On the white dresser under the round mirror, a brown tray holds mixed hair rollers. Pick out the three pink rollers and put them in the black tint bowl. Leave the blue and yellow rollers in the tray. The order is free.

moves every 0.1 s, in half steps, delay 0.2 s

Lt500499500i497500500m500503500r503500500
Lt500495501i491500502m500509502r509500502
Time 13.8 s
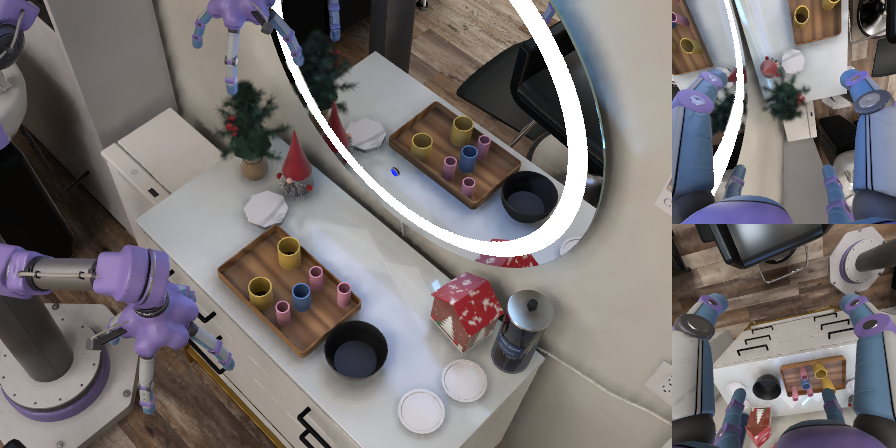C556 R424839407500600500523500597195t500390679i609500679m500609679r391500679 L454804563500600500477500403196t500610679i610500679m500390679r390500679

Lt500473508i483500505m500517505r512500503
Lt500473507i483500504m500517504r513500503
Lt500473506i482500504m500518504r511500502
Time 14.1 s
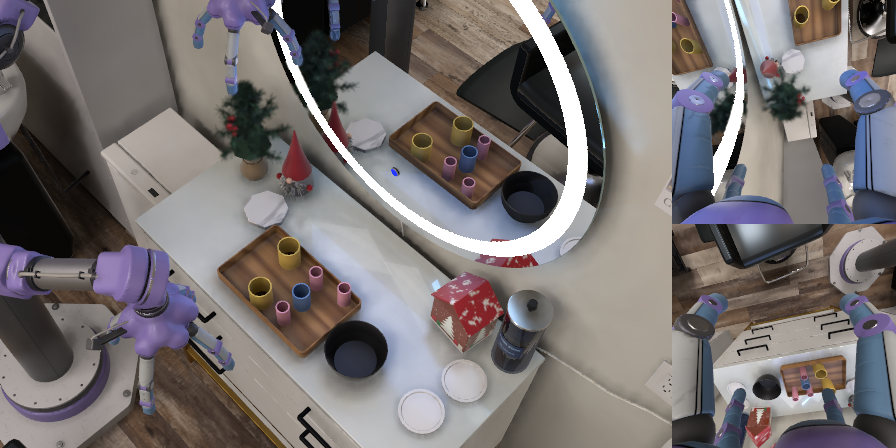C556 R424839407500600500523500597195t500390679i609500679m500609679r391500679 L454804563500600500477500403191t500606680i604500680m500396680r395500680

Lt500472503i482500503m500518503r508500501
Lt500472501i482500502m500518502r507500500
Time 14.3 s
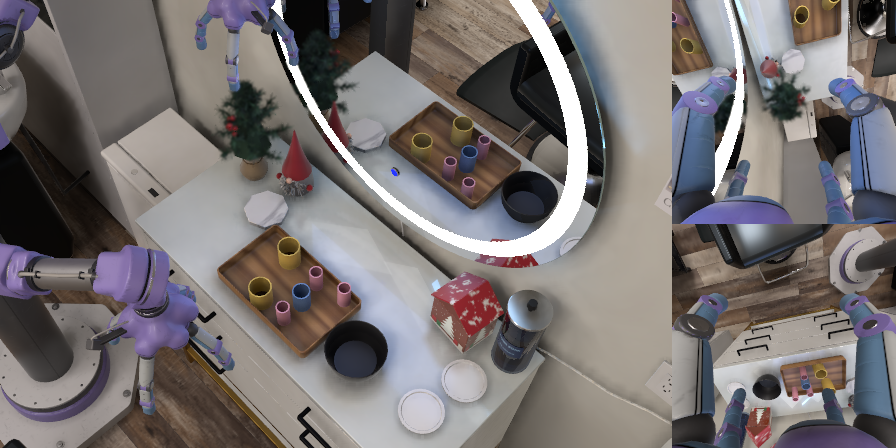C556 R424839407500600500523500597195t500390679i609500679m500609679r391500679 L454804563500600500477500403158t500585686i593500683m500407683r403500682

Lt500472499i482500501m500518501r506500500
Lt500476497i482500500m500518500r506500500
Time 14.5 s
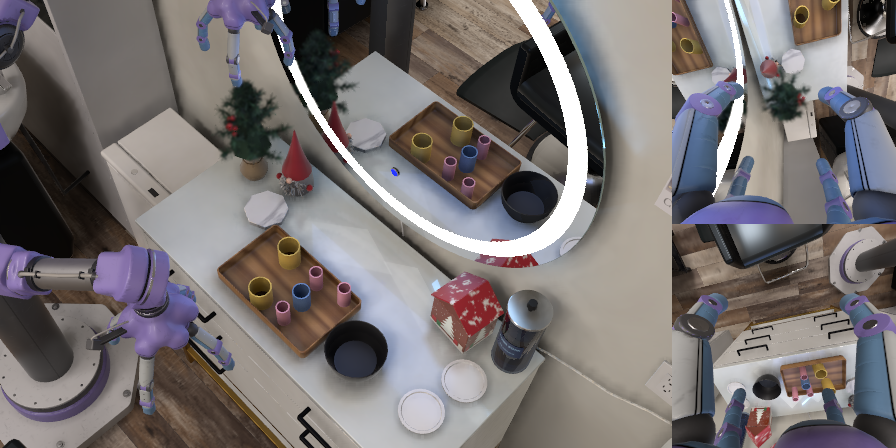C556 R424839407500600500523500597195t500390679i609500679m500609679r391500679 L454804563500600500477500403132t500569688i583500685m500417685r408500682

Lt500481495i482500499m500518499r506500499
Lt500485494i483500498m500517498r506500499
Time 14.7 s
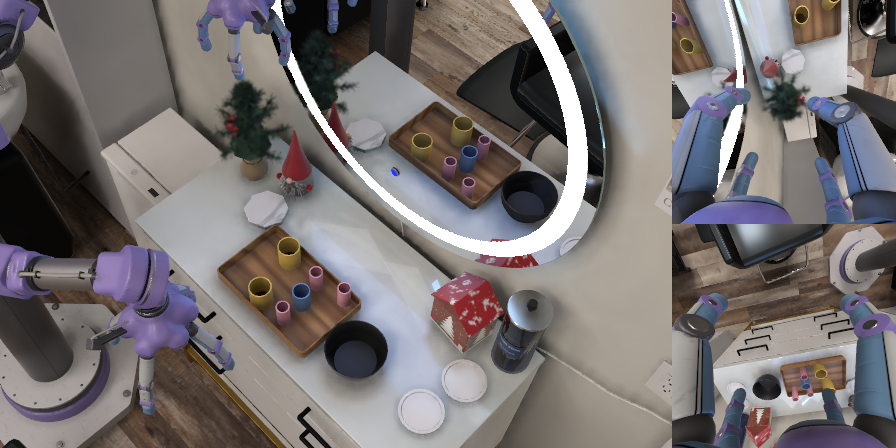C556 R424839407500600500523500597195t500390679i609500679m500609679r391500679 L454804563500600500477500403104t500551687i572500685m500428685r412500682

Lt500489494i483500498m500517498r505500499
Lt500493496i483500497m500517497r506500499
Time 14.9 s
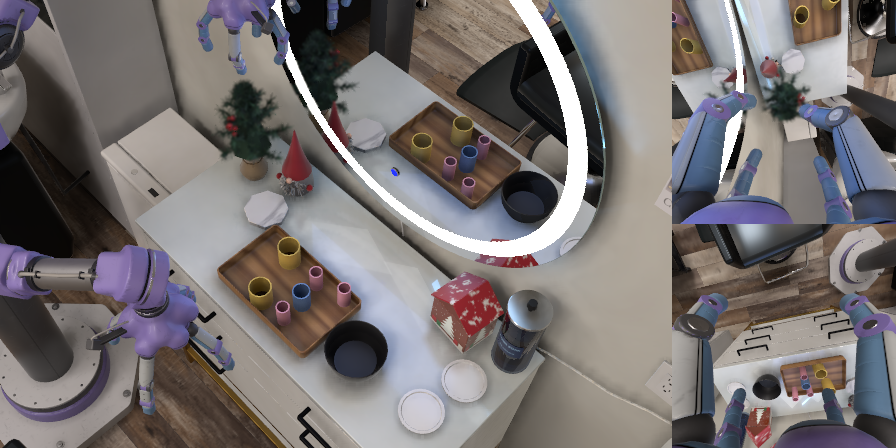C556 R424839407500600500523500597195t500390679i609500679m500609679r391500679 L454804563500600500477500403081t500539684i561500685m500439685r416500682

Li483500496m500516497r506500499
L500502488494496501500i483500496m500515497r506500499
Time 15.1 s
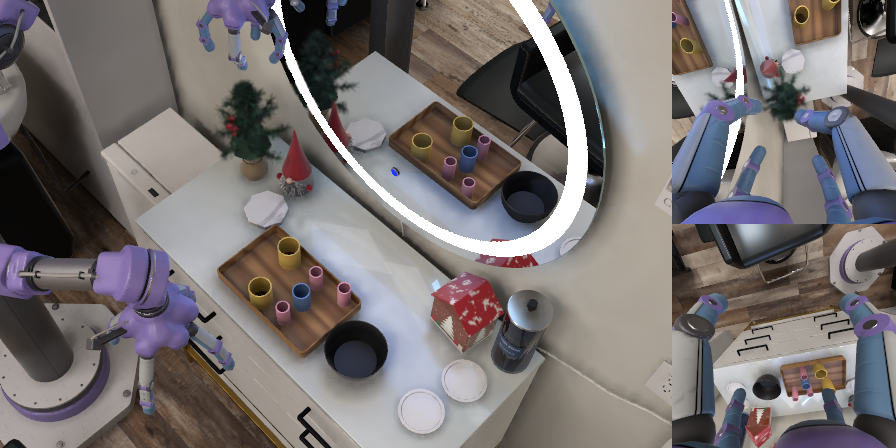C556 R424839407500600500523500597195t500390679i609500679m500609679r391500679 L454804563500600500477500403064t500532680i551500683m500449683r419500681

L502506469486490503500i484500495m500513497r505500499
L505510450480484504500i484500494m500510498r504500499
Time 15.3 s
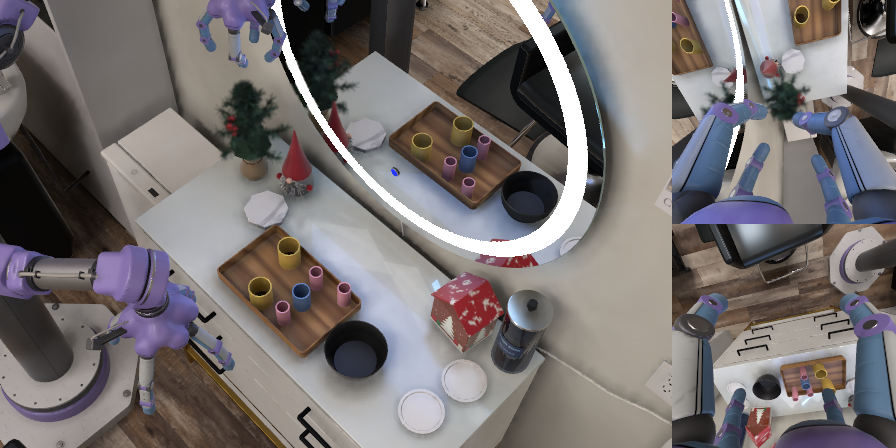C556 R424839407500600500523500597195t500390679i609500679m500609679r391500679 L454804563500600500477500403052t500530679i541500681m500458682r423500680

L504510436475478507500i485500493
L505512428471476508500i485500492
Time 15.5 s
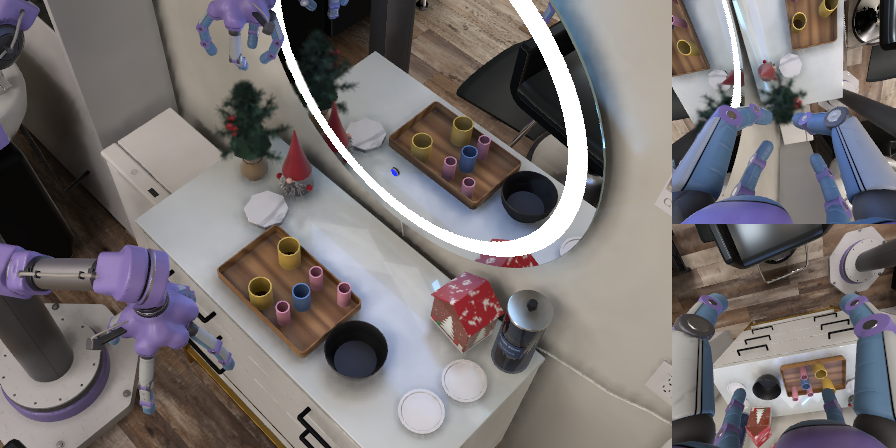C556 R424839407500600500523500597195t500390679i609500679m500609679r391500679 L454804560499600495480495402046t500530679i534500679m500464680r425500680

L508512425471476506500i485500492
L508512423471476506500i486500491
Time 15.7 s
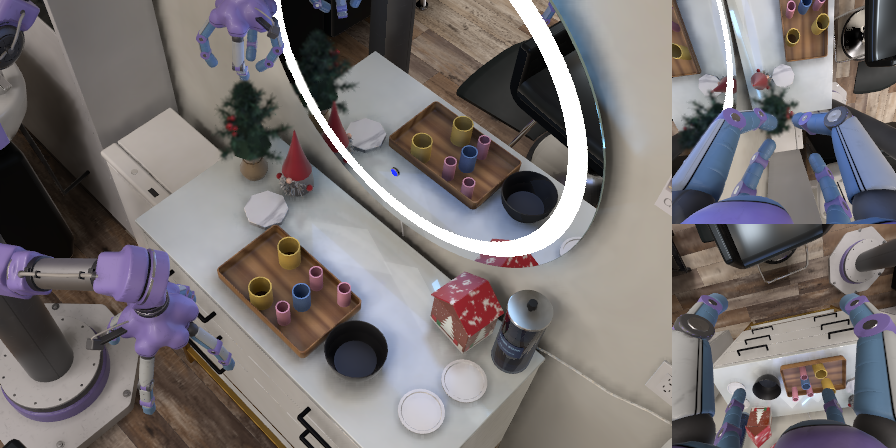C556 R424839407500600500523500597195t500390679i609500679m500609679r391500679 L454806551497599484490484402041t500530679i522500674m500470679r427500679

L508512423469476506500i487500491
L506514424469476508500i487500490
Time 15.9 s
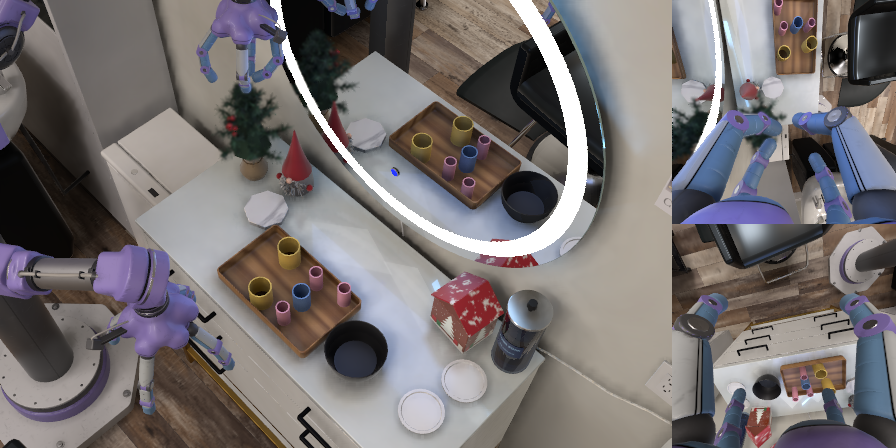C556 R424839407500600500523500597195t500390679i609500679m500609679r391500679 L455807543496597474500474403040t500530679i513500669m500470679r427500679

L506514426469476508500i488500490
L504516426467478508500i488500489
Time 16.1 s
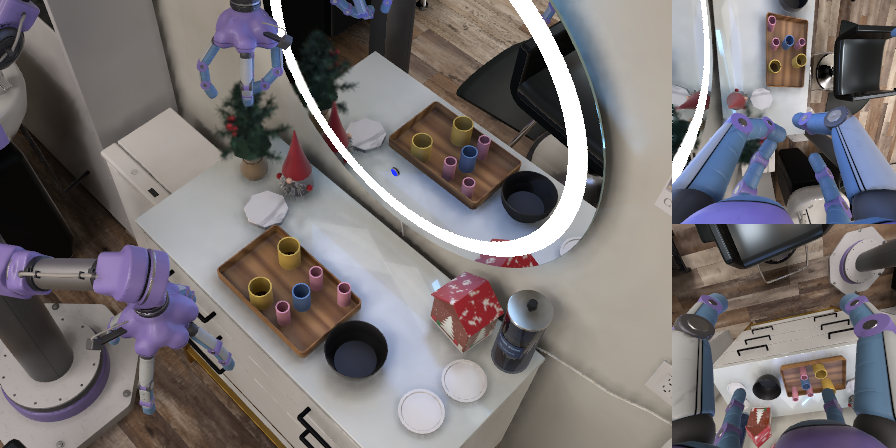C556 R424839407500600500523500597195t500390679i609500679m500609679r391500679 L456808536497594466507467406040t500530679i507500665m500470679r427500679

L503516428467478508500i489500489
L501518433467478510500i490500488
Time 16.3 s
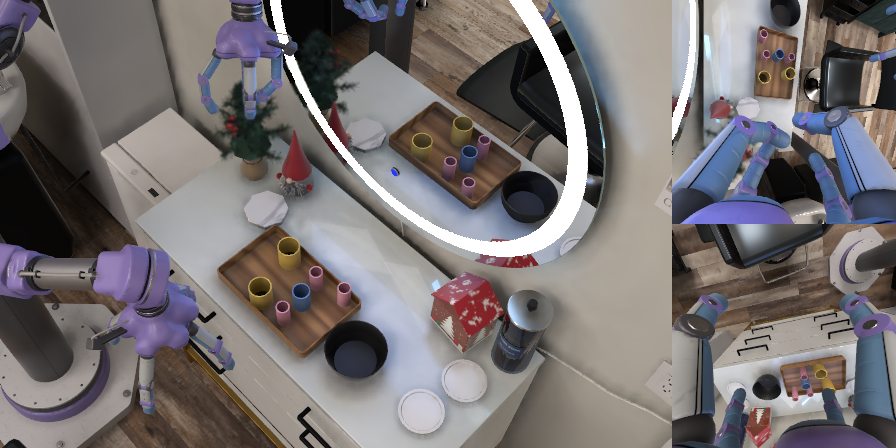C556 R424839407500600500523500597195t500390679i609500679m500609679r391500679 L456810525497589454518455413040t500530679i498500658m500470679r427500679

L500518435465480511500i490500488
L499518439465482509500i491500488
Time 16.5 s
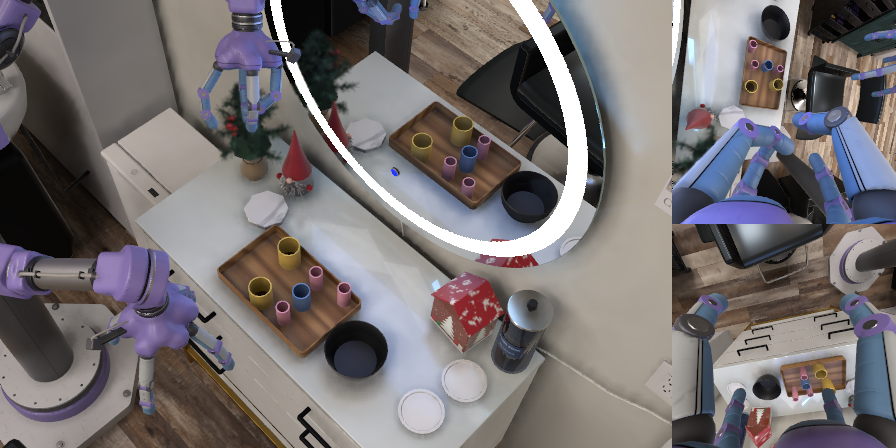C556 R424839407500600500523500597195t500390679i609500679m500609679r391500679 L457811518498583444527446420040t500530679i492500651m500470679r427500679

L497518443465480509500i492500487
L496518448467480510500i492500487
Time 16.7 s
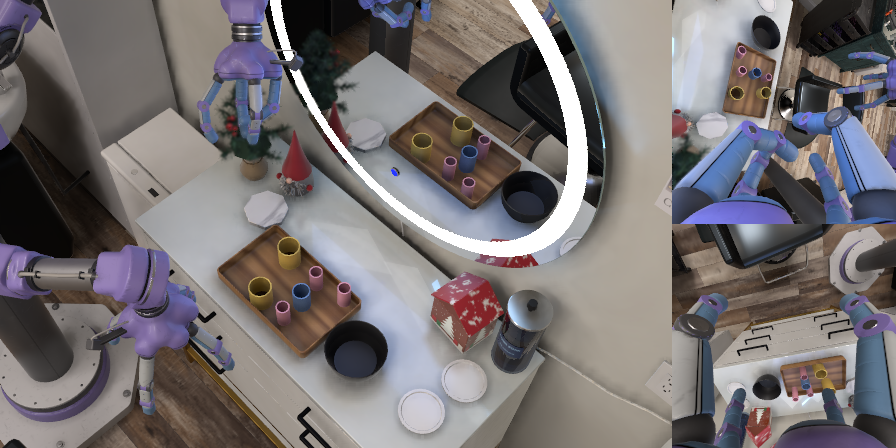C556 R424839407500600500523500597195t500390679i609500679m500609679r391500679 L457813510499575434535438429040t500530679i486500644m500470679r427500679

L497516452467480510500i493500487
L500516455467480510500i494500487
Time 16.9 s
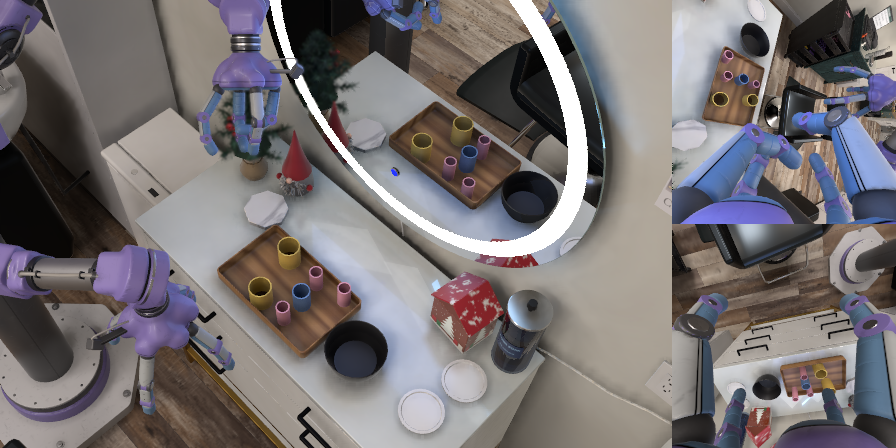C556 R424839407500600500523500597195t500390679i609500679m500609679r391500679 L456815504502567426542432440040t500530679i481500636m500470679r427500679

L498516460467480510500i496500488
L500514465467480510500i498500491
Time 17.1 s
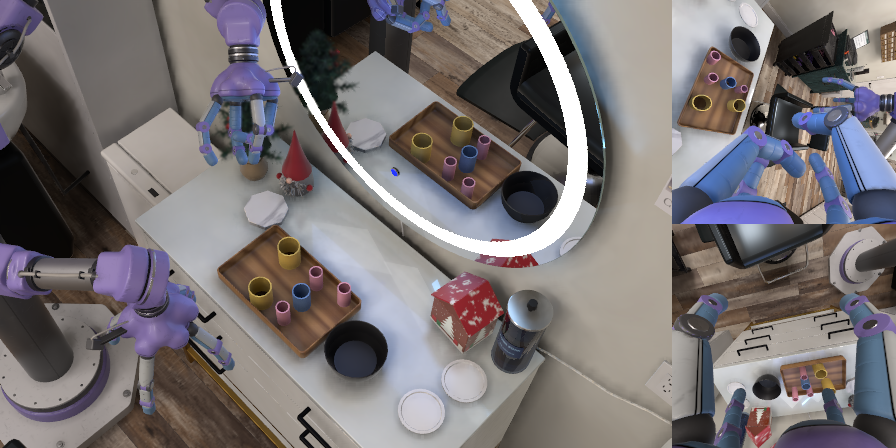C556 R424839407500600500523500597195t500390679i609500679m500609679r391500679 L456816499505558419549428451040t500530679i477500628m500470679r427500679

L498514470467478510500i499500493
L499514474469478510500i500500494
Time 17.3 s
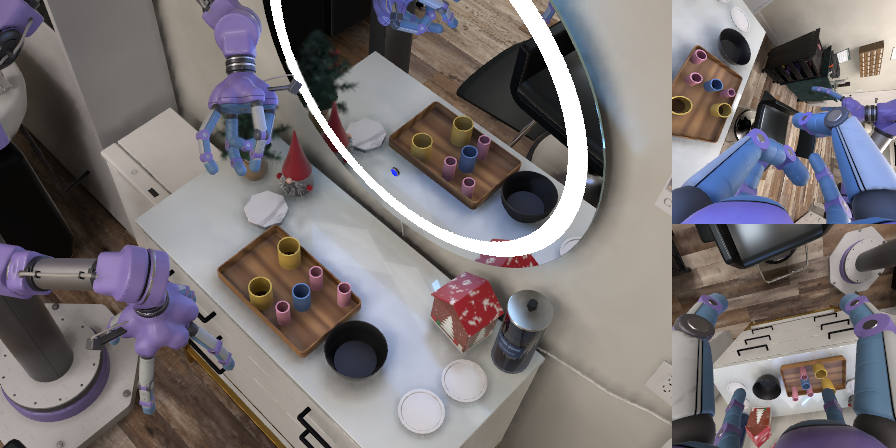C556 R424839407500600500523500597195t500390679i609500679m500609679r391500679 L456817495509549413555425463040t500530679i474500621m500470679r427500679

L500512478471478510500
L503514481472476511500
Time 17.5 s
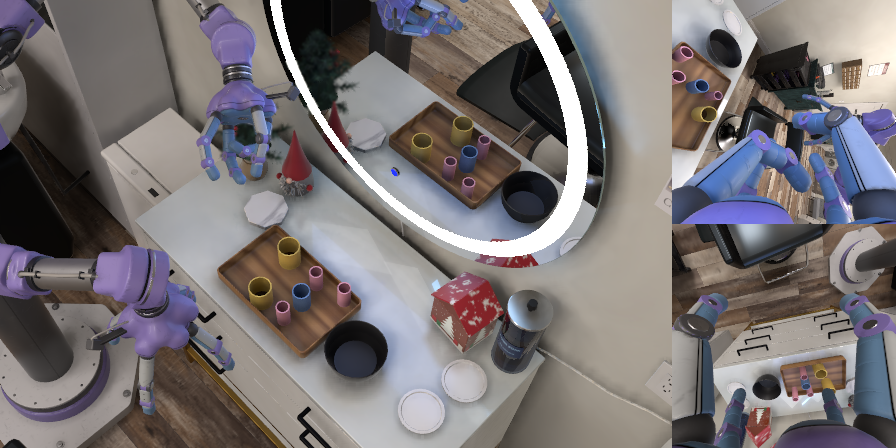C556 R424839407500600500523500597195t500390679i609500679m500609679r391500679 L456819492514539409560424477040t500530679i474500617m500470679r427500679

L501514486472474511500
L502516487474474513500
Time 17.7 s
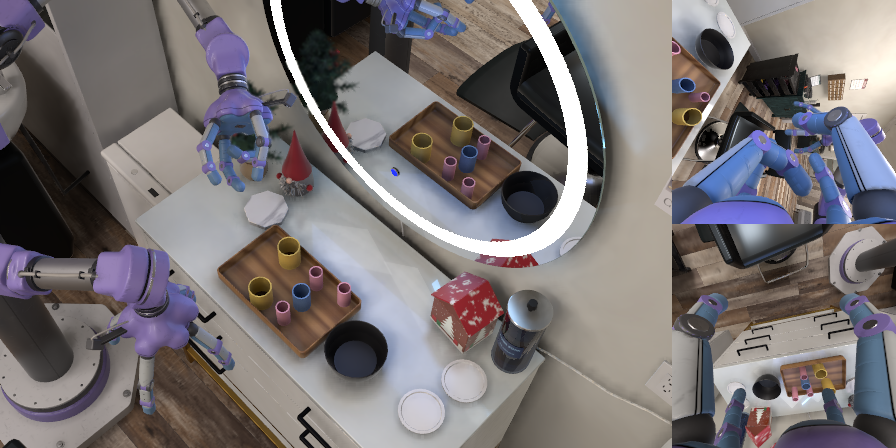C556 R424839407500600500523500597195t500390679i609500679m500609679r391500679 L457820489521530407565424490040t500530679i474500614m500470679r427500679

L502516491476474513500
L503518495478472512500
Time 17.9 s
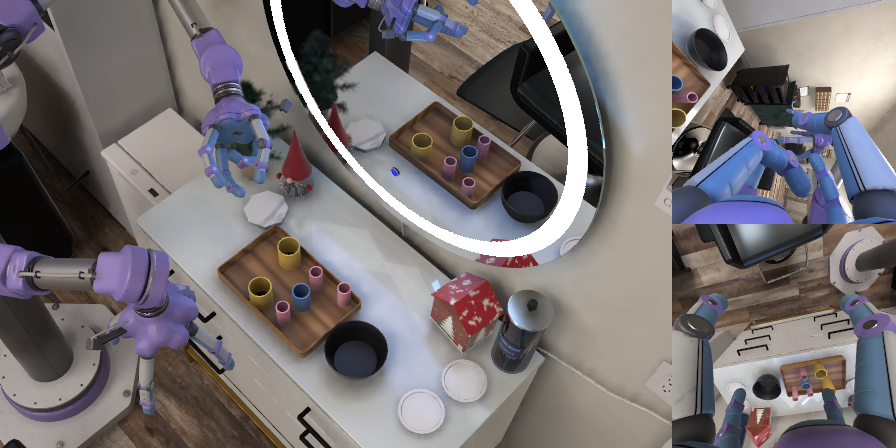C556 R424839407500600500523500597195t500390679i609500679m500609679r391500679 L457821488528522407568427504040t500530679i474500614m500470679r427500679

L504518497480470514500
L502516500481472516500
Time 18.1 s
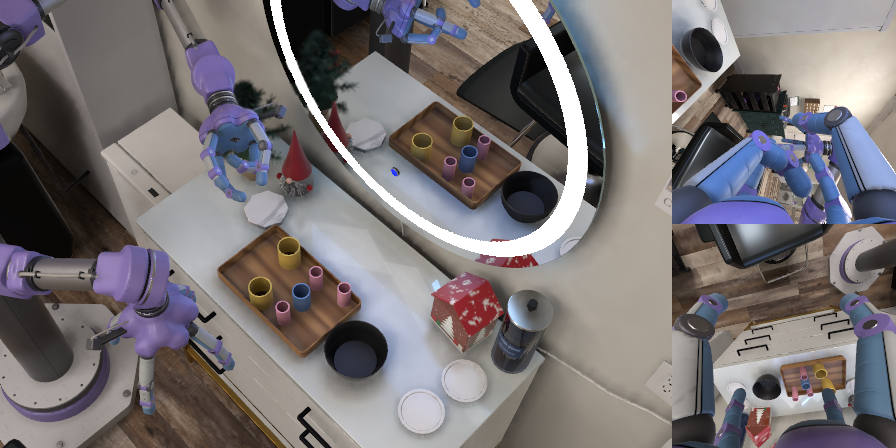C556 R424839407500600500523500597195t500390679i609500679m500609679r391500679 L458822487537515408571432517040t500530679i474500614m500470679r427500679

L502518502483472516500
L503522504485472517500
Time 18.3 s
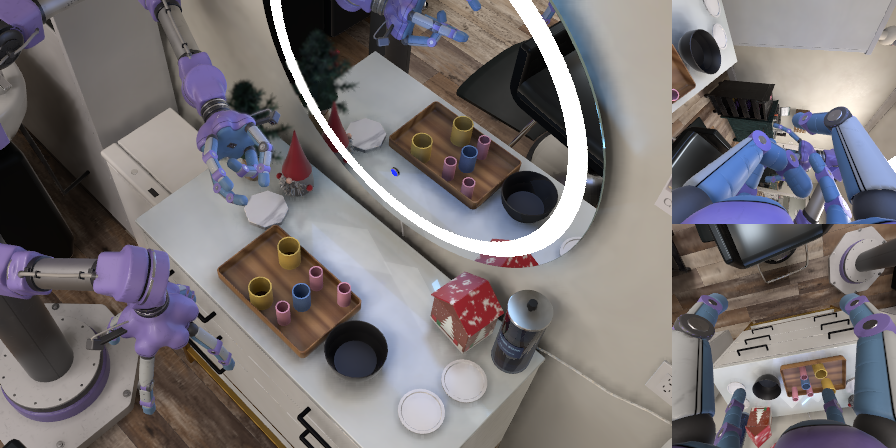C556 R424839407500600500523500597195t500390679i609500679m500609679r391500679 L459824487546511412572437530040t500530679i474500614m500470679r427500679

L503524504487470519500
L505524503487470519500
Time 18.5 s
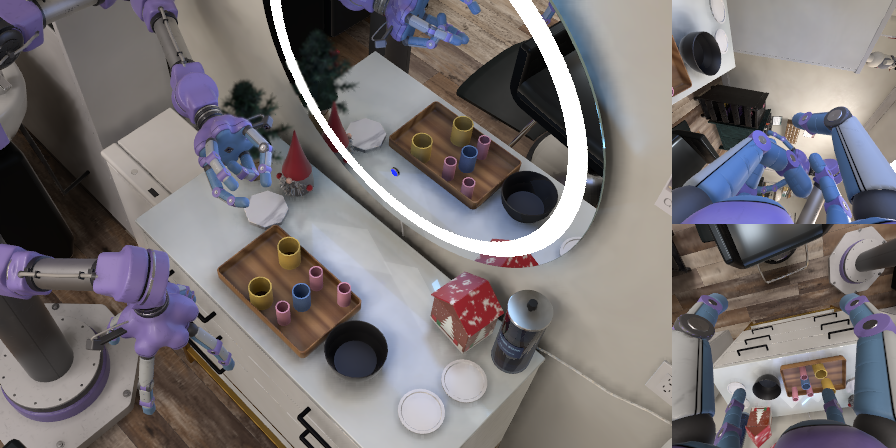C556 R424839407500600500523500597195t500390679i609500679m500609679r391500679 L459826488554508416572444541040t500530679i474500614m500470679r427500679

L505526505488470521500
L507526507488472523500
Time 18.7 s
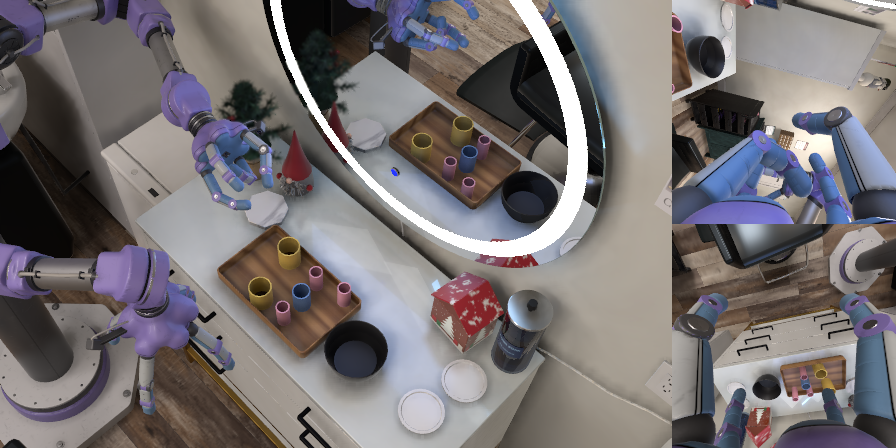C556 R424839407500600500523500597195t500390679i609500679m500609679r391500679 L460828488560508421571450549040t500530679i474500614m500470679r427500679

L509528506490472522500
L511526506492474522500
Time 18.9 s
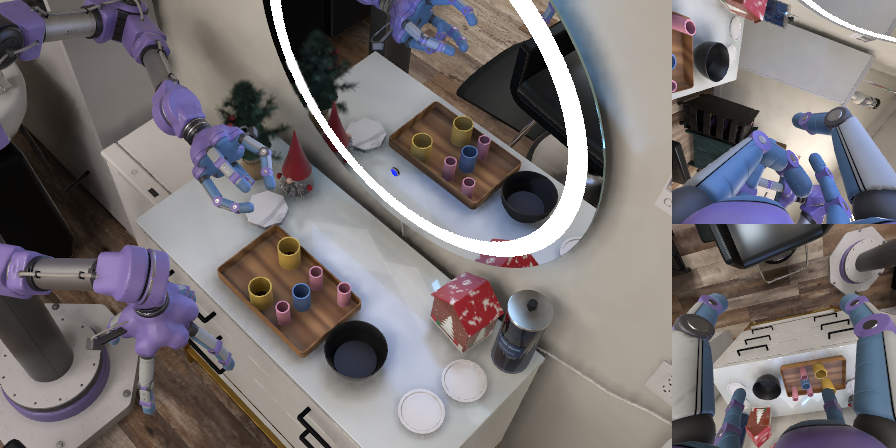C556 R424839407500600500523500597195t500390679i609500679m500609679r391500679 L461832489570510429568460561040t500530679i474500614m500470679r427500679

L509524504494478520500
L507516503496484513500
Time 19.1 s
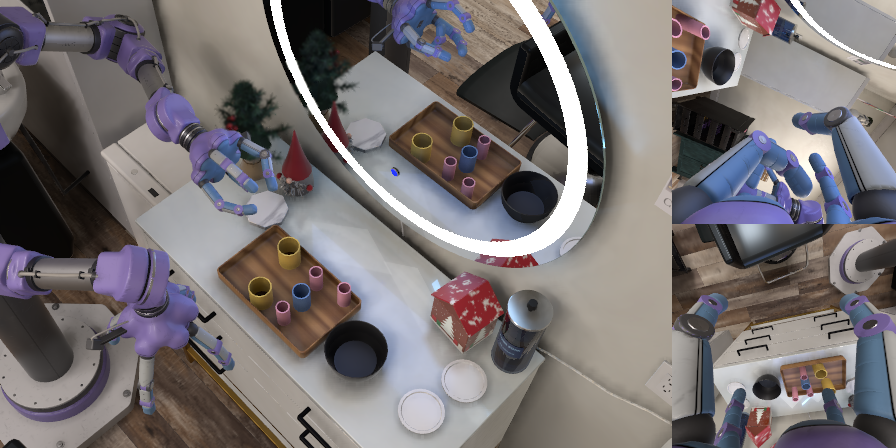C556 R424839407500600500523500597195t500390679i609500679m500609679r391500679 L462835490575514436565468569040t500530679i474500614m500470679r427500679

L504508501
hold
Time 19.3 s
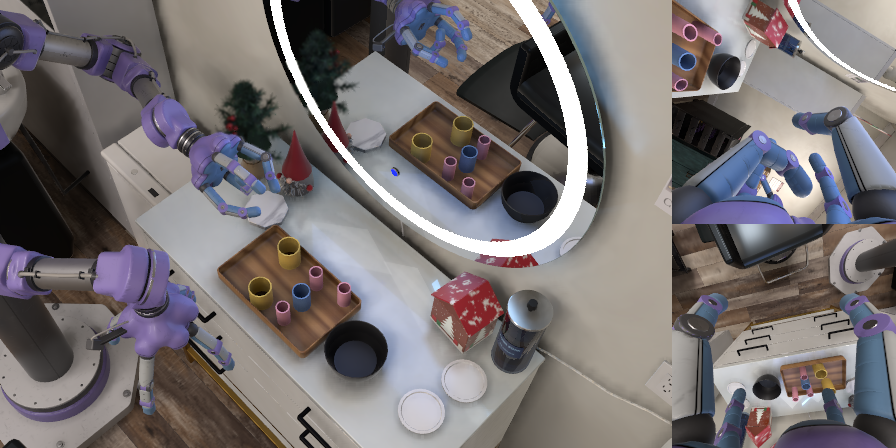C556 R424839407500600500523500597195t500390679i609500679m500609679r391500679 L463837491579518441561474574040t500530679i474500614m500470679r427500679

hold
hold
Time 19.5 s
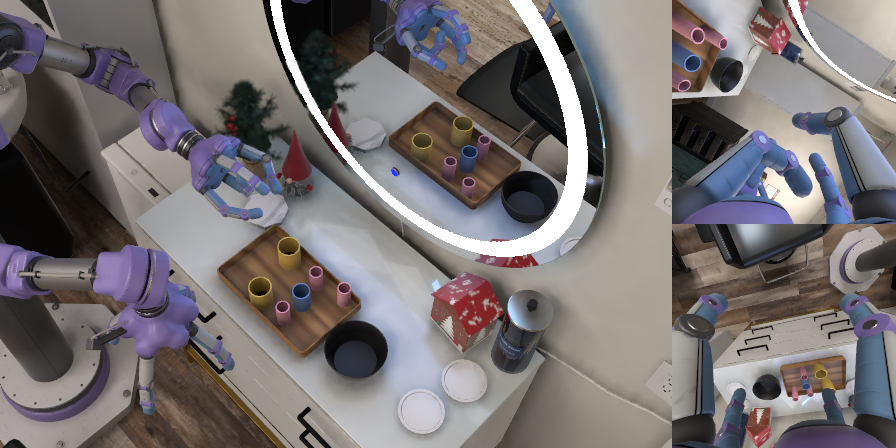C556 R424839407500600500523500597195t500390679i609500679m500609679r391500679 L464838491580519443560474576040t500530679i474500614m500470679r427500679

L502508502497494507500
L507518503496486513500
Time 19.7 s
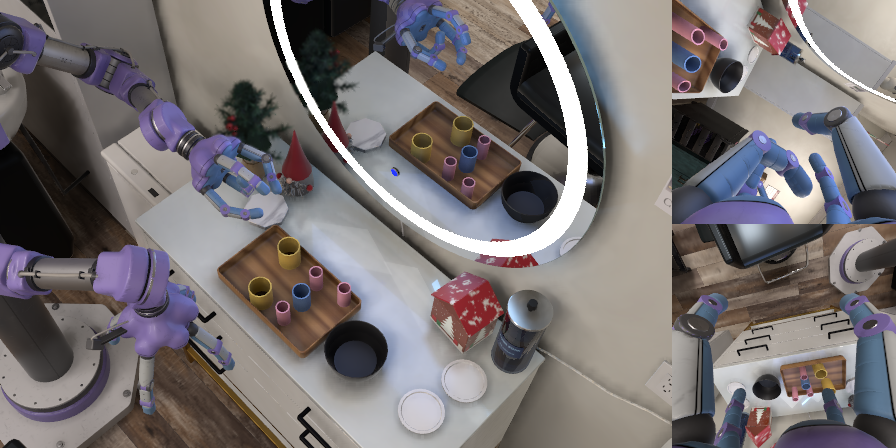C556 R424839407500600500523500597195t500390679i609500679m500609679r391500679 L464838491580519443560474576040t500530679i474500614m500470679r427500679

L515526503495480519500
L519532503494476523500
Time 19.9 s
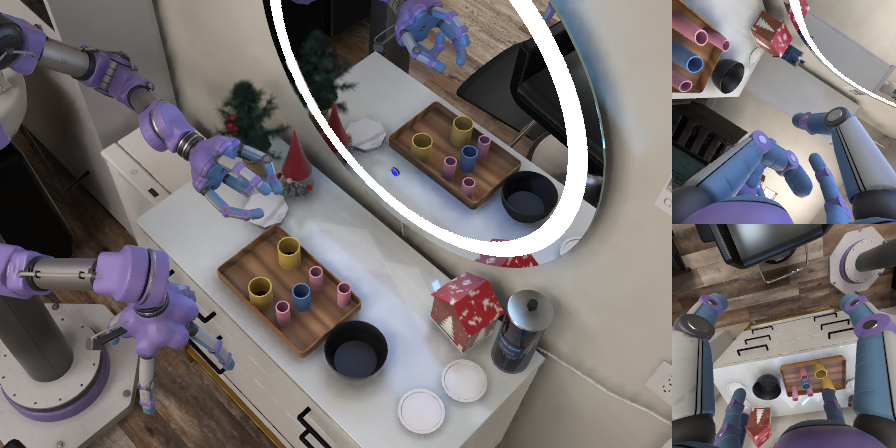C556 R424839407500600500523500597195t500390679i609500679m500609679r391500679 L464840491581521446558478579040t500530679i474500614m500470679r427500679

L521538502495474527500
L522538498495474527500
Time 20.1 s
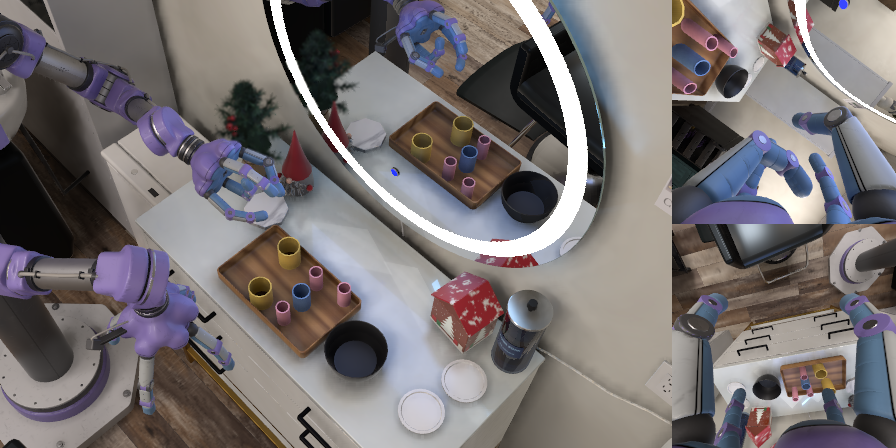C556 R424839407500600500523500597195t500390679i609500679m500609679r391500679 L466843492584527453553485584040t500530679i474500614m500470679r427500679

L524540498495474527500
L524542496495474525500
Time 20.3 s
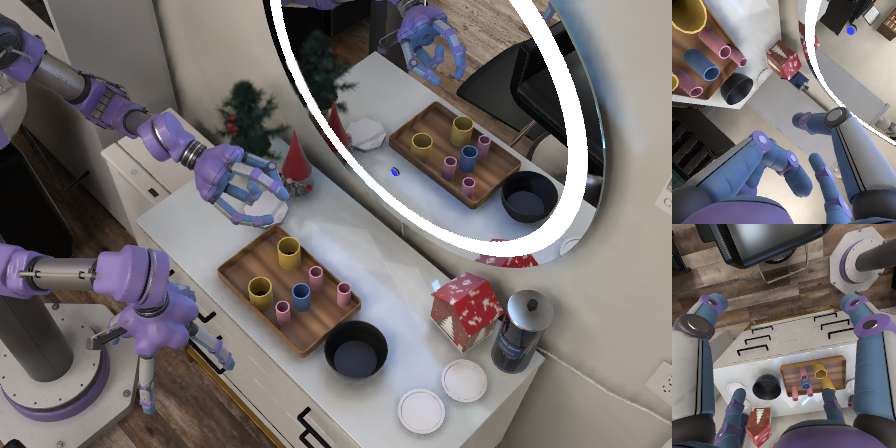C556 R424839407500600500523500597195t500390679i609500679m500609679r391500679 L469848492584535460546492589040t500530679i474500614m500470679r427500679

L523542494497472525500
L523542492499472527500
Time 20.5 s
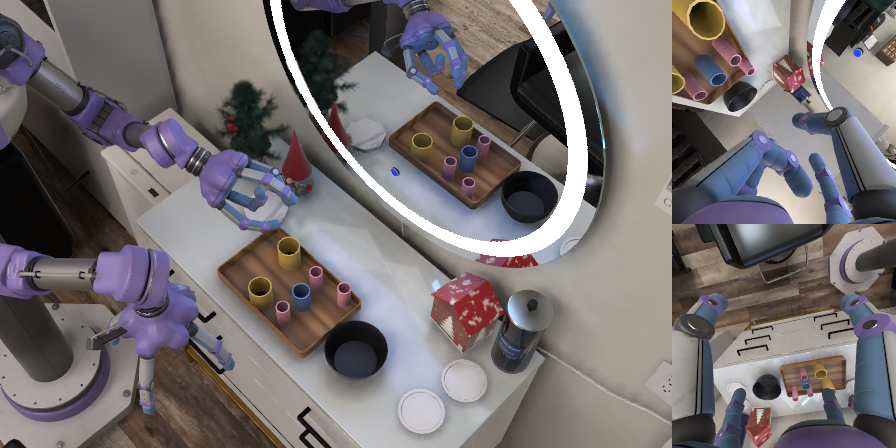C556 R424839407500600500523500597195t500390679i609500679m500609679r391500679 L471853492584543467538498593040t500530679i474500614m500470679r427500679

L522542490499472525500
L524542489499472525500
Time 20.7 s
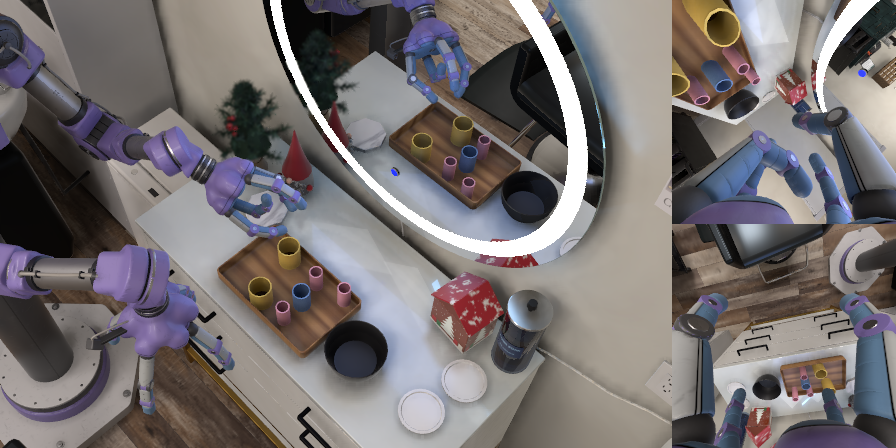C556 R424839407500600500523500597195t500390679i609500679m500609679r391500679 L474858491582551475528502596040t500530679i474500614m500470679r427500679

L524542487499470525500
L524540487498470523500
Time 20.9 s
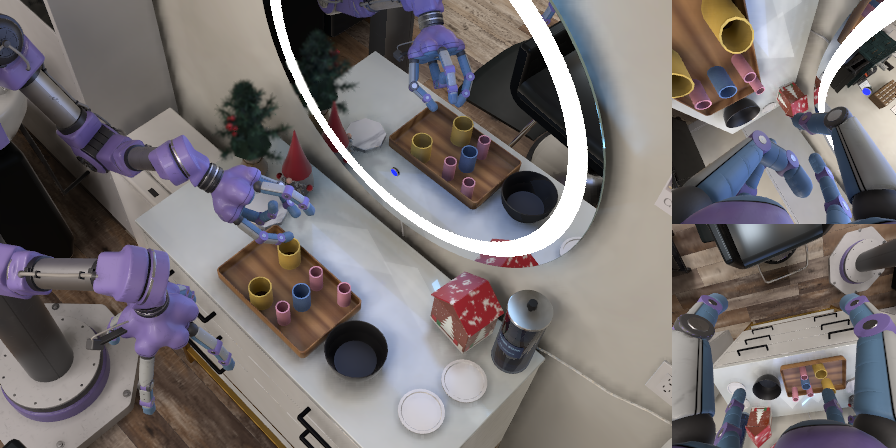C556 R424839407500600500523500597195t500390679i609500679m500609679r391500679 L476862491580558483518505598040t500530679i474500614m500470679r427500679

L522540486500470520500
L522538486502468520500
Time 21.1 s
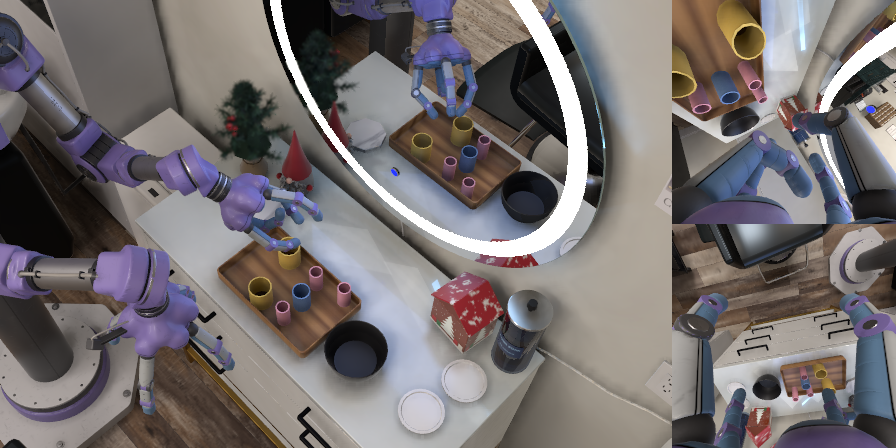C556 R424839407500600500523500597195t500390679i609500679m500609679r391500679 L479867489576565491506507600040t500530679i474500614m500470679r427500679

L523538483502468520500
L525538483502468520500
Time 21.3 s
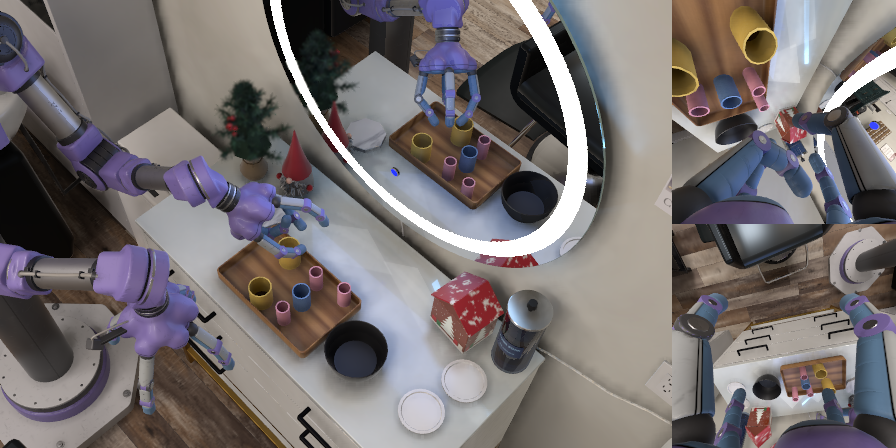C556 R424839407500600500523500597195t500390679i609500679m500609679r391500679 L481872488571570500494507600040t500530679i474500614m500470679r427500679

L524538485503468518500
L522538486505468515500
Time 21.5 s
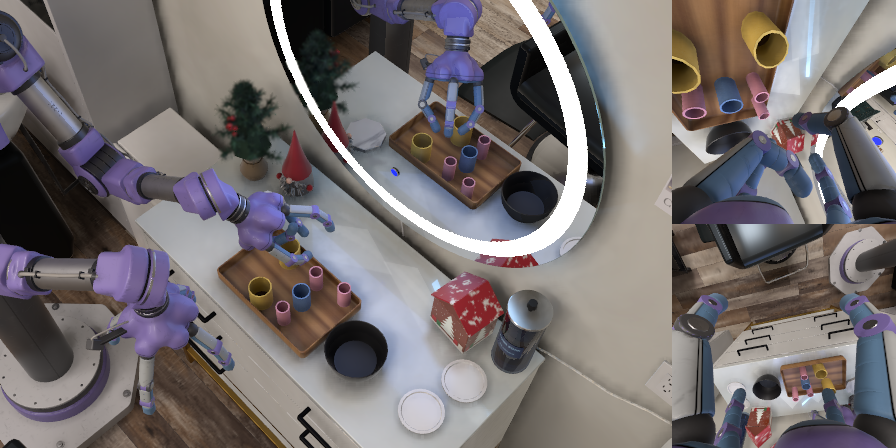C556 R424839407500600500523500597195t500390679i609500679m500609679r391500679 L483875487567574506485506599040t500530679i474500614m500470679r427500679

L518534486502472512500
L515524491501480508500
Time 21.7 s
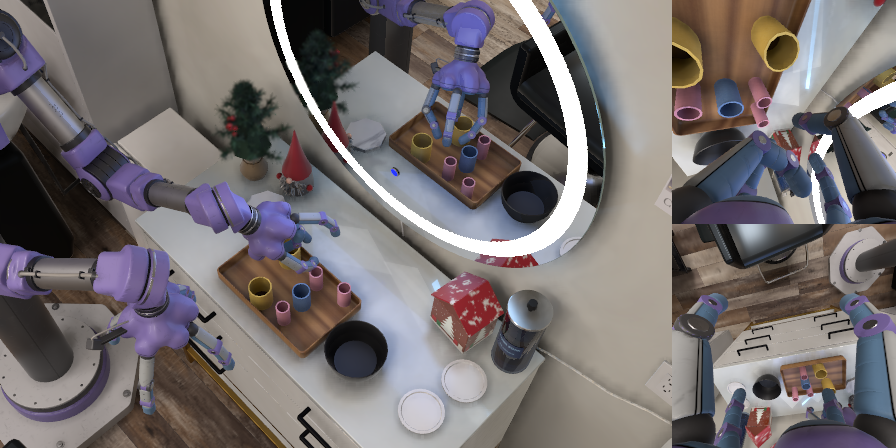C556 R424839407500600500523500597195t500390679i609500679m500609679r391500679 L486880485559579517470502595040t500530679i474500614m500470679r427500679

L507514497501490504500
L502504500500496502500
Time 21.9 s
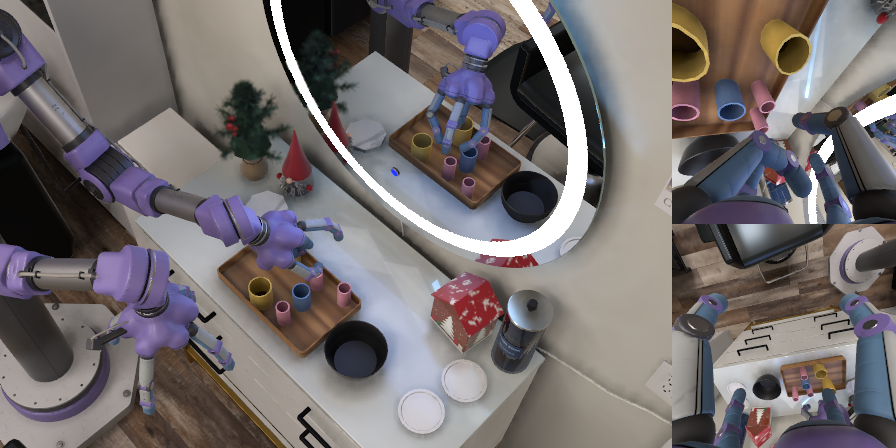C556 R424839407500600500523500597195t500390679i609500679m500609679r391500679 L487883485555581522462501592040t500530679i474500614m500470679r427500679

hold
hold
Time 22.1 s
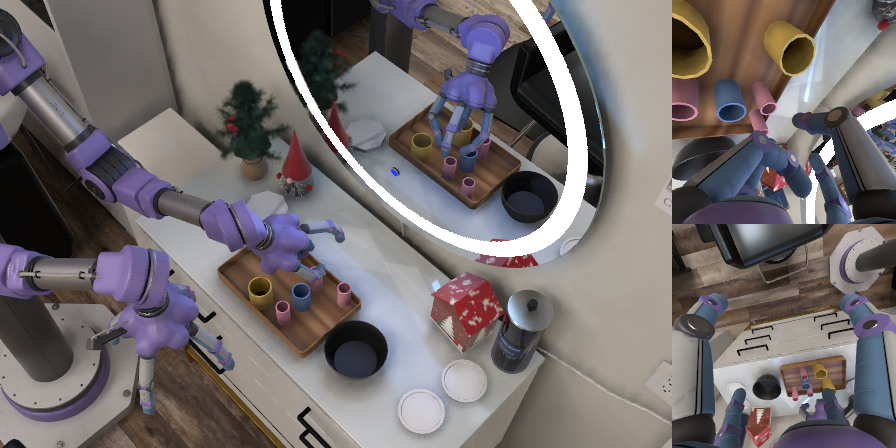C556 R424839407500600500523500597195t500390679i609500679m500609679r391500679 L487884485554581523460500592040t500530679i474500614m500470679r427500679

L500514498
L499530494
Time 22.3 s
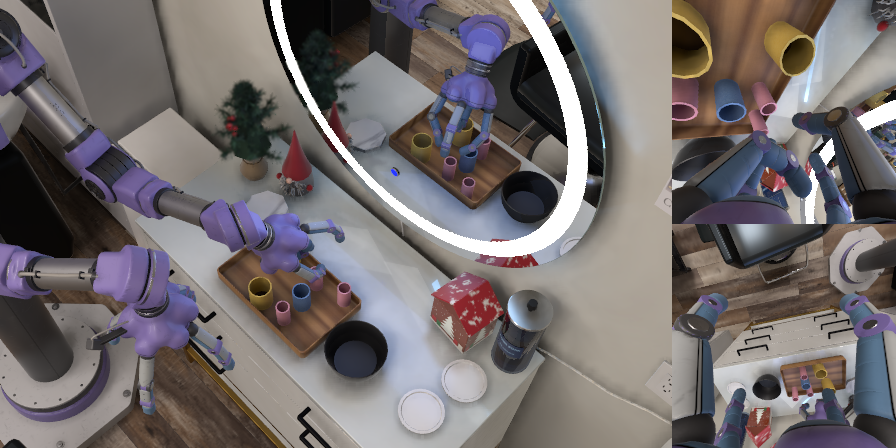C556 R424839407500600500523500597195t500390679i609500679m500609679r391500679 L488884485554581523460500592040t500530679i474500614m500470679r427500679

L497546494
L497554496
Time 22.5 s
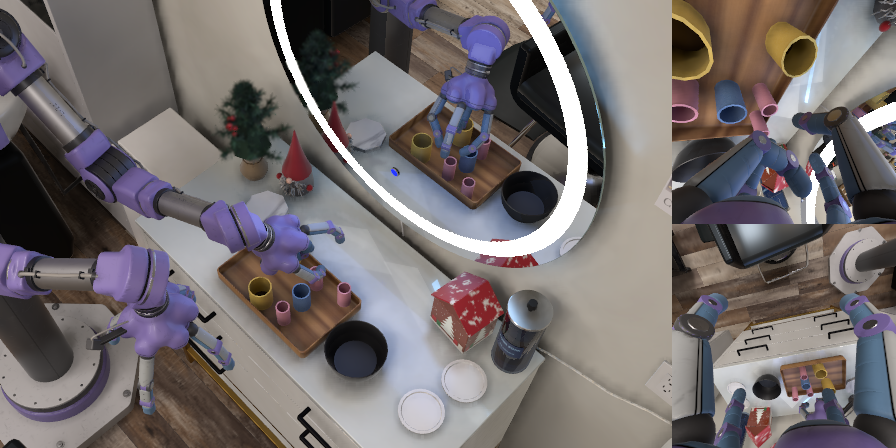C556 R424839407500600500523500597195t500390679i609500679m500609679r391500679 L487887484554581523460500592040t500530679i474500614m500470679r427500679

L497550496
L499538496
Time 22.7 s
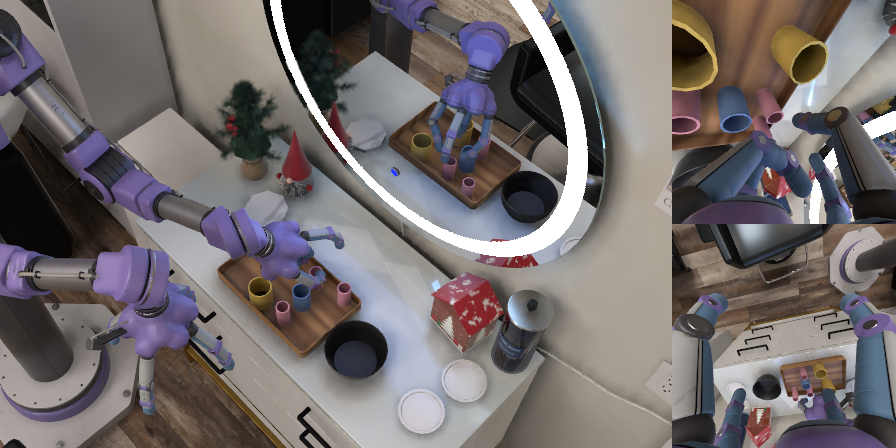C556 R424839407500600500523500597195t500390679i609500679m500609679r391500679 L487893484554581523460500592040t500530679i474500614m500470679r427500679

L500528498
L500526500
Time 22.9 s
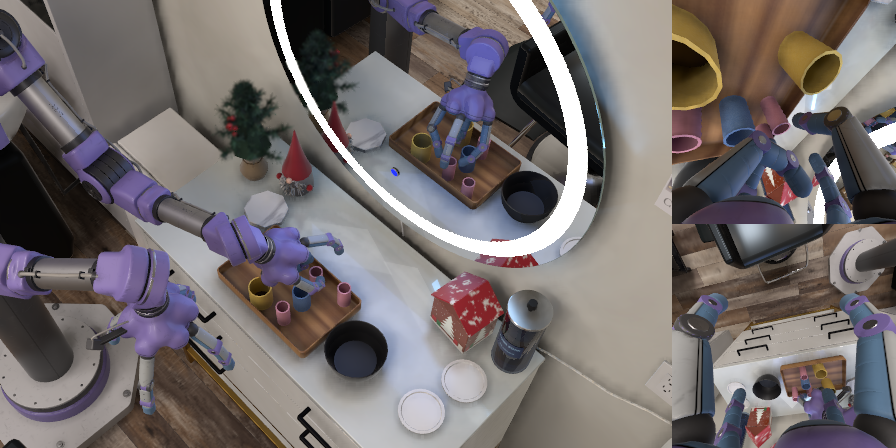C556 R424839407500600500523500597195t500390679i609500679m500609679r391500679 L487897483554581523460500592040t500530679i474500614m500470679r427500679

L500516500
hold
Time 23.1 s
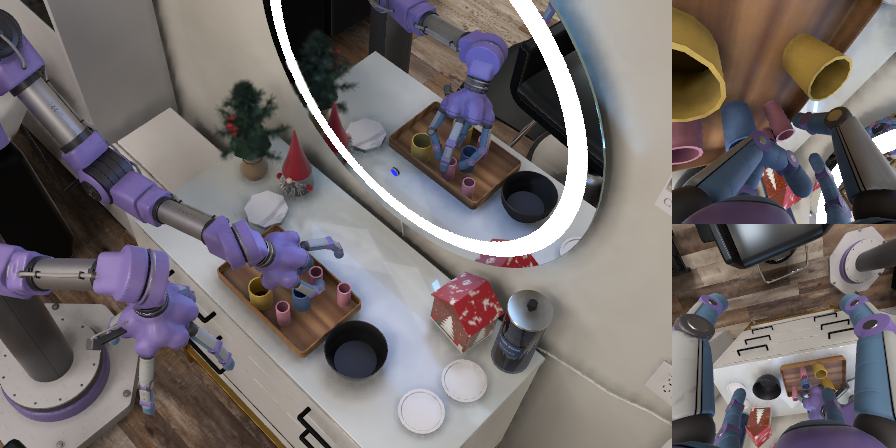C556 R424839407500600500523500597195t500390679i609500679m500609679r391500679 L487900483554581523460500592040t500530679i474500614m500470679r427500679

hold
Lt500492500m500507500
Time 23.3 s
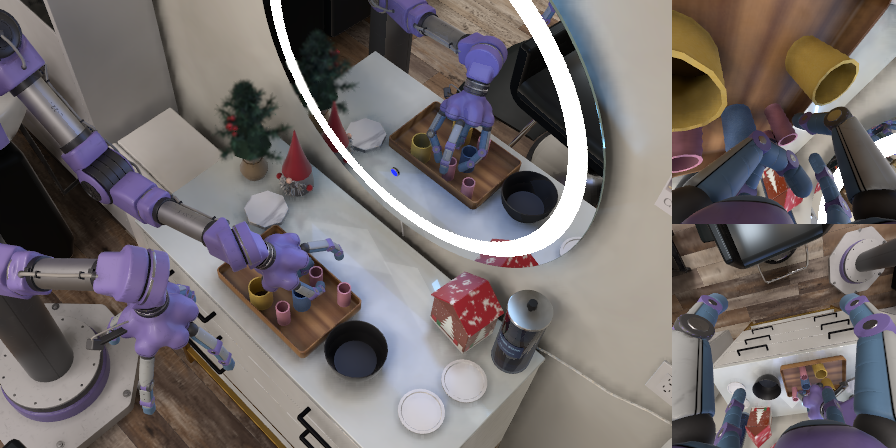C556 R424839407500600500523500597195t500390679i609500679m500609679r391500679 L487900483554581523460500592040t500530679i474500614m500470679r427500679

hold
Lm500507500
Lt500498500m500506500
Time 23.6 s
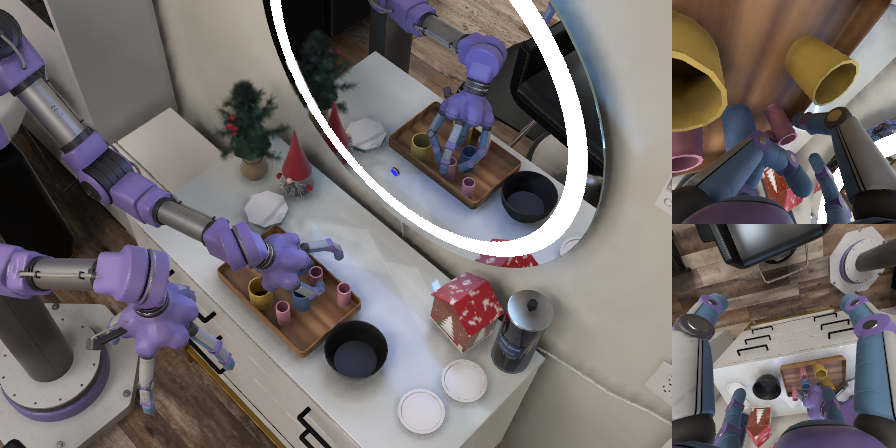C556 R424839407500600500523500597195t500390679i609500679m500609679r391500679 L487900483554581523460500592038t500529679i474500614m500471679r427500679

Lt500498500m500508499
Lt500497499m500509498
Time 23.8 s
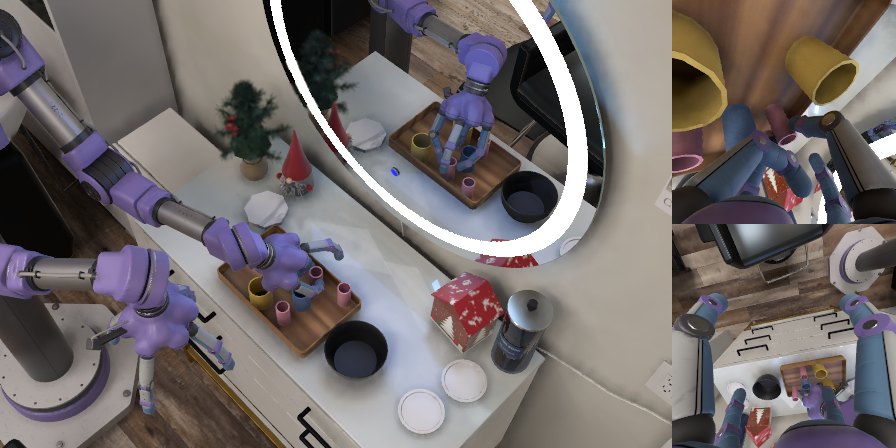C556 R424839407500600500523500597195t500390679i609500679m500609679r391500679 L487900483554581523460500592028t500523679i474500614m500476680r427500679

Lt500496498m500512496
Lt500494496m501513494
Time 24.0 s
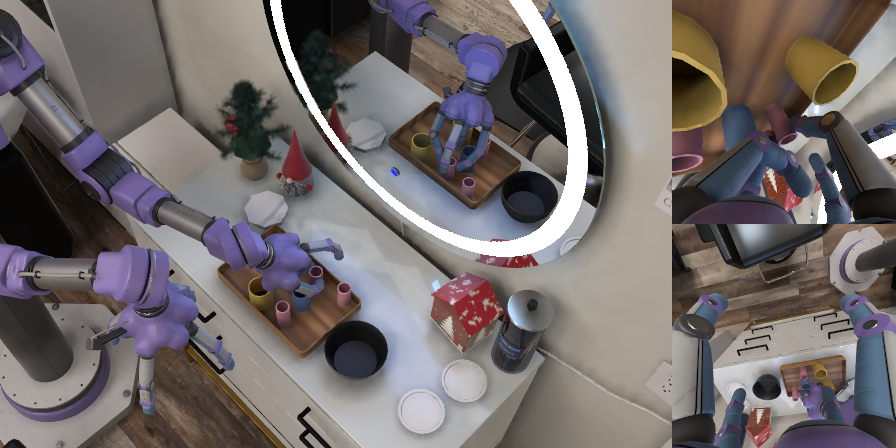C556 R424839407500600500523500597195t500390679i609500679m500609679r391500679 L487900483554581523460500592027t500524680i474500614m500478681r427500679

Lt500492495
Lt500490494m501509494
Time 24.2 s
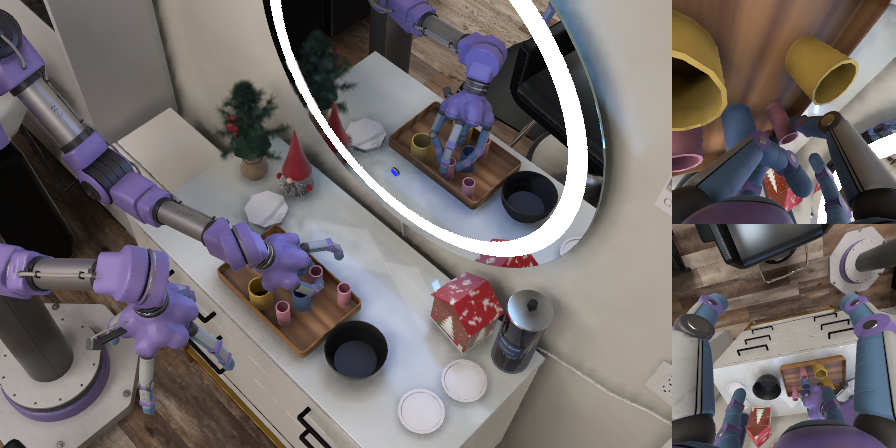C556 R424839407500600500523500597195t500390679i609500679m500609679r391500679 L487900483554581523460500592026t500524680i474500614m500479681r427500679

hold
hold
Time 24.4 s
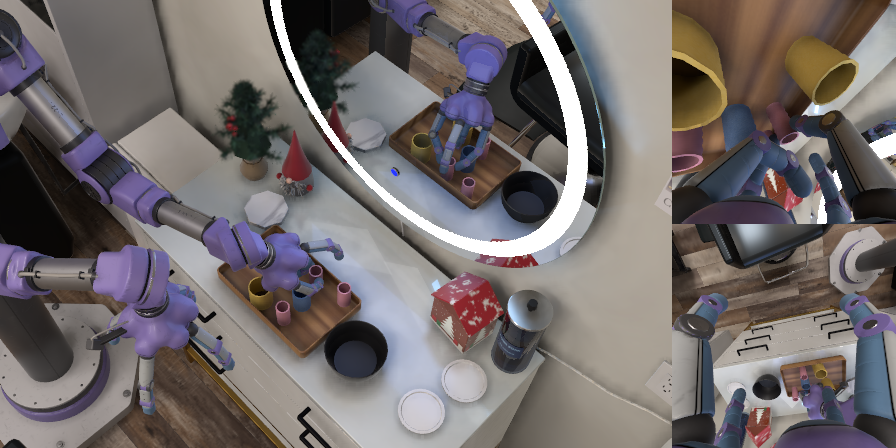C556 R424839407500600500523500597195t500390679i609500679m500609679r391500679 L487900483554581523460500592025t500524679i474500614m500480680r427500679

L502478498
L505456493500502500500
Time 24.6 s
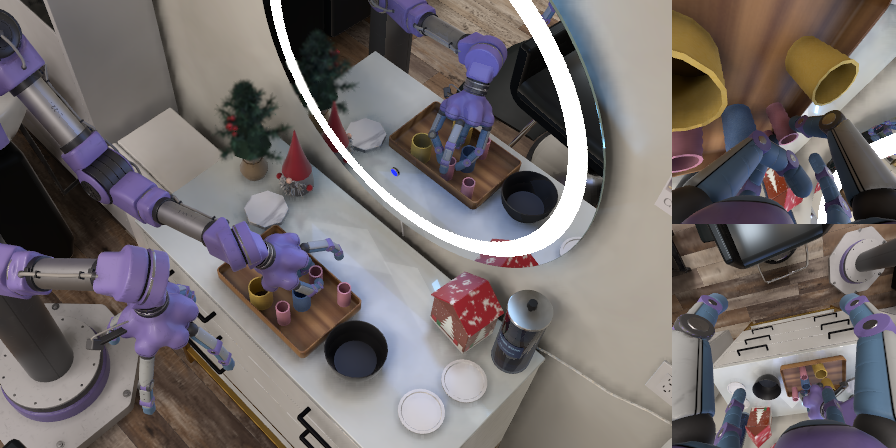C556 R424839407500600500523500597195t500390679i609500679m500609679r391500679 L487900483554581523460500592025t500523678i474500614m501478680r427500679

L510438478500512498500
L517434462499522496500
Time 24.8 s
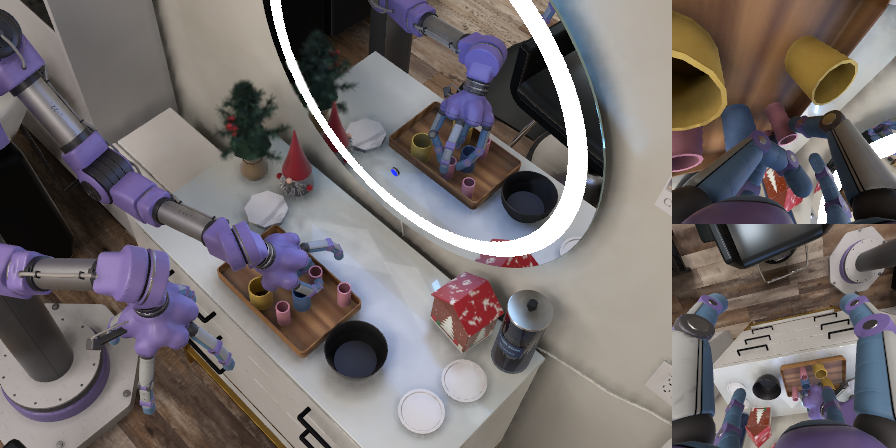C556 R424839407500600500523500597195t500390679i609500679m500609679r391500679 L487897483554581523460500592025t500523678i474500614m501478680r427500679

L521442451499528496500
L523458449499534494500
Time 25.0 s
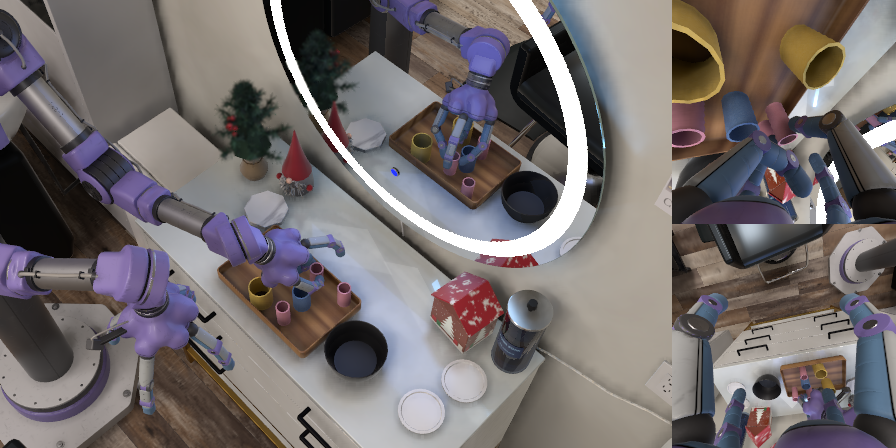C556 R424839407500600500523500597195t500390679i609500679m500609679r391500679 L489891480556580520466501594025t500523678i474500614m501478680r427500679

L525472448499536494500
L525480448499538494500
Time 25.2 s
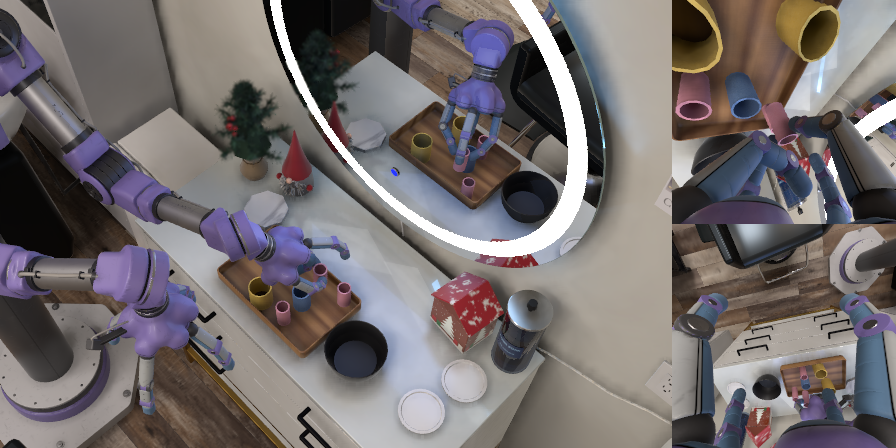C556 R424839407500600500523500597195t500390679i609500679m500609679r391500679 L491885474559580513477501597025t500523678i474500614m501478680r427500679

L523486449499538492500
L521490451499538492500
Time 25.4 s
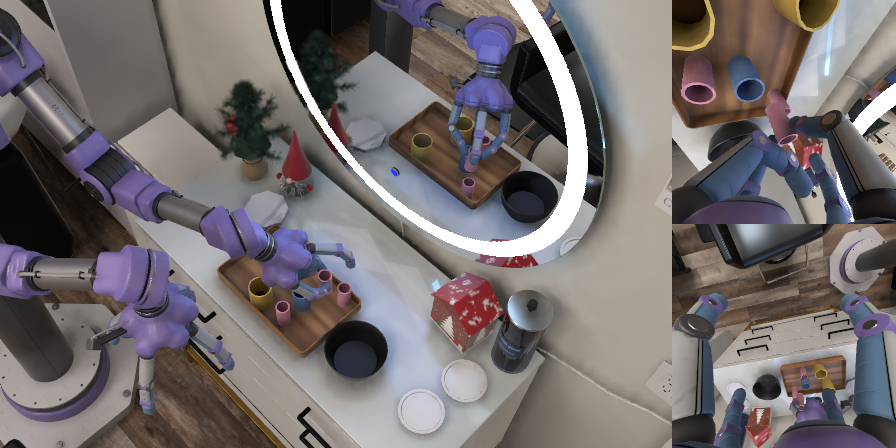C556 R424839407500600500523500597195t500390679i609500679m500609679r391500679 L494882468562579505490502599025t500523678i474500614m501478680r427500679

L524494453499536492500
L524496453497536494500
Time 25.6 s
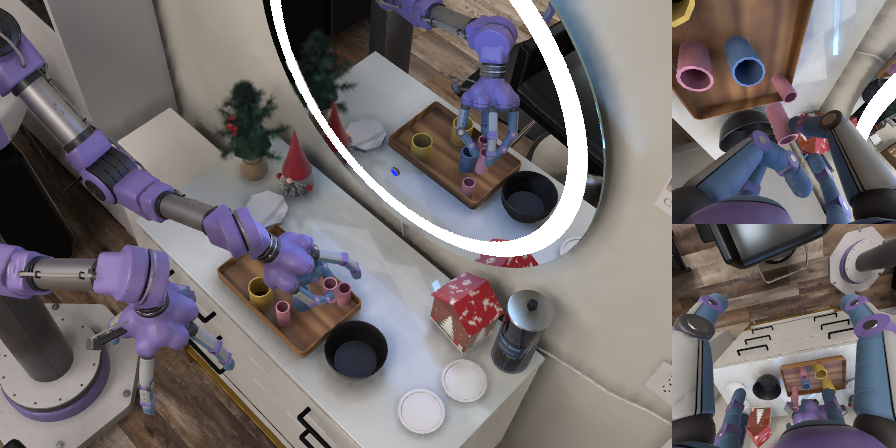C556 R424839407500600500523500597195t500390679i609500679m500609679r391500679 L496881464563577498501502600025t500523678i474500614m501478680r427500679

L523500451497538494500
L525500450497538493500
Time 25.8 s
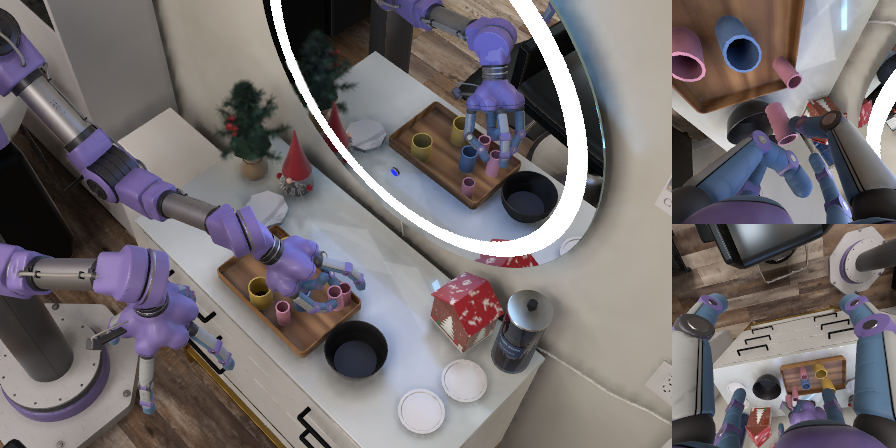C556 R424839407500600500523500597195t500390679i609500679m500609679r391500679 L499880457564575487517502598025t500523678i474500614m501478680r427500679

L525502448499538492500
L526502446499538494500
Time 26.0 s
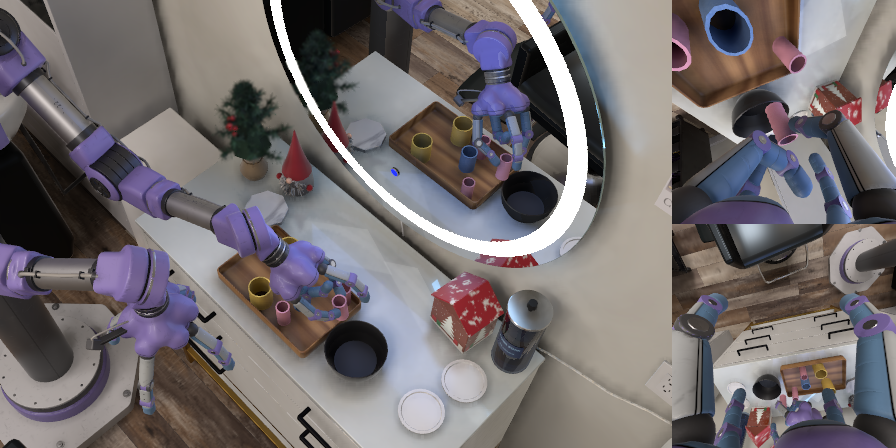C556 R424839407500600500523500597195t500390679i609500679m500609679r391500679 L501880451563574478531502595025t500523678i474500614m501478680r427500679

L528504442497536494500
L530506441497534494500
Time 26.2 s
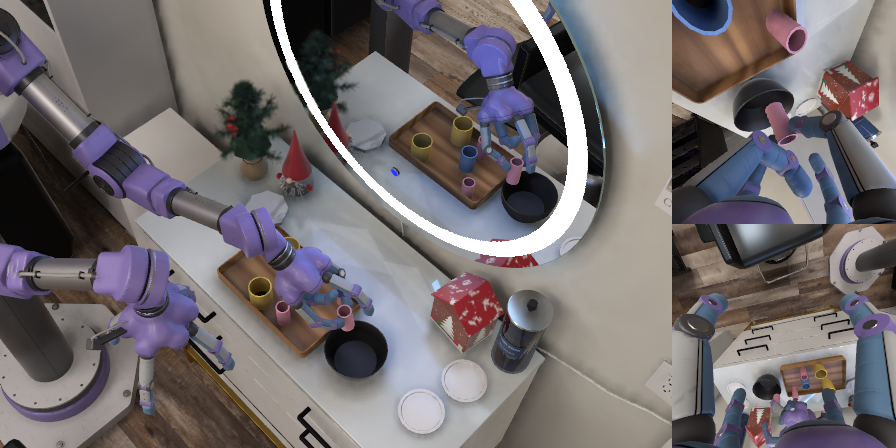C556 R424839407500600500523500597195t500390679i609500679m500609679r391500679 L504880445562572469544501590025t500523678i474500614m501478680r427500679

L525506448497528494500
L521504459497520496500
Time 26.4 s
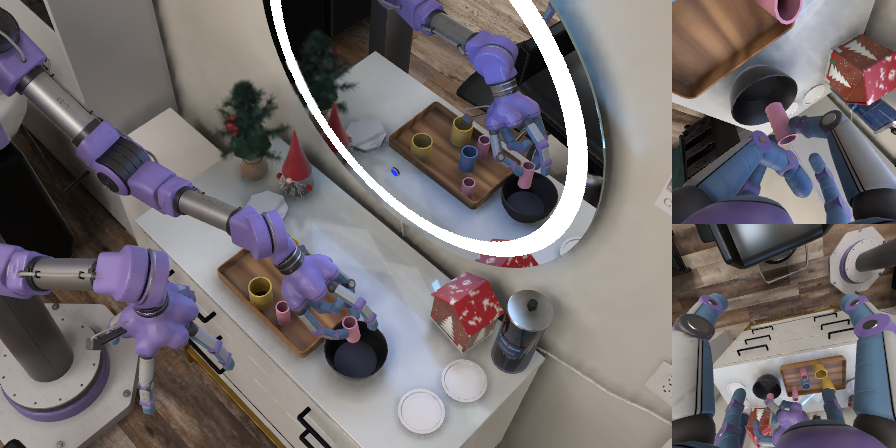C556 R424839407500600500523500597195t500390679i609500679m500609679r391500679 L507880438558571461555501583025t500523678i474500614m501478680r427500679

L512504477500510498500
hold
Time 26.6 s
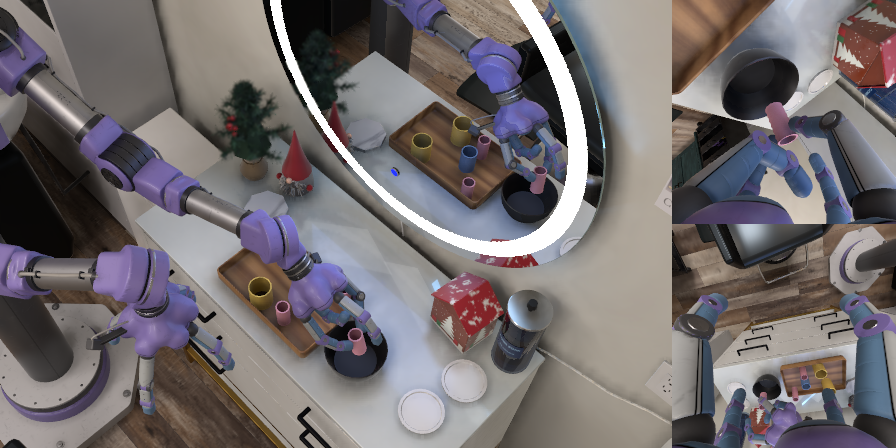C556 R424839407500600500523500597195t500390679i609500679m500609679r391500679 L510881433555570455563500578025t500523678i474500614m501478680r427500679

hold
hold
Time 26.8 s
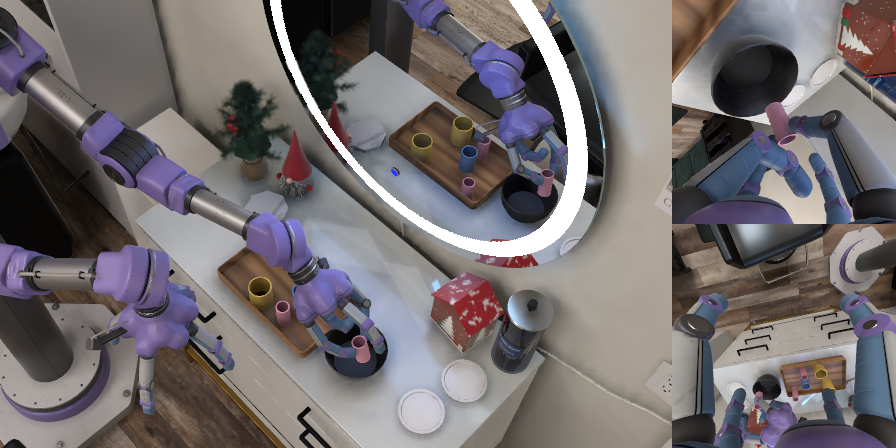C556 R424839407500600500523500597195t500390679i609500679m500609679r391500679 L511881431555570454565499576025t500523678i474500614m501478680r427500679

L498516502
L497534505
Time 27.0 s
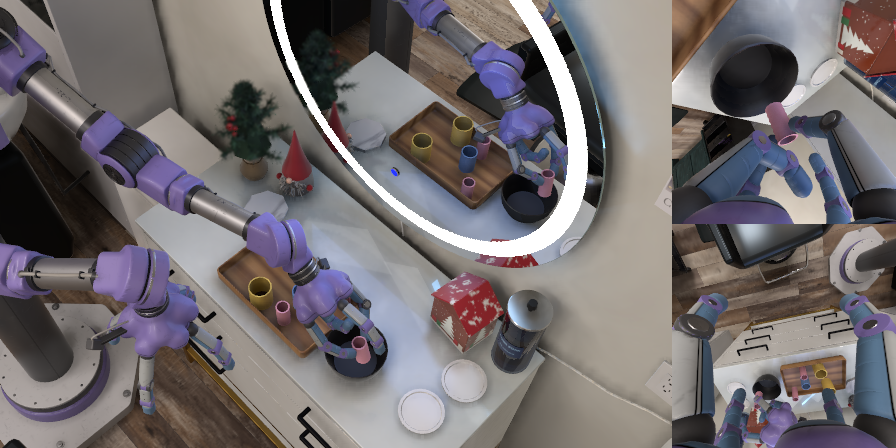C556 R424839407500600500523500597195t500390679i609500679m500609679r391500679 L511881431555570453565499576025t500523678i474500614m501478680r427500679

L495552507498500502500
L495558507
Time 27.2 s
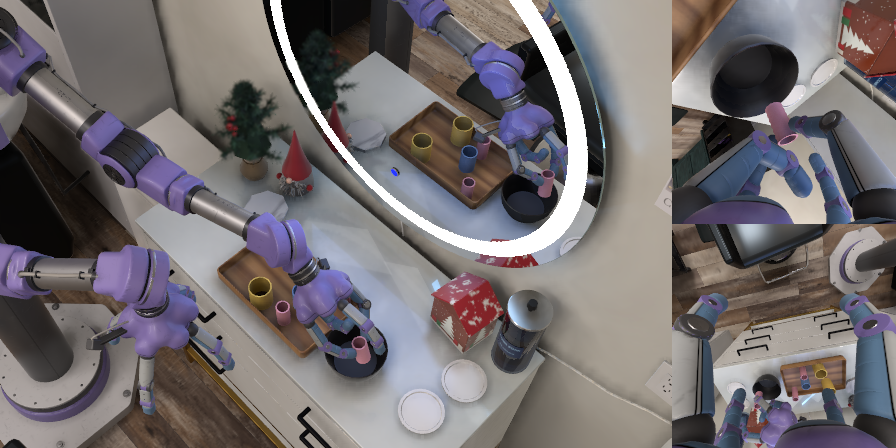C556 R424839407500600500523500597195t500390679i609500679m500609679r391500679 L510883431555570453565500576025t500523678i474500614m501478680r427500679

L497552505
L498542502
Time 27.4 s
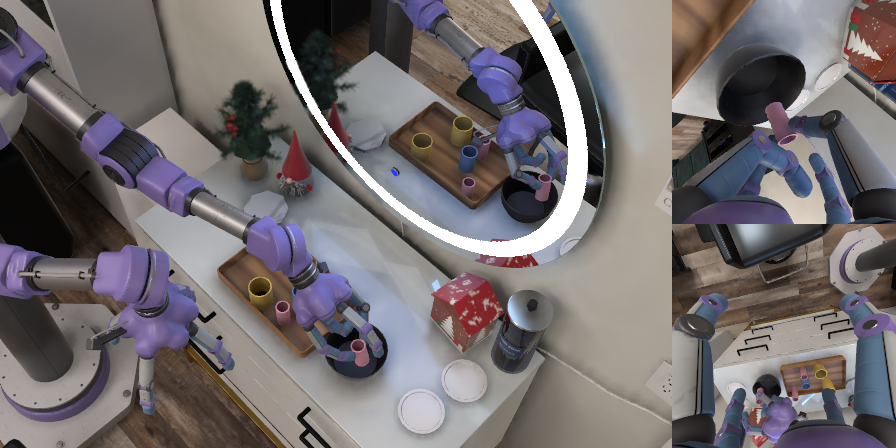C556 R424839407500600500523500597195t500390679i609500679m500609679r391500679 L510889432554570453565501576025t500523678i474500614m501478680r427500679

L500532500
L498526502
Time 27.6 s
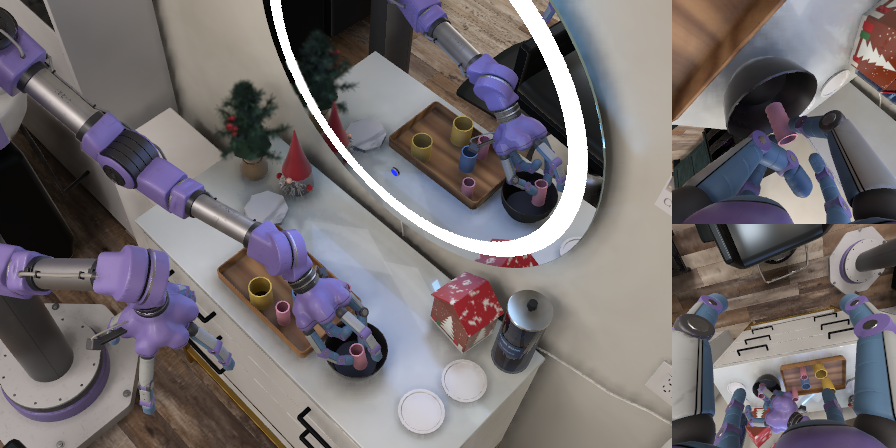C556 R424839407500600500523500597195t500390679i609500679m500609679r391500679 L510894432554570453565501576025t500523678i474500614m501478680r427500679

L500514500
hold
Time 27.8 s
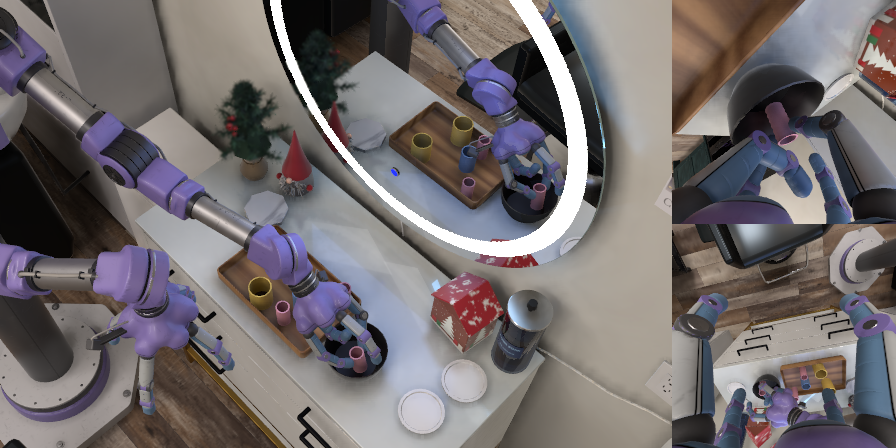C556 R424839407500600500523500597195t500390679i609500679m500609679r391500679 L510897432554570453565501576025t500523678i474500614m501478680r427500679

hold
hold
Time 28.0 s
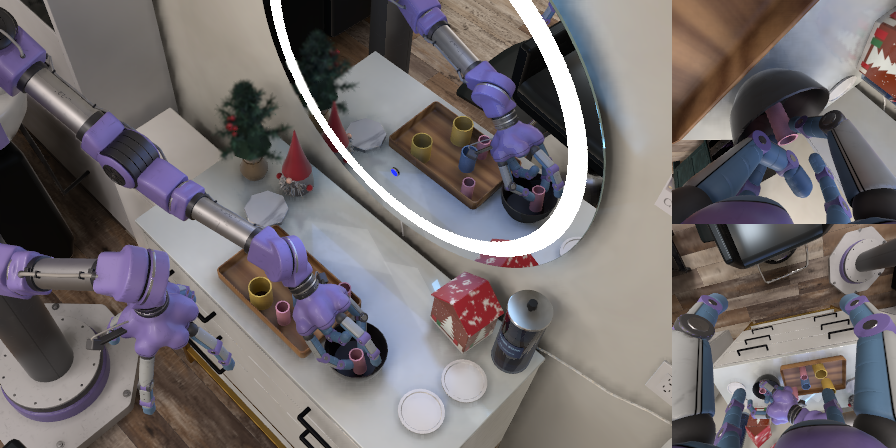C556 R424839407500600500523500597195t500390679i609500679m500609679r391500679 L510899432554570453565501576025t500523678i474500614m501478680r427500679

Lt500507500m500494500
Lt500511500m500493500
Lt500511499m500493500
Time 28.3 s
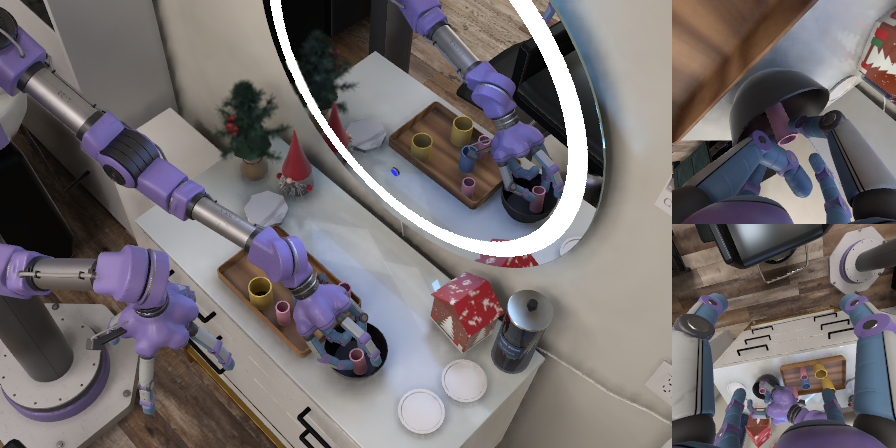C556 R424839407500600500523500597195t500390679i609500679m500609679r391500679 L510899432554570453565501576025t500523678i474500614m501478680r427500679

Lt500507500m500494500
Lt500499501m499497500
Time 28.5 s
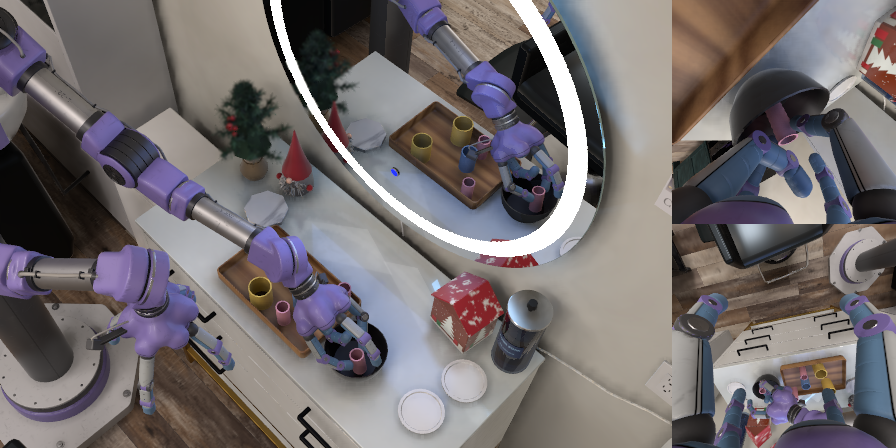C556 R424839407500600500523500597195t500390679i609500679m500609679r391500679 L510899432554570453565501576037t500530678i474500614m501474679r427500679

Lt500496502m499499500
Lt500496501
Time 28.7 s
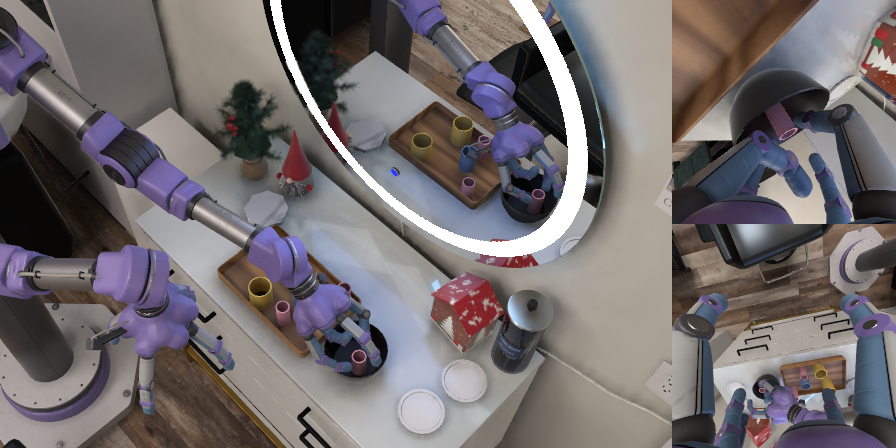C556 R424839407500600500523500597195t500390679i609500679m500609679r391500679 L510899432554570453565501576044t500534677i474500614m501471679r427500679

hold
hold
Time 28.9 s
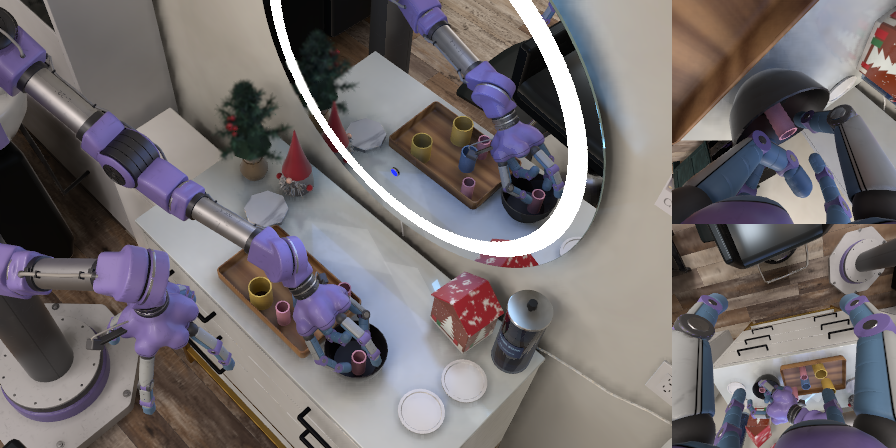C556 R424839407500600500523500597195t500390679i609500679m500609679r391500679 L510899432554570453565501576042t500531679i474500614m501470679r427500679

L498482511
L497464525
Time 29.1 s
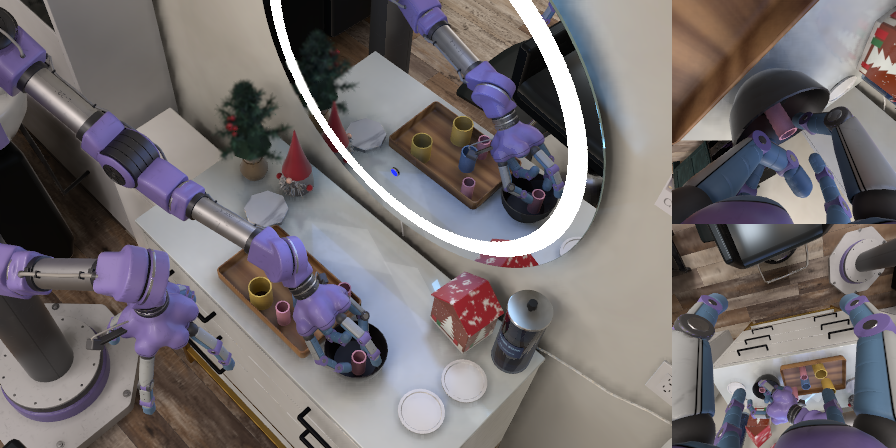C556 R424839407500600500523500597195t500390679i609500679m500609679r391500679 L510899432554570453565501576040t500530679i474500614m500470679r427500679

L493458550502496502500
L489462569503492504500
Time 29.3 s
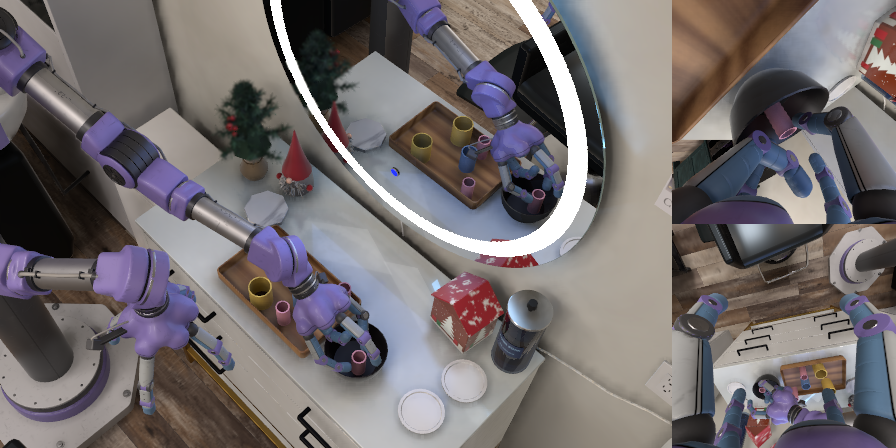C556 R424839407500600500523500597195t500390679i609500679m500609679r391500679 L509896434554570453565501576040t500530679i474500614m500470679r427500679

L486470588503488506500
L484478601505484507500
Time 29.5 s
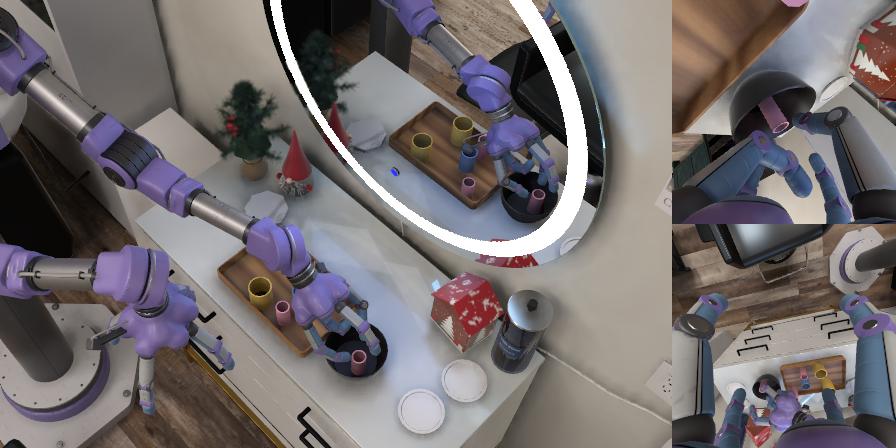C556 R424839407500600500523500597195t500390679i609500679m500609679r391500679 L508892440555571455564500577040t500530679i474500614m500470679r427500679

L483484605505484507500
L485488603505486507500
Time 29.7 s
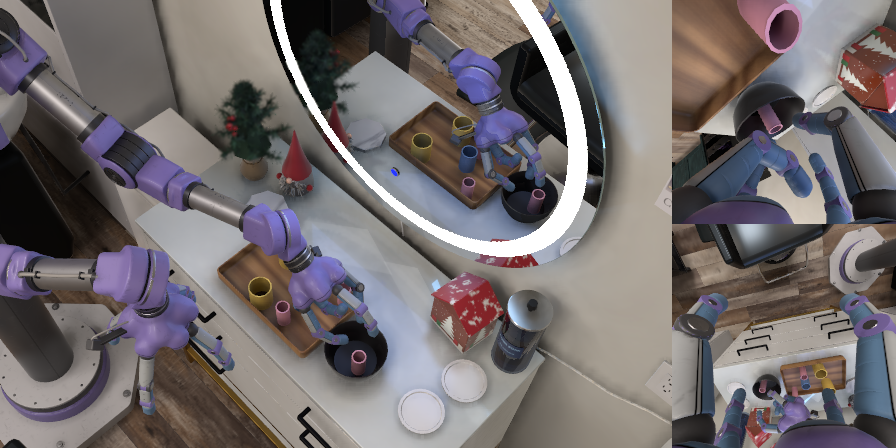C556 R424839407500600500523500597195t500390679i609500679m500609679r391500679 L507889450555572458560501580040t500530679i474500614m500470679r427500679

L488494588505488507500
L490498567505492505500
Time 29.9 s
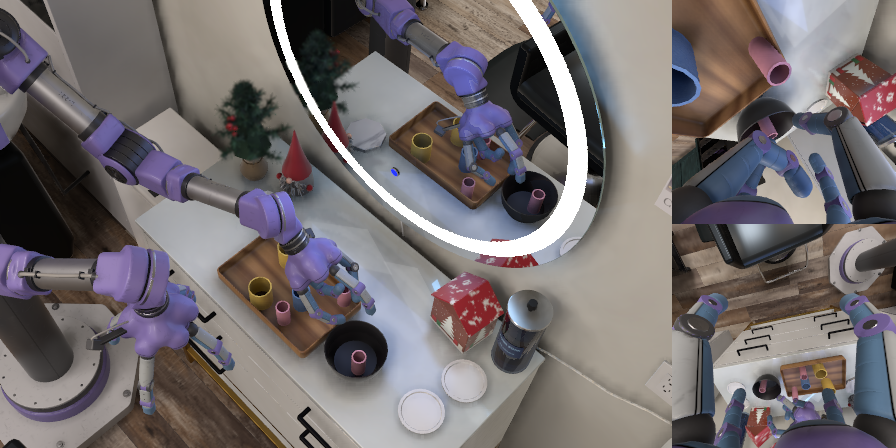C556 R424839407500600500523500597195t500390679i609500679m500609679r391500679 L505887461556574463555500584040t500530679i474500614m500470679r427500679

L495500540503496504500
L499500516
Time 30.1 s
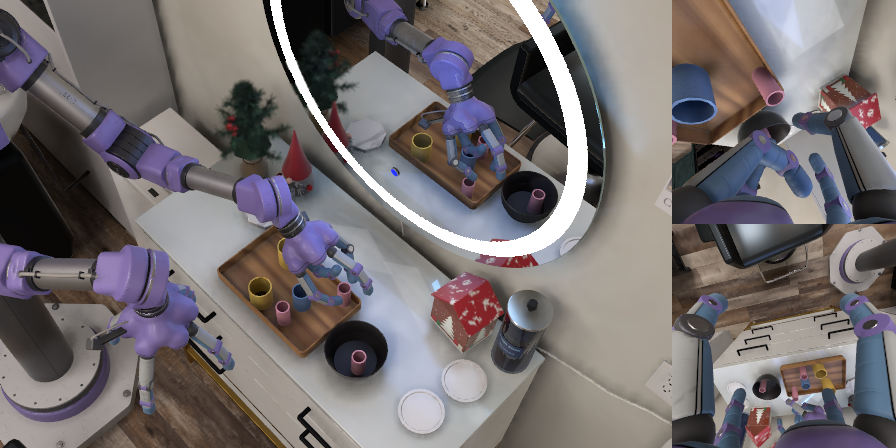C556 R424839407500600500523500597195t500390679i609500679m500609679r391500679 L503887470556576467551500586040t500530679i474500614m500470679r427500679

hold
hold
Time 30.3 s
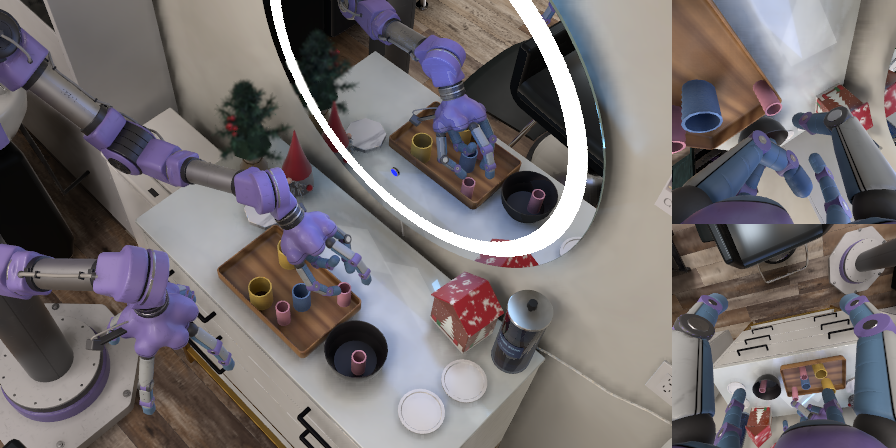C556 R424839407500600500523500597195t500390679i609500679m500609679r391500679 L503886474556576468550500586040t500530679i474500614m500470679r427500679

L500520502
L500540502
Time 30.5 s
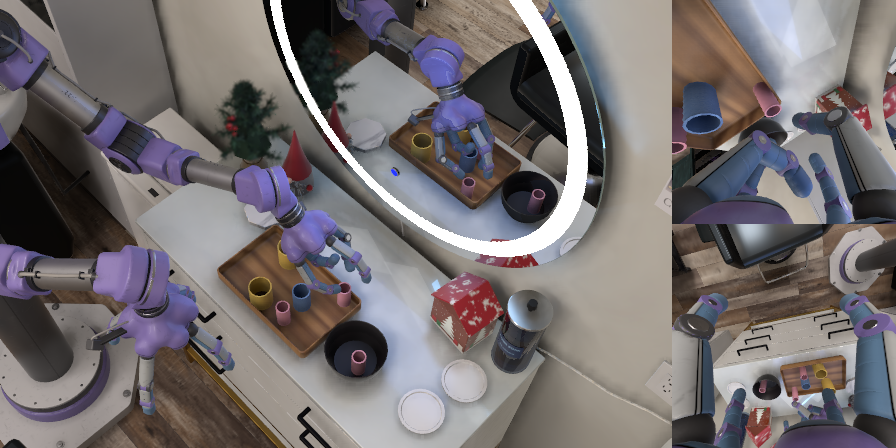C556 R424839407500600500523500597195t500390679i609500679m500609679r391500679 L503887474555577468550500586040t500530679i474500614m500470679r427500679

L500552502
L500548500
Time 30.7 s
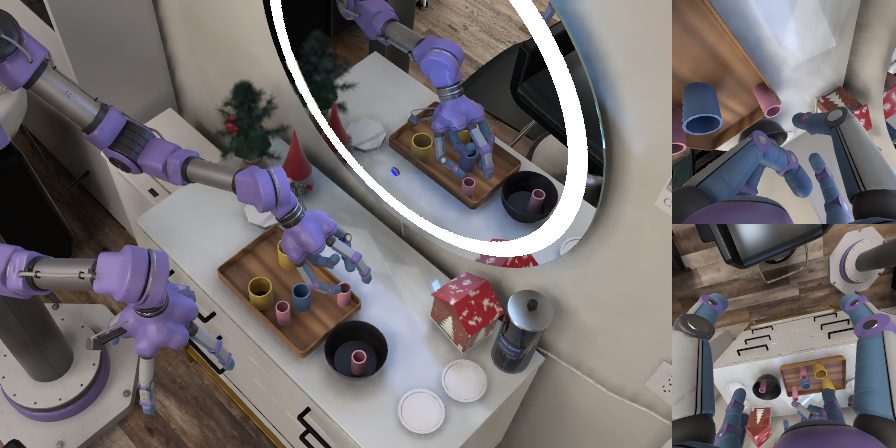C556 R424839407500600500523500597195t500390679i609500679m500609679r391500679 L503889474555577468550500586040t500530679i474500614m500470679r427500679

L500542500
L500532500
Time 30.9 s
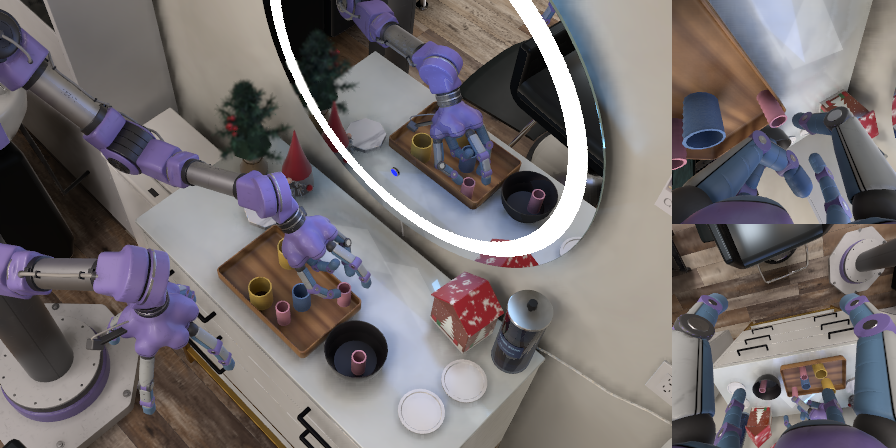C556 R424839407500600500523500597195t500390679i609500679m500609679r391500679 L503895474555577468550500586040t500530679i474500614m500470679r427500679

L500518502
hold
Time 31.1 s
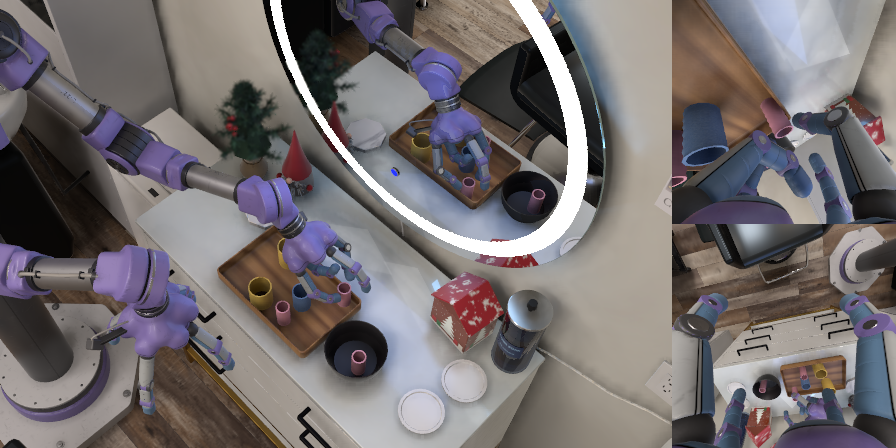C556 R424839407500600500523500597195t500390679i609500679m500609679r391500679 L503898474555577468550500586040t500530679i474500614m500470679r427500679

L500500500
hold
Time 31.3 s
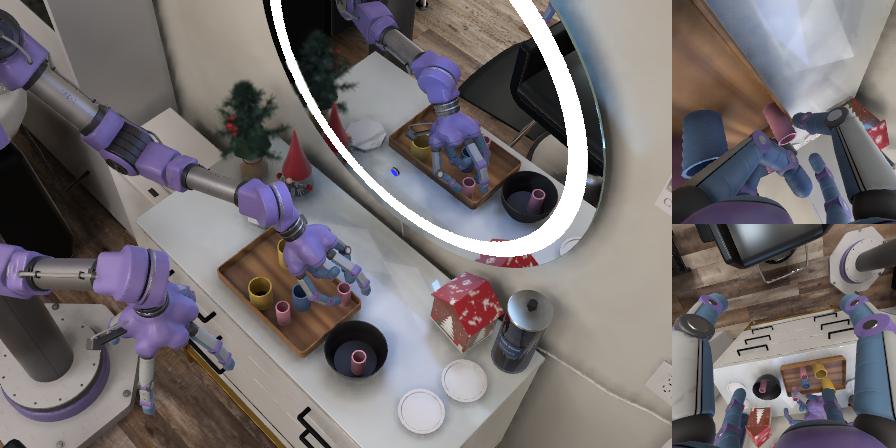C556 R424839407500600500523500597195t500390679i609500679m500609679r391500679 L503901474555577468550500586040t500530679i474500614m500470679r427500679

Lt500492500m500507500
hold
Lm500508500
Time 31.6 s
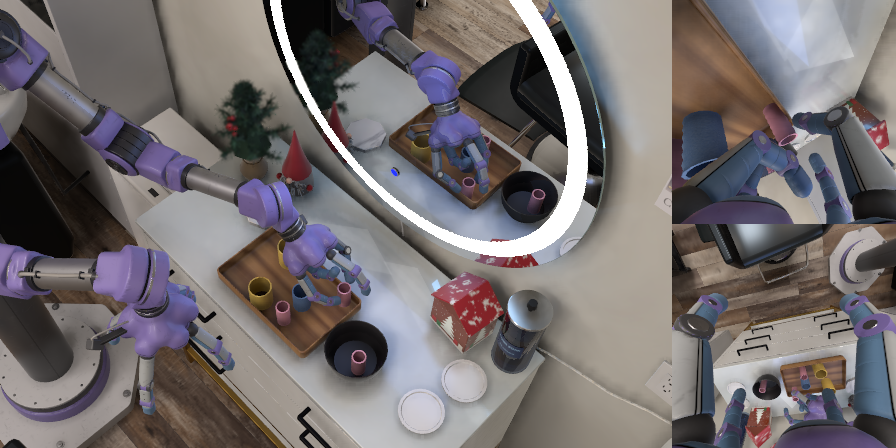C556 R424839407500600500523500597195t500390679i609500679m500609679r391500679 L503901474555577468550500586038t500529679i474500614m500471680r427500679

Lm500506500
Lm499508499
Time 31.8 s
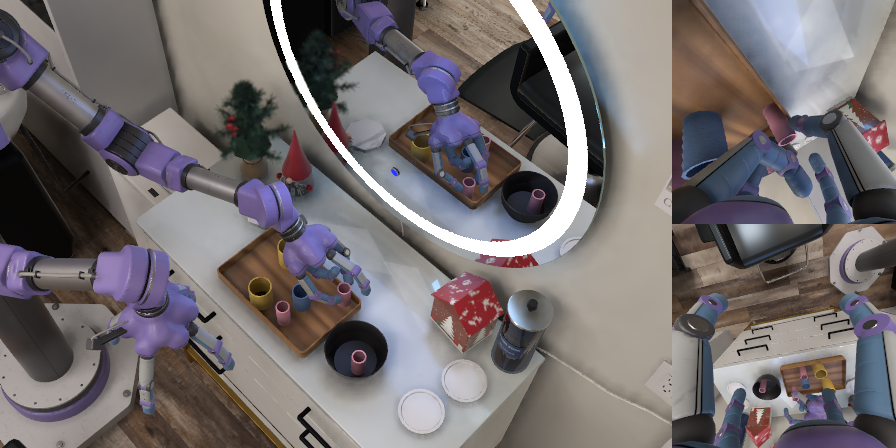C556 R424839407500600500523500597195t500390679i609500679m500609679r391500679 L503901474555577468550500586028t500523679i474500614m500476680r427500679

Lt500498499m499511496
Lt500496498m499513494
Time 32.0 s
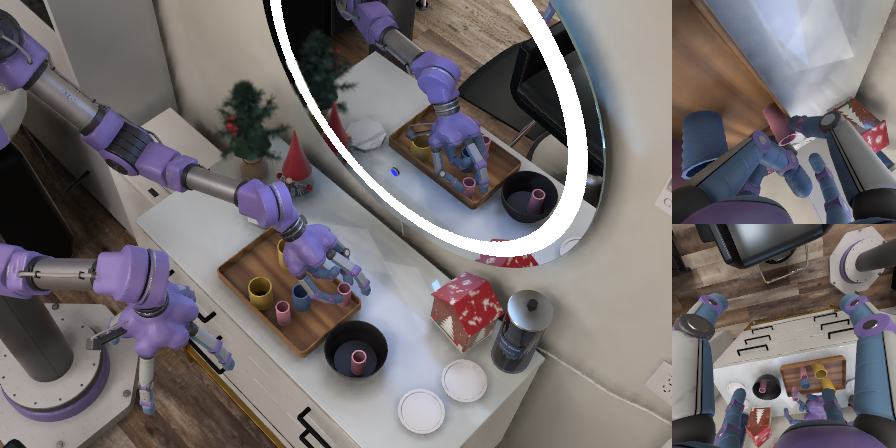C556 R424839407500600500523500597195t500390679i609500679m500609679r391500679 L503900474555577468550500586027t500524679i474500614m500477681r427500679

Lt500494497m500513493
Lt500492497m501511494
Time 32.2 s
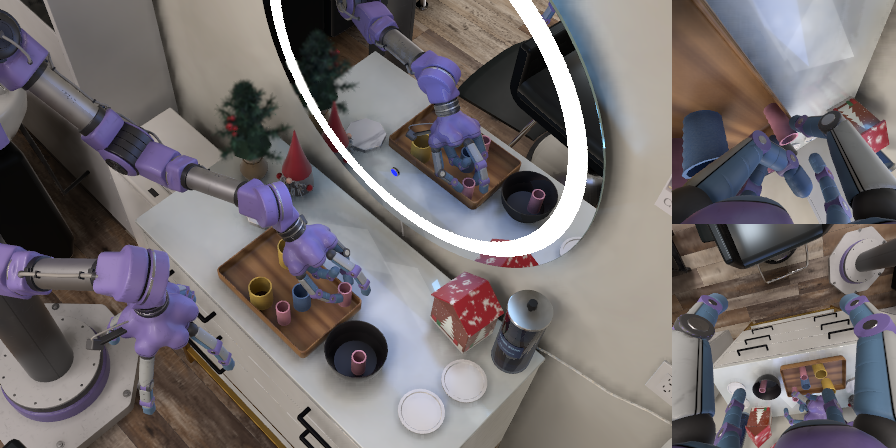C556 R424839407500600500523500597195t500390679i609500679m500609679r391500679 L503900474555577468550500586026t500524680i474500614m499479680r427500679

Lt500490496m502509495
hold
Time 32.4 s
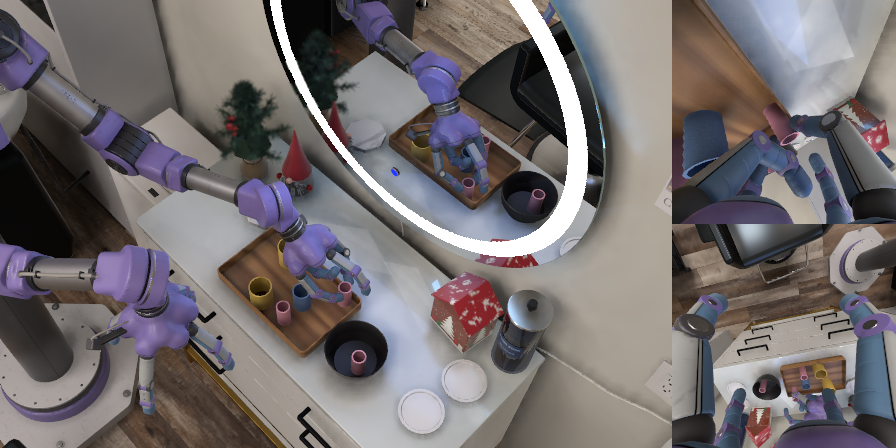C556 R424839407500600500523500597195t500390679i609500679m500609679r391500679 L503900474555577468550500586025t500525680i474500614m499480680r427500679

hold
L500484500
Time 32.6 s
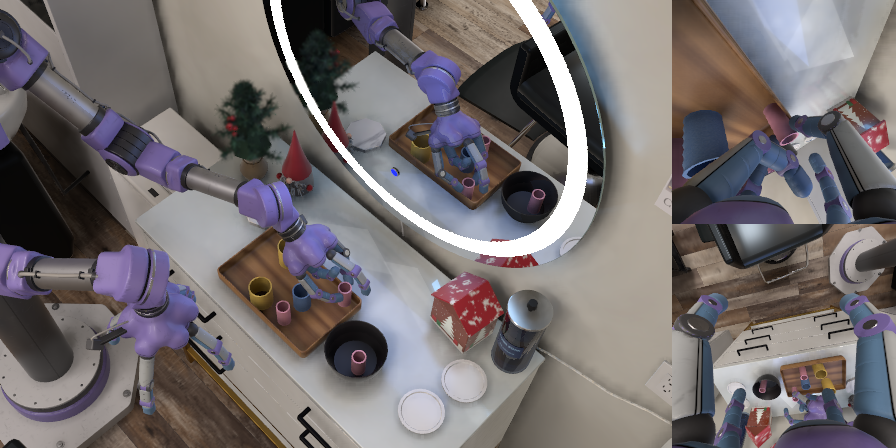C556 R424839407500600500523500597195t500390679i609500679m500609679r391500679 L503900474555577468550500586025t500523679i474500614m500478680r427500679

L500464500
L503440493500504498500
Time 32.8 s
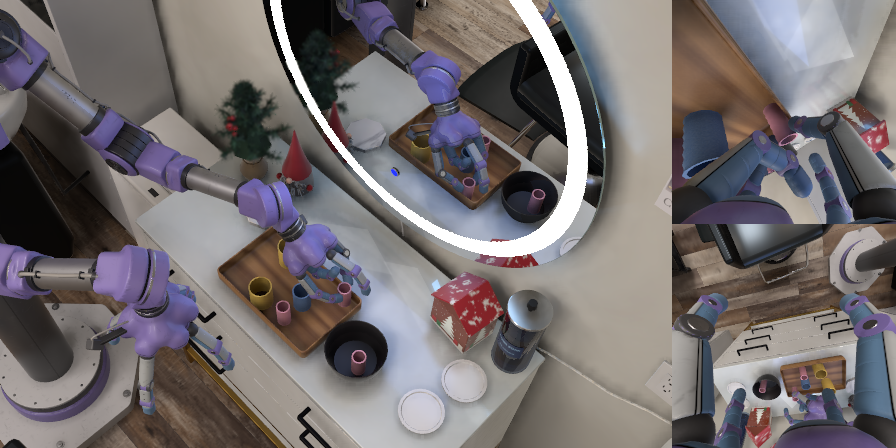C556 R424839407500600500523500597195t500390679i609500679m500609679r391500679 L503900474555577468550500586025t500522679i474500614m501478680r427500679

L505430485500510498500
L511434461498516498500
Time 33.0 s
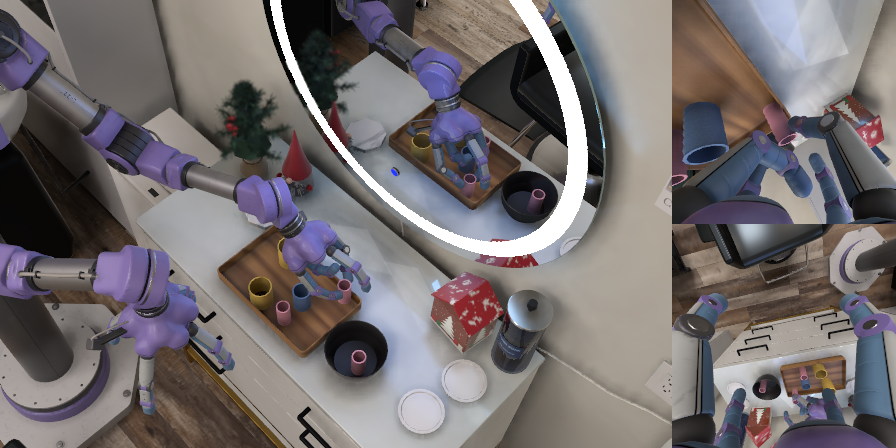C556 R424839407500600500523500597195t500390679i609500679m500609679r391500679 L503895474556577468551500586025t500522679i474500614m501478680r427500679

L517448438498520500500
L521470419498522500500
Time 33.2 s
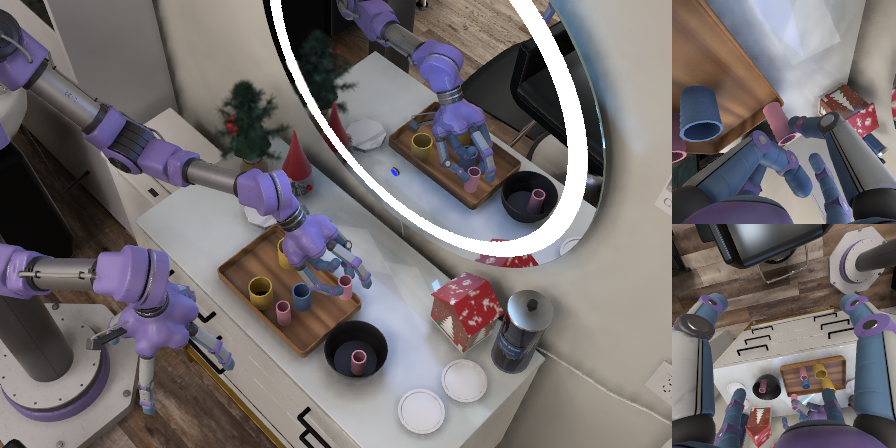C556 R424839407500600500523500597195t500390679i609500679m500609679r391500679 L504886470554576463556500583025t500522679i474500614m501478680r427500679

L524482414498522498500
L523494416499522496500
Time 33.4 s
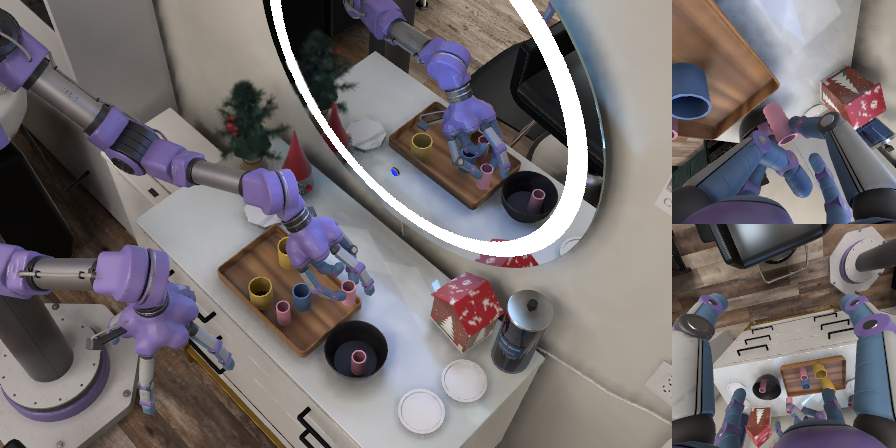C556 R424839407500600500523500597195t500390679i609500679m500609679r391500679 L507882461551576459563500578025t500522679i474500614m501478680r427500679

L520496421499518496500
L514498436498512498500
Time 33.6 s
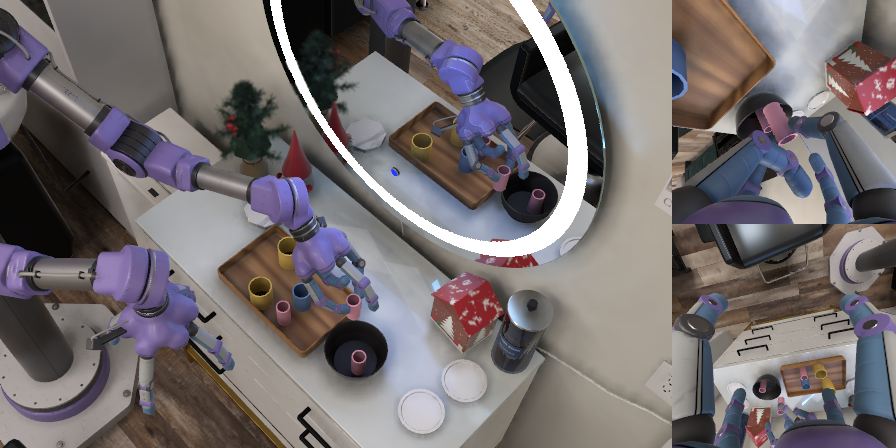C556 R424839407500600500523500597195t500390679i609500679m500609679r391500679 L509881452548575454569500572025t500522679i474500614m501478680r427500679

L512500455498508498500
L506502478
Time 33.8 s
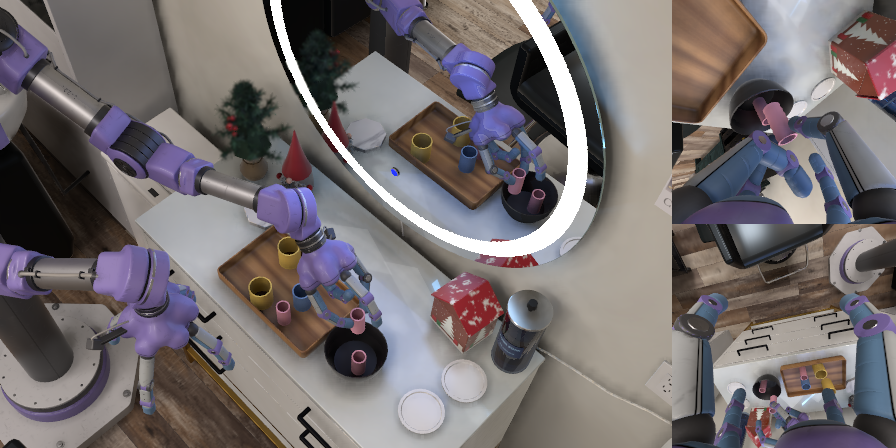C556 R424839407500600500523500597195t500390679i609500679m500609679r391500679 L511881445546575452573500569025t500522679i474500614m501478680r427500679

hold
L500500500
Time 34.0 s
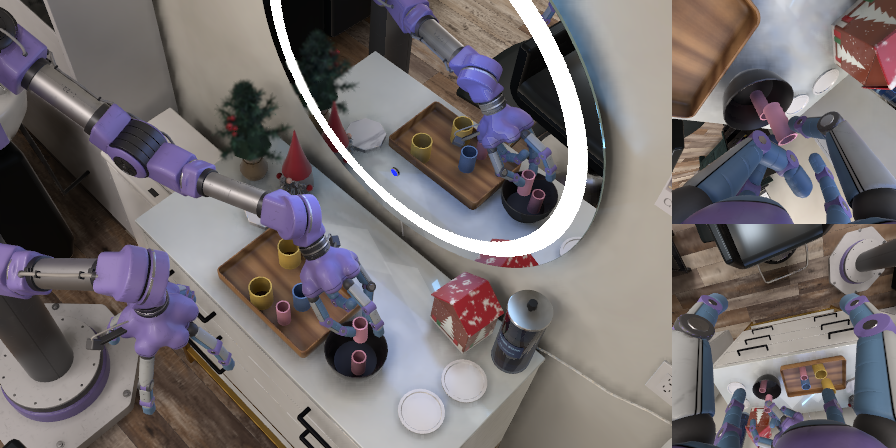C556 R424839407500600500523500597195t500390679i609500679m500609679r391500679 L511881442545574451574500568025t500522679i474500614m501478680r427500679

hold
L500504500
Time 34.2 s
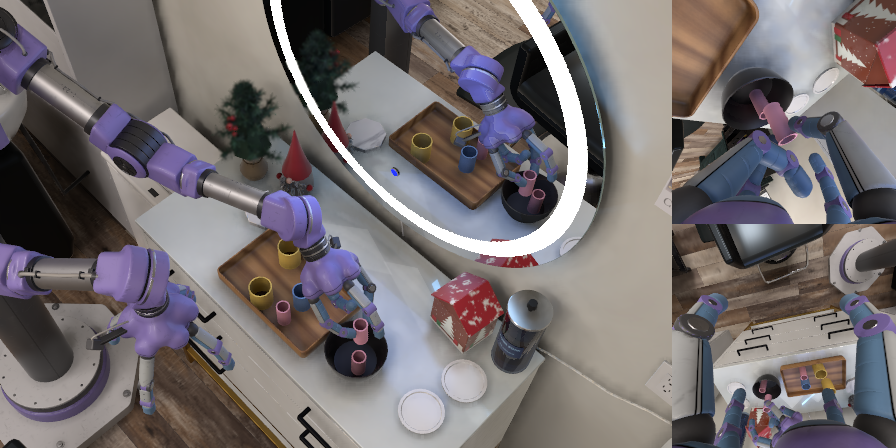C556 R424839407500600500523500597195t500390679i609500679m500609679r391500679 L511881442545574451574500568025t500522679i474500614m501478680r427500679

L500516500
L500530500
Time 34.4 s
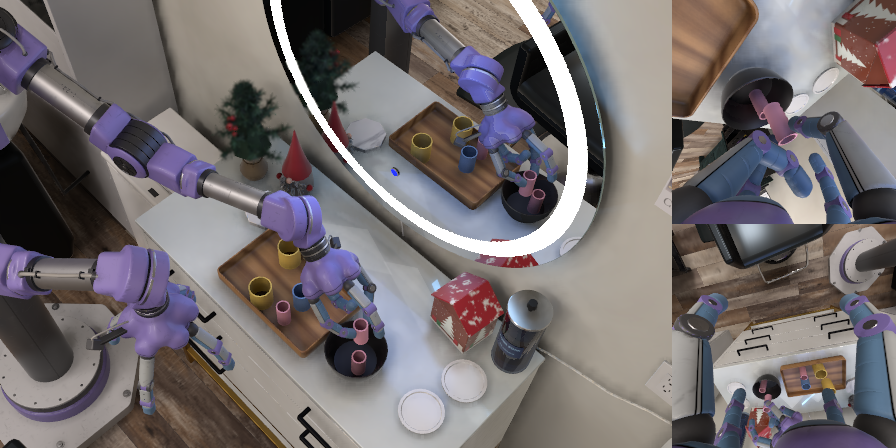C556 R424839407500600500523500597195t500390679i609500679m500609679r391500679 L511881442546574451574500568025t500522679i474500614m501478680r427500679

L500546500
L500556500
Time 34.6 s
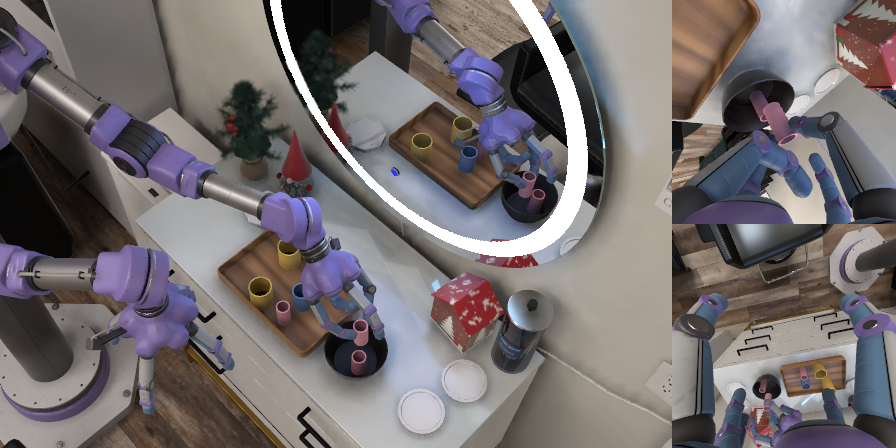C556 R424839407500600500523500597195t500390679i609500679m500609679r391500679 L512884442545574451574500568025t500522679i474500614m501478680r427500679

L500550500
L500538500
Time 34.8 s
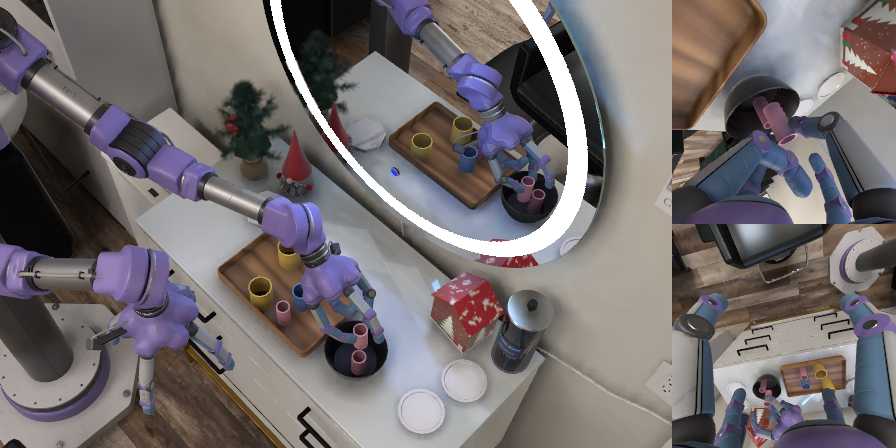C556 R424839407500600500523500597195t500390679i609500679m500609679r391500679 L511890442545574451574500568025t500522679i474500614m501478680r427500679

L500530500
L500526500
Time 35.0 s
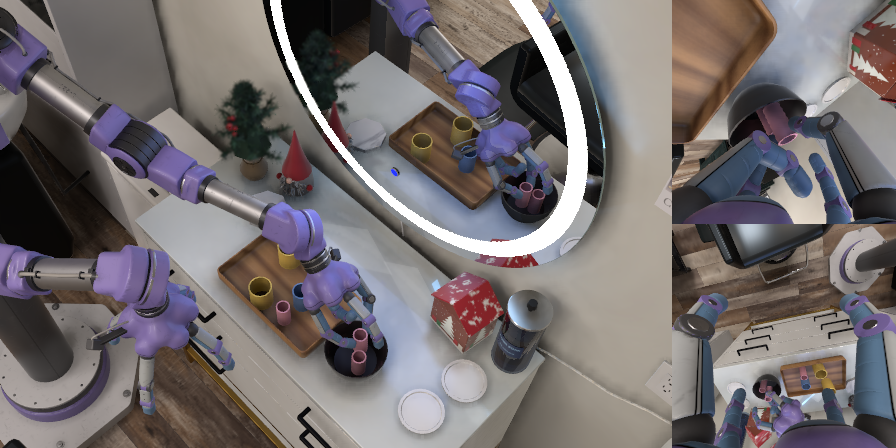C556 R424839407500600500523500597195t500390679i609500679m500609679r391500679 L512895442545574451574500568025t500522679i474500614m501478680r427500679

L500516500
hold
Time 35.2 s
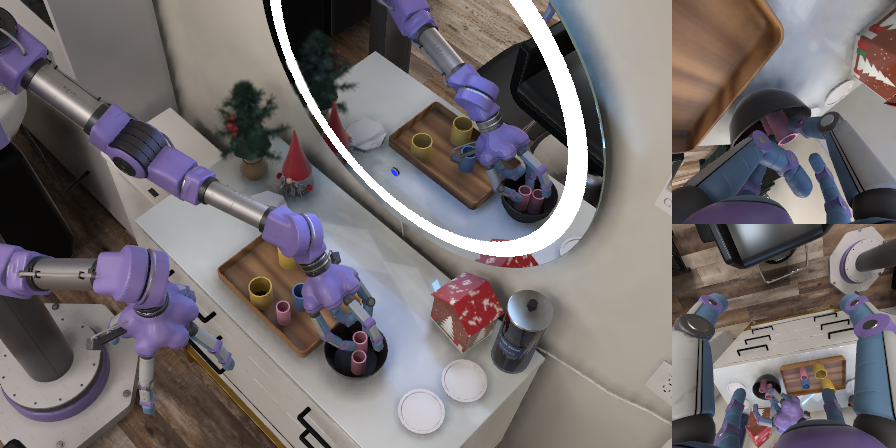C556 R424839407500600500523500597195t500390679i609500679m500609679r391500679 L512898442545574451574500568025t500522679i474500614m501478680r427500679

hold
hold
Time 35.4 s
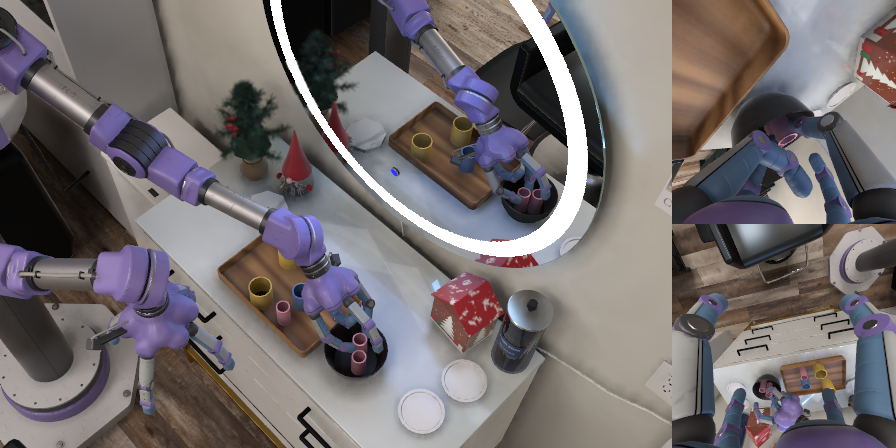C556 R424839407500600500523500597195t500390679i609500679m500609679r391500679 L512898442546574451574500568025t500522679i474500614m501478680r427500679

hold
Lt500511500m500493500
Lt500510498
Lt500510498m500493500
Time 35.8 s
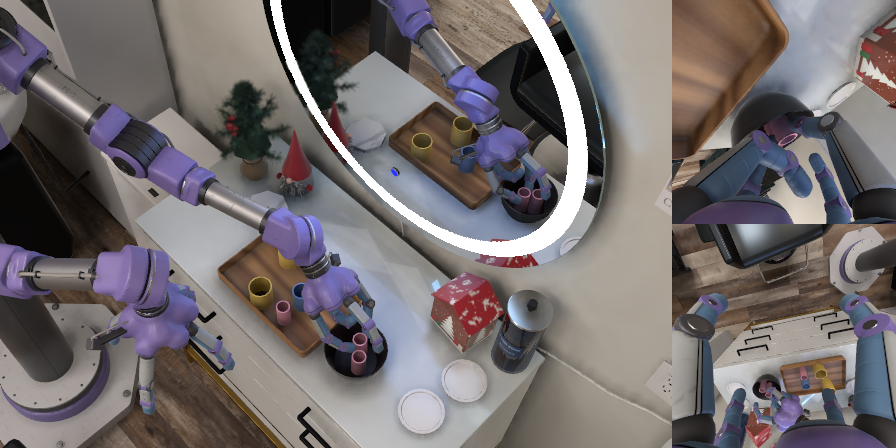C556 R424839407500600500523500597195t500390679i609500679m500609679r391500679 L512898442546574451574500568025t500522679i474500614m501478680r427500679

Lt500505499m500494500
Lt500500501m499498499
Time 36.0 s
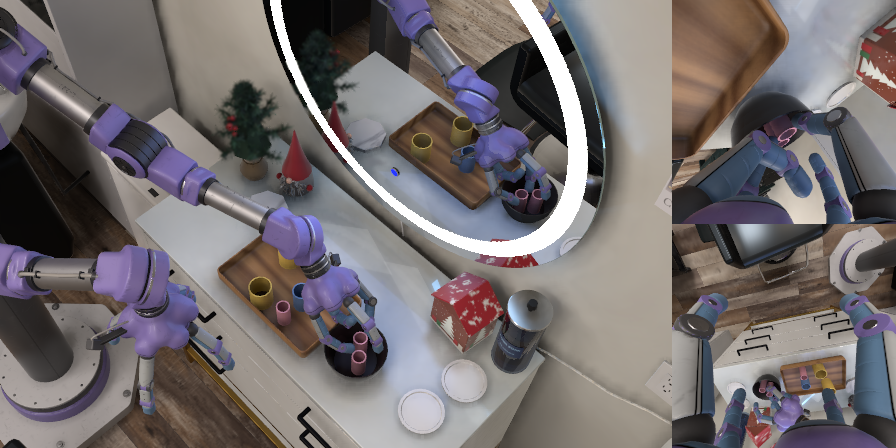C556 R424839407500600500523500597195t500390679i609500679m500609679r391500679 L512898442546574451574500568038t500531678i474500614m501473680r427500679

Lt500497501
hold
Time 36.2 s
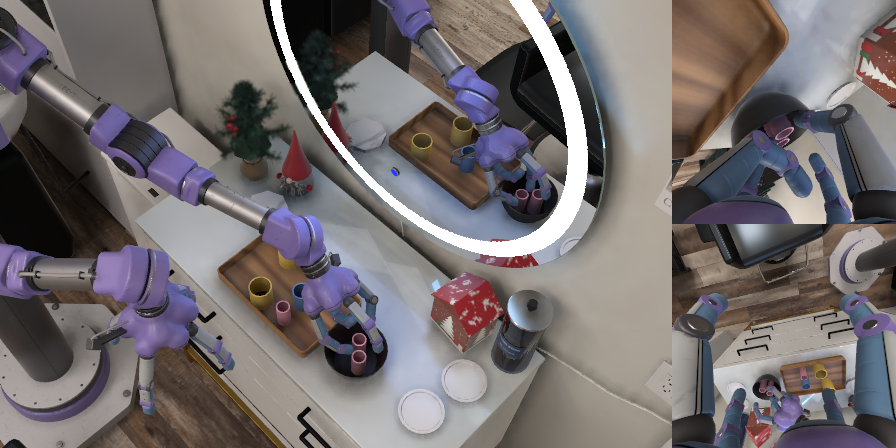C556 R424839407500600500523500597195t500390679i609500679m500609679r391500679 L512898442546574451574500568043t500533677i474500614m501471680r427500679

hold
hold
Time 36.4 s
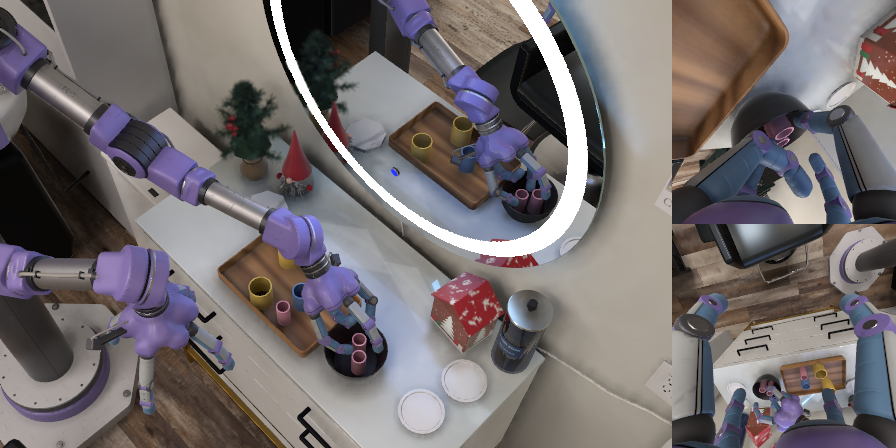C556 R424839407500600500523500597195t500390679i609500679m500609679r391500679 L512898442546574451574500568041t500531678i474500614m500471679r427500679

L491482506
L478466510
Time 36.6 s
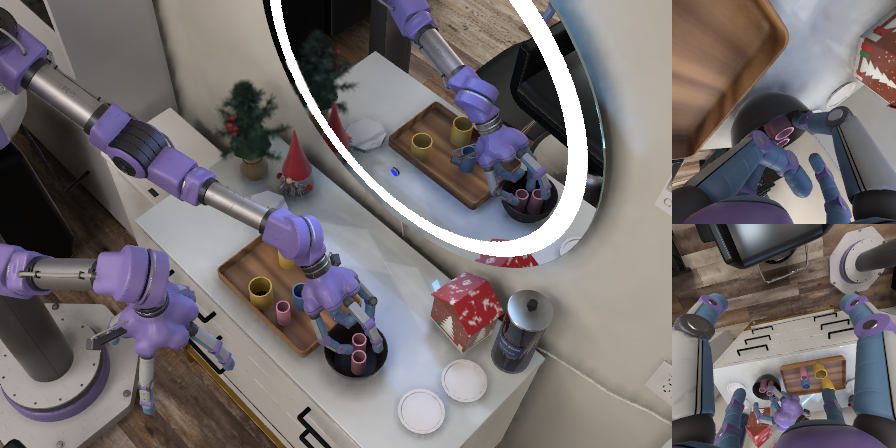C556 R424839407500600500523500597195t500390679i609500679m500609679r391500679 L512898442546574451574500568040t500530678i474500614m500471679r427500679

L463464517503490504500
L451472521503482507500
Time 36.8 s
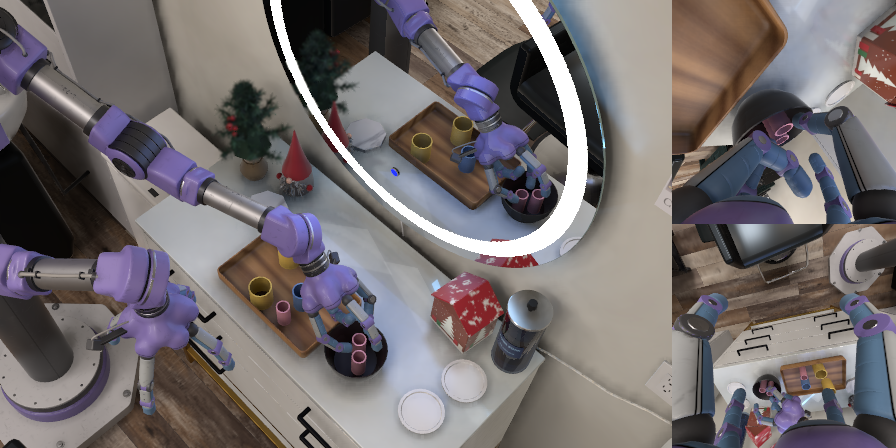C556 R424839407500600500523500597195t500390679i609500679m500609679r391500679 L509894443546574451574500568040t500530678i474500614m500471679r427500679

L443478523504476509500
L438482526506470511500
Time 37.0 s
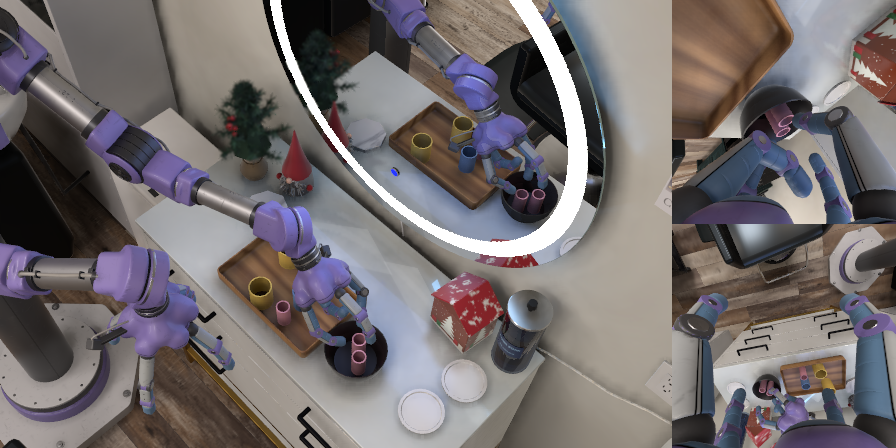C556 R424839407500600500523500597195t500390679i609500679m500609679r391500679 L504891445547576455569501572040t500530678i474500614m500471679r427500679

L438484526506464511500
L438488526506462511500
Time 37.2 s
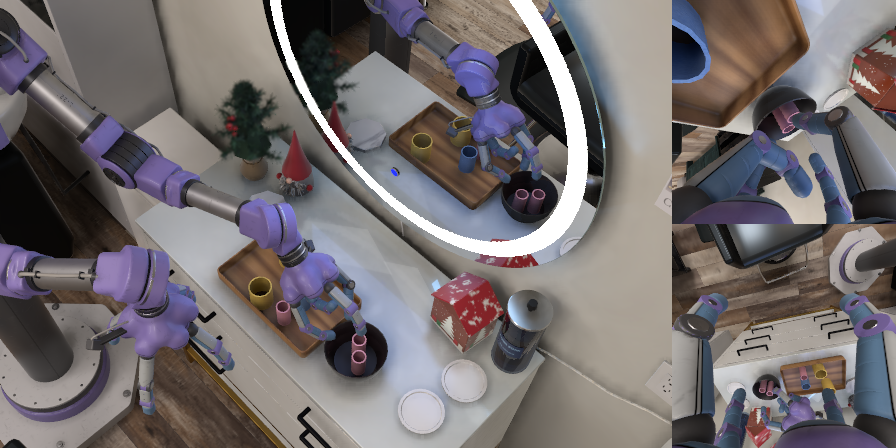C556 R424839407500600500523500597195t500390679i609500679m500609679r391500679 L498889448549578461561502579040t500530678i474500614m500471679r427500679

L440492526507462513500
L439494524507464513500
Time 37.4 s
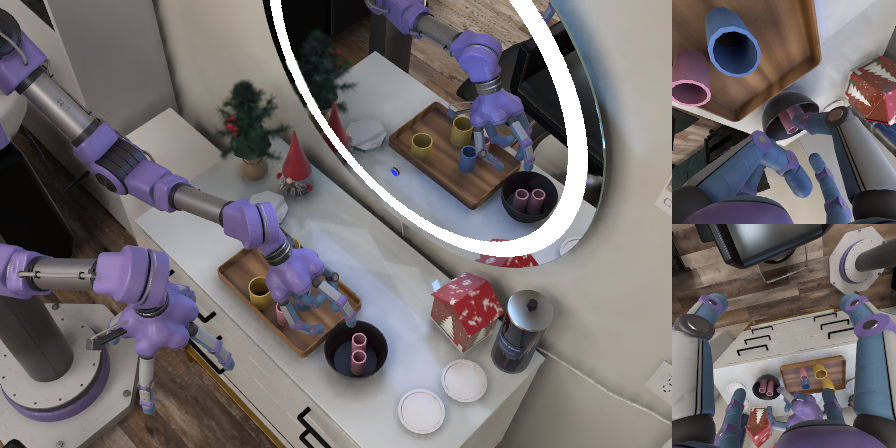C556 R424839407500600500523500597195t500390679i609500679m500609679r391500679 L491888452551580469549502587040t500530678i474500614m500471679r427500679

L440496526507464513500
L436496528508464513500
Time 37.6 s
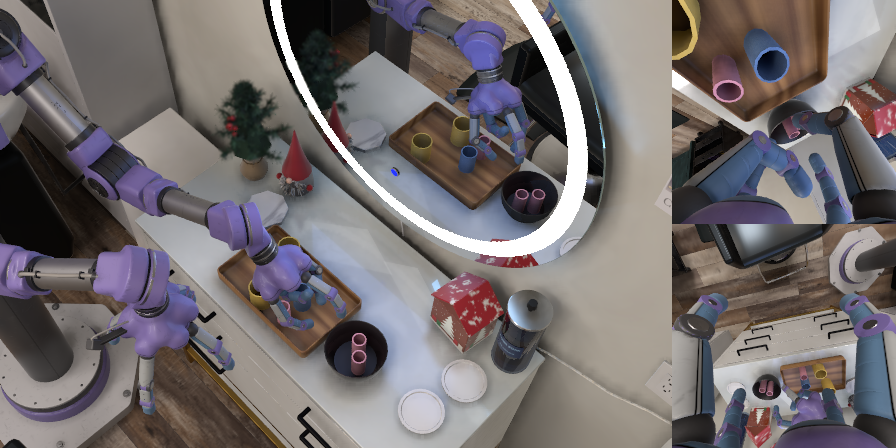C556 R424839407500600500523500597195t500390679i609500679m500609679r391500679 L485887454551583477537503593040t500530678i474500614m500471679r427500679

L438496526508468511500
L445498523506476509500
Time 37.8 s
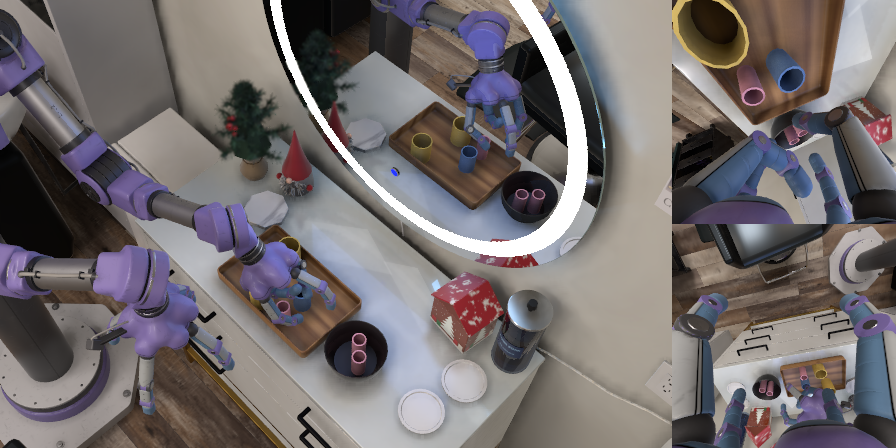C556 R424839407500600500523500597195t500390679i609500679m500609679r391500679 L478886458550586486524502597040t500530678i474500614m500471679r427500679

L461500518503482507500
L479502510
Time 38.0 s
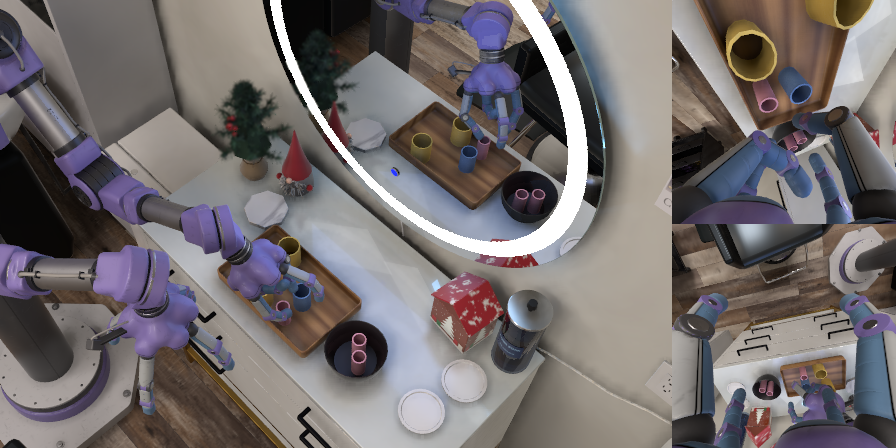C556 R424839407500600500523500597195t500390679i609500679m500609679r391500679 L472886461548587492515501599040t500530678i474500614m500471679r427500679

hold
hold
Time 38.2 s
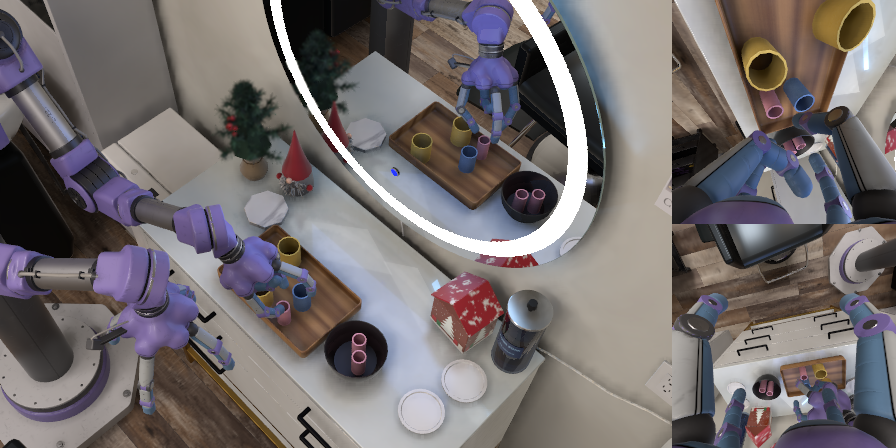C556 R424839407500600500523500597195t500390679i609500679m500609679r391500679 L469886462547588494511501599040t500530678i474500614m500471679r427500679

hold
L500520498
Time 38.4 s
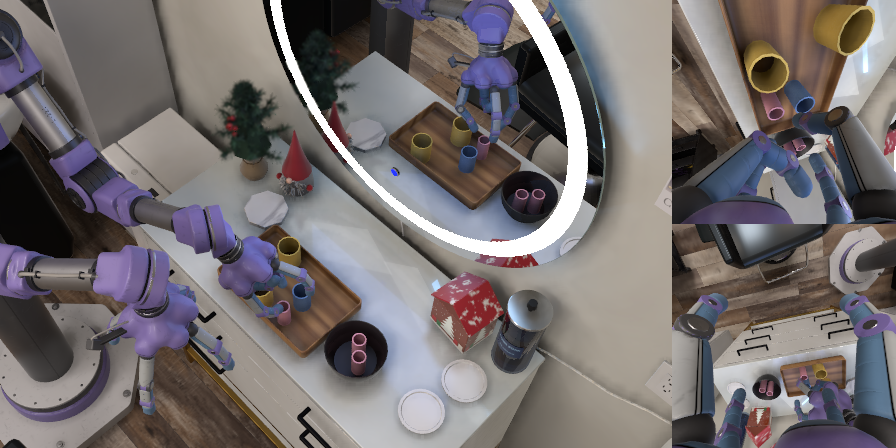C556 R424839407500600500523500597195t500390679i609500679m500609679r391500679 L469886462547588495511500599040t500530678i474500614m500471679r427500679

L500540498
L500550498
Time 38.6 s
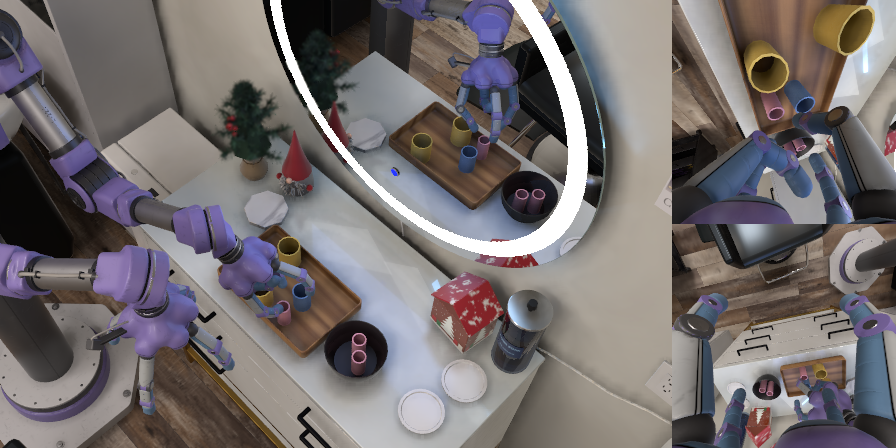C556 R424839407500600500523500597195t500390679i609500679m500609679r391500679 L469888462547588495511500599040t500530678i474500614m500471679r427500679

L500548500
L500544500
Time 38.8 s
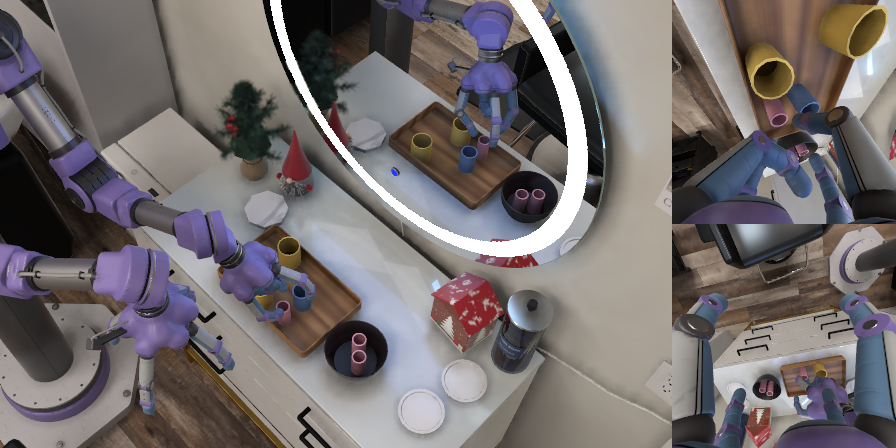C556 R424839407500600500523500597195t500390679i609500679m500609679r391500679 L469893462547588495511500599040t500530678i474500614m500471679r427500679

L500534500
L500518500
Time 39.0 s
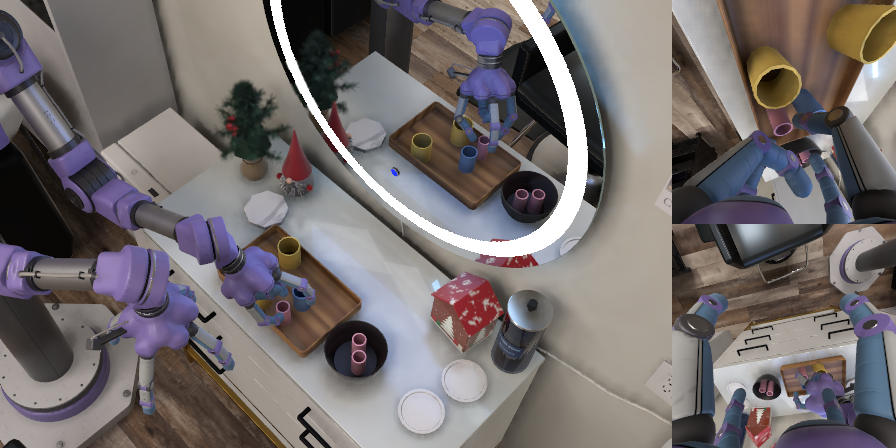C556 R424839407500600500523500597195t500390679i609500679m500609679r391500679 L469898462547588495511500599040t500530678i474500614m500471679r427500679

hold
hold
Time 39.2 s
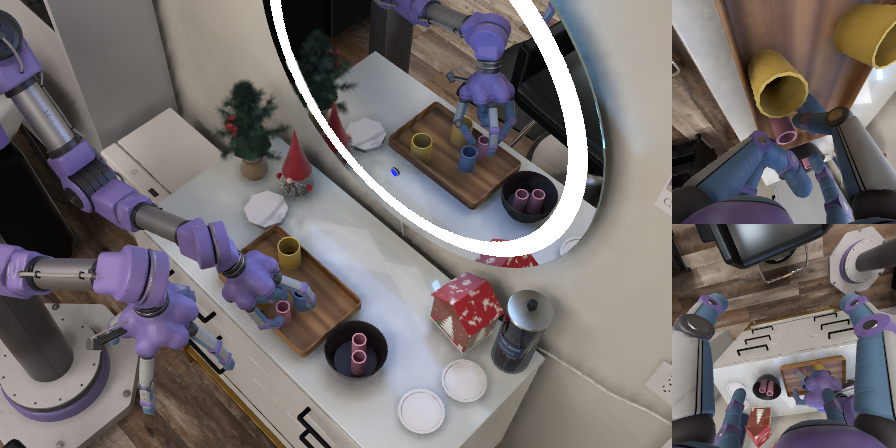C556 R424839407500600500523500597195t500390679i609500679m500609679r391500679 L469900462547588495511500599040t500530678i474500614m500471679r427500679

hold
Lt500492500m500507500
hold
Lm500507500
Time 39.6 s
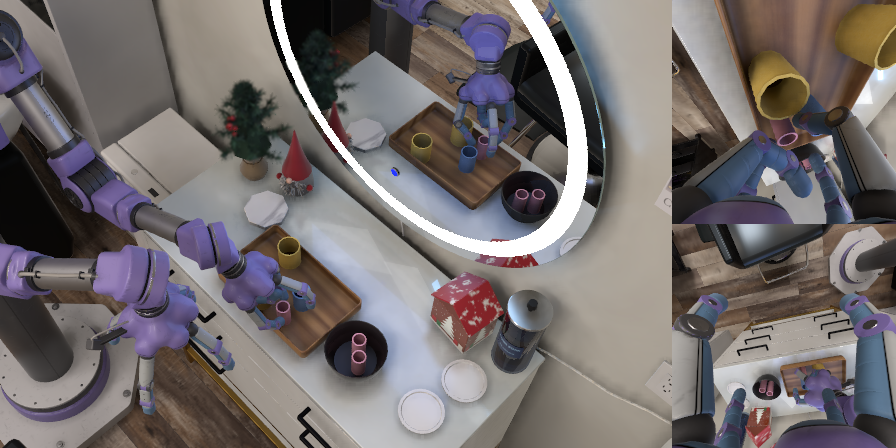C556 R424839407500600500523500597195t500390679i609500679m500609679r391500679 L469900462547588495511500599040t500530678i474500614m500471679r427500679

Lm500506500
Lm499508499
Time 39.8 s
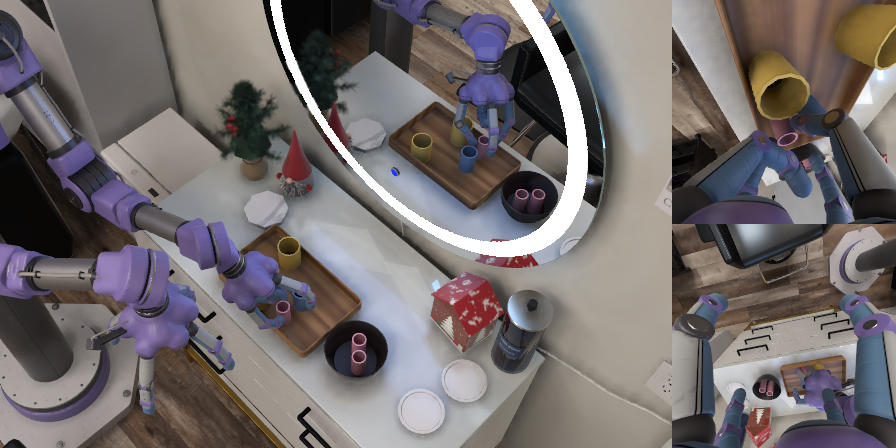C556 R424839407500600500523500597195t500390679i609500679m500609679r391500679 L469900462547588495511500599029t500523679i474500614m500475679r427500679

Lt500497501m499509499
Lt500496500m499510497
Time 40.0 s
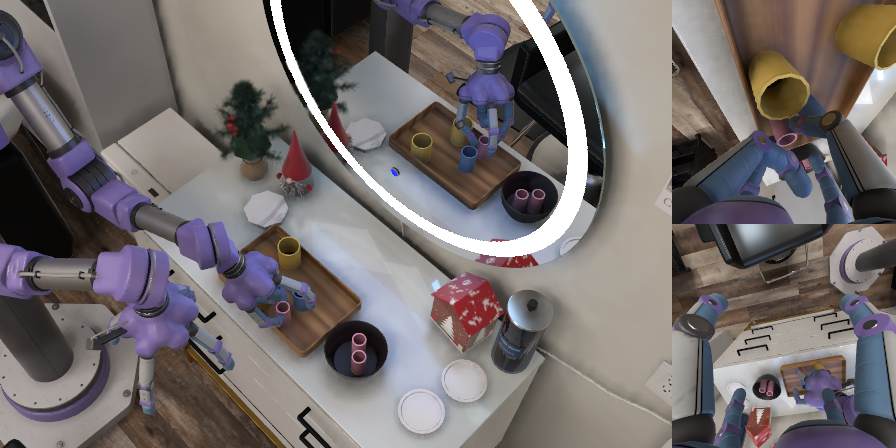C556 R424839407500600500523500597195t500390679i609500679m500609679r391500679 L469900462547588495511500599027t500523679i474500614m500477680r427500679

Lt500494499m501512495
Lt500493497m502511495
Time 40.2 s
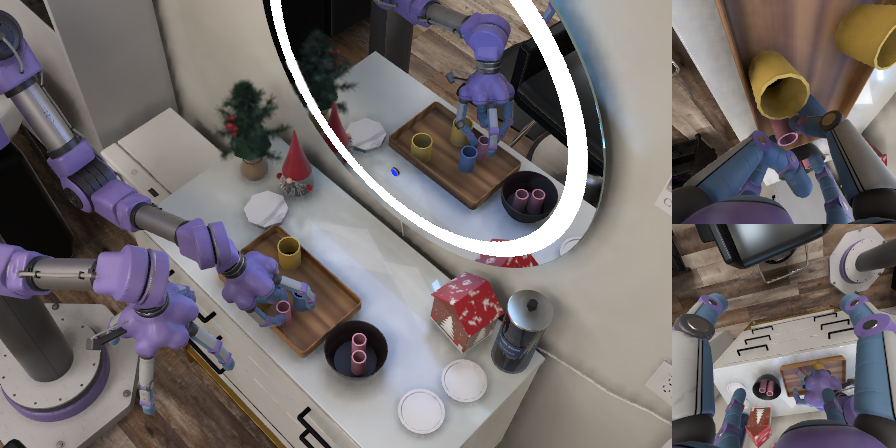C556 R424839407500600500523500597195t500390679i609500679m500609679r391500679 L469900462547588495511500599026t500524680i474500614m499478681r427500679

Lt500492495m503508495
hold
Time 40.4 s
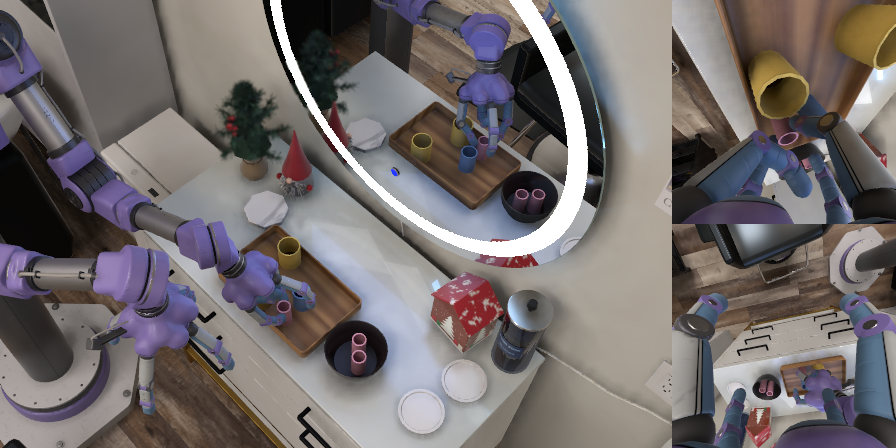C556 R424839407500600500523500597195t500390679i609500679m500609679r391500679 L469900462547588495511500599025t500524681i474500614m499479681r427500679

hold
L502484500
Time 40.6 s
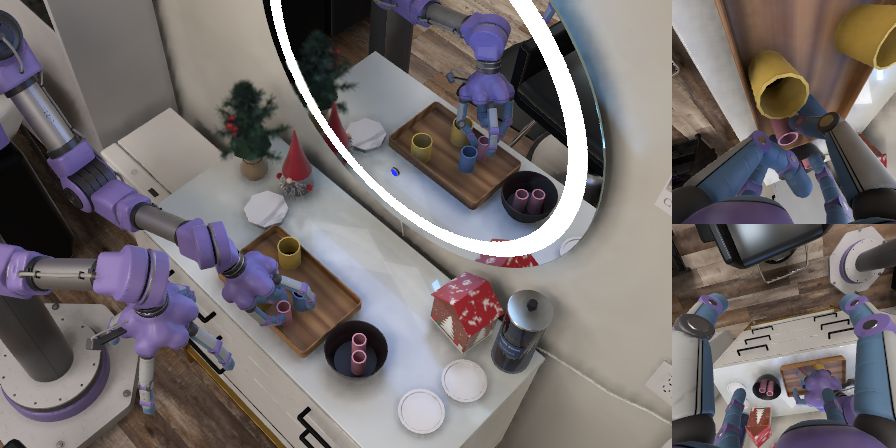C556 R424839407500600500523500597195t500390679i609500679m500609679r391500679 L469900462547588495511500599025t500523680i474500614m500478681r427500679

L507464495
L523446483500502498500
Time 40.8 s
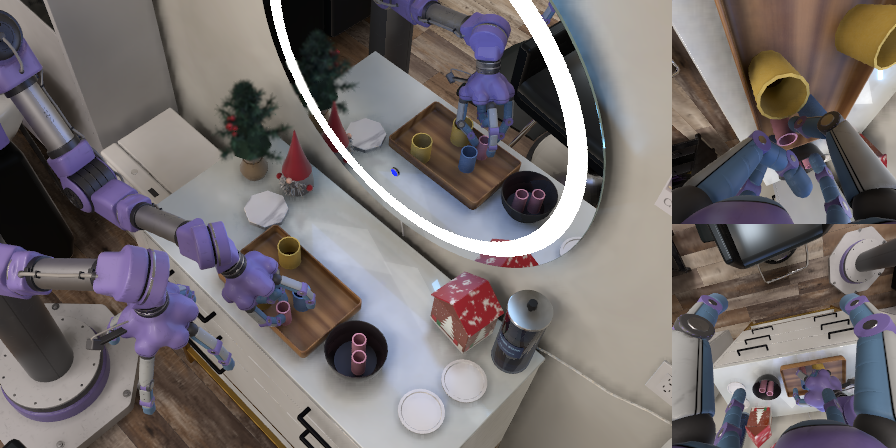C556 R424839407500600500523500597195t500390679i609500679m500609679r391500679 L469900462547588495511500599025t500522679i474500614m500478681r427500679

L540440472500504498500
L556446463499506496500
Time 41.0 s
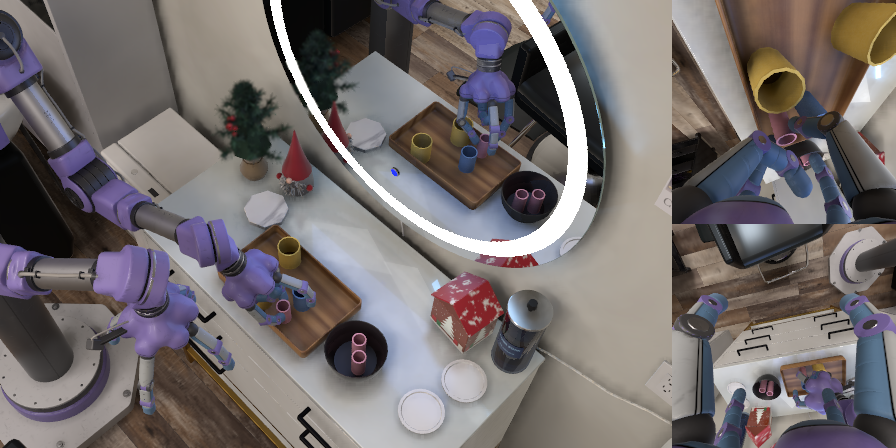C556 R424839407500600500523500597195t500390679i609500679m500609679r391500679 L470895461547588494511500599025t500522679i474500614m502477681r427500679

L569456454499506494500
L574468449499508492500
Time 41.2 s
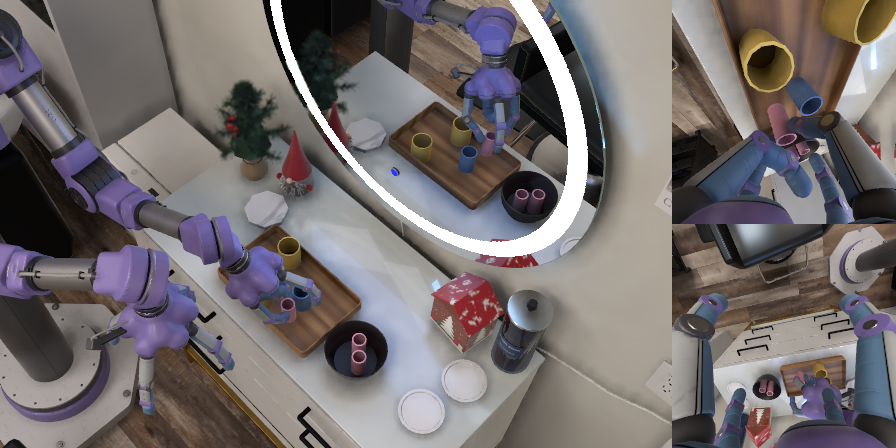C556 R424839407500600500523500597195t500390679i609500679m500609679r391500679 L475889457548588493513500599025t500522679i474500614m502477681r427500679

L576474449498508490500
L574482449498508490500
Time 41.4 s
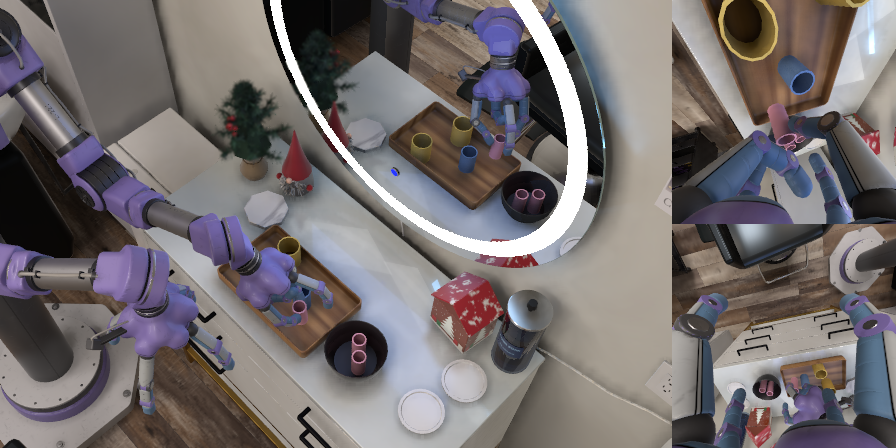C556 R424839407500600500523500597195t500390679i609500679m500609679r391500679 L483885452549587492515500599025t500522679i474500614m502477681r427500679

L570488452499508492500
L556494461499506494500
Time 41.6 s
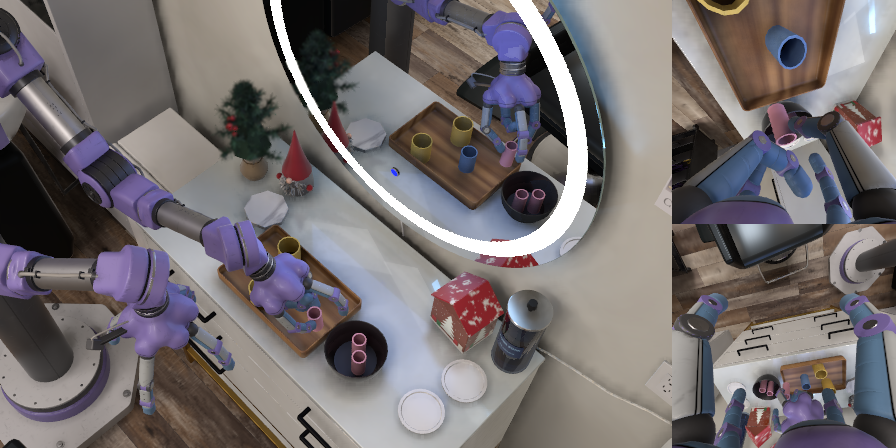C556 R424839407500600500523500597195t500390679i609500679m500609679r391500679 L491882447552585491518500598025t500522679i474500614m502477681r427500679

L540496472
L520500486497502496500
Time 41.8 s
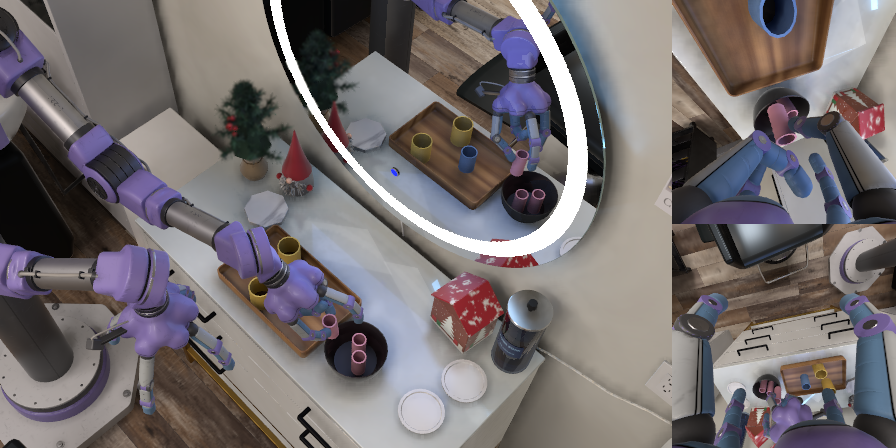C556 R424839407500600500523500597195t500390679i609500679m500609679r391500679 L498881442553584489521499598025t500522679i474500614m502477681r427500679

L507500495
hold
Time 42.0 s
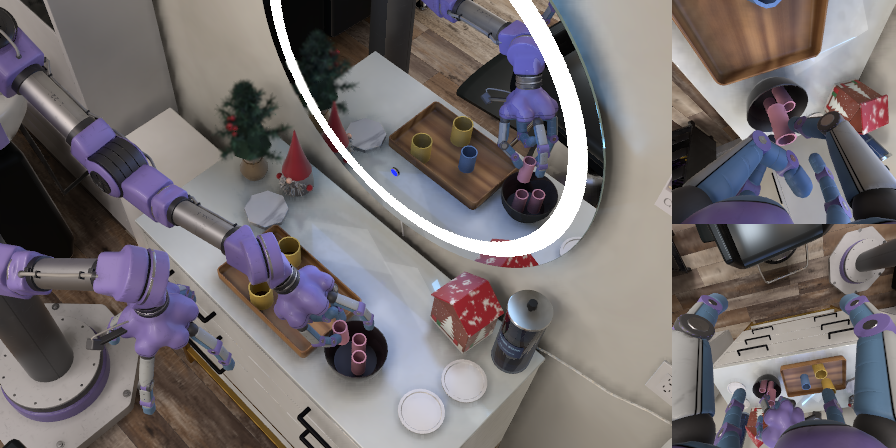C556 R424839407500600500523500597195t500390679i609500679m500609679r391500679 L502881439554584489521499598025t500522679i474500614m502477681r427500679

hold
L499516496
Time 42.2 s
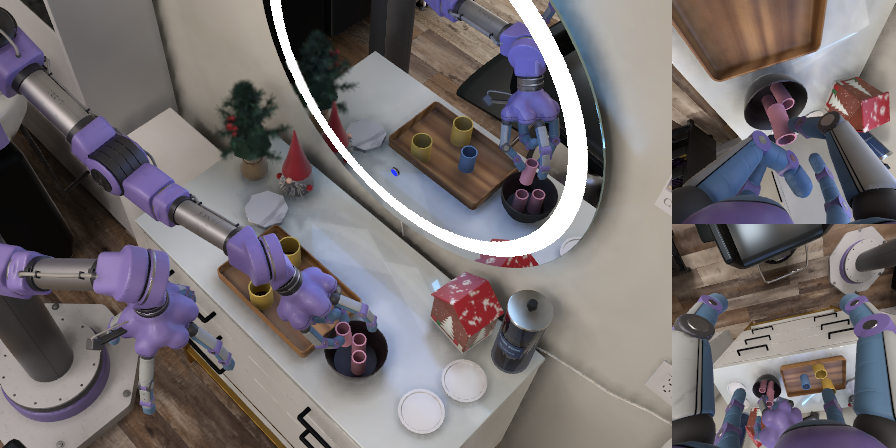C556 R424839407500600500523500597195t500390679i609500679m500609679r391500679 L502881439554583488522500598025t500522679i474500614m502477681r427500679

L497534494
L497552494
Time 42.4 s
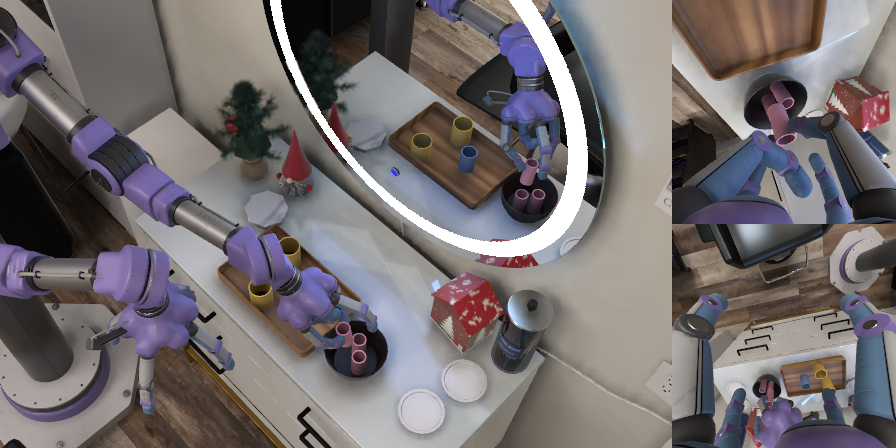C556 R424839407500600500523500597195t500390679i609500679m500609679r391500679 L502881439554583488522500598025t500522679i474500614m502477681r427500679

L500560498
L500554500
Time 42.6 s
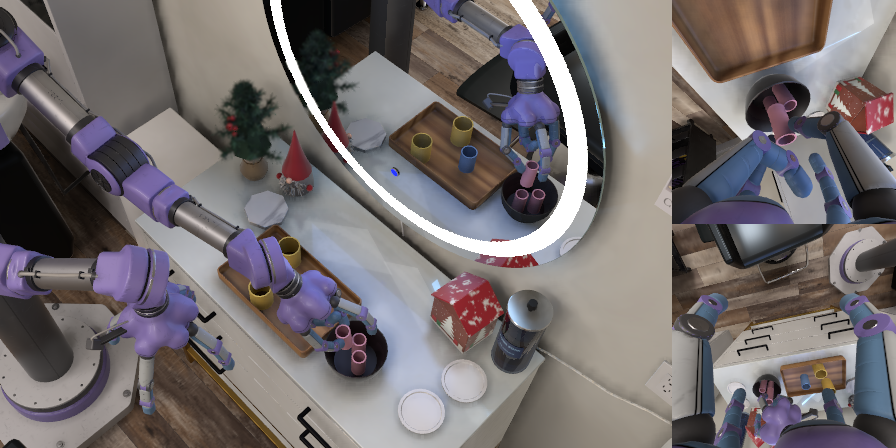C556 R424839407500600500523500597195t500390679i609500679m500609679r391500679 L502886438554583488522500598025t500522679i474500614m502477681r427500679

L500542500
L500532500
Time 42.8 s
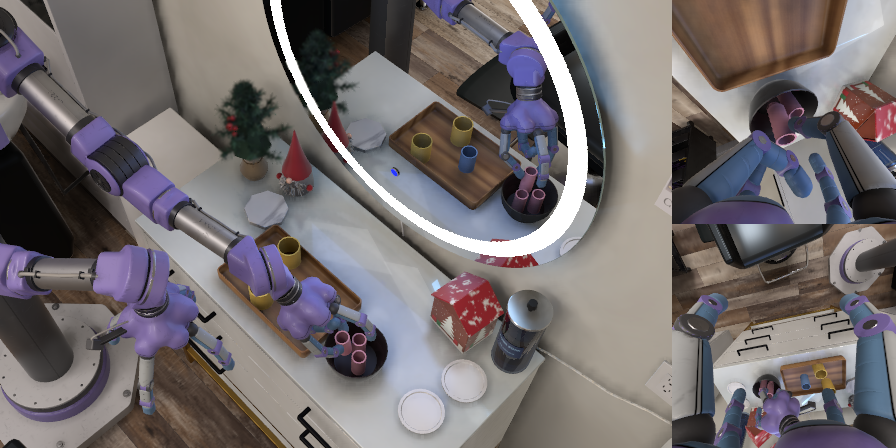C556 R424839407500600500523500597195t500390679i609500679m500609679r391500679 L502892438554583488522500598025t500522679i474500614m502477681r427500679

L500526500
L500516500
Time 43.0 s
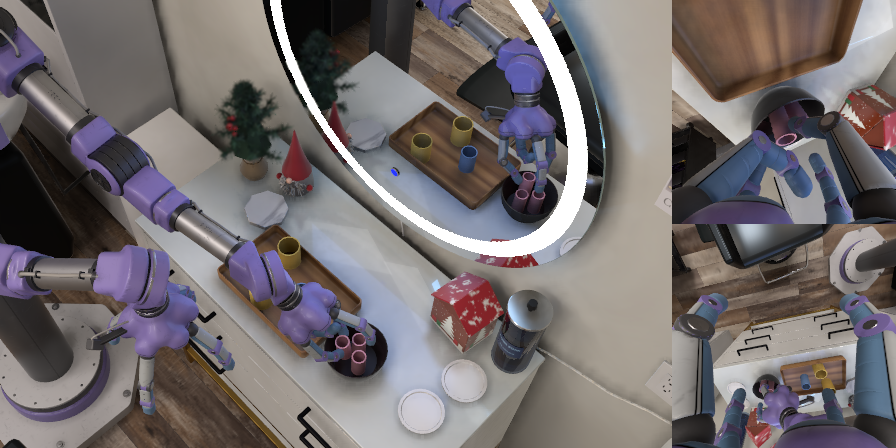C556 R424839407500600500523500597195t500390679i609500679m500609679r391500679 L502896438554583488522500598025t500522679i474500614m502477681r427500679

hold
hold
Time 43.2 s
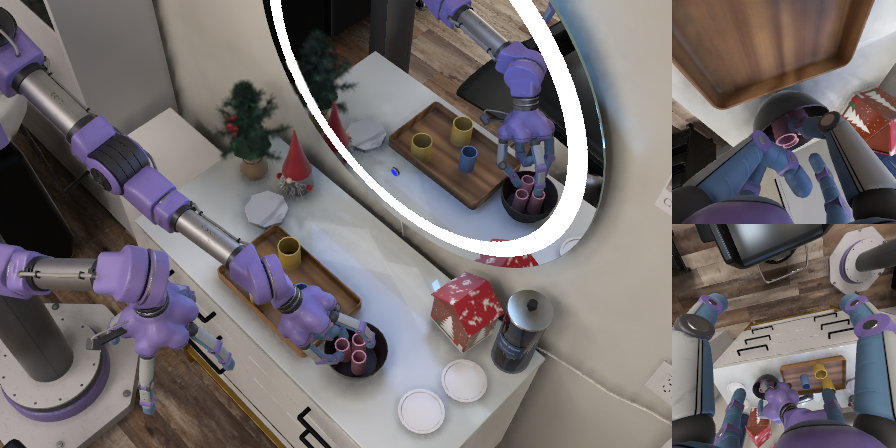C556 R424839407500600500523500597195t500390679i609500679m500609679r391500679 L502899438554583488522500598025t500522679i474500614m502477681r427500679

Lt500509500m500493500
Lt500510498
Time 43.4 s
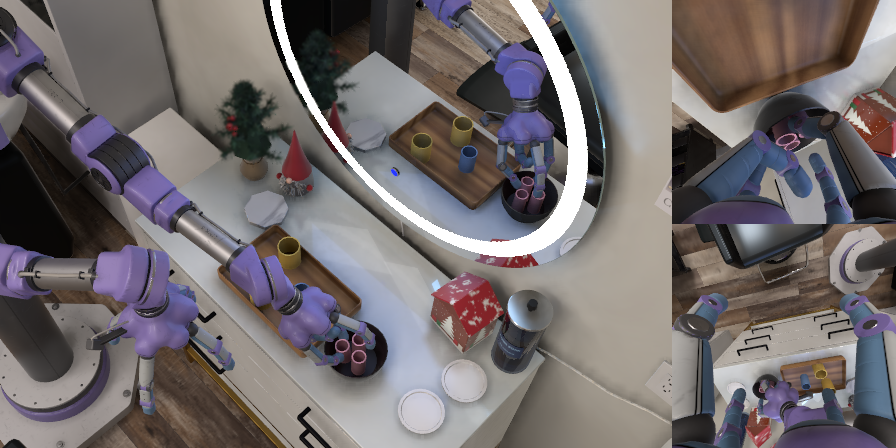C556 R424839407500600500523500597195t500390679i609500679m500609679r391500679 L502899438554583488522500598025t500522679i474500614m502477681r427500679

Lt500510498m500493500
Lt500506500m500494500
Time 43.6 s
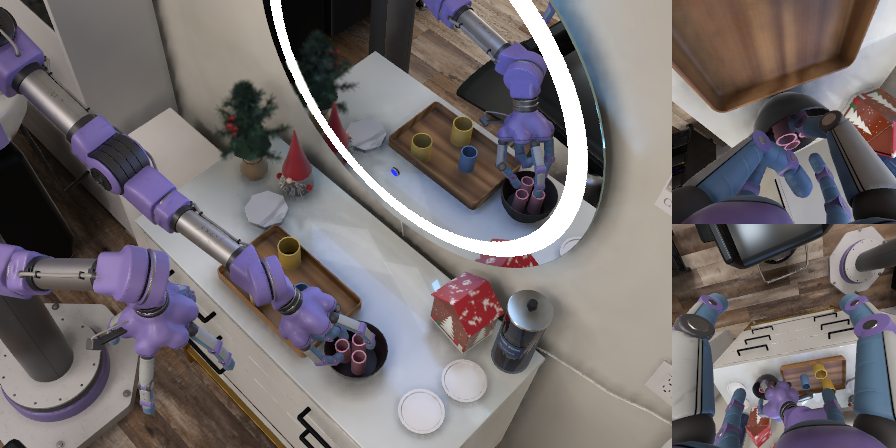C556 R424839407500600500523500597195t500390679i609500679m500609679r391500679 L502899438554583488522500598030t500525678i474500614m502476680r427500679

Lt500500502m500498500
Lt500498502m499500500
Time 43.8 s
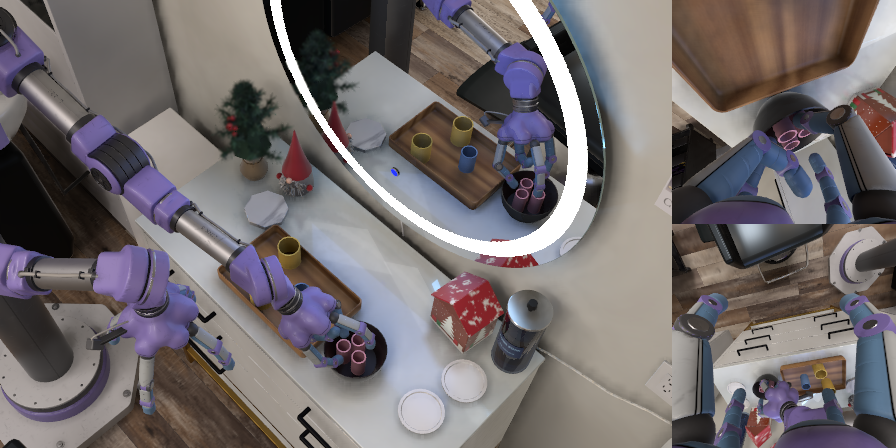C556 R424839407500600500523500597195t500390679i609500679m500609679r391500679 L502899438554583488522500598042t500533677i474500614m502471680r427500679

Lt500497501m500502501
Lt500498500m500502500
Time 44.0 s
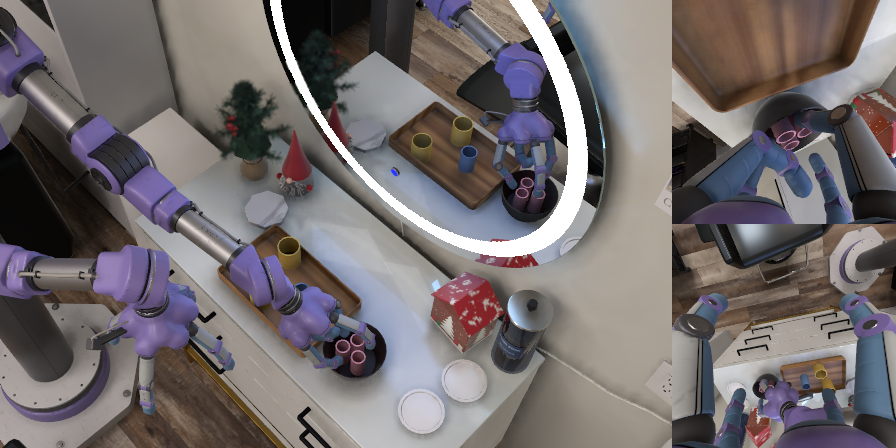C556 R424839407500600500523500597195t500390679i609500679m500609679r391500679 L502899438554583488522500598043t500532679i474500614m501470680r427500679

Lm499501499
Lm499500499
Lm499499499
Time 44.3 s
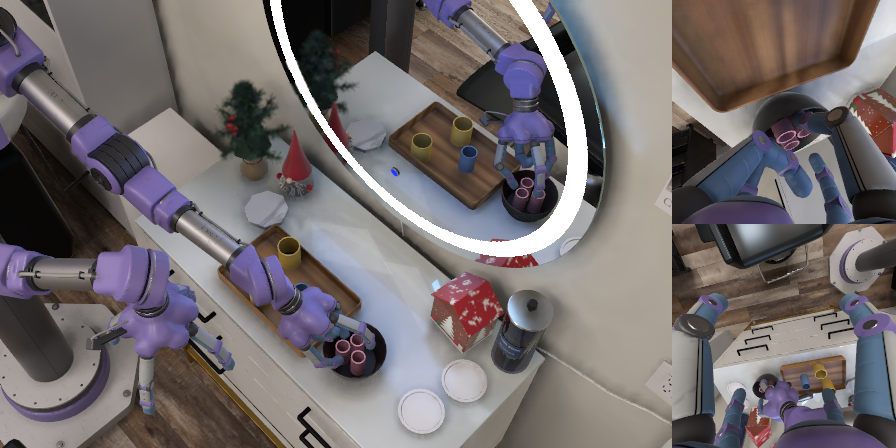C556 R424839407500600500523500597195t500390679i609500679m500609679r391500679 L502899438554583488522500598039t500530679i474500614m500471680r427500679

hold
L500498500
L500482500
L500464502
L496442503
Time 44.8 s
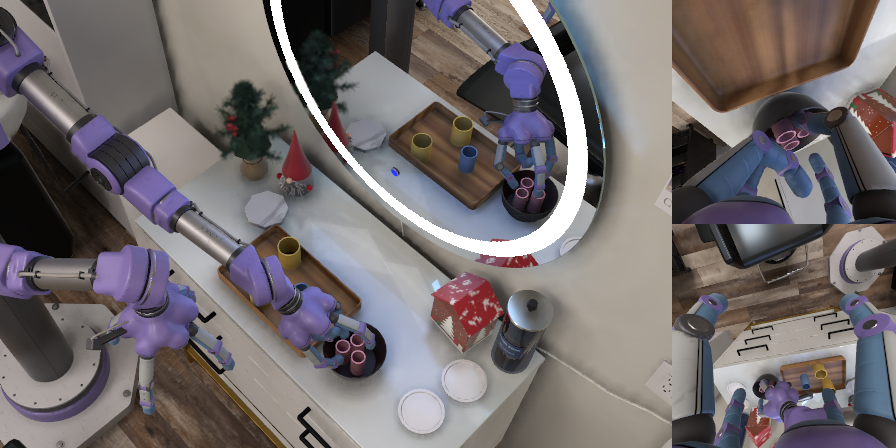C556 R424839407500600500523500597195t500390679i609500679m500609679r391500679 L502899438554583488522500598040t500530679i474500614m500471679r427500679

L491426506
L480422514
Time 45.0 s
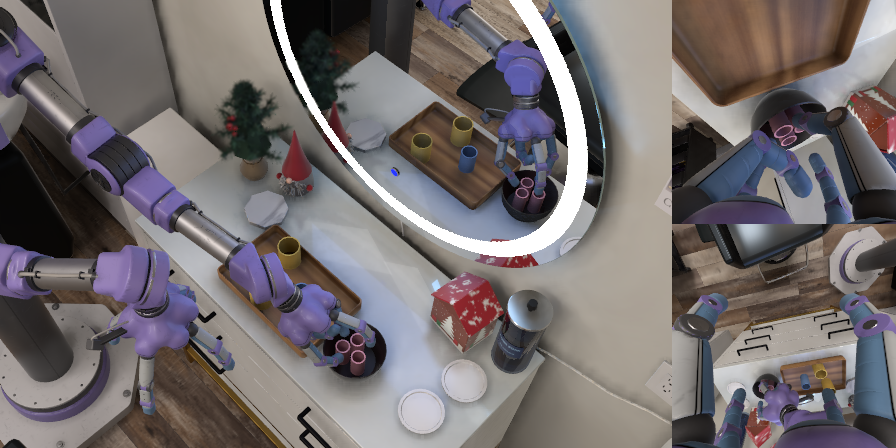C556 R424839407500600500523500597195t500390679i609500679m500609679r391500679 L502894438554583488522500598040t500530679i474500614m500471679r427500679

L471428520
L459438528
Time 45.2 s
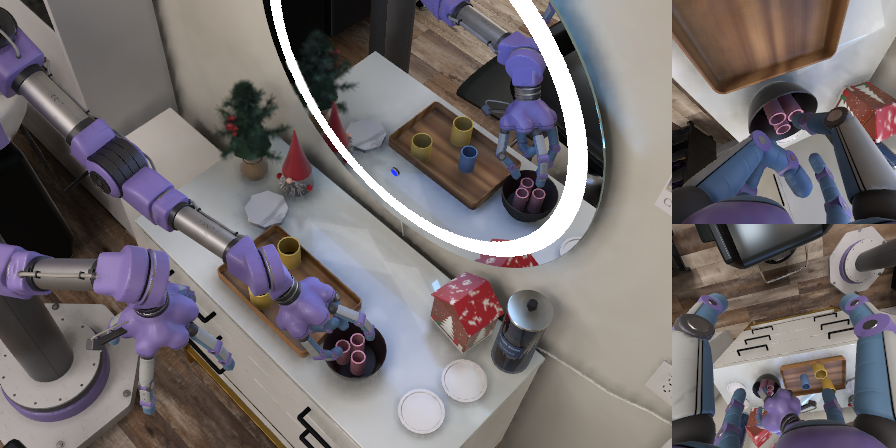C556 R424839407500600500523500597195t500390679i609500679m500609679r391500679 L501888439554583487522500598040t500530679i474500614m500471679r427500679

L446446537
L437456542
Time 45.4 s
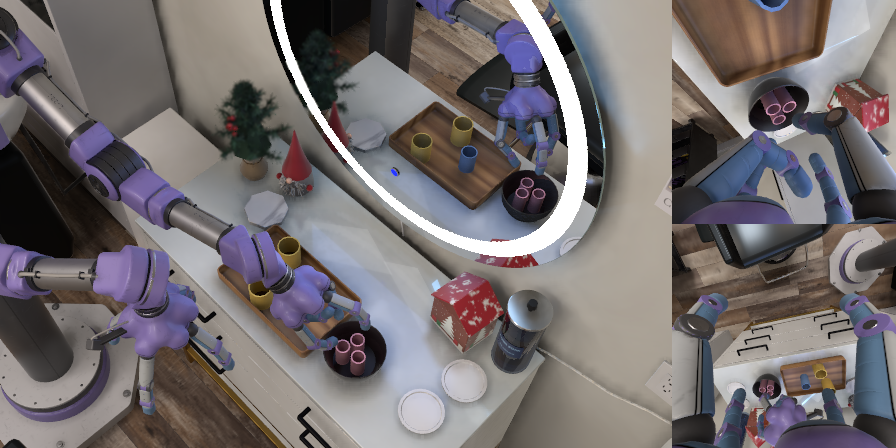C556 R424839407500600500523500597195t500390679i609500679m500609679r391500679 L497878441555583487522500598040t500530679i474500614m500471679r427500679

L437464542
L446474537
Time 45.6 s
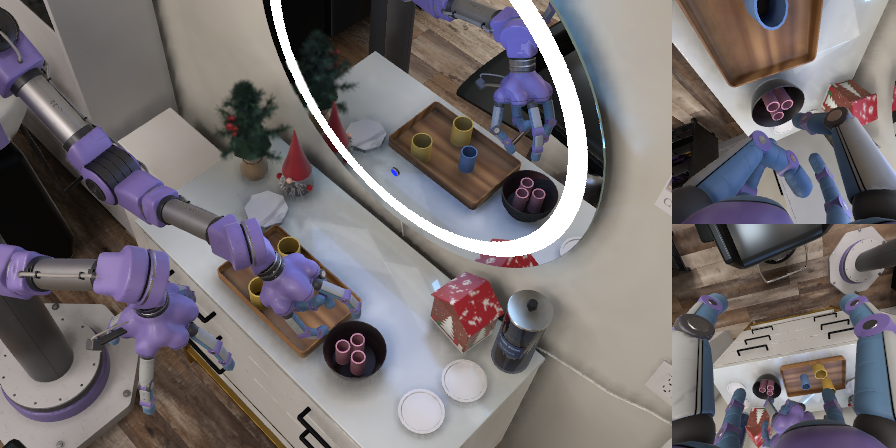C556 R424839407500600500523500597195t500390679i609500679m500609679r391500679 L491872446555583487522500598040t500530679i474500614m500471679r427500679

L457482531
L473490519
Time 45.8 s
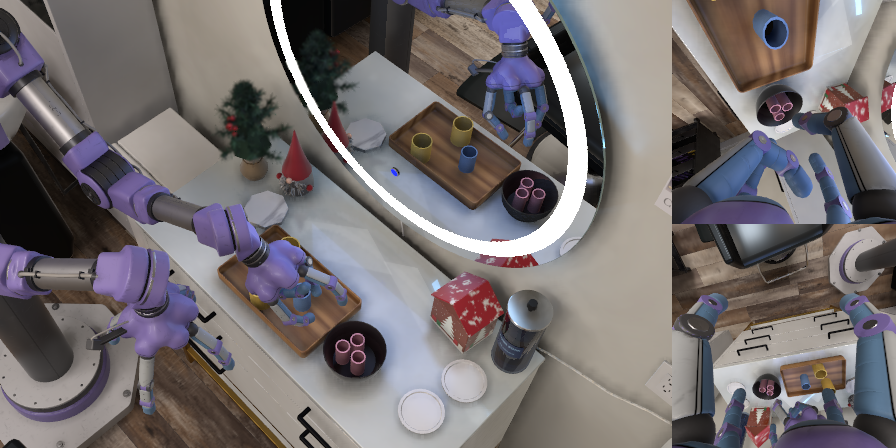C556 R424839407500600500523500597195t500390679i609500679m500609679r391500679 L484868450555583487522501598040t500530679i474500614m500471679r427500679

hold
hold
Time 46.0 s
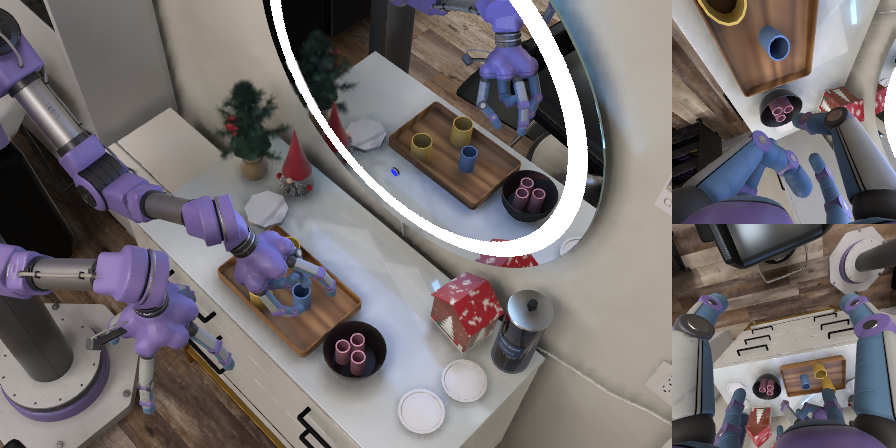C556 R424839407500600500523500597195t500390679i609500679m500609679r391500679 L480867453555583487522500598040t500530679i474500614m500471679r427500679

hold
hold
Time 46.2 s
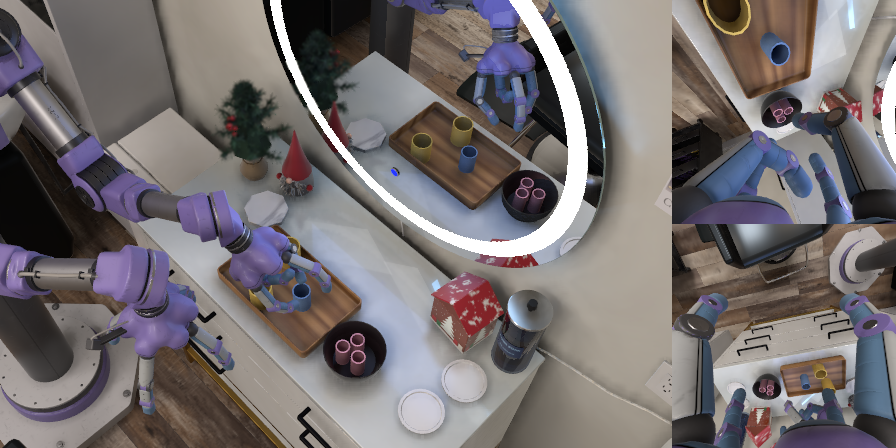C556 R424839407500600500523500597195t500390679i609500679m500609679r391500679 L479867454555583487522500598040t500530679i474500614m500471679r427500679

hold
hold
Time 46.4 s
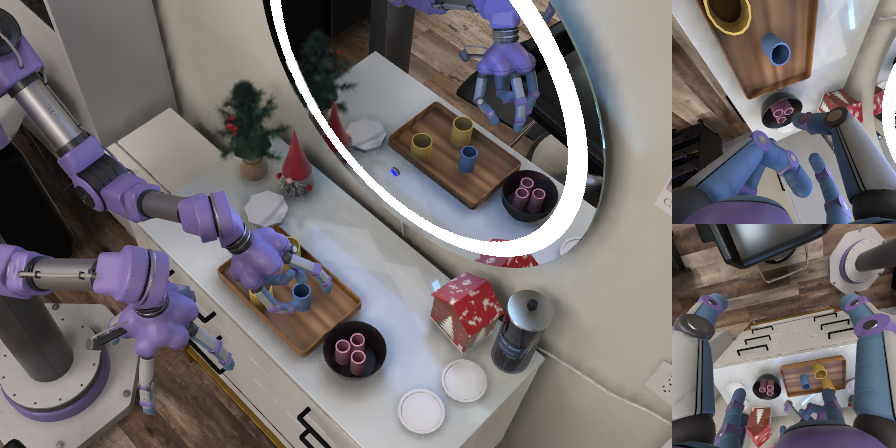C556 R424839407500600500523500597195t500390679i609500679m500609679r391500679 L479867454554583488522500598040t500530679i474500614m500471679r427500679

hold
hold
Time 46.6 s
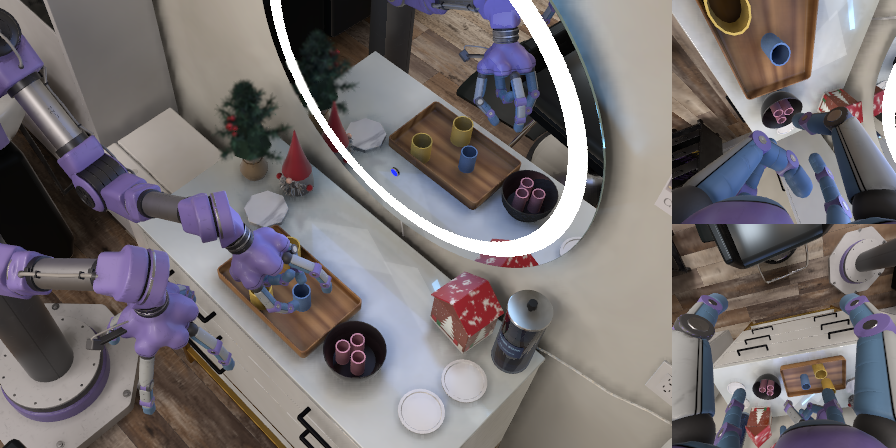C556 R424839407500600500523500597195t500390679i609500679m500609679r391500679 L479867454554583488522500598040t500530679i474500614m500471679r427500679

hold
hold
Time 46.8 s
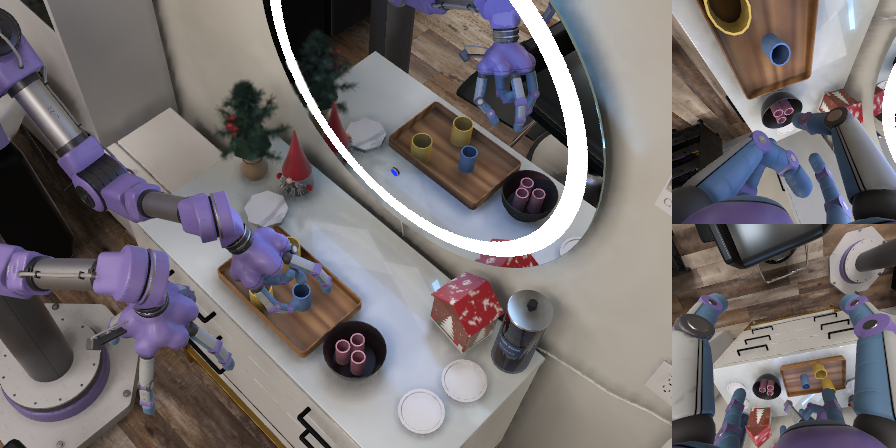C556 R424839407500600500523500597195t500390679i609500679m500609679r391500679 L479867454554583488522500598040t500530679i474500614m500471679r427500679

hold
hold
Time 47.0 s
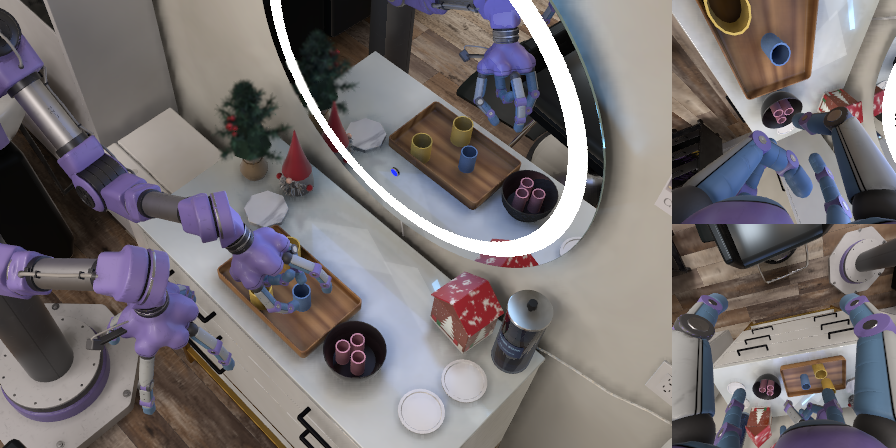C556 R424839407500600500523500597195t500390679i609500679m500609679r391500679 L479867454554583488522500598040t500530679i474500614m500471679r427500679

done
